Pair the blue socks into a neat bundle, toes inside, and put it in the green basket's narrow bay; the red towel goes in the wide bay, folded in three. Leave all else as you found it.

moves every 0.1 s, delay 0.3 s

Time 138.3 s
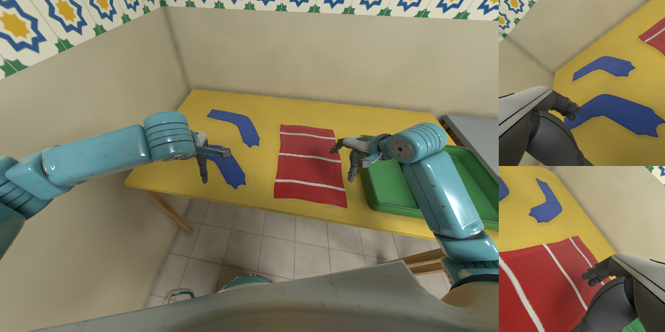C553 R575611339500600500484500599096t515488623i521606624m504606625e606594256 L466598329500600500516500401096t515512623i521394624m504394625e400561284

hold
R500503500e503500500 L500503500e503516498
R500511500e508503500 L500511500e510542494
R500518500e512507500 L500518500e515560492
R500519501e512509501 L500519501e519562492
R500514500e511505501 L500514500e521553491
Re509498500 Le521538490
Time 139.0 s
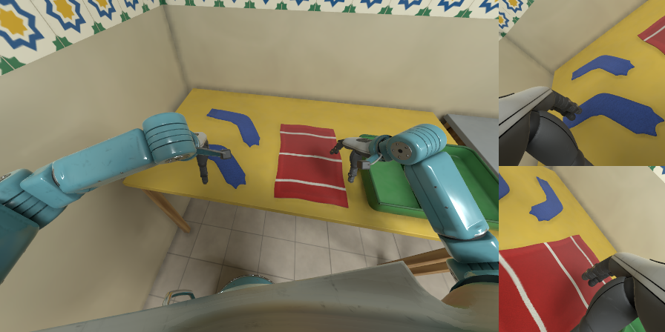C553 R575612338500600500484500599096t515488623i521606624m504606625e608592256 L466598328500600500516500401096t515512623i521394624m504394625e402566282

hold
hold
hold
hold
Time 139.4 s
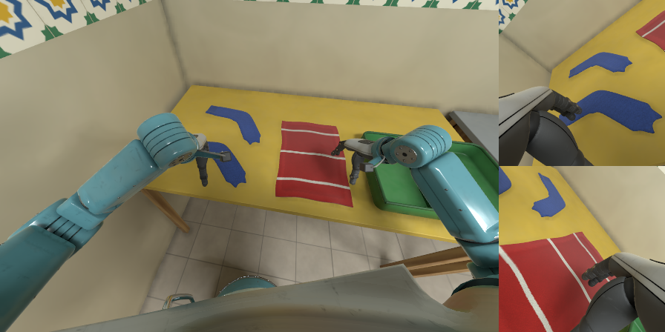C553 R575611337500600500484500599096t515488623i521606624m504606625e613589254 L466597327500600500516500401096t515512623i521394624m504394625e410583276

hold
B505504494
B514510484
B523517472
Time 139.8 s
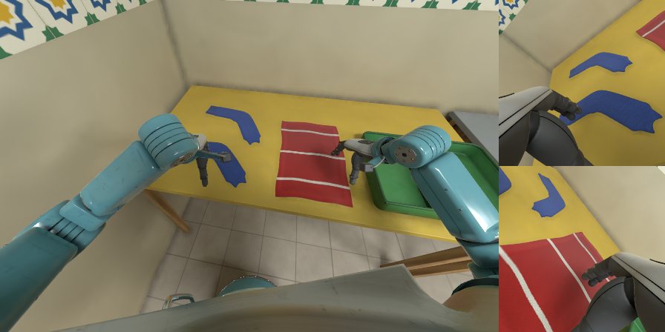C553 R575611337500600500484500599096t515488623i521606624m504606625e613589254 L466597327500600500516500401096t515512623i521394624m504394625e411584276

B532524462
B540529453
B546533446
B550535442
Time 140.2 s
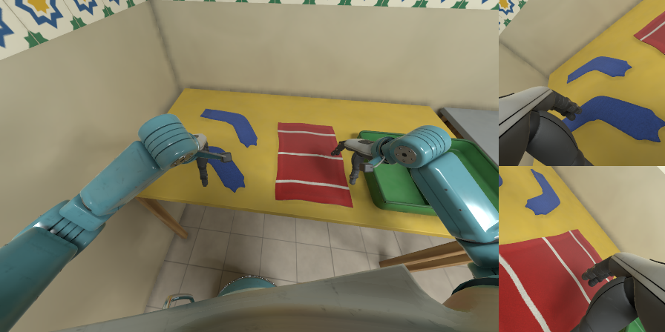C553 R575611337500600500484500599096t515488623i521606624m504606625e614589254 L466597327500600500516500401096t515512623i521394624m504394625e412584273

B552536440
B552536439
B550535440
B546533445
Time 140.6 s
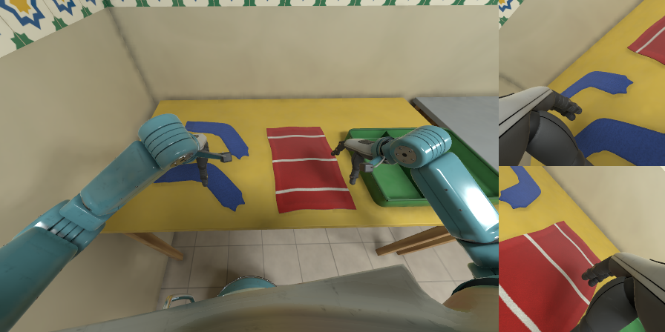C553 R575611337500600500484500599096t515488623i521606624m504606625e615589254 L466597327500600500516500401096t515512623i521394624m504394625e413584271

B541529451
B534525459
B526519469
B517512480
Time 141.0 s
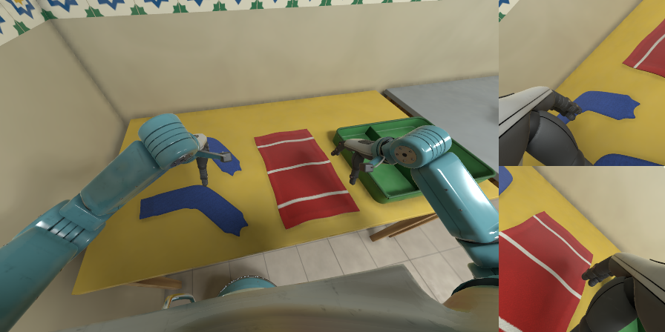C553 R575611337500600500484500599096t515488623i521606624m504606625e614589254 L467598327500600500516500401096t515512623i521394624m504394625e413583272

B508505491
hold
hold
hold
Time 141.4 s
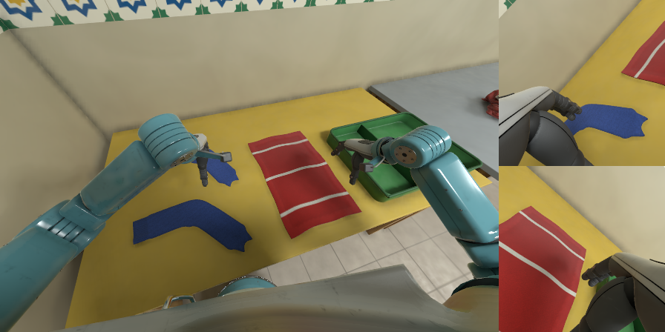C553 R575611336500600500484500599096t515488623i521606624m504606625e613589253 L467598327500600500516500401096t515512623i521394624m504394625e412583275

hold
hold
hold
R493501501500499500500t500501501i500499501m500498500 L495502503t500499500i500501500m500502500
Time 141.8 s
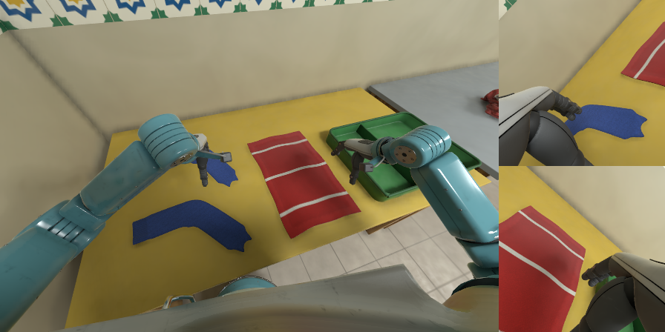C553 R575611337500600500484500599096t515488623i521606624m504606625e613589254 L466597327500600500516500401096t515512623i521394624m504394625e411584276

R484503503500497500500t500507501i500493501m500493500 L489505507t500493501i500507501m500507500
R470505505500495500500t500511501i500488501m500488500 L481510513t500489501i500512501m500512500
R459507506500493500500t500515501i500486501m500488500 L473513518t500485501i500514501m500512500
R452509507500491500500t500513500i500488500m500488500 L468515522t500487500i500512500m500512500
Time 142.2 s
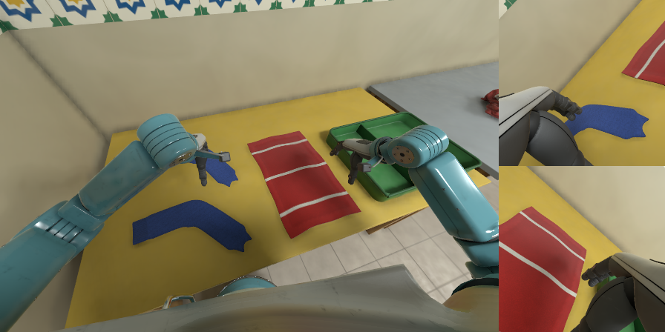C553 R573611337500600500483500599096t515489623i521604625m504605625e612589254 L465598328500600500516500401096t515511623i521395625m504395625e411584276

R450509508500491500500t500504500i500499500m500499500 L467515523t500488500i500511500m500512500
R449509508500491500500t500514500i500492500m500494500 L467516522t500489500i500511500m500512500
R449509508500491501500t500502500i500498500 L467516522t500493500i500505500m500505500
R449509507500491501500t500509500i500496500m500497500 L466516523t500495500i500504500m500505500
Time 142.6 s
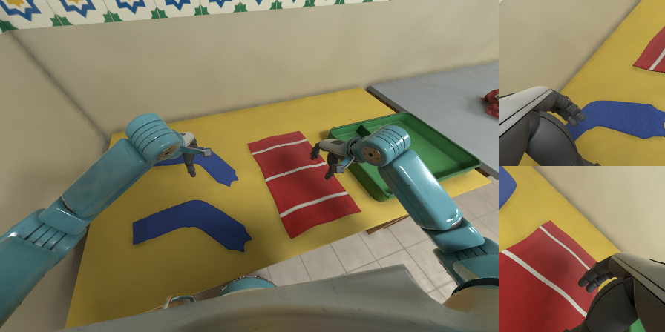C553 R556615340501600500473500596070t515505624i521589626m504591625e606593262 L454604335500600500516500401070t515495624i521412626m504410625e404583271

R449509508501491500500t500496500i500501500m500498500 L466516523t500497500m500501500
R449509508501491500500t500497500 L467516522t500489499i500508499m500504499
R450509508500491501500 L467516522t500499500i500502500m500501500
R450509507500491501500 L467516523t500502500i500499500m500501500
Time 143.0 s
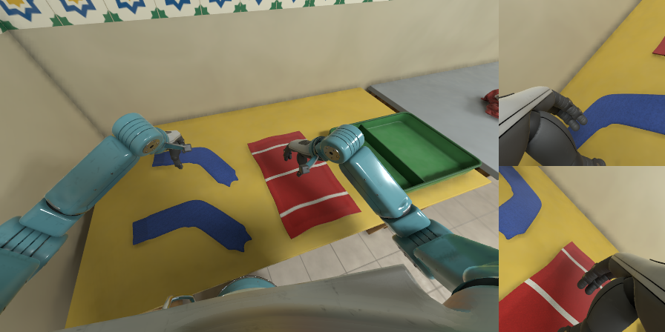C553 R534619343500600500460500592060t515511625i521586626m504588625e593598272 L439611345500600499516499401053t515487624i521419626m504418625e398582267

R449509508500491500500 L466515523
R449509508500491500500 L466515522i500498500
R449509508501491501500 L467516522501501500500t500501500e499492506
R449509507501491501500e468493516 L467516522
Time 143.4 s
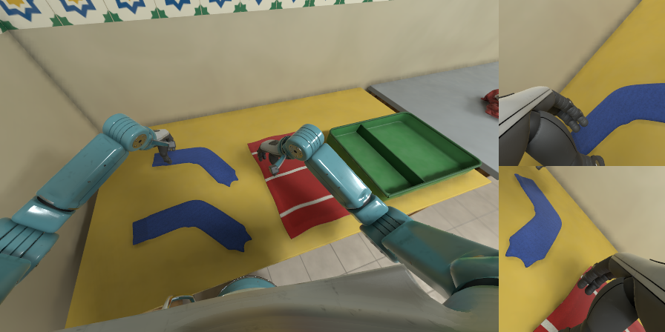C553 R513623346500600500448500586064t515508625i521586626m504587625e578600280 L425618355500600499516499401048t515484624i521422625m504420625e395581266

R450509507500491500500e470488519 L467515523
R452509507500491500500e468487517 L469516522
R455508507500492501500e467488512 L471514520
R466506505500494501500 L477511515
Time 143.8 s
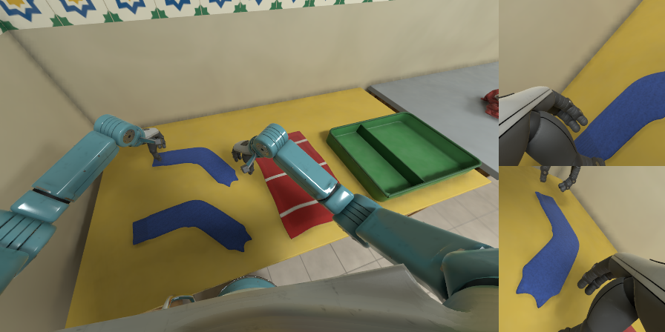C553 R491627349500600500438500578064t515508625i521586626m504587625e563598287 L411624364500600500515500401050t515486624i521421625m504420625e395578269

R478503503501496501500 L485507510
R490501502 L493503505
hold
hold
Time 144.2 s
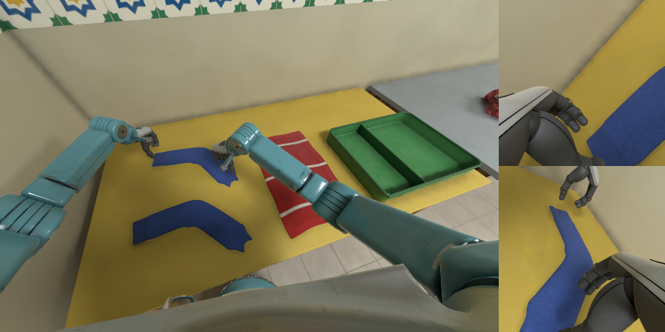C553 R474630352500600500430501571064t515508625i521586626m504587625e550592293 L400630372501600500515500401050t515486624i521421625m504420625e399575275

hold
R500501500
hold
hold
Le507507500
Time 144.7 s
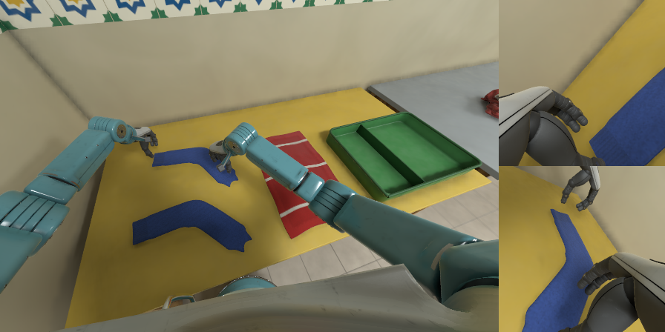C553 R472630352500600501429499570064t515508625i521586626m504587625e548592293 L399630372500600500515500401050t515486624i521421625m504420625e400574276

Le512512500
Le514513500
Le514511501
Le514510501
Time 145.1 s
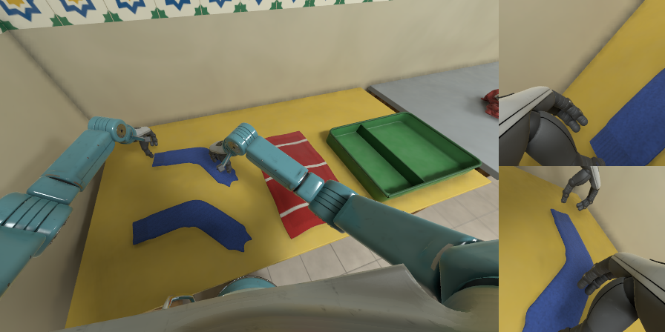C553 R472630352500600501429499571064t515508625i521586626m504587625e548592293 L399630372500600500515500401050t515486624i521421625m504420625e401575276

L500500500e515509502
Le515508502
Le513506502
hold
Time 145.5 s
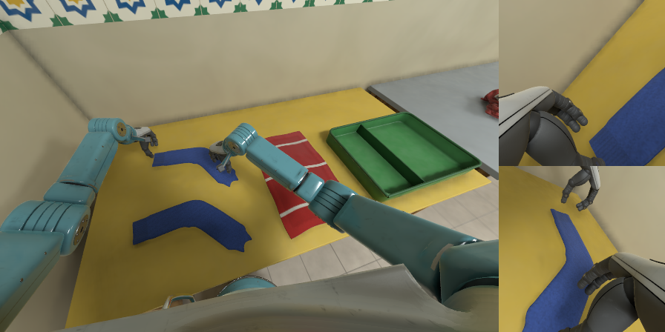C553 R472630352500600501429499570064t515508625i521586626m504587625e548592293 L399630372500600500515500401050t515486624i521421625m504420625e407580276

hold
hold
R500504500 L500504500
R500508499 L500509499
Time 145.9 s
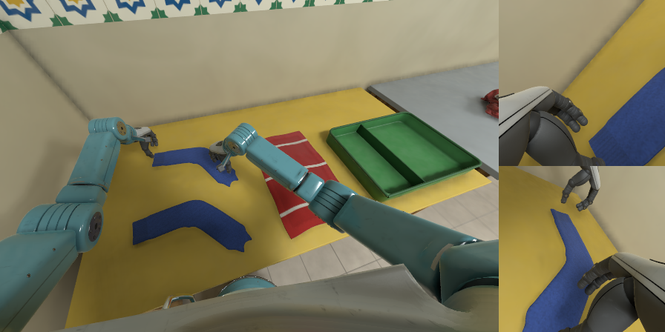C553 R472630352500600501429499570064t515508625i521586626m504587625e548592293 L399630372500600500515500401050t515486624i521421625m504420625e412583277

R500515498499500500500 L500516498500499500500
R500521498 L500520498
R500522499 L501522498
R500520499 L501520498
R500514499 L501515499
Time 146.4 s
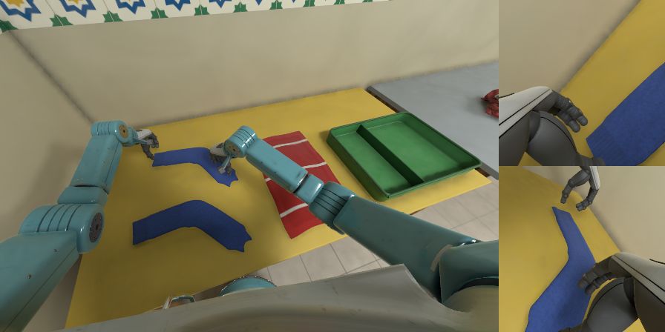C553 R472633352500600500429500571064t515508625i521586626m504587625e547593292 L399633372500600500515500401050t515486624i521421625m504420625e413583277

R500509500 L500509500
hold
L500501500
hold
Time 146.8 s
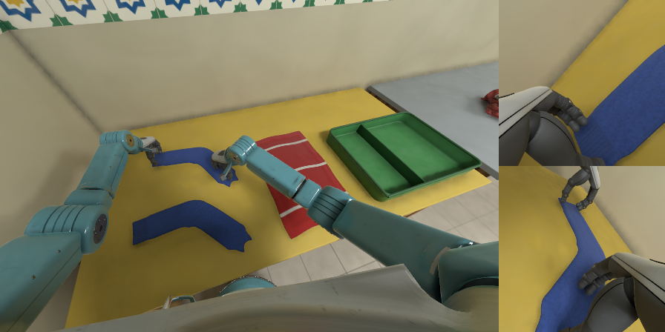C553 R472642351500600499429500571064t515508625i521586626m504587625e547594290 L399642371500600500516500401050t515486624i521421625m504420625e414584277

hold
R500501500
hold
L500502500
L500504500
L500505500499500500500
hold
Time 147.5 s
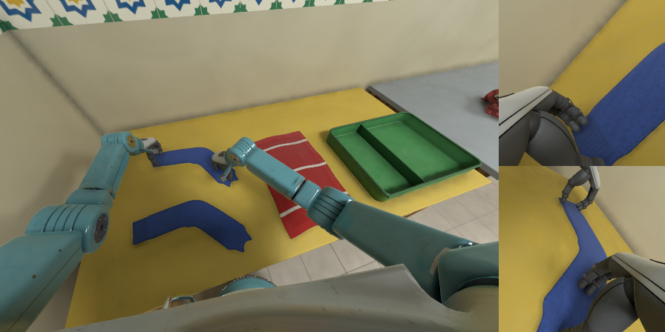C553 R472643352500600500429500571064t515508625i521586626m504586625e547594290 L399642371500600500516500401050t515486624i521421625m504420625e414584277

hold
Lm499499501
Rt500502500i500499500m500497500 L500504499t500497500i500502500m500502501
R500501501t500504500i500496500m500495500 L499503499t500495500i500505500m500504500
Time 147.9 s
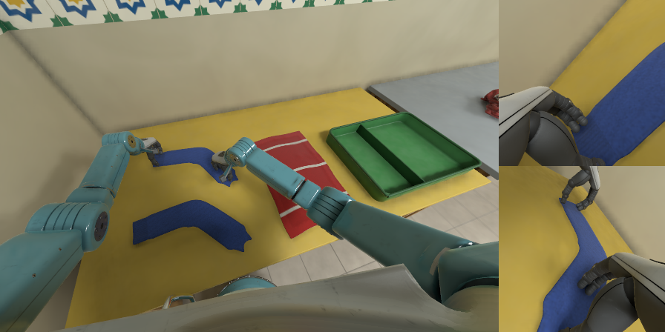C553 R472643352500600500429500571064t515508625i521586626m504586625e546594291 L399643372500600500516500401050t515486624i521421625m504421625e414583278

R499501502t500505500 L498502499t500495500m500505500
R498501502i500496500m500495500 Lt500495500i500505500m500505500
R498501502t500504500i500496500m500495500 Lt500496500i500505500m500504500
R499501502t500504500i500496500m500495500 Lt500496500m500504500
R499501502t500504500i500495500m500495500 Lt500496500i500505500m500504500
R498501502t500504500i500495500m500495500 Lt500496500i500505500m500504500
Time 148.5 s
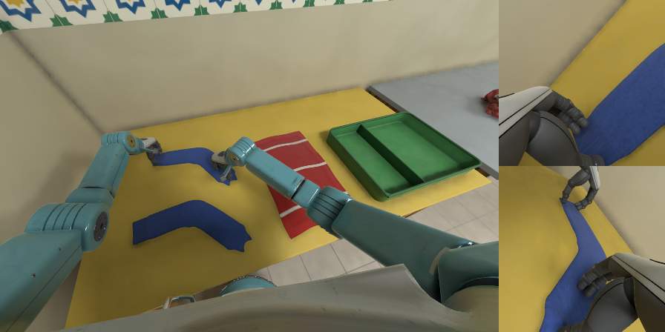C553 R472643352500600500429500571056t515512625i521583626m504582625e546594291 L399643372500600500516500401041t515482624i521426625m504426625e414583278

Rt500504500i500495500m500495500 Lt500496500m500504500
R498501501t500504500i500494500m500495500 L499502499t500496500i500505500m500504500
R498501501t500504500i500494500m500495500 Lt500495500i500505500m500504500
R498501502t500504500i500494500m500495500 Lt499495500i500505500m500504500
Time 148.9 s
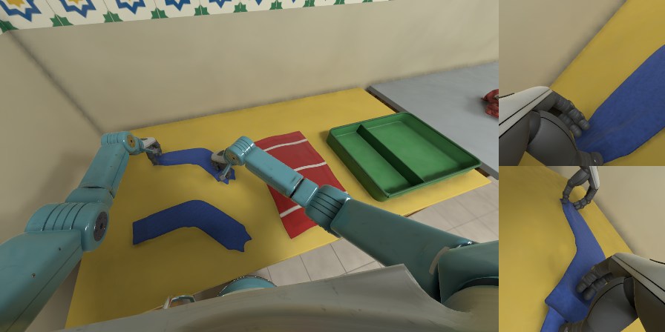C553 R471643353500600500429500571046t515516625i521578626m504577625e545593291 L399643372500600500516500401033t515478624i521431625m504431625e414583278

R498501502t500504500i500494500m500495500 Lt499495500i500505500m500504501
R499501502t500505500i500493500m500495500 Lt499495500i500505500m500504501
R499502502t500505500i500493500m500495500 Lt500495500i500505500m500505500
R499502502t500505500i500493500m500495500 Lt500495500i500505500m500505500
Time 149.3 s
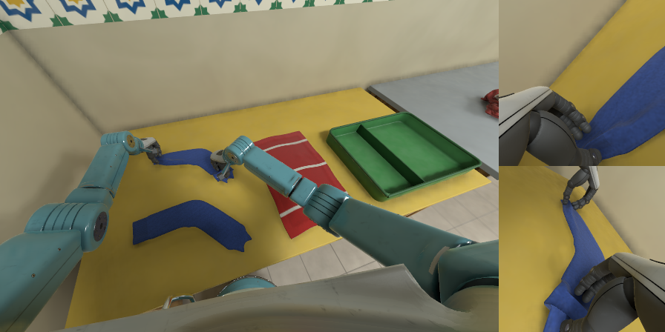C553 R471643353500600500429500571036t515520625i521571626m504571625e544593292 L398642371500600500516500401023t516474625i521436625m504435625e414583278

R499502501t500505500i500493500m500495500 Lt500495500i500505500m500505500
R499502501t500506500i500493500m500495500 Lt500495500i500506500m500505500
R499502502t500506500i500492499m500495500e500495505 Lt500494500i500506500m500505500
R498502502t500506500i500492499m500495500e501494506 Lt500494500i500506500m500505500
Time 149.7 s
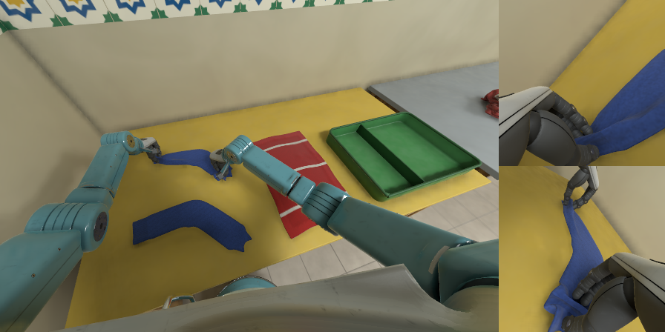C553 R470643354499600500429500570025t515525625i521564626m504565625e543592292 L398642372500600500516500401012t515468625i521441626m504441625e414583278

Rt500506500i500492500m500495500e501495505 Lt500494500i500507499m500505500
R499502501t499506500i500494500m500495500 Lt500492499i500507498m500506499
R499502502t499506500i500493499m500495500 Lt500497499m500506499
R499502502t500507499i500494498m500494499 L500503499t500488496i499507497m500503498
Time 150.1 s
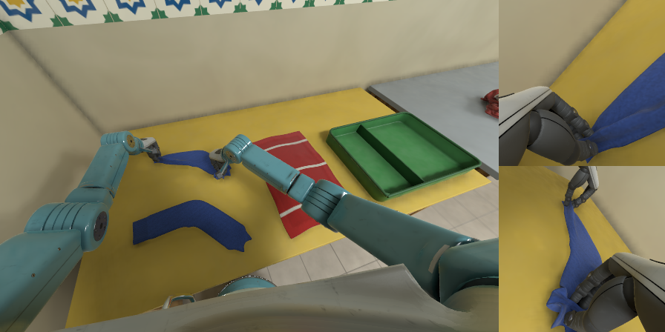C553 R469643355500600500429500570011t516531625i521556626m504559625e543591294 L398642372500600500516500401003t516464625i521447626m504446626e414583278

R499502502t500508499m500494499 Lt501476491i498514494m501506496
R499502502t500504499m500494500 Lt503465485i497520490m501509494
R498502502i500499500m500494500e500496504 Lt504463483i497522489m501511494
R498502502t500507498i499498499m500499499e501495506
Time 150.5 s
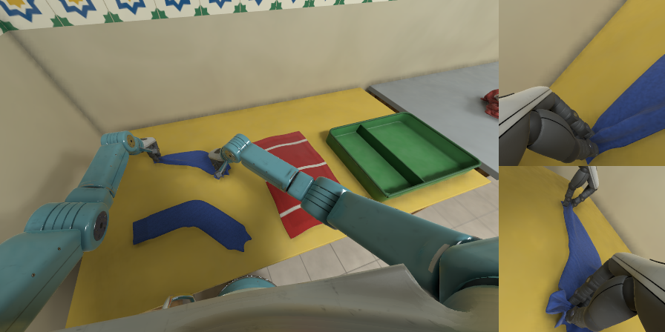C553 R468643356500600500429500570003t515535626i521551626m504554626e542590294 L398642372500600500516500401001t515465626i522450626m504449626e414583278

R499502502t501519494i499491496m500496497e501496505 L499502500
R500498502t502530489i498484493m500493495 L499499500m500510495
R501493501t504536484i497479490m501490494 L500493500
R502483499 L501483498500499500500
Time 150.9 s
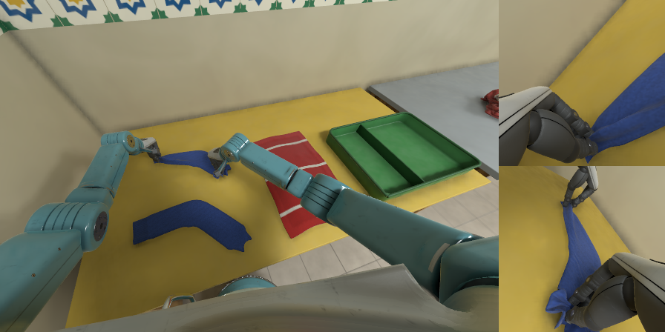C553 R468643356500600500429500570001t515534626i522551626m504550626e542588296 L398643371500600500516500401000t516464626i522449626m505450625e414583278

R503473497500499500500i499478489 L503473494500498500500
R506465494500497500500m500489494 L507465489500497500500
R509461492500496500500 L509461486500496500500
R510460491500495499500 L511460484500495500500
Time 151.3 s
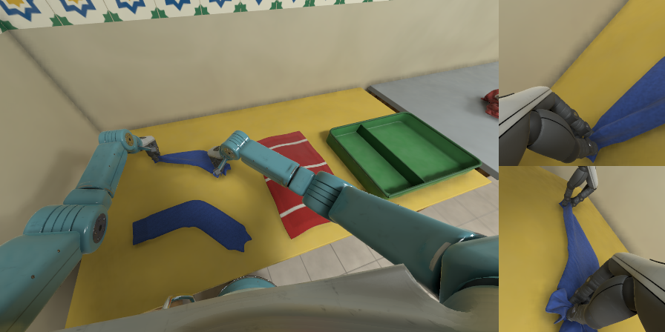C553 R468639356500600500429500571000t515537625i521551626m505551626e544587297 L399639371500600500516500401000t516464626i522449626m503450625e413584276

R510462491500495499500 L510463484500495500500
R508471493499497500500 L508472488500496500500
R505482495499498500500 L505481492
R502492498 L502491496499499500500
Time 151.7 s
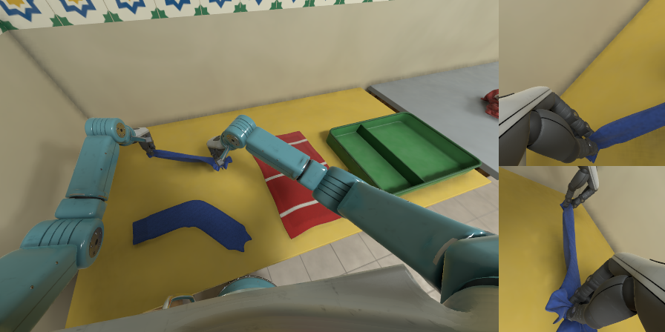C553 R471623353500600500425500567000t515537625i521551626m504550625e550586299 L402623365500600500522500402000t516464626i522449626m503450625e411589271

hold
hold
hold
hold
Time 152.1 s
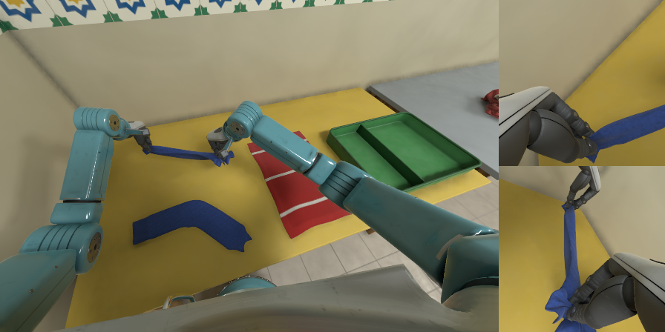C553 R474615351500600500423500564000t515537625i521552626m504550625e553584301 L405615361500600500525500403000t516464626i522449626m503450625e411590269

hold
hold
Le505502501
Le512504502
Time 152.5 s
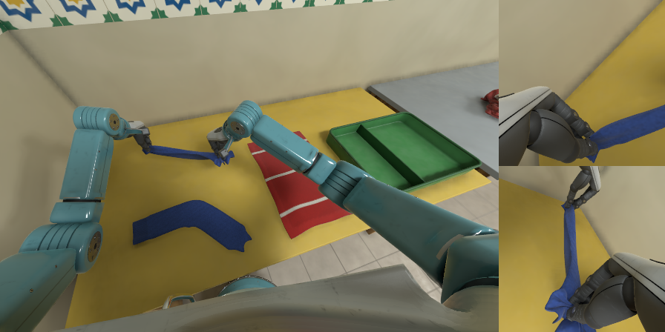C553 R474615351500600499423501564000t515537625i521552626m504550625e553584301 L405615361500600500526500403000t516464626i522449626m503450625e411590270

Le516505503
hold
R500500500
hold
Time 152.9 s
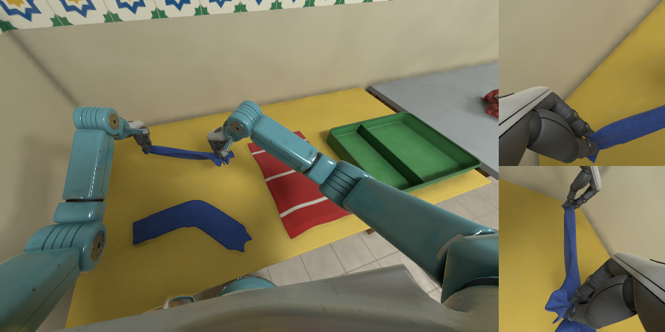C553 R474615351500600499423501564000t515537625i521552626m504550625e553584301 L405615362500600500526500403000t516464626i522449626m503450625e413590270

hold
hold
R501500495500499499500 L502500493500499500500
R503499488499498498500 L503500483500498500500
R506499478497496496500 L505500468500497500500
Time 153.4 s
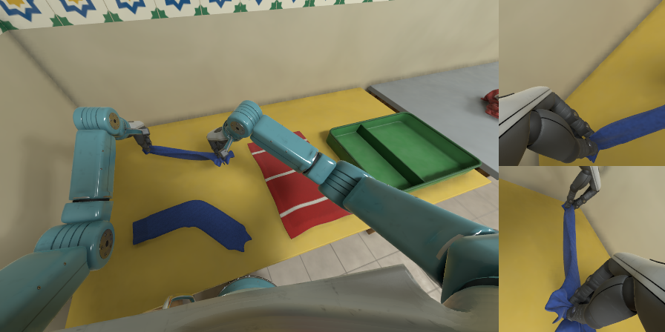C553 R474615351500600499423501564000t515537625i521552626m504550625e553584301 L405615362500600500526500403000t516464626i522449626m503450625e415591271

R508499470496495495500 L507499457500496500500
R509500465495494494500e509502499 L508499449500494500500e505525464
R509500464495493493500 L508500447500494500500
R508501464495494493500 L508502447499495499500
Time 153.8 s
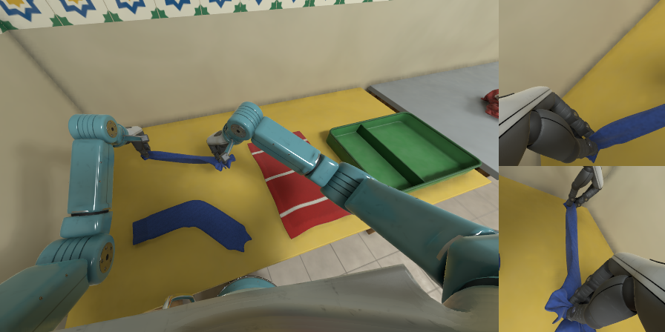C553 R476614344504600497421505561000t515537625i521551626m504550625e554585301 L406615352500600500529500404000t516464626i522449626m503450625e415595265

R506505464495495493500 L506506450499495500500
R503513466494496492500 L504514456499496500500
R501520469494497491500 L501521462
R498524469494499491500 L499525466
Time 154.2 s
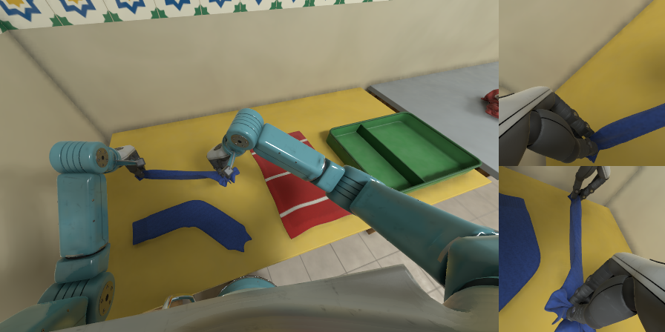C553 R479615329514599491417517553000t515537625i521551626m504550625e558586300 L410615330500600501536501407000t515464626i522449626m503450625e417605249

R497525469495500491500 L498527469
R497524470495500492500 L498526471
R497522471496500493500 L498524473
R497521473497500495500 L498522475
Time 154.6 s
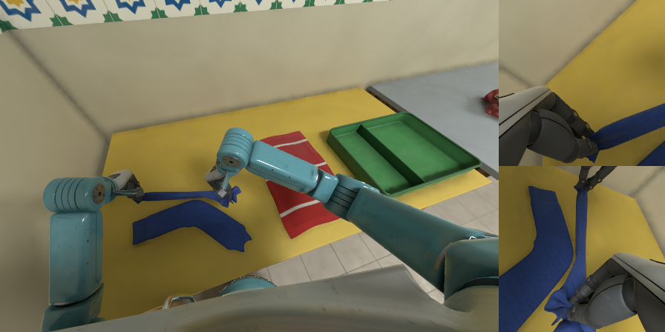C553 R480623315527595484418531548000t515537625i521551626m504550625e555589297 L410623314500600500539500408000t515464626i522449626m503450625e419610231

R498520475498500497500 L498521477
R499519479 L498518480
R499517484501500501500 L499516483
R499513490501500502500 L499512488
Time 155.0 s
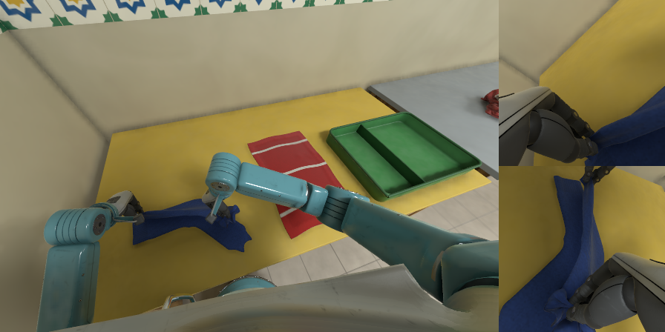C553 R479632302535591479421541546000t515537625i521551626m504550625e551593292 L410633303500600500538500408000t515464626i522449626m503450625e421611214

R499508494501500502500 L499507493
L500503497
R500501499 L500501499
hold
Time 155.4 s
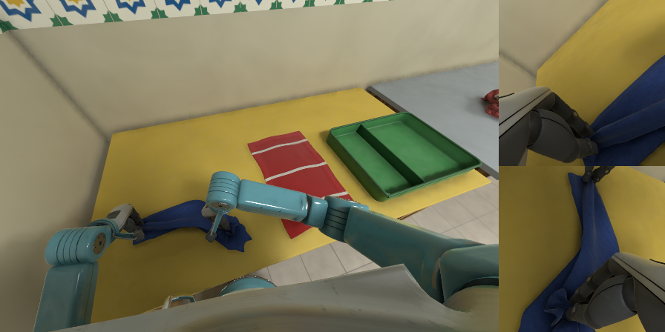C553 R479639296534592480421540547000t515537625i521551626m504550625e552597288 L409639297500600500539500408000t515464626i522449626m503450625e423609204

hold
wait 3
R501500500502500503500t503533485i498479490m501492495 Lt503465485i497522490m501508495
R502501500504500507500t502517493i500494497m501504499 Lt502480492i498508496m501498498
R504501499506500511500t500488500i501519502m500521502 L500501499t500506498i500486501m501481501
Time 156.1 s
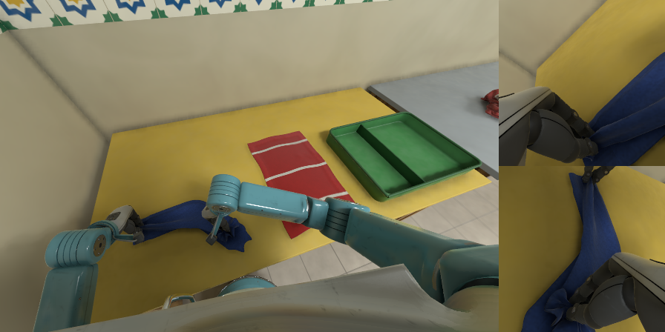C553 R479639296534592480421539547000t515537625i521551626m504550625e553598287 L409640296500600500539500408000t515464626i522449626m503450625e423609203

R505501498508500514500t500474500i500531501m501532502 L500501498t500522499i500474500m500472500
R505501498509500515500t500467500i499534499m500528500 L500501498t500528499i500474499m501475500
R504501498509500515500t500475499i499521498m500515499 L500500498t500522500
R504501498507500513500t500488499i500510498m500510499 Lt500509500i500491499
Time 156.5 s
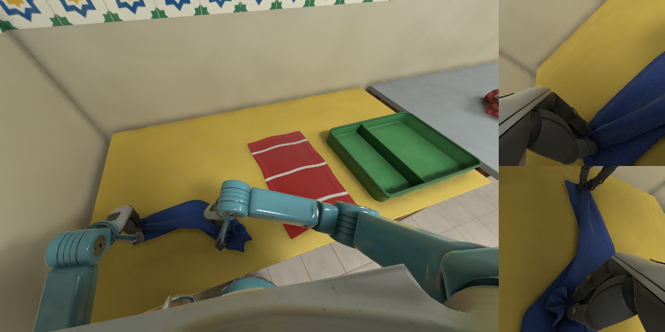C553 R479639296522597487417526549009t515536624i522559627m504561626e558599285 L409640296500600500539500408006t515463624i521443626m504440625e423609203

R504502498505500509500 L500501499m500498500
R503501498503500505500t500499500m500504500 Lt500499500
R502501498 Lt500499500
R502501499
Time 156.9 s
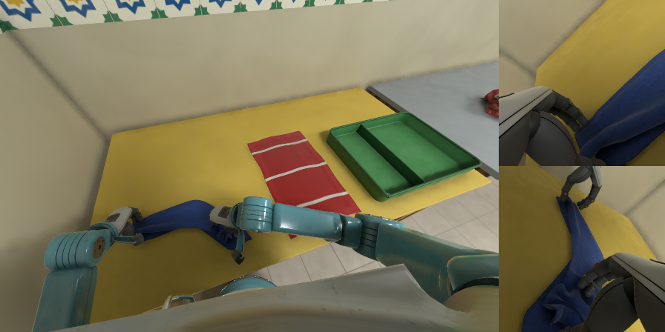C553 R480640296503600498414503551064t515506624i521587625m504585626e571602279 L409640295500600500539500408053t515488624i521420625m505420625e423609202

R502500499
R503500498
hold
R502501499
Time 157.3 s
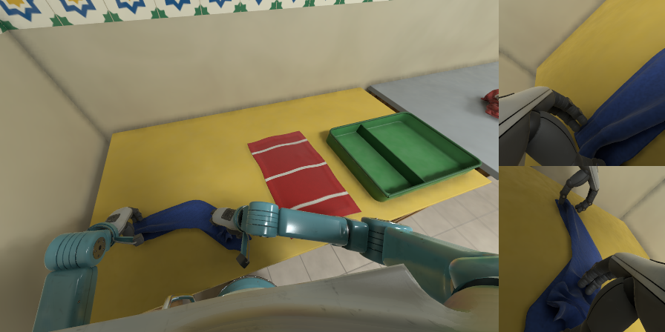C553 R481640295500600500414500551066t515506624i521588625m504587626e574602277 L409640295500600500539500408053t515487624i521419625m504419625e423609202

R503500499 L500501500
R503501498
R502502498 L500502500
R501504499 L500504500
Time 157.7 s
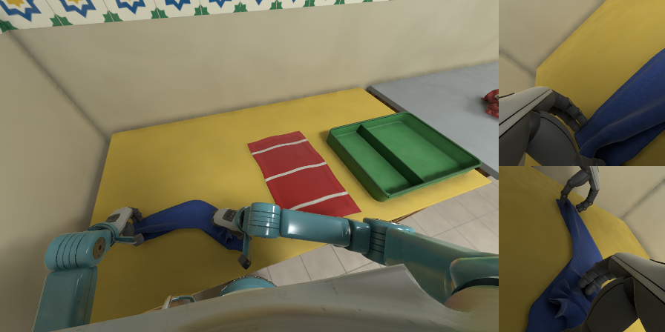C553 R482641294500600500414500551066t515506624i521588625m504587626e575602277 L409640295500600500539500408053t515487624i521419625m504419625e423609202

R501505500 L500506500
R500505500 L500506500
R500505500 L500505500
hold
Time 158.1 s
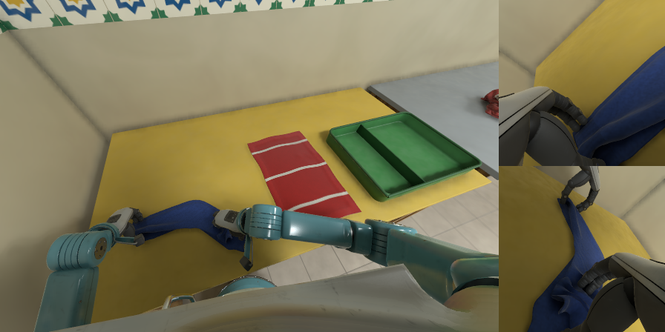C553 R483642294500600500414500551066t515506624i521588625m504587626e576603276 L409642295500600500539500408053t515487624i521419625m504419625e423609202

hold
R500502500t500503500i500496500m500497500 L499503500t500497500i500503500m500502500
R499502501t500505500i500494500m500495500 Lt500495500i500505500m500504500
R498502501 L499502499
R499502501t500505500i500494500m500495500 Lt500495500i500505500m500504500
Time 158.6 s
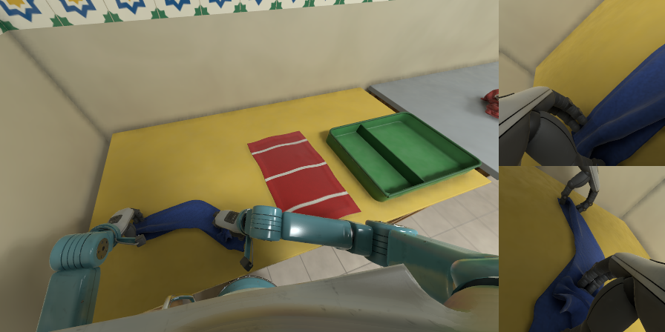C553 R483642294499600501414499551066t515506624i521587625m504587625e576603276 L409643295500600500539500408053t515487624i521419625m504420625e424609202

R499502501t500504500i500495500m500495500 Lt500495500i500505500m500504500
R499502501t500504500i500495500m500495500 Li500505500m500504501
R499502501t500504500i500495500m500495500 Lt500496500i500505500m500504501
R499502501t500504500i500495500m500495500 Lt500495500i500505500m500504500
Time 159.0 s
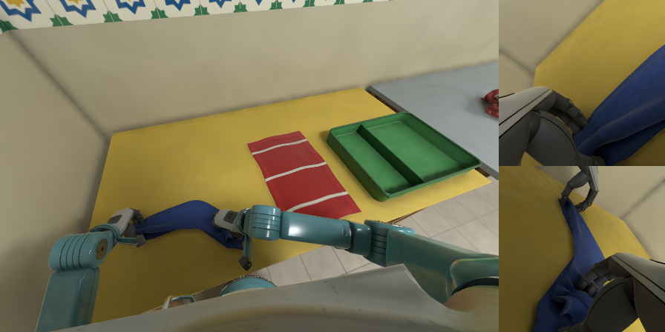C553 R482642294499600500414499551056t515511625i521582625m504583625e576603276 L409642295500600500539500408045t515484624i521424625m504424625e424608202

R499502501t500504500i500495500 Li500505500m500505500
R499502501t500504500i500495500m500495500 Lt500495500i500505500m500505500
R499502501t500504500i500495500 Lt500495500i500505500m500505500
R499502501t500504500i500495500m500496500 L499503500t500495500i500505500m500505500
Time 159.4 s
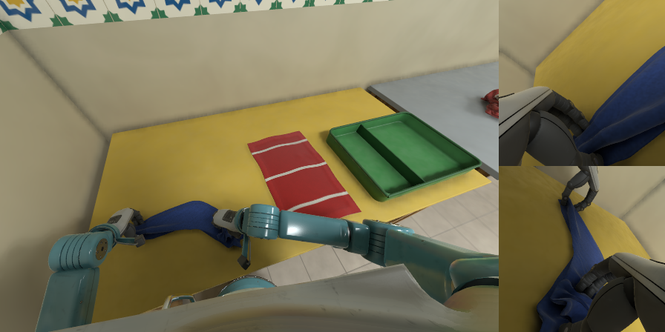C553 R481642295499600500414499551047t515515625i521577625m504577625e575603276 L409642295500600500539500408036t515480625i521429625m504429625e424609202

R499502501t500504500i500495500m500496500 Lt500494500i500505500m500505500
R499503501t500504500i500495500m500496500 Lt500494500i500505500m500505500
R499503501t500505500i500495500m500496501 Lt500494500i500505500m500505500
R499502501t500505500i500495500m500496501 Lt500494500i500505500m500505500
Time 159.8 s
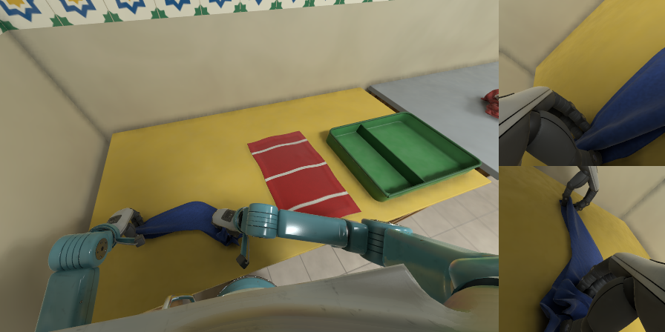C553 R481642295499600500414499551039t516519625i521573625m504573625e574603276 L409642295500600500539500408026t515476625i521435625m504435625e423608202

R499503501t500505500i500495500m500496500 Lt500494499i500505500m500505500
R499503501t499505500i500495500m500495500 Lt500493499i500506500m500505500
R499503501t499505500i500494500m500495500 Lt500493500i500506500m500505500
R500503501t500505500i500494500m500495500 Lt500495500i500506500m500505500
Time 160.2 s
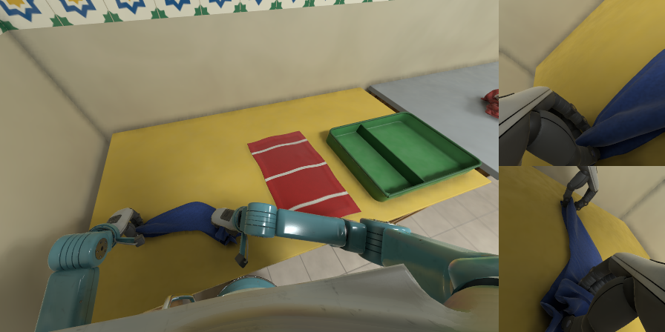C553 R480642296499600500414499551029t516524625i521568625m504569626e573603277 L408642295500600500539500408015t515471625i521441626m504441625e423609202

R500503501t500505500i500494500m500495500 Lt500495500i500507499m500505500
R499503501t500505500i500494500m500495500 Lt500492499i500508498m500506499
R499503501t500505500i500493500m500495500 Lt500497499i500503499m500506499
R500503501t500506500i500493500m500495500 Lt500490498i499507498m500503499
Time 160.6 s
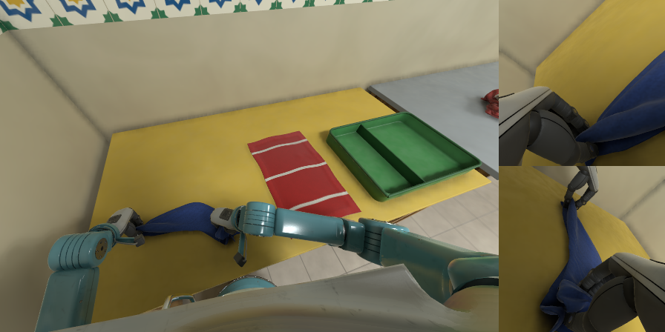C553 R479642296499600500414499551018t515530625i521563626m504563625e573603277 L408642295500600501539501408006t515466625i521445626m504445626e423609202

R500503501t500506500i500492499m500495500e499498504 Lt502479493i498514495m500507497
R499504501t500507500i500491499m500494500 Lt503468487i497521491m501510495
R499504501t500508499m500494499 Lt504465484i497523489m501512494
R499503500t500505499i499497499m500494500
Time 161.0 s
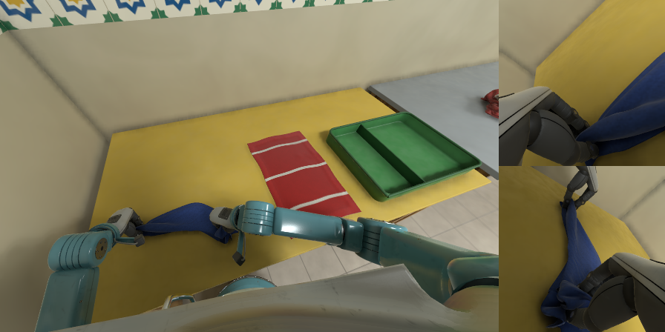C553 R479642297499600500414499551008t515535625i522557627m504558626e572603277 L408642295500600501539501408004t515467626i522447626m504448626e423609202

R497498501500498499500m500494499 L500504499
R493491502500497499500m500493499
R487481503500493500500t501517494i499489496m501496497
R481472504500489500500t502528489i498481492m501493495
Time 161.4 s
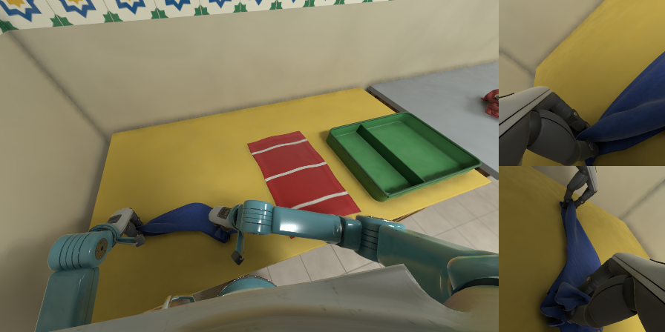C553 R478642297499600500414499551004t515535626i522554627m504554626e571602278 L408642295500600500539500408002t515466625i522449626m505448626e423609202

R476471505500486500500t504537483i498475489m501490493
R473475505500483500500i496477489
R471480505500481500500t504535484i493480491
R469486506500481500500i496479490m501490495
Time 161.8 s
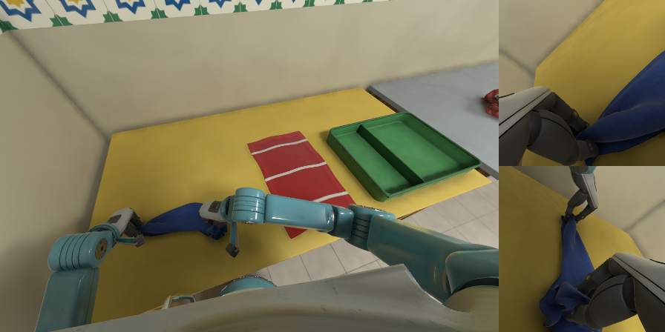C553 R472633298500600501408500540001t516536626i525552626m504553626e566600284 L408642295500600500539500408002t515466625i522449626m505448626e423609202

R468492506499481500500i497478489
R468498506499481500500t505536484i496478489m502489495
R469505506500481500500
R471510505500481500500t505535484
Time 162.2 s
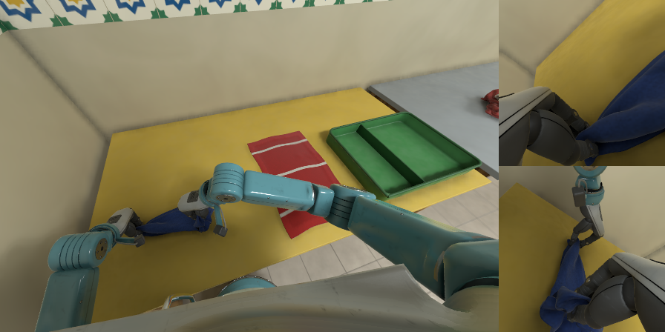C553 R459626300500600500401500514000t514537625i522551626m503552625e555593293 L408642295500600500539500408002t515466625i522449626m505448626e423608202

R474516505500483500500e472483506
R477520504500486501500e474481507
R481521504501491501500e478485503
R485520503501495500500e480490499
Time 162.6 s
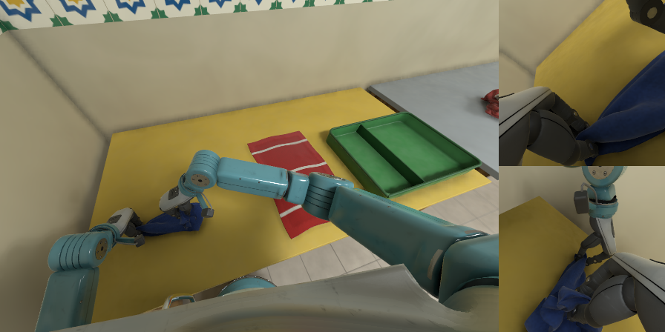C553 R446628302500600499401500486000t514537626i522552626m505553626e541586297 L408642295500600500539500408002t515466625i522449626m505448626e423608202

R489516503500498500500e486494498
R493510502e491496499
R497505501
hold
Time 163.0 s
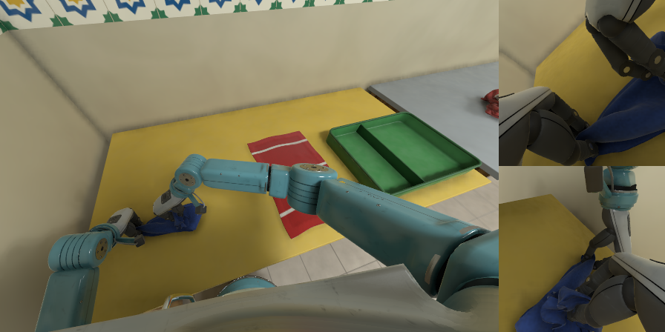C553 R439637304500600500403500474000t514537626i522552626m505553626e531580298 L408642295500600500539500408002t515466625i522449626m505448626e423608202

hold
hold
hold
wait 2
Rt504533485i496479490m499490494
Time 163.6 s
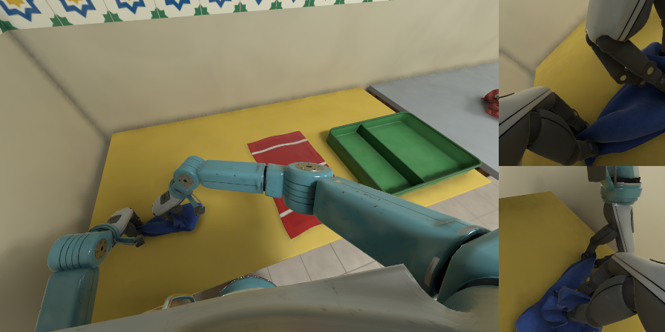C553 R438638304500600500403500474000t514537626i522552626m505553626e529579298 L408642295500600500539500408002t515466625i522449626m505448626e423608202

Rt503517493i498493497m499501498
Rt501491499i499515500m499515500e500496502
Rt501479499i499524499m500526500
Rt502474499i499527498
Rm500515499
Rt500492500i500508500m500505500
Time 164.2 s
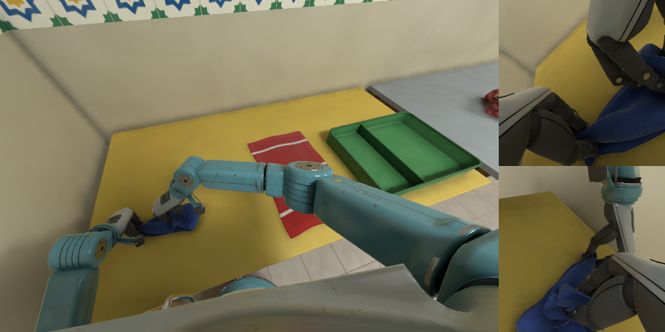C553 R438639304500600500403500474008t514536624i522558626m504561625e529578298 L408642295500600500539500408002t515466625i522449626m505448626e423609202

Ri500501501
hold
hold
hold
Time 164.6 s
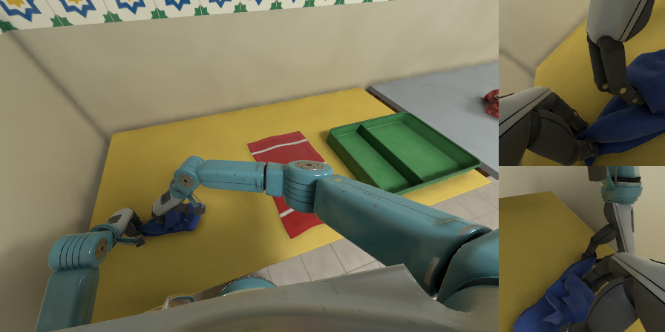C553 R438639304500600500403500474052t515513624i521581625m504580625e529578299 L408642295500600500539500408002t515466625i522449626m505448626e423608202

R500498500
R501495501e502494505
R504488502e507492509
R510481504e513492512
R518475507500501500500e523491515
R528474510500502500500 L501502500
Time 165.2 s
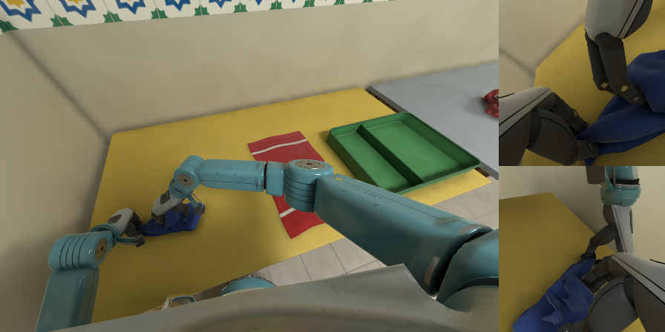C553 R438638304500600500403500474051t515514625i521580626m504580626e529577299 L408642295500600500539500408002t515466625i522449626m505448626e423608202

R539479512500504500500 L504497500499500501500
R547485513500505500500 L508490502499500502500
R551489513499506500500 L515479505498500505500
R552490514499506500500 L522471508497501508500e505506522
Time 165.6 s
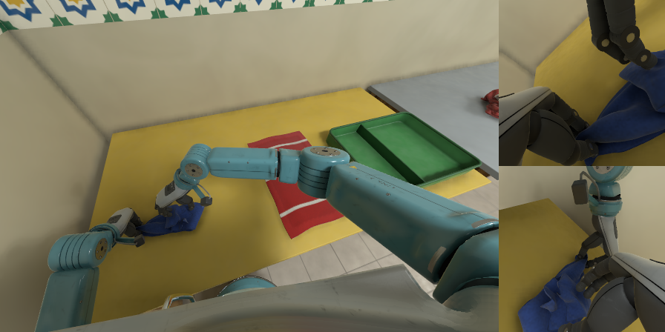C553 R445628307500600500403500476051t515514625i521580626m504580626e539573305 L409642295500600500539500408002t515466625i522449626m505448626e423609202

R553491514499506499500 L528469510496501512500e497505531
R553491514500506499500 L531472511494501514500e499506538
R552491514500506499500 L533477511494501516500e515507541
R553491514499506500500 L536482512493502516500e526506540
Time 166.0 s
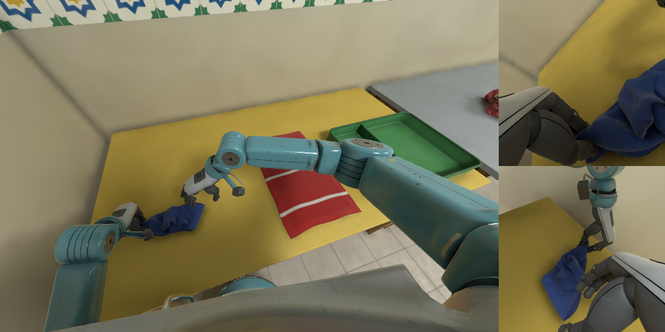C553 R466622313499600500401499484051t515514625i521580626m504580626e561572309 L414635297493600498538500407002t515466625i522449626m505448626e425610207

R553491514499506500500 L538489512493502517500
R552491514500506500500 L538496513493502517500
R550491513500506499500 L537505512494502517500
R545492512500506499500 L535511512494502515500
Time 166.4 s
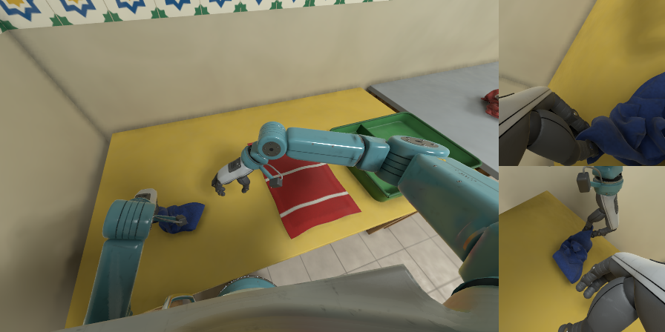C553 R489618319499600500400499493051t515514625i521580626m504580626e582568306 L427624301471595489536501407002t515465625i522449626m505448626e430613223

R532494509 L530516510495502513500
R520497506499502500500 L525519509496501510500e514497513
R509498503 L520520507498501506500e505497512
L515518505e499498511
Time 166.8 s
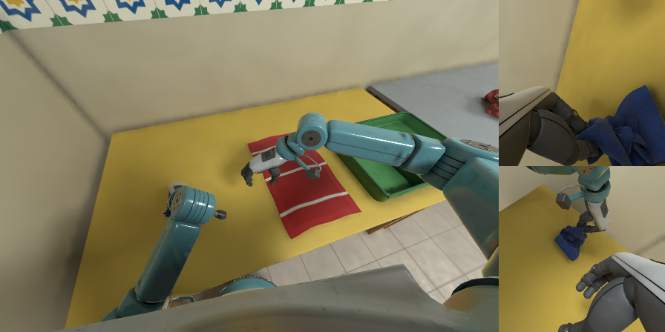C553 R510614324500600501400500502051t515514625i521580626m504580626e600564299 L442625306448583482533500406002t516465625i522449626m505448626e440612235

L509514502500500500500e497498507
L505509501500500500500e497499505
L502505501
hold
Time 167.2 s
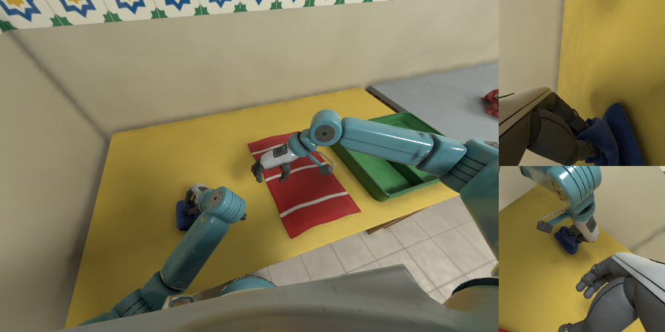C553 R515613326500600500400500504051t515514625i521580626m504580626e604562297 L451632309439577480532501405002t516465625i522448626m505448626e444611241

L500500500
hold
hold
hold
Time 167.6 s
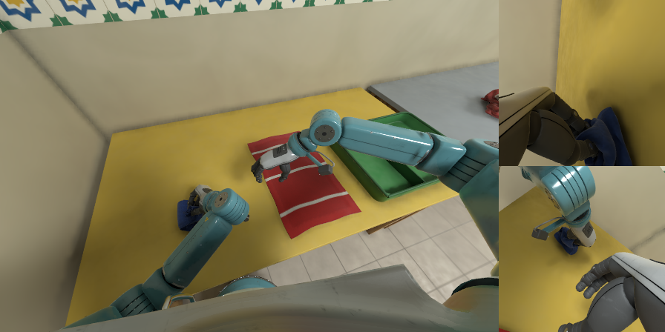C553 R515613326500600500400500504051t515514625i521580626m504580626e604562297 L452635310439576480532501405002t516465625i522448626m505448626e443611242

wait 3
Rt500496500i500505500m500504500 Lt503469486i497519491m500509494
Rt500490500i500510500m500510500 Lt501488495i499502498m499495498
Rt500485500i500515500m500515500 Lt500512499i499480500m499482500
Rt500482500i500516500m500518500 Lt500523500i499473500m499472500
Rt500483498i500517498m500518499 Lt500528500i499475499m500475500
Rt500488498 Lt500524499i500483499m500486500
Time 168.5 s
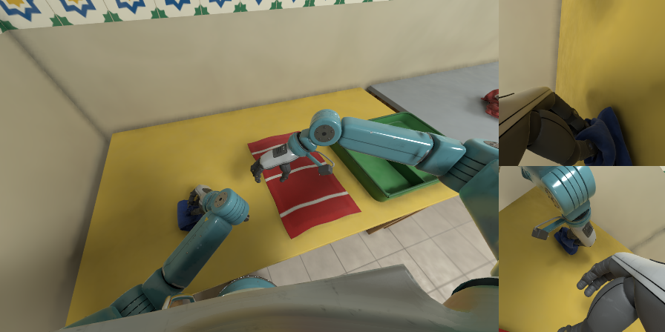C553 R515613326500600500400500504063t515508625i521586626m504586626e604562297 L452635310439577480532501405004t515464624i522446626m505444625e443611242

Lt500511499i500493499
Lt500501500i500498500
Lt500495501
hold
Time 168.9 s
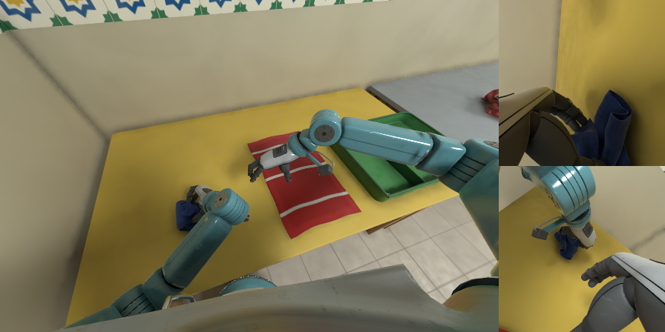C553 R515613326500600500400500504096t515489623i521605624m504606625e604562297 L452635310439577480532500405058t515492624i521419625m504418626e443611242

Lt500496500i500502500m500502499
L500499500t500494499i500505499m500503499
L501495501t500492499i500506499m500504499
L502488501t500495500i500504500m500504500
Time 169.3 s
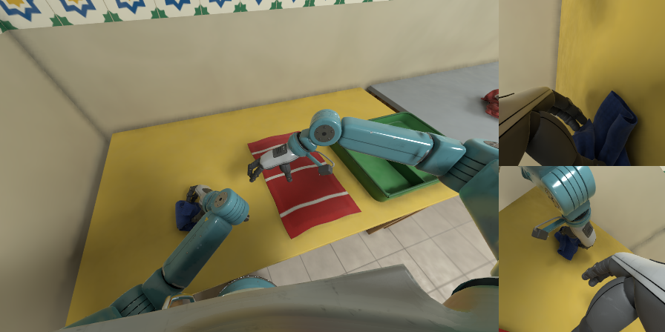C553 R515613326500600500400500504096t515488623i521606624m504606625e604562297 L452635310439577480532501405056t515489625i521418626m504418626e443611242

L503480502i500502500e500497511
L502472503500500499500t500504501i500496501m500498501
L494471504501500495500t500506500i500494500m500495500
L480477505503500491500
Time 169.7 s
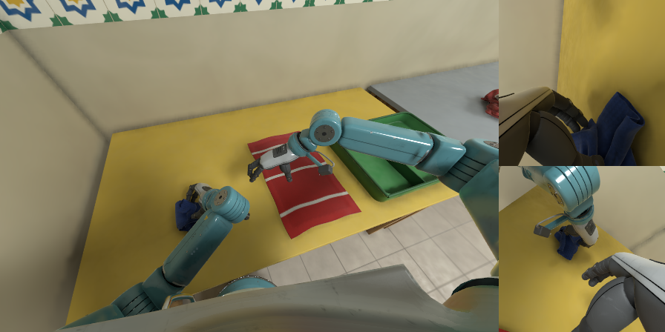C553 R515613326500600500400500504096t515487623i521606624m504606625e604562297 L453631310439577480532501405044t515482624i521424625m504422625e443610243

R496501499 L466485505504500487500
R490502498500499500500 L457492506505500485500
R480503495500498500500 L452495507505500484500e467501486
R468504492501496500500 L451495507506500483500e467500486
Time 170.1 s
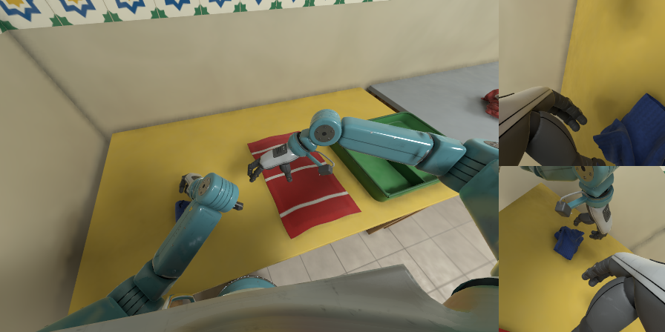C553 R515613326500600500400500504096t515487623i521606624m504606625e604562297 L448621312447583482532500405054t515487624i521418625m504418625e441609246

R457505490501495500500 L451495506506501483500
R452506489500495500500 L451496506506501483500
R451506488500495500500 L452497507506500483500
R451506488500494500500 L454497507505500484500
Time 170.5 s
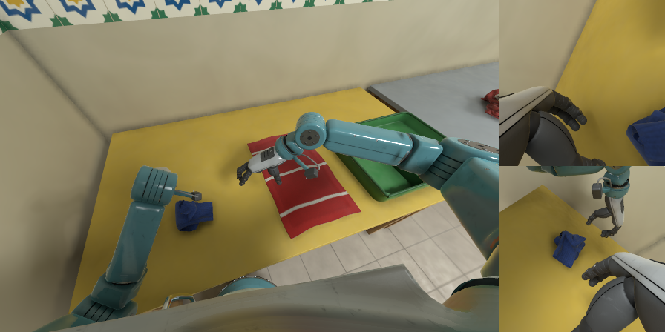C553 R505615323500600500400500500096t515487623i521606624m504606625e598564300 L429619315469594489531500405055t515488624i521418625m504418625e428610241

R451506488500494500500 L460497505505500486500
R451506488500494500500 L471497504504500490500
R451506488501495500500 L483499502502500494500
R451506488501495501500
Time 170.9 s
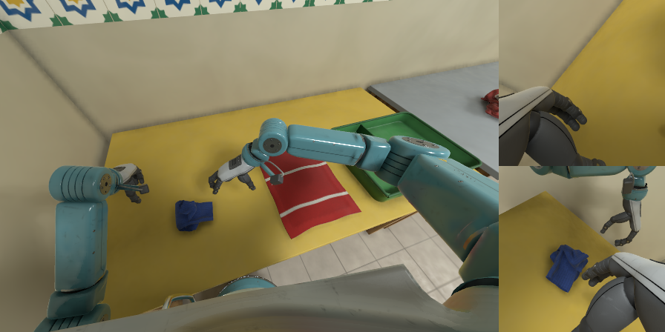C553 R484617318500600500400500492096t515487623i521606624m504606625e580569307 L410618318492600497531500405055t515488624i521418625m504418625e419609236

R452506488500495501500 L499500500
R454506489500494501500e454499497
R460505490500495500500
R472503493500497500500
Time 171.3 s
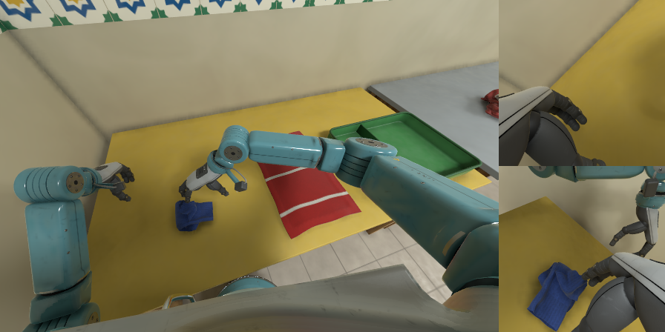C553 R463620313500600500401500484096t515487623i521606624m504606625e559572309 L404617319500600500530500405055t515488624i521418625m504418625e415608236

R484501496
R494501499
hold
R500500500
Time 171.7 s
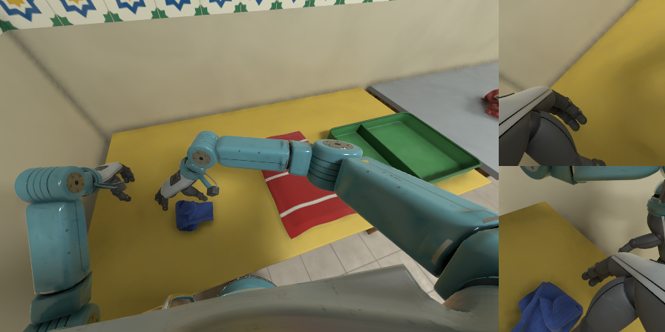C553 R448622309501600499403500478096t515487623i521606624m504606625e542571307 L404617319500600500531500405055t515488624i521418625m504418625e415608235

hold
R501501500
R504504501
R509508501
R516512502
R522513503
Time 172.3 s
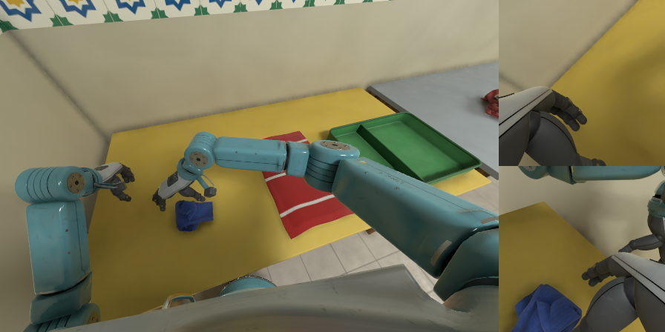C553 R447622309500600500402500478096t515487623i521606624m504606625e541572307 L404617319500600500531500405055t515488624i521418625m504418625e415608235

R525510505
R527508505500499500500
R527507506
R527507506500500500500
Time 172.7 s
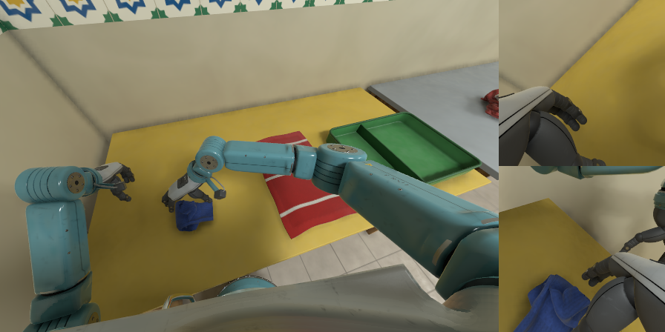C553 R453627310500600500402500478096t515487623i521606624m504606625e547574307 L404617319500600500531500405055t515488624i521418625m504418625e415608235

R526509506
R525511506
R523513506e520501498
R522512506
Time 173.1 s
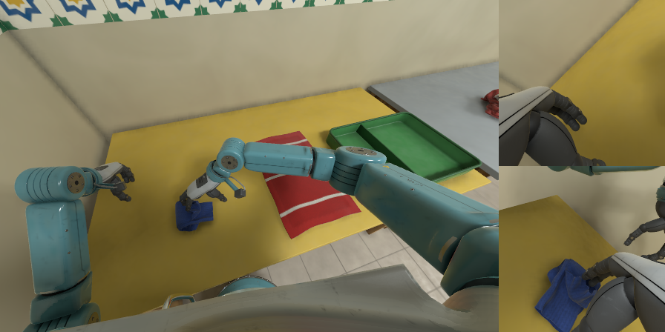C553 R465630313500600500403500477096t515487623i521606624m504606625e557576307 L404617319500600500531500405055t515488624i521418625m504418625e415608235

R522508505
R517499504
R508486502
R494476499
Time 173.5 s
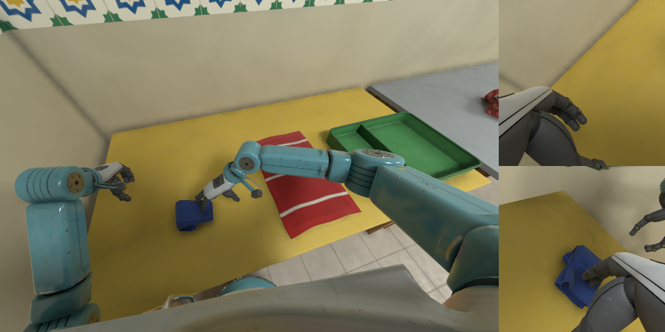C553 R475635315500600500403500477096t515487623i521606624m504606625e566577306 L404617319500600500531500405055t515488624i521418625m504418625e415608235

R479472495
R466475492
R456481490
R452489490
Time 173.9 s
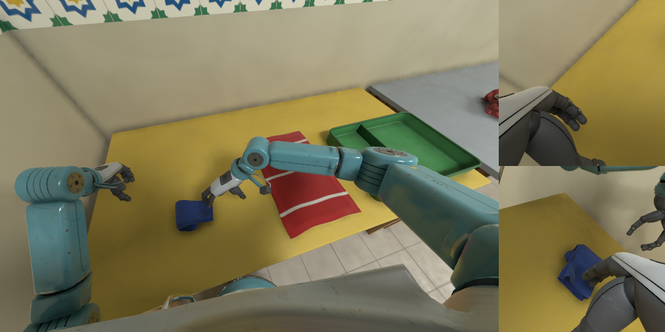C553 R478630316500600500403500477096t515487623i521606624m504606625e570575306 L404617319500600500531500405055t515488624i521418625m504418625e415608235

R451496490
R457500491e459496497
R469501494
R483501497
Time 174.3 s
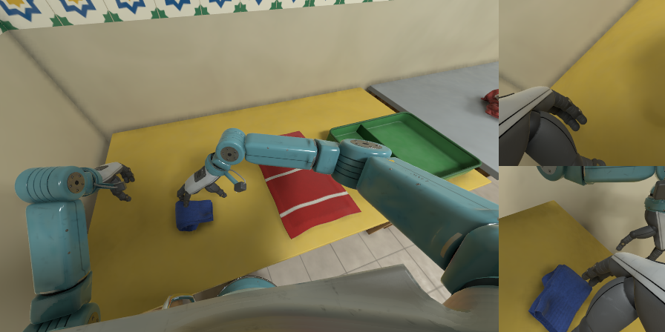C553 R461622312500600500403500477096t515487623i521606624m504606625e555572309 L404617319500600500531500405055t515488624i521418625m504418625e415608235

R493500499
hold
hold
hold
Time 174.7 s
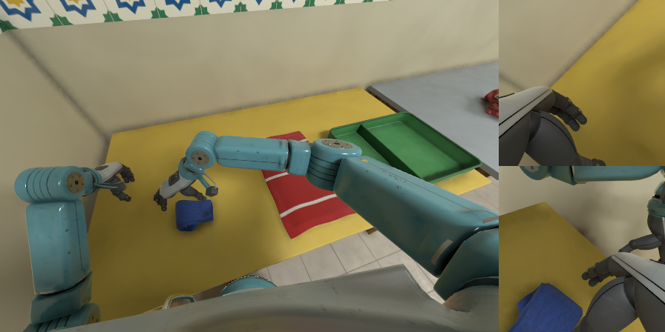C553 R448622309500600500403500477096t515487623i521606624m504606625e541571307 L404617319500600500531500405055t515488624i521418625m504418625e415608235

R501506499
R502513498
R503521497
R504526496
R503527497
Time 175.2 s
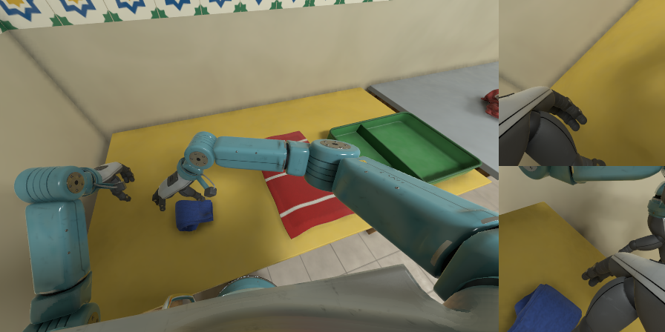C553 R447623309500600500403500477096t515487623i521606624m504606625e541572307 L404617319500600500531500405055t515488624i521418625m504418625e415608235

R502525499
R500522500
R500520500
R500515499
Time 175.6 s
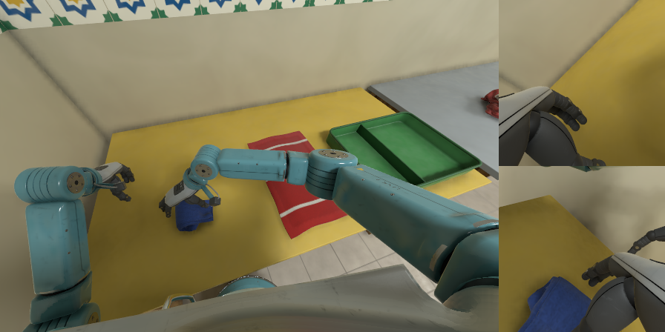C553 R449633308500600500403500477096t515487623i521606624m504606625e541576304 L404617319500600500531500405055t515488624i521418625m504418625e415608235

R500509500
R500504500
hold
hold
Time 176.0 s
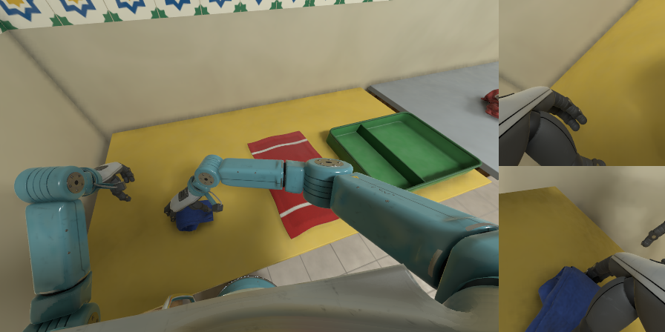C553 R449641308500600500403500477096t515487623i521606624m504606625e540580302 L404617319500600500531500405055t515488624i521418625m504418625e415608235

hold
R499500500t500505501i500490501m500493500
Rt500511501i500485501m500488500
R499500500t500513501i500485500m500487500
Rt500514500i500488500m500487500
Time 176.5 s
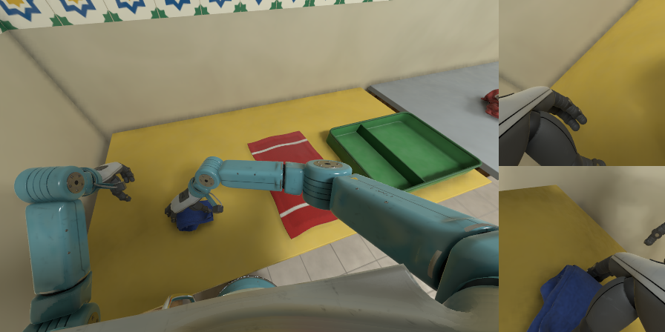C553 R449642308500600500403500477096t515488623i521606624m504606625e540580301 L404617319500600500531500405055t515488624i521418625m504418625e415608235

R499500500t500513500i500487500m500487500
Rt500514500i500486500m500488500
R499501500t500514500i500487500m500488500
R499501500t500513500i500489500m500488500
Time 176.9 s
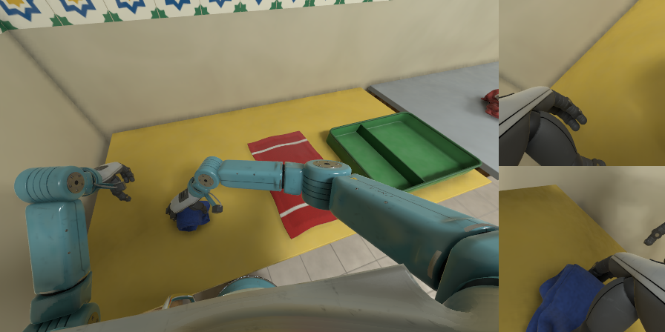C553 R448642308500600500403500477072t515502624i521587625m504591625e540580301 L404617319500600500531500405055t515488624i521418625m504418625e415608235

R499500499t500511500i500496500m500488500
R499500499t500510500i500495500m500496500
R499501500t501503500m500495500
R499501500t501503500
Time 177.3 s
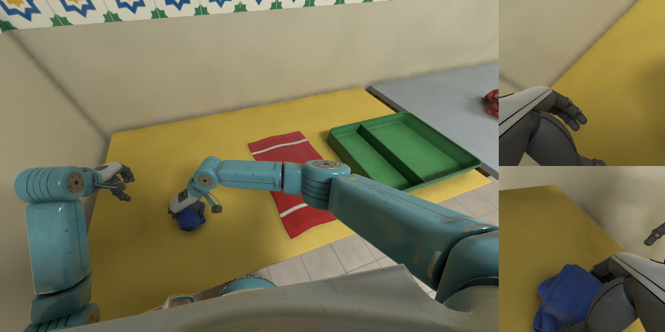C553 R448642308500600500403500477044t515516624i521573625m504576625e539580301 L404617319500600500531500405055t515488624i521418625m504418625e415608236

R499501500t501504500
R499501500
Rt501506499i500496499
R499501500t501516497i500489498m500494499
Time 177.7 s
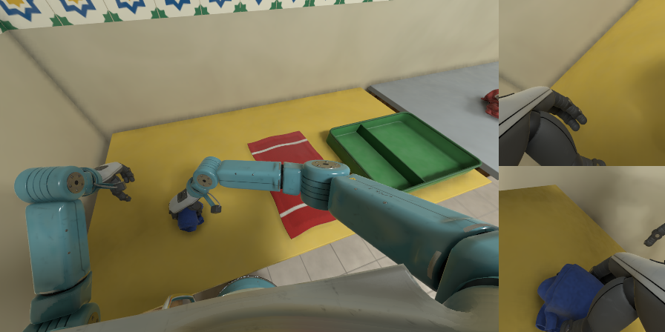C553 R448642307500600500403500477036t515519624i521570625m504570625e539580301 L404617319500600500531500405055t515488624i521418625m504418625e415608236

R498501500t502524494i499484496m501491498
Rt502519495i499487497
R499500499t501511497i499492498
Rt501505499i500495499m500497499
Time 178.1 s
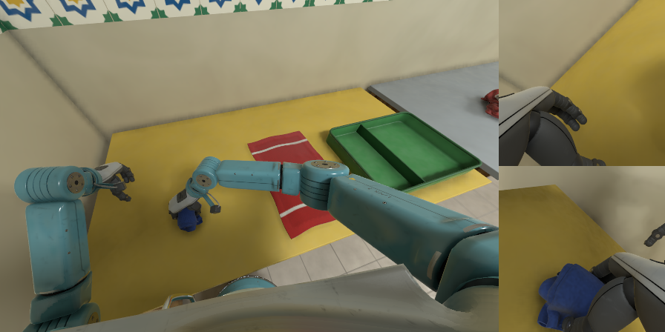C553 R447642307500600500403500477025t515526624i521565625m504568625e538580301 L404617319500600500531500405055t515488624i521418625m504418625e415608236

R499501500t501502500i500497500m499498500
R499501500t501501500i500498500
Rt501500500i500498500
R499501500i500498500
R499501500t501500500i500499500m500499500
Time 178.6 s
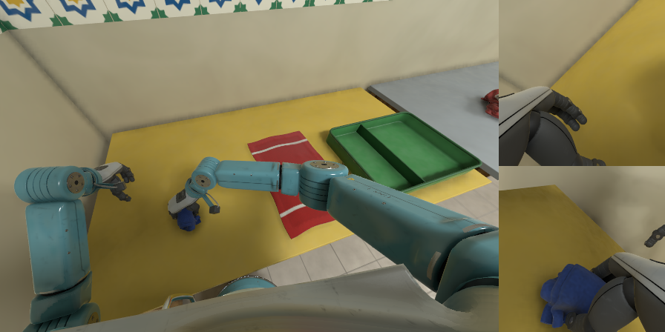C553 R447642307500600500403500477019t514530623i521563625m504565625e538580301 L404617319500600500531500405055t515488624i521418625m504418625e415608236

hold
R499500500
Rt501501501i500499500
R499497500
R500493500t501501500
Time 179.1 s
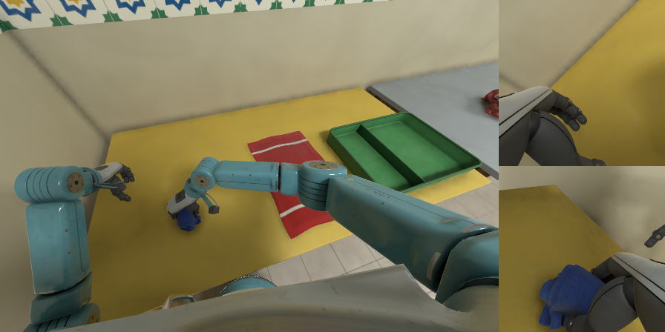C553 R446642307500600500403500477023t515526624i521564625m504565625e537580300 L404617319500600500531500405055t515488624i521418625m504418625e415608236

R502486500500501500500t500502500
R505479501500503500500
R511471504500507500500e518487513
R517466506500511500500
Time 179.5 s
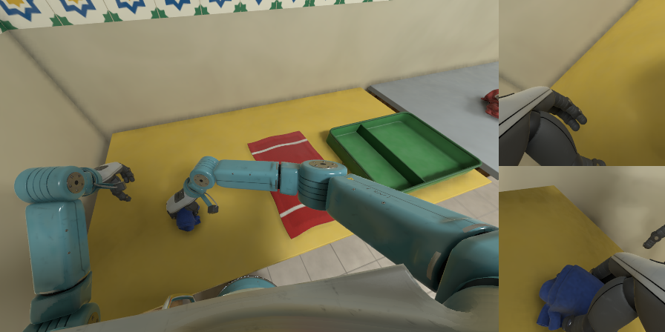C553 R446641307500600500403500477025t515524625i521564626m504565625e538580301 L404617319500600500531500405055t515488624i521418625m504418625e415608235

R523465508500514500500
R527466509500515500500
R530471511500516500500
R533478512500516500500
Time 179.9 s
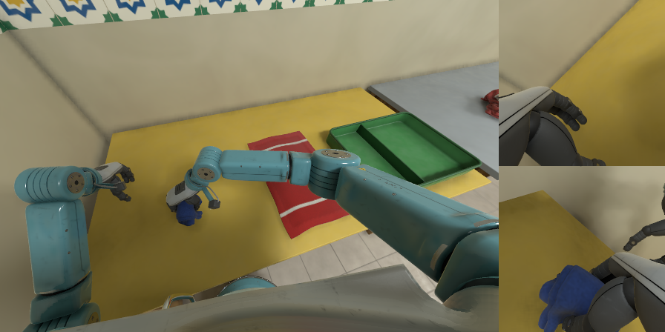C553 R450629308500600500401500487025t515524625i521564626m504565625e545575306 L404617319500600500531500405055t515488624i521418625m504418625e415608235

R534485512499516500500
R533489511499515500500
R525492508500511500500
R516495505500507499500
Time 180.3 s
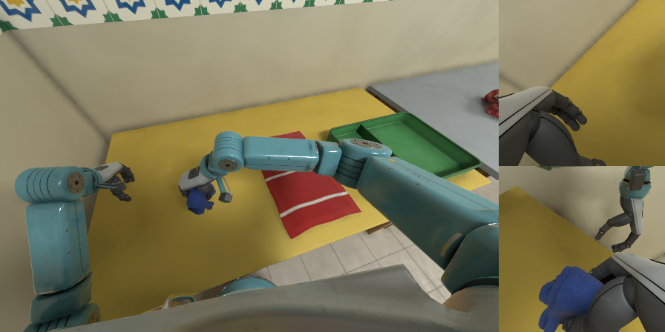C553 R463617313499600501400499510025t514524625i521564626m504565625e559572309 L404617319500600500531500405055t515488624i521418625m504418625e415608235

R507498503
hold
hold
hold
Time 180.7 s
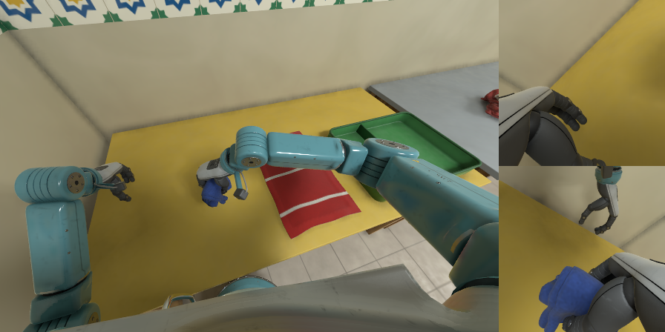C553 R474613316500600500404500527025t514524625i521564626m504565625e569572308 L404617319500600500531500405055t515488624i521418625m504418625e415608235

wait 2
R500500500
hold
R501500500500501500500
R507500503500502500500
R514500506500503500500
R527500511500505500500
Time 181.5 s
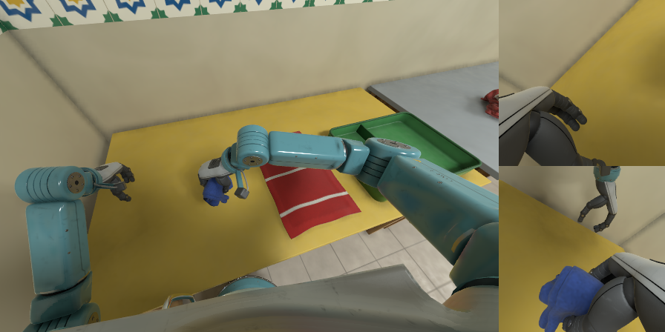C553 R474613317500600500404500527025t514524625i521564626m504565625e570571308 L404617319500600500531500405055t515488624i521418625m504418625e415608235

R539500516500508500500e537493493
R548500519500510500500
R550500521500510500500
R550500521500510500500
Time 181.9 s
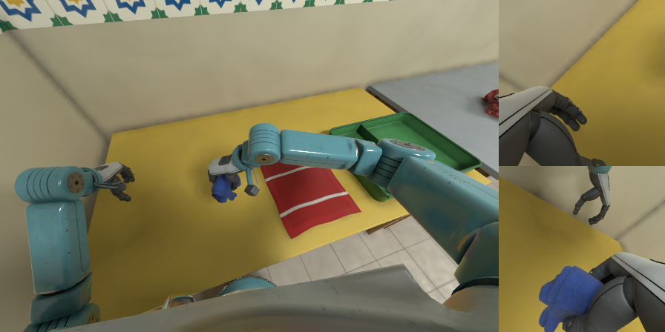C553 R483613320500600500406500533025t514524625i521564626m504565625e575571307 L404617319500600500531500405055t515488624i521418625m504418625e415608235

R550501521499510500500
R551500521500510500500
R551500520500510500500
R550500520500510500500
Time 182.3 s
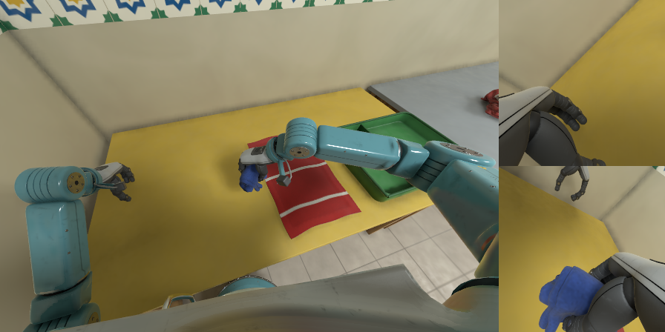C553 R504613329500600500412500547025t514524625i521564626m504565625e593568301 L404617319500600500531500405055t515488624i521418625m504418625e415608235

R550500521500510500500
R550500521500510499500e524484481
R551501521500510499500e521484482
R551500521500510500500e518486483
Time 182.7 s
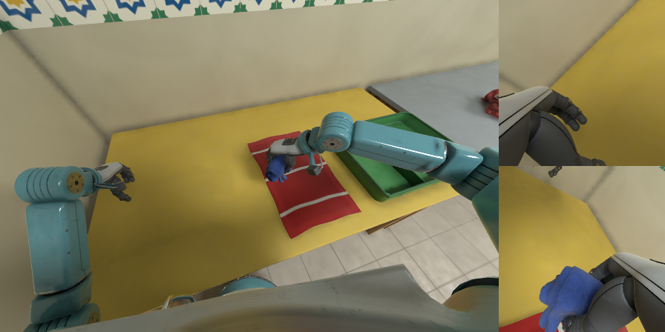C553 R525613338499600500419499559025t514525625i521564626m504565625e608563292 L404617319500600500531500405055t515488624i521418625m504418625e415608235

R551501521500510500500e516488484
R550500521500510500500
R550500521500510499500
R550500521500510499500
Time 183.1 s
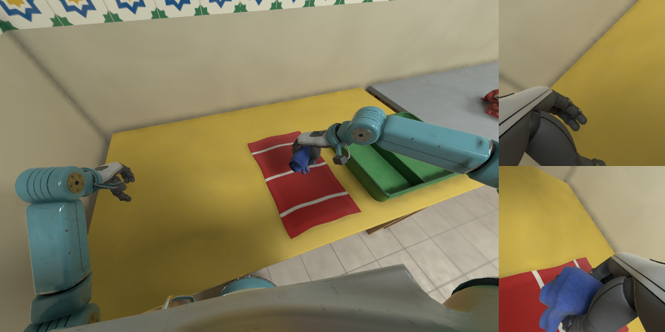C553 R547613347500600500429500570025t514525625i521564626m504565625e618557284 L404617319500600500531500405055t515488624i521418625m504418625e415608235

R550500521500511500500
R551500521500511500500
R550500521500510500500
R550500521500510500500
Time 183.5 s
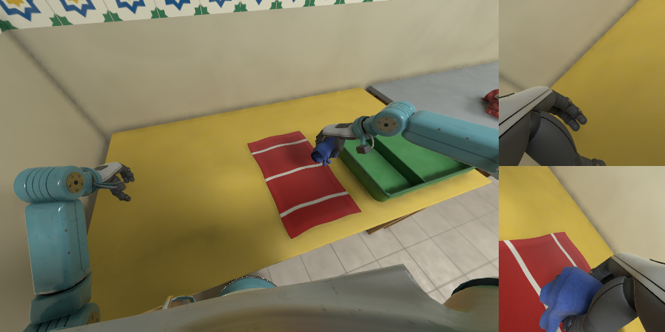C553 R568613356500600500440500580025t514525625i521564626m504565625e622552279 L404617319500600500531500405055t515488624i521418625m504418625e415608236

R550500521500510499500
R551500521500510499500
R550500521500510500500
R547504520501509500500
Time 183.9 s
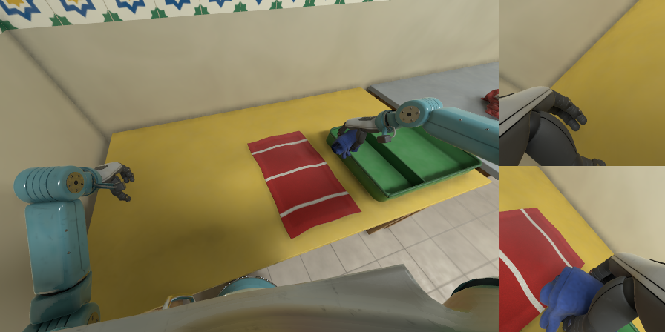C553 R590613365500600500453500588025t514525625i521564626m504564625e624551277 L404617319500600500531500405055t515488624i521418625m504418625e415608235

R544509517501508499500
R538518513500506499500e487508516
R532527509
R526532504
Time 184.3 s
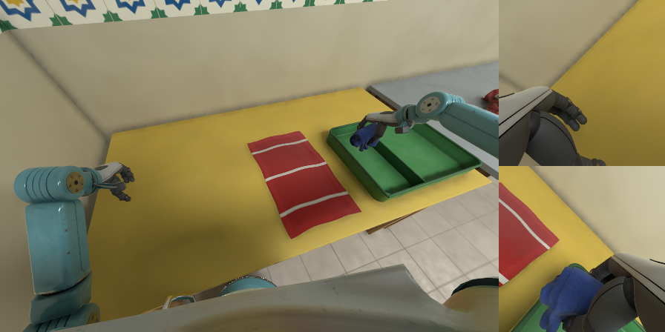C553 R610614373499600500465500594025t514525625i521564626m504564625e621553281 L404617319500600500531500405055t515488624i521418625m504418625e415608236

R520533499
R514529495
R509525491
R506522490
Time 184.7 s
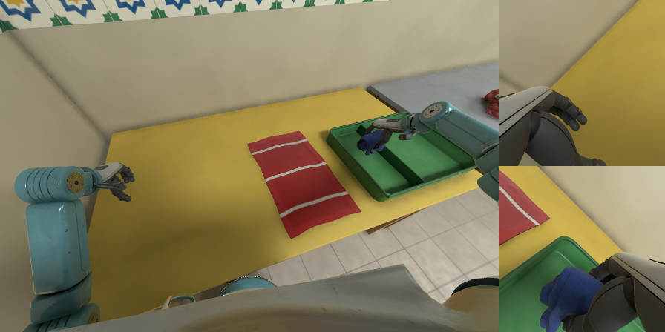C553 R623626376500600500469500595025t514525625i521564626m504564625e614559288 L404617319500600500531500405055t515488624i521418625m504418625e415608235

R504519489
R503515491
R502510494
hold
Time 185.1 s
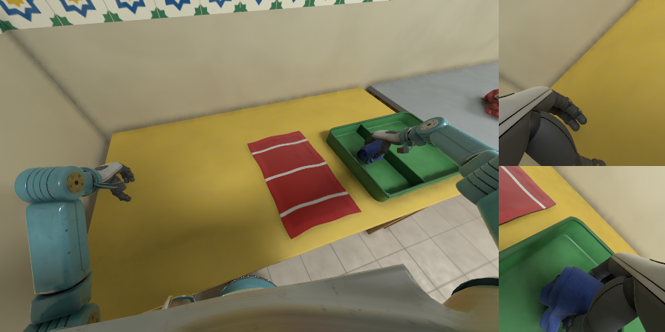C553 R627636373500600500469500595025t514525625i521564626m504564625e611564289 L404617319500600500531500405055t515488624i521418625m504418625e415608235

R500502499
hold
hold
R500500500m500498500
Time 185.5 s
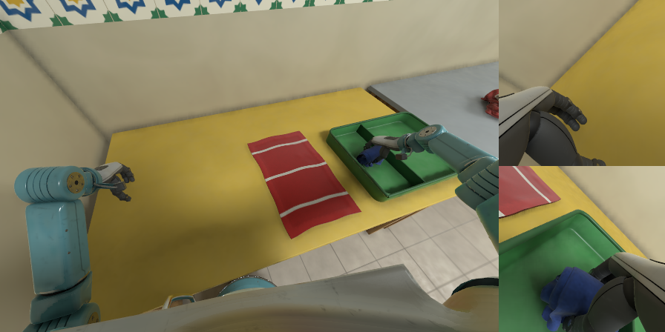C553 R627640370500600500469500595024t514525625i521564626m504564625e611566288 L404617319500600500531500405055t515488624i521418625m504418625e415608235

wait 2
Ri500498500
Rt501503500
hold
Rt501498501i500503501m500504501
Rt500483502i500521503m500519503
Rt501469499i500534500m500534501
Rt501470498i500534498m500536499
Rt501477496i500524495
Ri500512497m500513498
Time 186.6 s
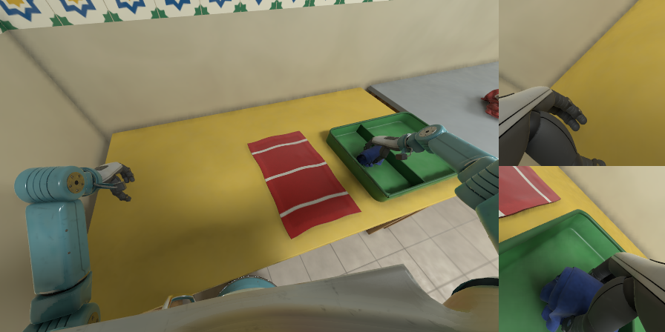C553 R627640370500600500469500595033t514521626i521569628m504569627e611566288 L404617319500600500531500405055t515488624i521418625m504418625e415608235

hold
hold
hold
hold
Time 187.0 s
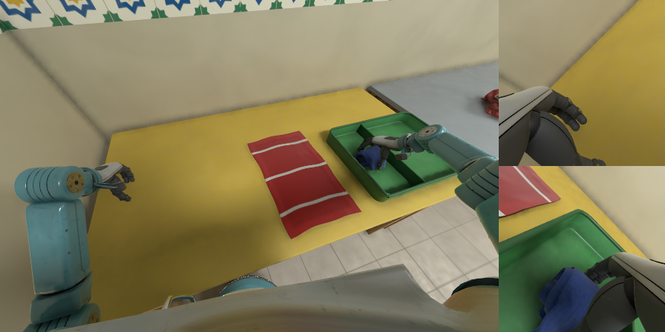C553 R627640370500600500469500595096t515490624i521604624m504604626e611566288 L404617319500600500531500405055t515488624i521418625m504418625e415608235

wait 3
R500499500
hold
hold
R500499500
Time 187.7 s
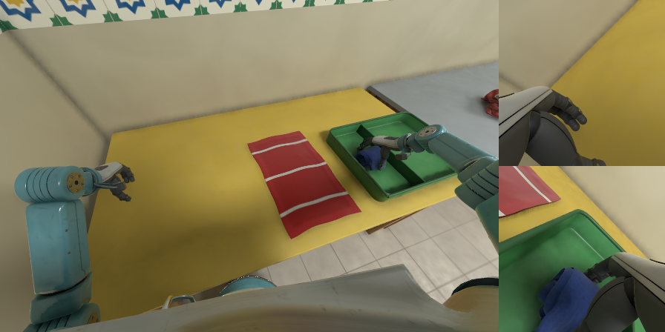C553 R627640370500600500469500595096t515488623i521606624m504607626e611566288 L404617319500600500531500405055t515488624i521418625m504418625e415608235

hold
R500499500
R500499500
R500498500
R500497500
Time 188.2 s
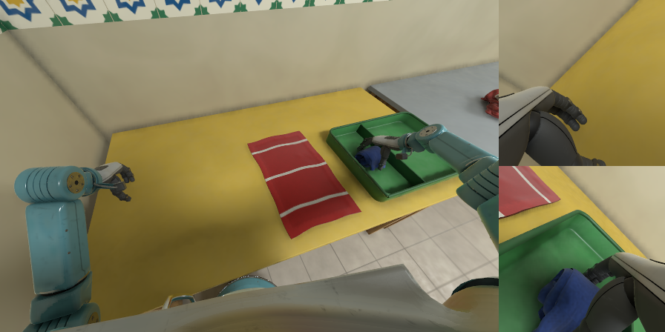C553 R627639370500600500469500595096t515488623i521606624m504607626e611566287 L404617319500600500531500405055t515488624i521418625m504418625e415608235

R500492500
R500485500
R499477499
R498471498
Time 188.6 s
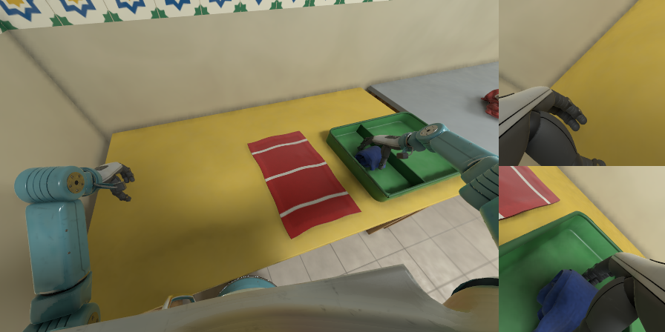C553 R627638370500600500469500595096t515488623i521606624m504607626e612566287 L404617319500600500531500405055t515488624i521418625m504418625e415608235

R495467497500500501500
R491465495e517477485
R491469495
R493478495
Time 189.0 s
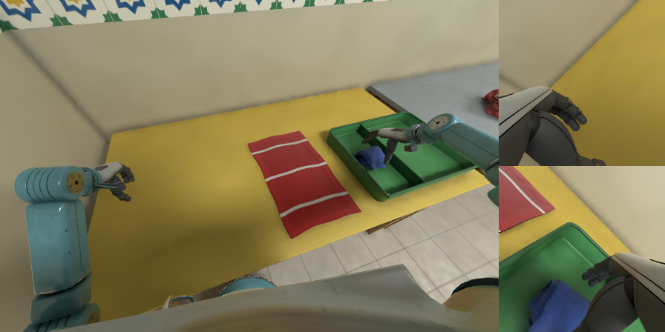C553 R627628370501600500469500595096t515488623i521606624m504607626e617561283 L404617319500600500531500405055t515488624i521418625m504418625e415608235

R495488497
hold
hold
hold
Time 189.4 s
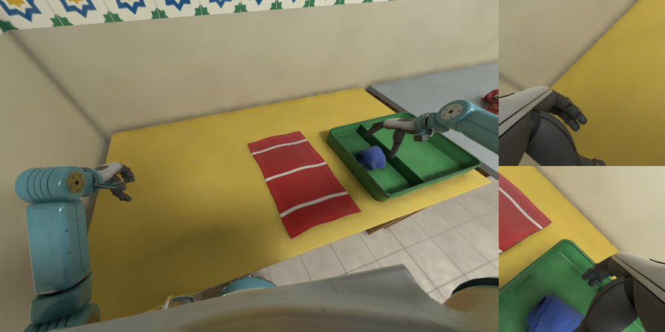C553 R623617368500600500469500595096t515488623i521606624m504607626e623553278 L404617319500600500531500405055t515488624i521418625m504418625e415608235

B499496500
B497487500
B495476500
B493464501
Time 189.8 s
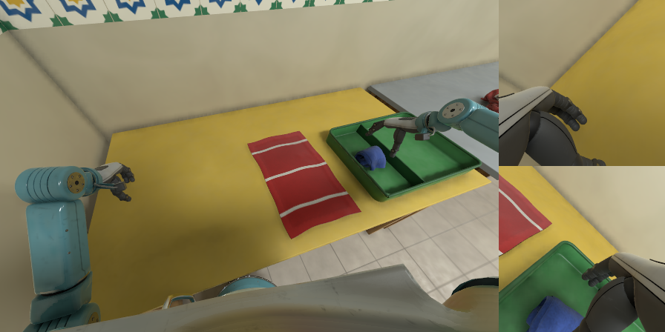C553 R623616368500600500469500595096t515488623i521606624m504607626e623553277 L404617319500600500531500405055t515488624i521418625m504418625e415608235

B491454501
B490447501
R501500500 B489442500
B488438500
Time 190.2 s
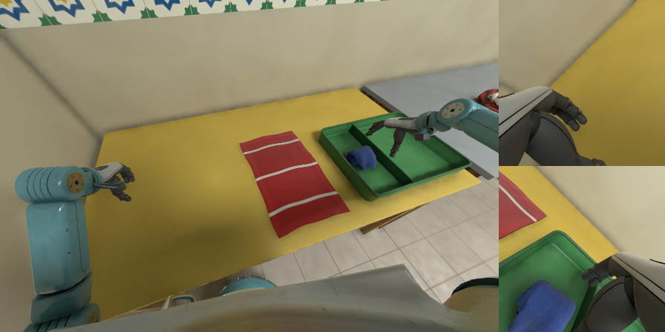C553 R623616368500600500469500595096t515488623i521606624m504607626e621553277 L404617319500600500531500405055t515488624i521418625m504418625e413608236

B488438501
B489440501
B490445501
B491452500
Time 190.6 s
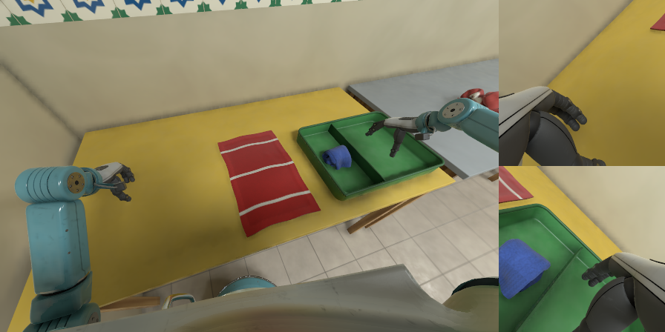C553 R623616368500600500469500595096t515488623i521606624m504607626e620553277 L404617319500600500531500405055t515488624i521418625m504418625e411608236

B492461500
B494471500
B496482501
hold
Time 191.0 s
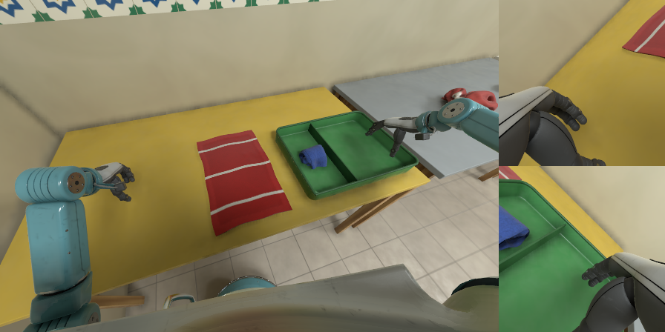C553 R623616368499600500469500595096t515488623i521606624m504607626e621553277 L404617319500600500531500405055t515488624i521418625m504418625e412608235

hold
R497499500t500503501m500499500 L500501500 B500500500
R492500498t500511501i500494501m500494499 L507502502t500506500i500495500m500495500
R485501496t500517501i500489501m500488499 L518503503
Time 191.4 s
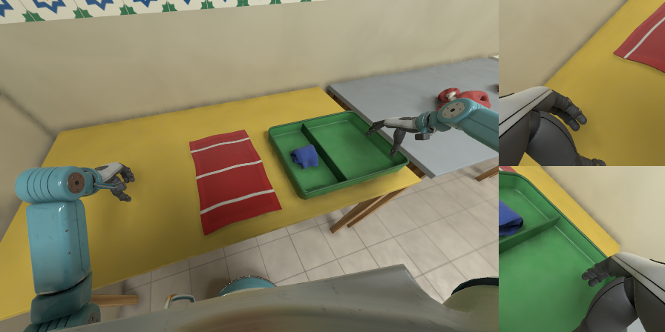C553 R623616368499600500469500595096t515488623i521606624m504607626e623553277 L404617319500600500531500405055t515488624i521418625m504418625e415608235

R470501494i500488501m500488500 L531507506t500505500
R456501492t500505500i500488500m500487500 L541511508e515504503
R449502490t500504500i500495500m500494500 L550512510e511502504
R447501489i500496500m500495500 L553512510e506500507
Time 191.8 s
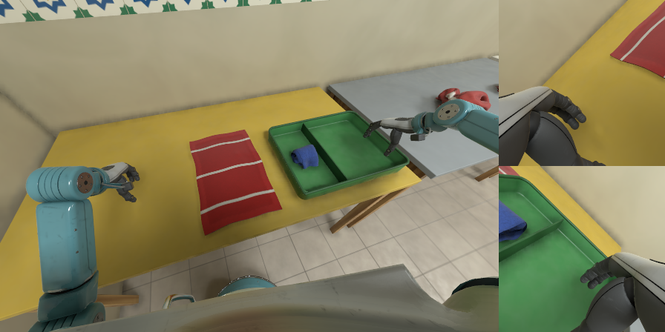C553 R618616367500600500469500595082t516500624i521597626m504598625e624552276 L409618320500600500531500405064t515493624i521414625m504414625e417609236

R445501490t500506500i500499500m501500500 L554513510e505499511
R444502490t500509500i500496500m500498500 L553514510e502497515
R444501490t500501500i500499500m500499500 L553513511e506496518
R445501489t500497500i500499500m500498500 L552512510e507495521
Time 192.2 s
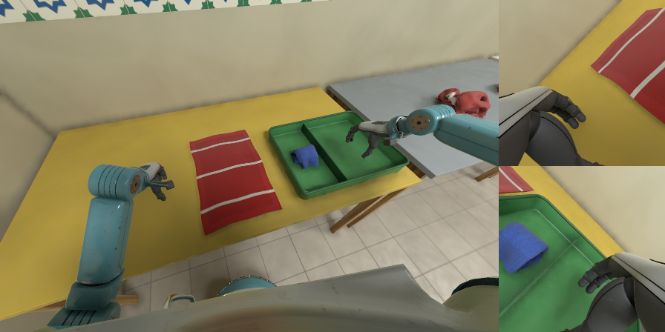C553 R597617363500600500469500595068t516506624i521589626m504589625e626551274 L430623324499600500531500405066t515494624i521413625m504413625e422610238

R446501489500500500500 L546511508e505494521
R446502490 L536509507500500499500e502494520
R445501490 L522506505e499495514
R445501490 L510503502e497496508
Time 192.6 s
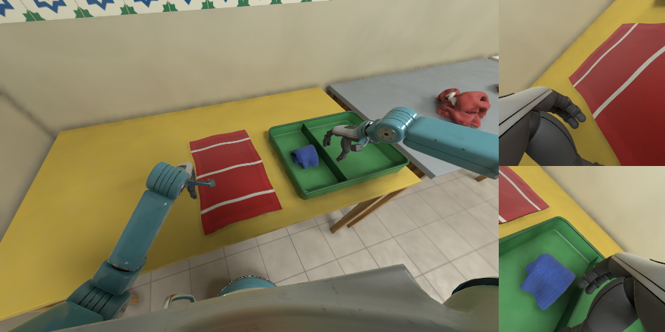C553 R573617358500600500469500595064t515508624i521587626m504588625e623553277 L452629328499600500531500405066t515494624i521413625m504413625e424608246

R445501489 Le497498502
R445502489
R446502490
R448504490
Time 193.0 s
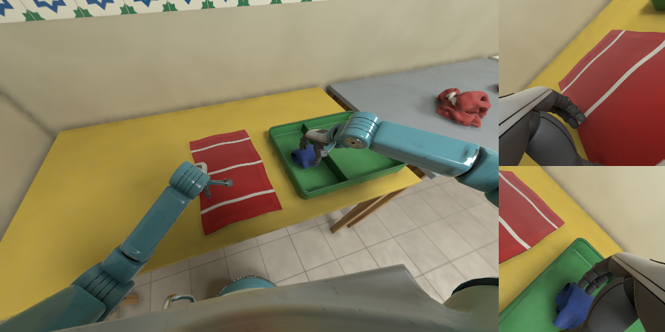C553 R550618354500600500469500595066t515506624i521587626m504587625e616560285 L460631330500600500531500405066t515494624i521413625m504413625e424606252

R452510491
R456517492e466518515
R462523493e469517510
R467524494e472517506
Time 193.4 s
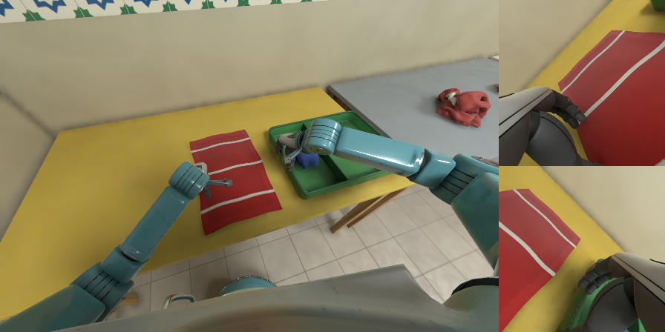C553 R527619349500600500469500595066t515506624i521587626m504587625e603569294 L460631330500600500531500405066t515494624i521413625m504413625e424606252

R476520495
R485514496
R493506498
hold
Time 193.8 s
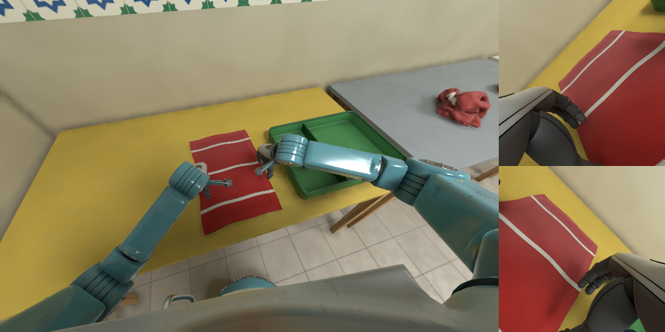C553 R511628346500600500468500595066t515506624i521587626m504587625e590576298 L460631330500600500531500405066t515494624i521413625m504413625e424606252

hold
hold
R500504500 L500503500
R499508500 L499508500
R498515500 L499515499500499500500
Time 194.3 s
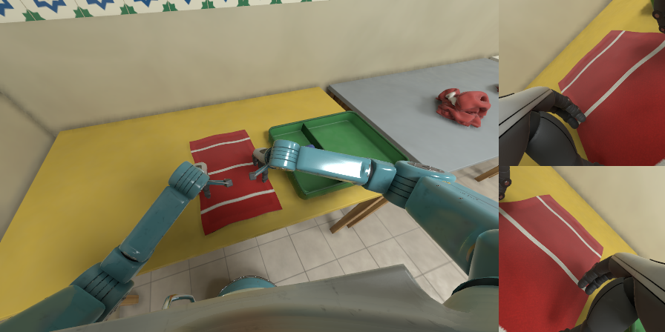C553 R509631346500600500468500595066t515506624i521587626m504587625e586579299 L460631330500600500531500405066t515494624i521413625m504413625e424606252

R498520500 L499520499
R499521500 L499521499
R499518500 L499519499
R499513499 L499513500
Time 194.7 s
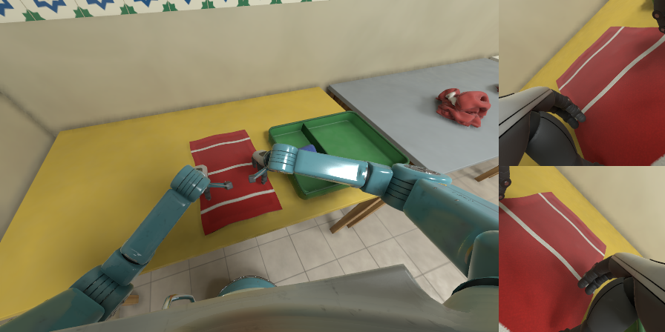C553 R508635346500600500468500595066t515506624i521587626m504587625e585580298 L460635330500600500532500405066t515494624i521413625m504413625e424606251

R499508500 L500508500
R500504500 L500504500
hold
hold
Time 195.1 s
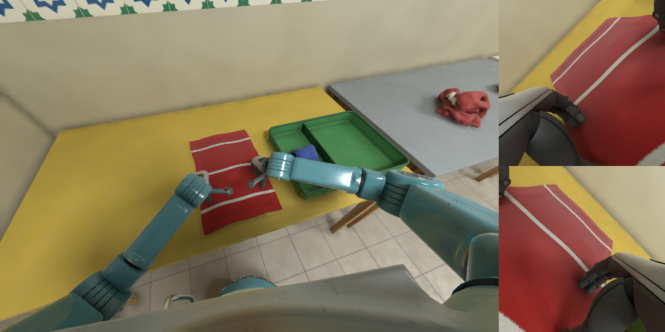C553 R508642346500600500468500595066t515506624i521587626m504587625e584583296 L460642330500600500532500405066t515494624i521413625m504413625e424607248

R500502501t500506500i500496500m500495500 L500502500t500494500i500506500m500505500
L500502501
R499501502i500495500 L499502502
R500502502t500505500i500495500m500495500 L499502502t500494500i500505500m500505500
R500502502t500505500i500495500m500495500 L499502502i500505500
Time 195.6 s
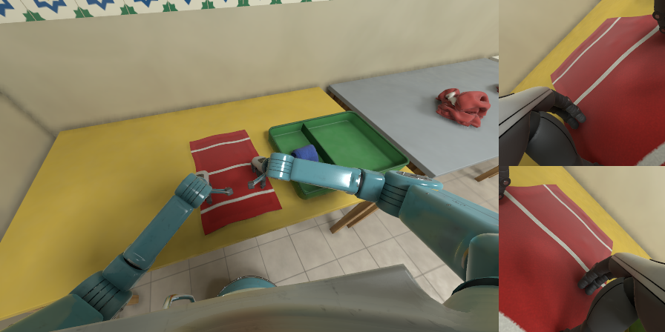C553 R508642346500600500468500595063t515508624i521586625m504586625e584584296 L460642330500600500532500405063t515493624i521415625m504415625e424607248

R500502502i500495500 L499502502t500495500i500505500m500504500
R500502502t500504500i500495500m500495500 L499502502t500495500i500505500m500504500
R500502502t500504500i500495500m500495500 L499502502i500505500m500504500
R500502502t500504500i500495500 L499502502t500495500m500504500
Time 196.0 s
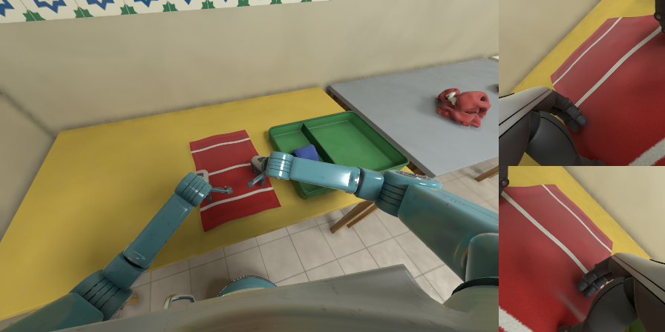C553 R507642347500600500468500595053t515513624i521580625m504580625e583584296 L459642331500600500532500405053t515489624i521421625m504420625e424607249

R499502502t500504500i500495500m500496500 L499502502t500495500i500504500m500504500
R499502502t500504500i500495500m500496500 L499502502i500504500m500504501
R500502502t500504500i500494500m500496501 L499502502t500495500i500504500m500504501
R500502502t500504500i500494500m500496501 L499502502t500495500i500504500m500504500
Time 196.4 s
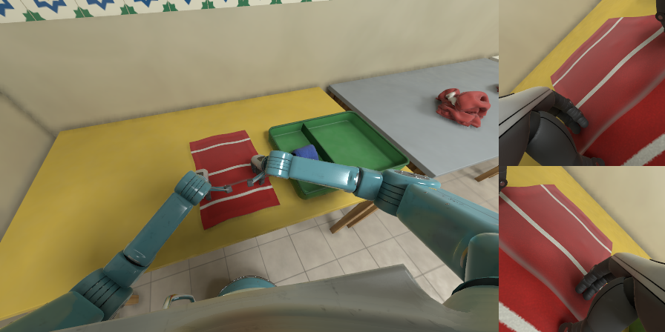C553 R507642348500600500468500595045t515516624i521576626m504576625e583583297 L459642332500600500532500405046t515485624i521425625m504424625e424607249

R500502502t500505500i500494500m500496500 L500503502t500495500i500504500m500505500
R500502502i500494500m500495500 L500503502t500495500i500504500m500505500
Rt500505500i500493500m500495500 L499503502t500495500i500504500m500505500
R500502502t500505500i500493499m500495500 Lt501495500i500504500m500505500
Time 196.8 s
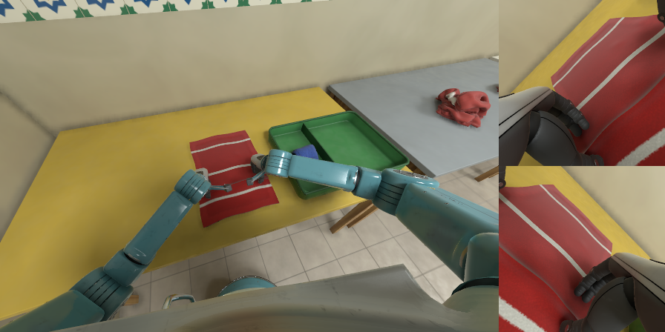C553 R507642349500600500468500595037t515519624i521570626m504571625e582583297 L459642333500600500532500405038t515482624i521429625m504429625e424607250

R500502502t500505500i500493499m500495500 L499503501t501495500i500504500m500505500
R500503502t500505500i500493500m500495500 L499503502t501494500i500505500m500505500
R500502502t500506500m500495500 L499503502t500494500i500505500m500505500
R500502502t500507500i500495500m500495500 L499503502t500494500i500505500m500505500
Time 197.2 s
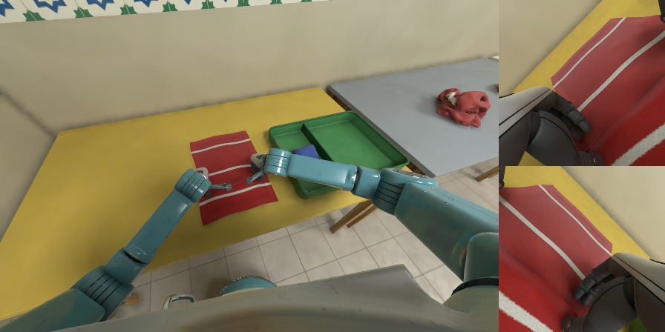C553 R506642350500600500468500595026t515523625i521564626m504565625e581583297 L458642333500600500532500405030t515478625i521433625m504434625e424606250

R500503502t500507499i500493499m500495500 L499503502t500493500i500505500m500505500
R500503503t499508499i500493499m500495500 L499503502t500497499i500505500m500505500
R500503503t499503499i500494500m500495500 L499503502i500506500m500506500
R500503502i500494500m500495500 L499504503i500506500m500506500
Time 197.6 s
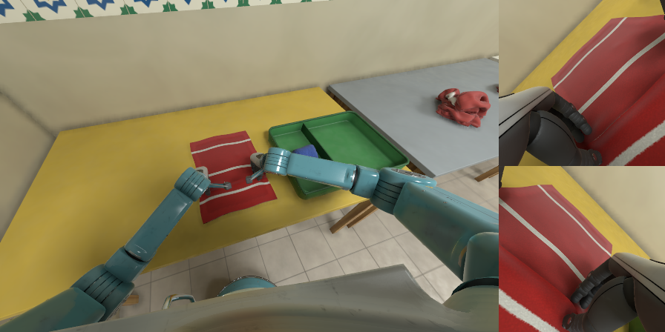C553 R506642350500600500468500595017t516527625i521558626m504561625e581583298 L458642334500600500532500405022t515476625i521438626m504439625e424606251

R500503502i500494499m500494500 L499503502i500507499m500506499
R500503502i500495498m500494499 L499503502i500507499m500506499
R500502502m500494500e499497503 L499503502i500507499m500506499
R500498502t501515496i499493497m500497498 L499498502i500506499m500506499
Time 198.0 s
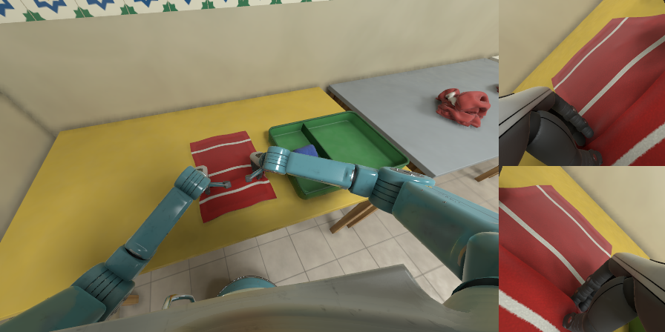C553 R506642351500600500468500595012t515527625i521551626m504556626e580583298 L458642335500600500532500405018t515477625i521444626m504444626e425606252

R500491503t502526492i498487494m501495496 L499491502i500505499m500506500e496496505
R500482505t503534487i498482491m501492494 L498482505t500490498i500504498m500502498e495494509
R498475506 L498475506t501480495i499511495m500505497e493491513
R498477505i494484492m500493497 L498477505t503471490i498517492m501508495e492491514
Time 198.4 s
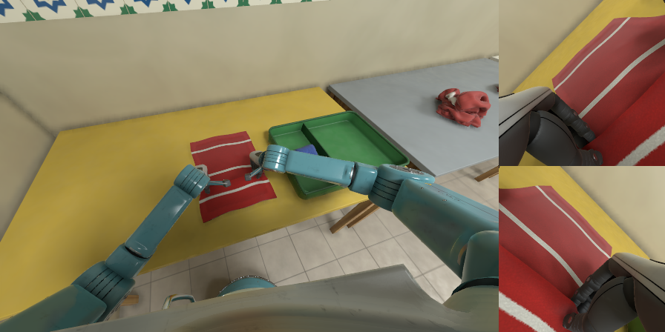C553 R506641352500600500468500595006t516529624i521548624m504551625e580582299 L458641336500600500532500405010t516476625i521451625m504450625e425606252

R499483504i496481491m500493497 L498483504t503469489i498517491m501509495e492492511
R500492503t503530488i497480490m500492497 Lm501509495e496496506
R500497501t503531487m501492496 L500497501t503470488m499509495
Rt503533487i497481490m501492496 L500500500i498520489
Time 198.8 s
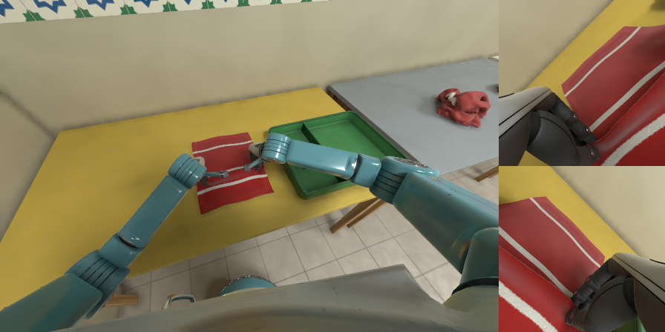C553 R505632354500600500468500595002t515532624i521548625m504550624e580578301 L457632338500600500532500405002t515471624i521455624m505453624e422603257

Rm501492496
hold
Rm499491496 Lm497510495
hold
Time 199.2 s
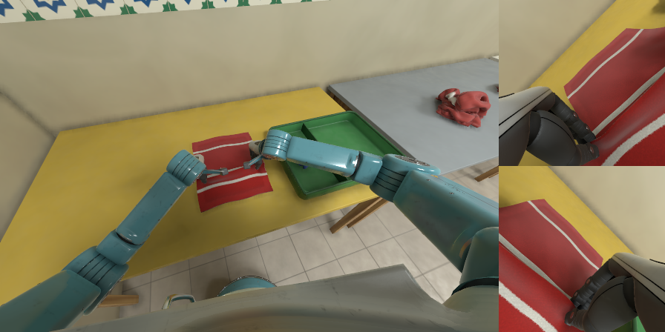C553 R505631355500600500469500595002t515531624i521547625m506549624e580578302 L457631338500600500532500405001t516469624i521453625m508452625e421601259

R500499501 L500499501i498520490
R499493503501499500500t503533486m500490495 L499492503501500500500
R498483506502500500500 L498483507502500501500
R497469511504500501500 L496470512504500501500t503470488
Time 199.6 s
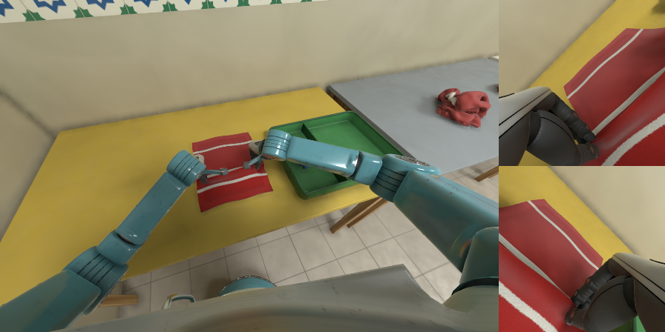C553 R505631355500600500468500595001t515532625i521548625m505549625e580578302 L457631338500600500532500405001t516468624i521453625m508453625e421602259

R495458516505500502500 L495459515505500502500
R494452518505500502500 L494451518506500502500
R493450519506500502500e495478513 L494449518506500502500
R494449518506500502500 L494449517506500502500
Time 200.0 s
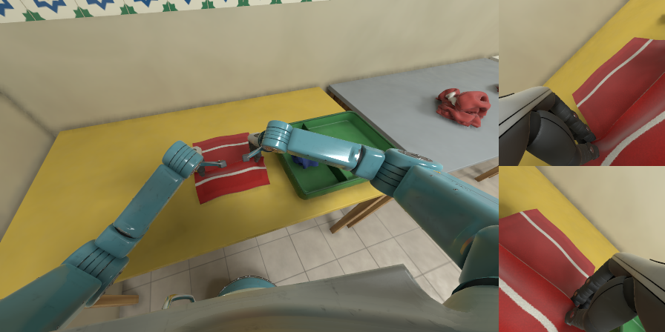C553 R504621358499600504468496595001t515532625i521548625m504548625e580575304 L455622342499600504532504405001t516469624i521453624m508453625e421600262

R495448515506500502500 L494449516506500502500e492473526
R496447511507500502500 L496448512506500502500e488470526
R497446508507500502500 L496446508507500503500m497510494e493472522
R498446506507500502500 L498446505508500503500e499476519
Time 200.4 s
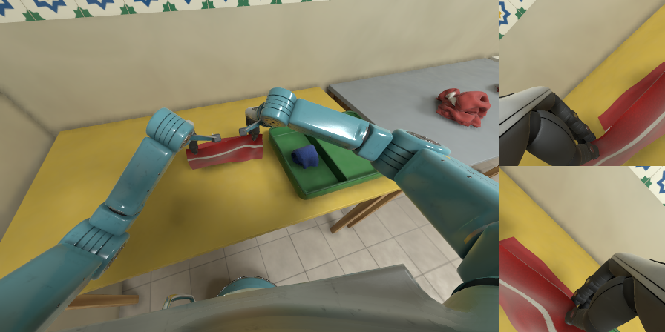C553 R501600366496599512469487594001t515532625i521548625m504549625e578567308 L453600350496599513531513406001t516469624i521453625m508453625e421593271

R499445504508500503500 L499445504508500502500e501475519
R499446504508500503500 L499446504507500502500e496469519
R499446505508500502500 L499446504507500503500e494464519
R498448504507500502500 L498448504507500503500e497467516
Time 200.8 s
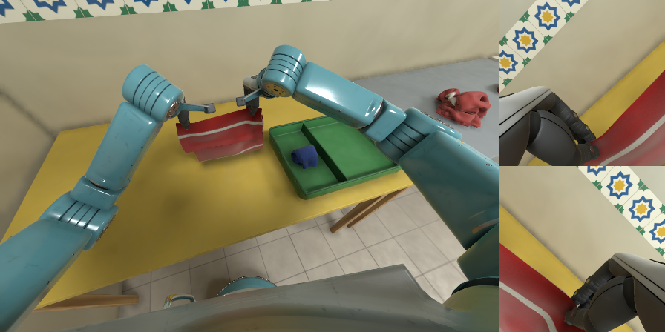C553 R499577370493597523469476592001t515533624i522548625m504549625e577558312 L451577354492597523531525408001t516469624i521453625m508453625e418581281

R499453503506500502500 L498453504507500502500e501473513
R499465502505500502500 L499464503505500501500
R499478502503500501500 L500477501503500501500
R499490501502500500500 L500490501
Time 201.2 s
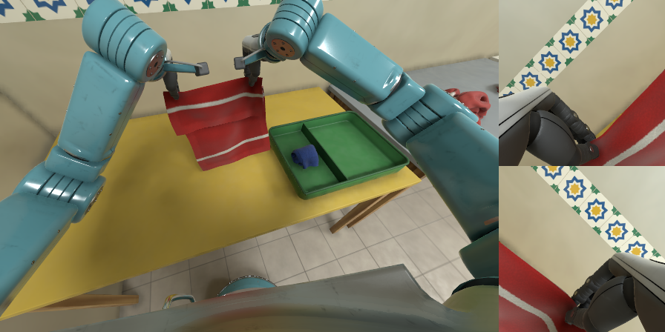C553 R499554372489594533470465589001t515533624i522549625m504549625e576548314 L451555356489594533530535411001t516468624i521453625m508453625e417568288

R500497500
hold
hold
hold
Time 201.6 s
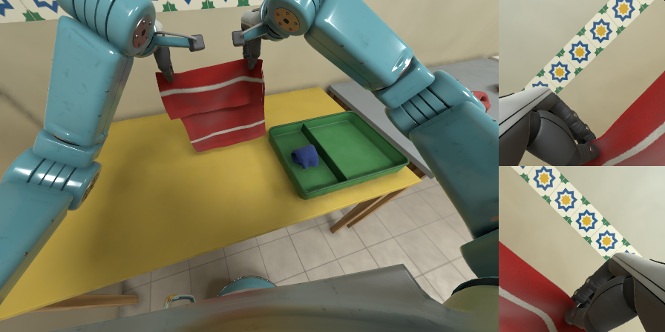C553 R498546373488592537470461587001t515533624i522549625m504549626e575544315 L450546357488592537529539413001t516468624i521453625m508453625e418561291

hold
hold
hold
hold
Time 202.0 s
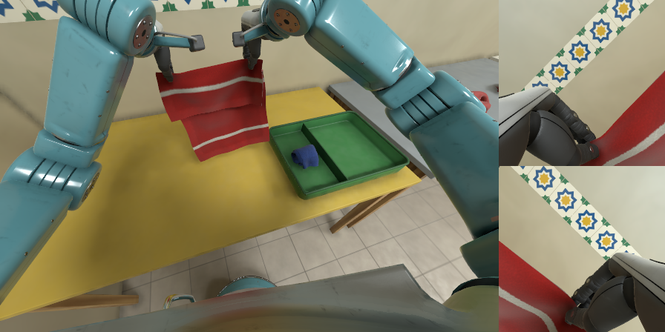C553 R499546373488592537470461587001t515533624i522549625m504549626e575544315 L450546357488592537529539413001t516468624i521453625m508453625e418561291

hold
hold
hold
hold
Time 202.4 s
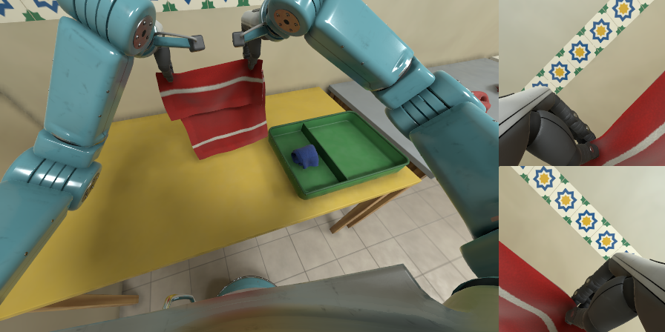C553 R499546373488592537470461587001t515533624i522549625m504549626e575544315 L450546357488592537529539413001t516468624i521453625m508453625e418561291

hold
hold
hold
hold
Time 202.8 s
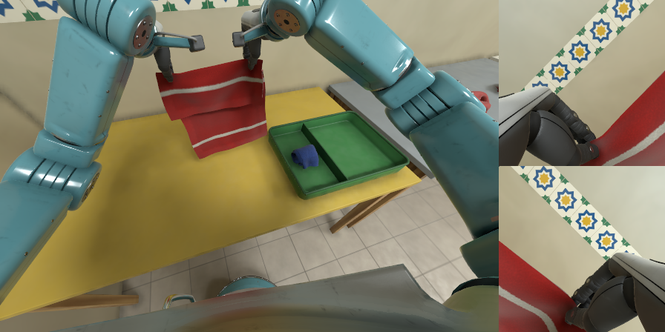C553 R499546373488592537470461587001t515533624i522549625m504549626e575544315 L450546357488592537529539413001t516468624i521452625m508453625e418561291

hold
hold
hold
hold
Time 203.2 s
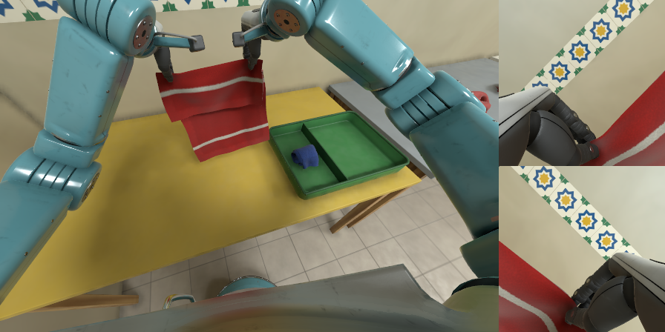C553 R499546373488592537470461587001t515533624i522549625m504549626e575544315 L450546357488592537529539413001t516468624i521452625m508453625e418561291

hold
hold
hold
hold
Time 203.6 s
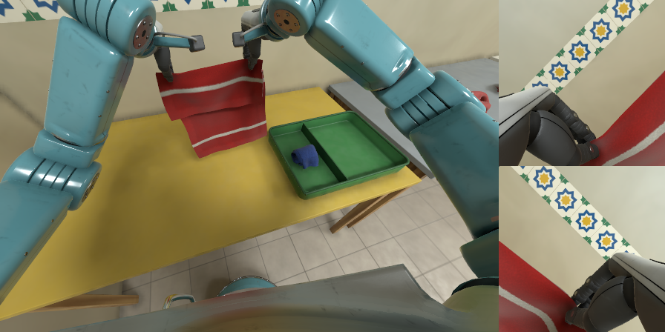C553 R499546373488592537470461587001t515533624i522549625m504549626e575544315 L450546357488592537529539413001t516468624i521452625m508453625e418561291

hold
hold
hold
hold
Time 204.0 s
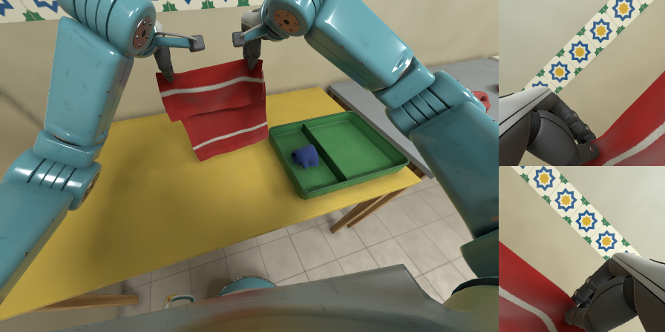C553 R499546373488592537470461587001t515533624i522549625m504549626e575544315 L450546357488592537529539413001t516468624i521452625m508453625e418561291

hold
hold
hold
hold
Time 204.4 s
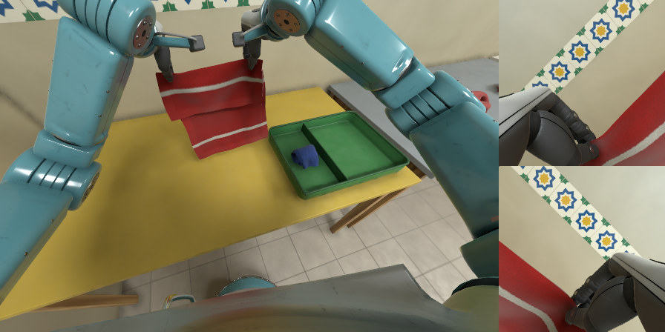C553 R499546373488592537470461587001t515533624i522549625m504549626e575544315 L450546357488592537529539413001t516468624i521452625m508453625e418561291

hold
hold
hold
hold
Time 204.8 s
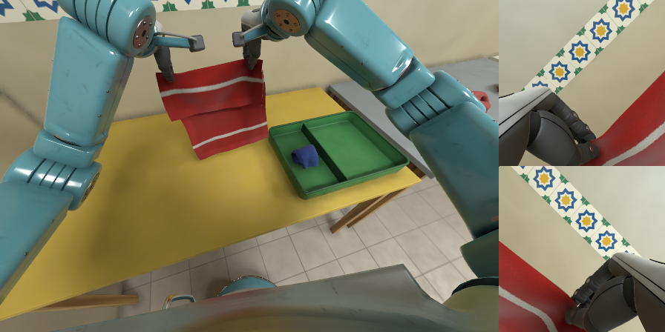C553 R499546373488592537470461587001t515533624i522549625m504549626e575544315 L450546357488592537529539413001t516468624i521452625m508453625e418561291

hold
hold
hold
hold
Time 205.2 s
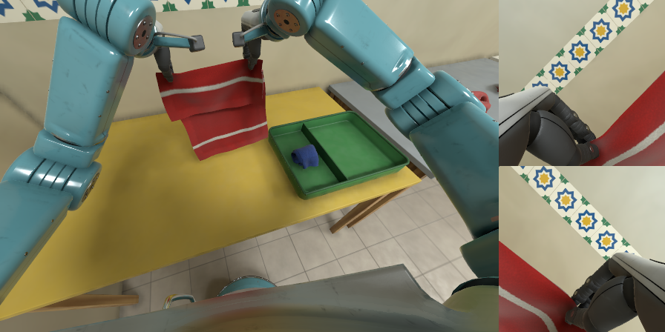C553 R499546373488592537470461587001t515533624i522549625m504549626e575544315 L450546357488592537529539413001t516468624i521452625m508453625e418561291

hold
B501499497
B505495488
B510489476
B515483465
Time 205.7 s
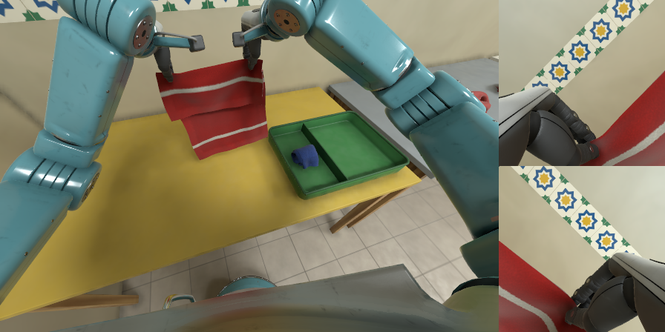C553 R499546373488592537470461587001t515533624i522549625m504549626e575544315 L450546357488592537529539413001t516468624i521452625m508453625e418561291

B520478454
R501500501 B523473445
B525470438
B528467432
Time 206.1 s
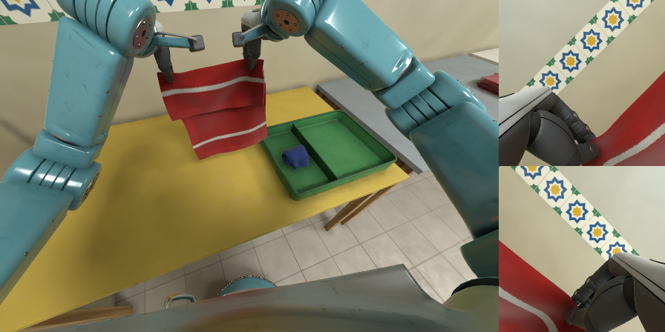C553 R499546373488592537470461587001t515533624i522549625m504549626e575544315 L450546357488592537529539413001t516468624i521452625m508453625e418561291

B530465427
B530463424
B530463424
B530464425
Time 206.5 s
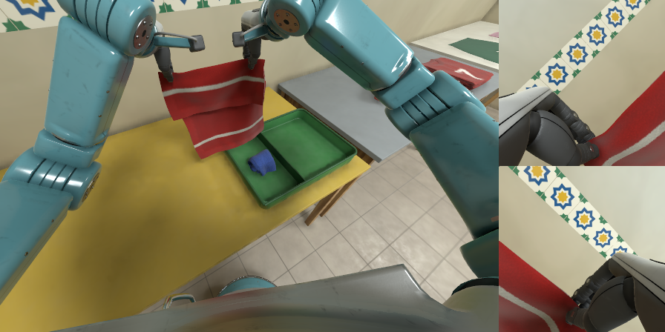C553 R499546373488592537470461587001t515533624i522549625m504549626e575544315 L450546357488592537529539413001t516468624i521452625m508453625e418561291

B529466428
B527468433
B524471440
B521475448
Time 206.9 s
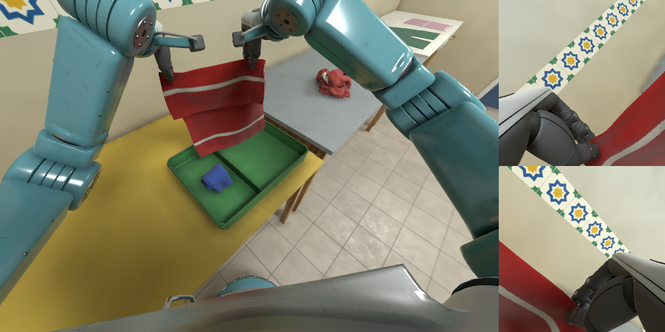C553 R499546373488592537470461587001t514533624i522549625m504549626e575544315 L450546357488592537529539413001t516468624i521452625m508453625e418561291

L499499498 B518480457
B514485468
B509490479
B504496490
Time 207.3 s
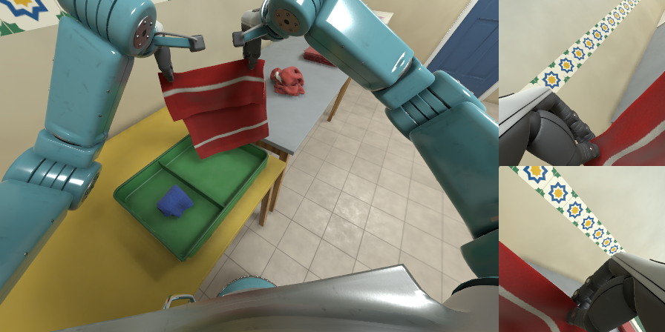C553 R498546373488592537470461587001t514533624i522549625m504549626e575544315 L450546357487592536529539413001t517468624i521452625m508453625e417561291

hold
hold
hold
hold
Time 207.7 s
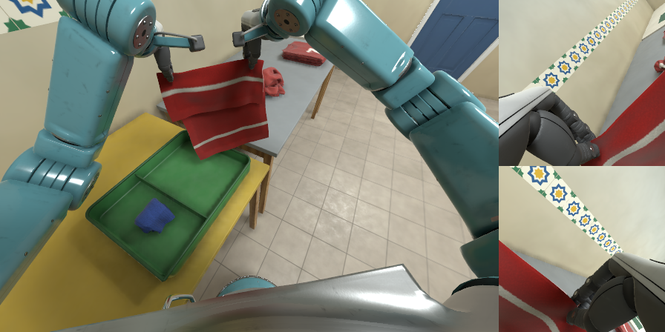C553 R498546373488592537470461587000t513533624i522548625m504549626e574544315 L450546356487592537529539413001t517468624i521452625m508453625e417561291

hold
hold
hold
hold
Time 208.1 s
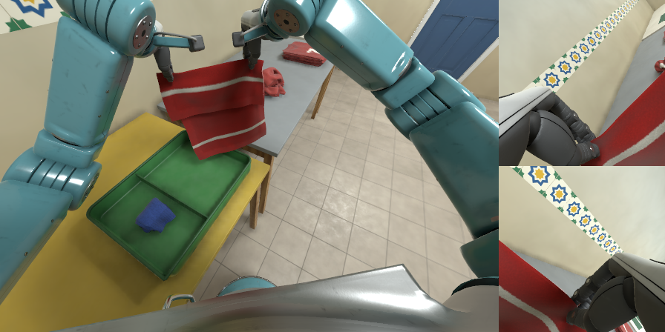C553 R498546373488592537470461587000t513533624i522548625m504549626e575544315 L450546357488592537529539413001t517468624i521452625m508453625e417561291

hold
hold
hold
R496501495500503500500 L496500500500503500500
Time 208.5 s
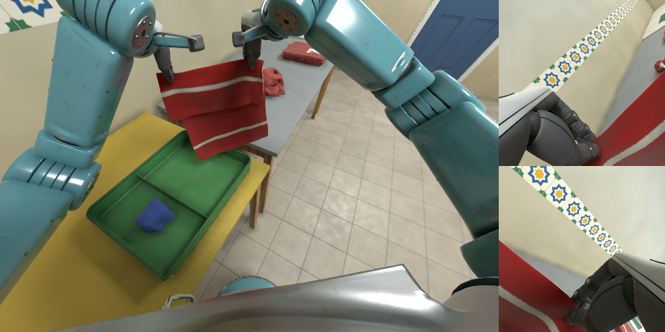C553 R498546373488592537470461587000t513533624i522548625m504549626e575544315 L450546357488592537529539413001t517468624i521452625m508453625e418561291

R492501489499506500500 L490500499499506500500
R484502479499511500500 L480500499498511500500
R478503472498515500500 L473499498498515500500
R474503467498517500500 L470499498498518500500
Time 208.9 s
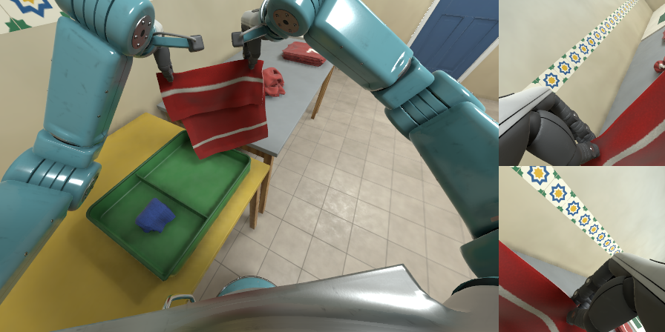C553 R498546372489592537472461588000t513533624i522548625m504549626e574544315 L450546357488592537528539412001t517468624i521452625m508453625e417562291

R472504465498518500500e456486502 L470499498498518500500
R471504465497519500500e454475499 L471499498498519500500
R470504465497519500500e455461495 L472499498498519500500
R469504465497519500500e455445488 L473500498498518500500
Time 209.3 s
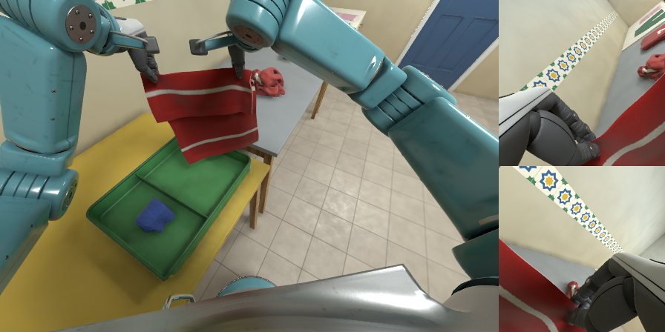C553 R490547361496593537490463592000t513533624i522548625m504549626e562542317 L440546356495593536510536407001t517468624i521452625m508453625e407564286

R469503467498519500500e454440481 L474499498498518500500
R470503468498519501500e451451473 L476499497498518500500
R469504469498518501500e449465468 L478500498498518500500
R471508472497516501500e454480469 L481504499498516500500
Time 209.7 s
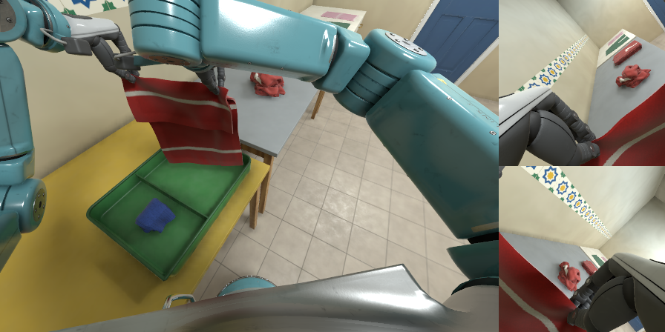C553 R478550346505594533515467593000t512533624i522548625m504549626e543527315 L429546355505594533484533407001t517468624i521452625m508453625e397565279

R476514477497513501500e461494474 L485510500498513501500
R485525487497509501500e475507486 L491522501498509501500
R494535496498504501500e489519500 L497534503498505501500
R501541504498501501500e499527510 L502541507
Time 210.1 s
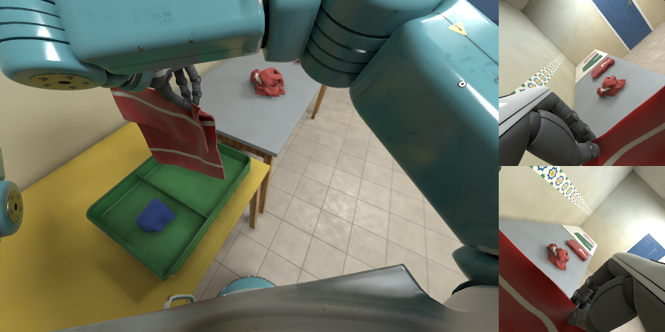C553 R465552333513595528539469587000t512534624i522548625m504550626e522511302 L420546354513595528461530413001t517468624i521452625m508453625e392562276

R506543509498500501500 L505543510498500501500
R510542516498500501500e510530515 L509542516
R512540522498500502500e515535517 L513541522498500502500
R515539526497500502500e519539517 L515539527498500502500
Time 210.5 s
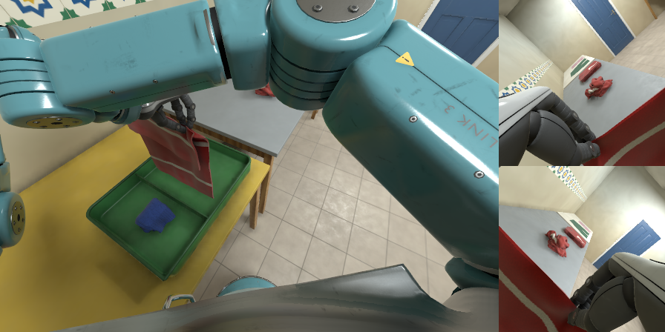C553 R461565330514596524547472584000t512534624i522548625m504550626e515517300 L418559355514596524453528416000t518468624i521452625m508453625e392568273

R516538528e521539514 L516537529498500502500
R517537529498500501500e518535510 L517537528498499501500
R516536529498500501500e518533507 L516536528498499501500
R516535529498500501500t507532487e516529505 L516535528499500501500
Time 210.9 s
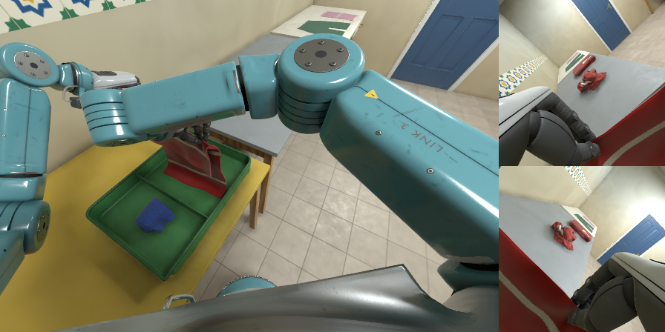C553 R466582339512597521548476584000t512533624i522548625m504549626e520531307 L422577363512597521452524416000t518468624i521452625m508453625e397573274

R516535528498499501500e515529503 L516534527499500501500
R515534527499499501500e513525501 L515533526499500501500
R514532525499500502500e510523499 L513532524499500502500
R510528517e506522497 L508529515499500502500
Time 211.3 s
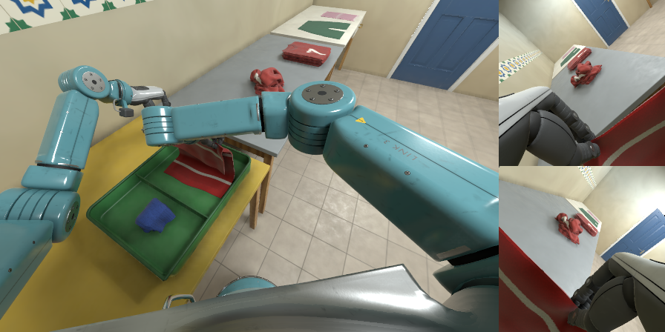C553 R473598351511598518548479585000t512533624i522548625m504549626e527546310 L429592375511598518452521415000t518468624i521452625m508453625e407574281

R504523507499500501500 L502524503499500501500
R494516491499500501500 L492518487499500501500
R487510479498500501500m501489494 L484512474498500501500
R484509473498499501500 L481511468
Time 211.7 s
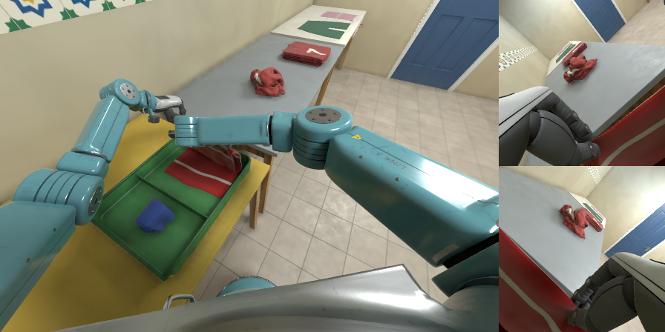C553 R478612360509598516548482586000t512534624i522548625m504550626e531556310 L434606385509598516452518414000t517468624i521452625m508453625e416570287

R485511473 L482514467498500501500
R486515474498500501500 L483519469498500501500
R487517476 L483522471498500501500
R488519479498500501500 L484524474498500501500
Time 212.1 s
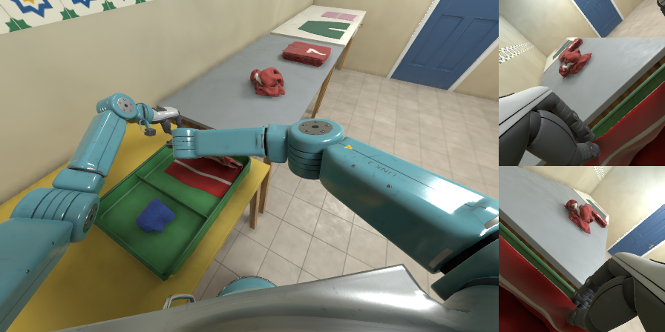C553 R474618353508599513548485586000t512534624i522548625m508550626e528560307 L429612376508599514452516414000t517468624i521452625m507453625e411578280

R490519482498500501500 L487524478
R492520486e493515488 L491525483498500500500
R494520489499500501500 L493525487
R496520491 L494524490499500501500
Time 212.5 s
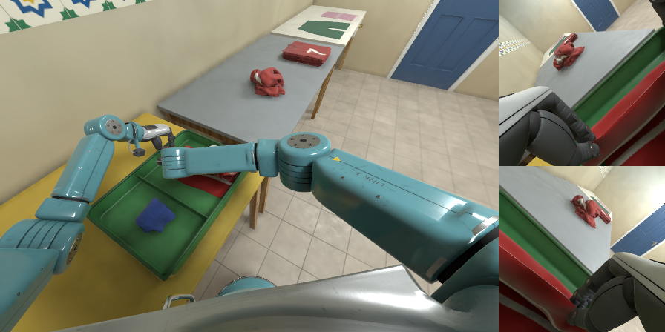C553 R469625343507599511548487587000t512534624i522548625m508550626e524565303 L422621364506599511451513414000t517468624i521452625m507453625e404586268

R496518493499500501500 L494522492499500501500
R497514495e496511490 L496517493
R498509496e498510492 L497511496
Re500506496
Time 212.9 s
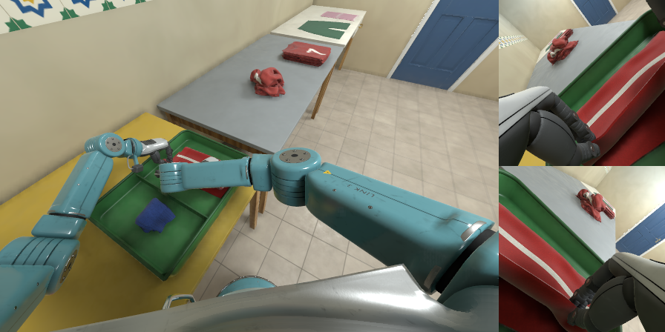C553 R466633338505599509549489587000t512534624i522548625m508550626e521571298 L419631357505599510451511413000t517468624i521452625m507453625e402590262

R500504499
L500501500
hold
Rt506531487 Lt501471489
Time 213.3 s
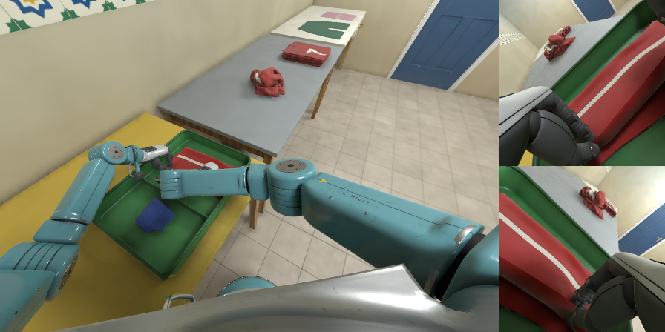C553 R465637336505599509549490587000t512534624i522548625m508550626e519574296 L418637356505599509451510413001t517468624i521452625m507453625e402592261

R500503499t505522492i498489495m496494496 L499501500t500479493i499508496m497503497
R499503498t504505498i499507500m497506499 L498501499t499494498i500494500m497491500
R498503496t503493500i500519501m498514500 L498500497t498505500i500482500m498483500
R498502496t504490500i499516499m499513499 L498500496t498508501i501481500m499484500
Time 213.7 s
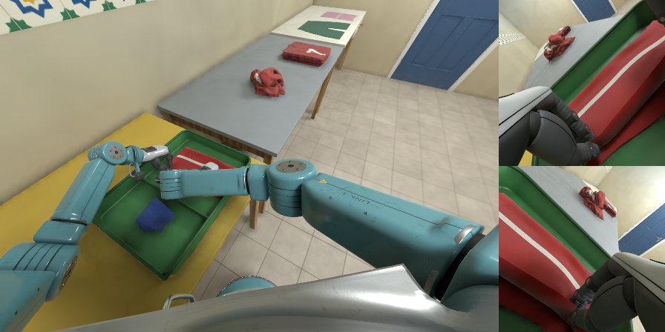C553 R465637336505599509549489587000t512534624i522548625m508551626e520574296 L418637355505599509451510413001t517468624i521452625m507453625e402592261

R498499495t503488501i498517499m499516500 L498499495t498511501i500483499m499485500
R497496495i498512498m499512499 L497496495t499505500i500493500
R497490494t500499500i499504500m499507500 L497490494t500501500i500499500m500496500
R496483494m500501500 L496484494
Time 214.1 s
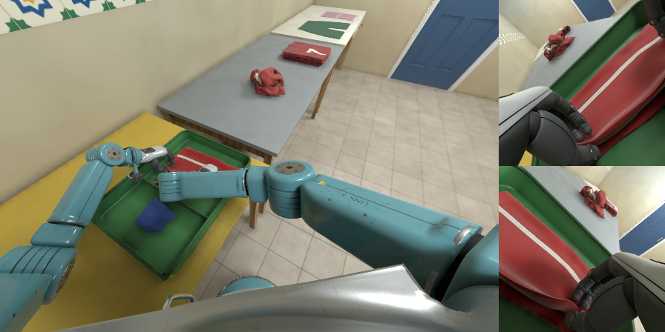C553 R464638335505599509549490587021t515528624i522564625m505563625e519574295 L417637354505599509451510413021t516472624i521435625m504437625e401592259

R498475496t500508499i501500501 L498475496
R499467499t501514498i500497500m501497500 L500467499
R501461502t501520495i500492498m500495499 L501461502
R503460504t500495501i500499501m500499501e504477515 L502460504
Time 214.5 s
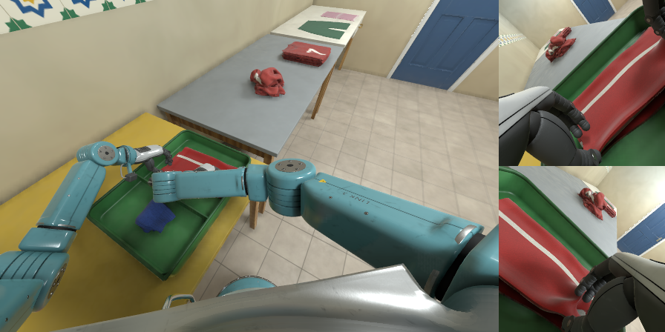C553 R463632332505600509549490587031t515525624i520570625m504571625e519574295 L416632351505599509451510413029t515475624i521431625m504431625e399592257

R503468504t499489502i501500501m500499501e503476514 L502468504
R501479503e501483509 L501479503
R500491501 L500490501
hold
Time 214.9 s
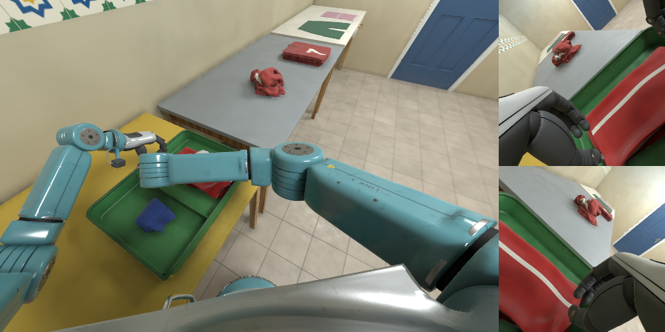C553 R463616333505599509549490587018t516535623i521567625m504568625e521567300 L416616352505599509451510413029t515475624i521432625m504431625e396588259

hold
hold
R506497500500498500500t500495500i500505500m500505500 L502498496500498500500t500506500i500494500m500494500
R512493501499495500500t500489500i500510500m500511500e517493512 L503494490499496500500t500512500i500488500m500488500
R523487502499492500500t500485500i500515500m500516500e530486520 L505488482498492500500t500517500i500484500m500484500
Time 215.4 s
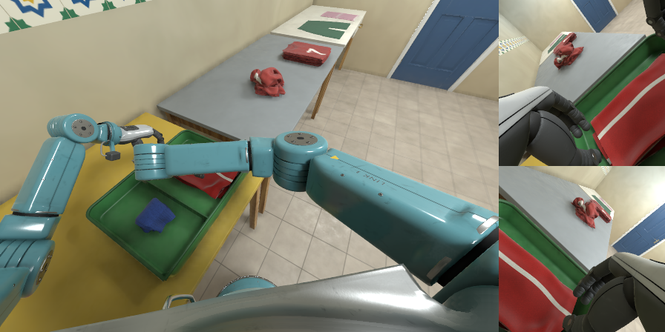C553 R463612333505600509549490587028t515525624i522568625m504568625e521563303 L416611353505599509451510413029t515475624i521432625m504431625e395586261

R531482502498489500500t500482500i500517500m500517500e541485522 L507482476498489501500t500518500i500482500m500482500
R537479502498487500500t500482500i500518500m500518500e548476523 L508480471498487501500t500519500i500483500m500482500
R539477502498486500500t501484500i499518500m500518500e550465521 L509478470498486500500t500515500i500482500m500482500
R540478501497486500500t501482498i499514499m500518499e551469515 L509479469498486500500t500515499i500487500m500484500
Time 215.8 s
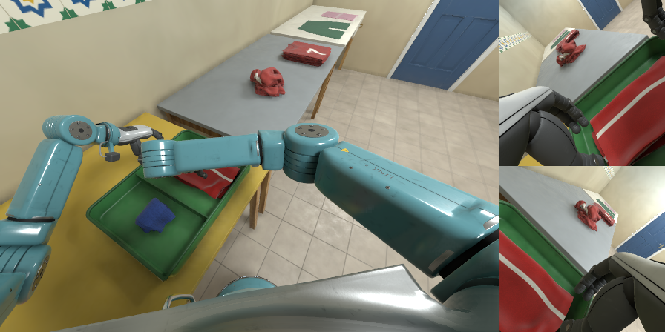C553 R468609334504600508543491590046t515517625i522577626m504578626e528560307 L418609349504600508457509410049t515485624i521421625m504421625e394587258

R539478501497487500500e552477509 L509479470498486500500t500511498
R537478502497487500500i500506499m500506500e551482504 L508479471497487500500i500496499
R534480502497488500500m500502500e547486499 L508480473497488500500t500503499
R526485502498491500500e537489497 L506485480498491500500
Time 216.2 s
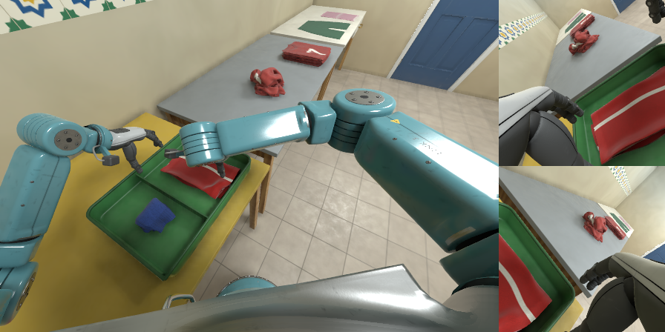C553 R484600334502600506524493597090t515495624i521600626m504600626e550549316 L421600336502600506476507403092t515505624i521398625m504399625e391588251

R517490501499494500500 L504491487498494500500
R508495501 L501496494499497500500
L500499498
hold
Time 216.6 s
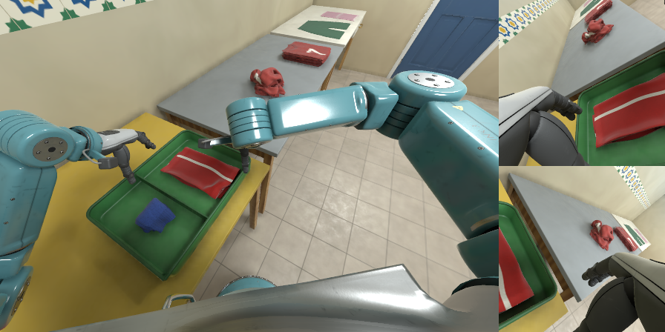C553 R498592335501600503507497600096t516488623i521606624m504606625e569542316 L424592325501600504493504400096t515512623i521395624m504394625e390588250

L500500500
hold
hold
hold
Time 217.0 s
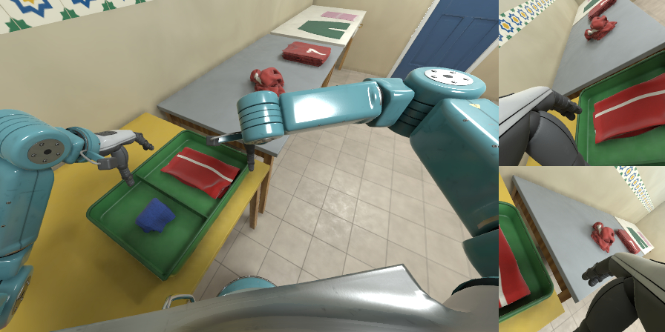C553 R501591335501600503505497600096t516488623i521606624m504606625e572541316 L425591323501600503496503400096t515512623i521394624m504394625e390588250

hold
hold
hold
hold
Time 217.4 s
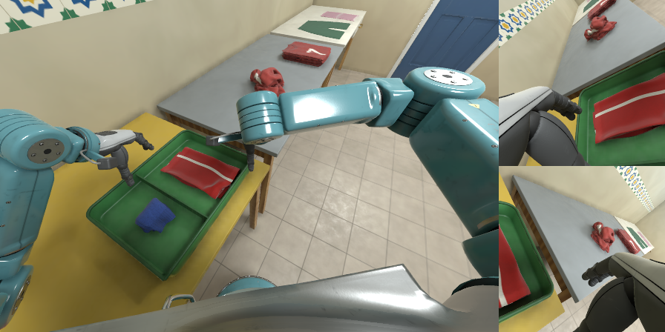C553 R501591335501600503505497600096t516488623i521606624m504606625e572541316 L425591323501600503495503400096t515512623i521394624m504394625e390588250

hold
hold
hold
hold
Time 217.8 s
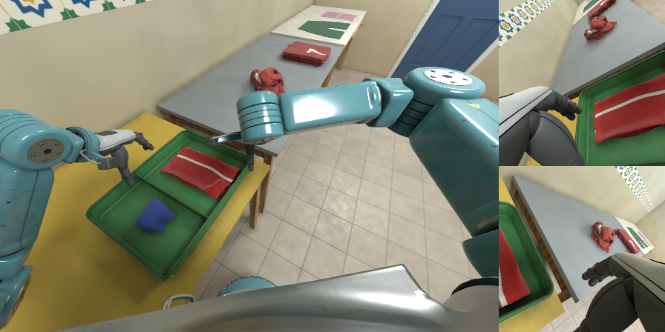C553 R501591335501600503505497600096t516488623i521606624m504606625e572541316 L425591323501600503495503400096t515512623i521394624m504394625e390588250

done
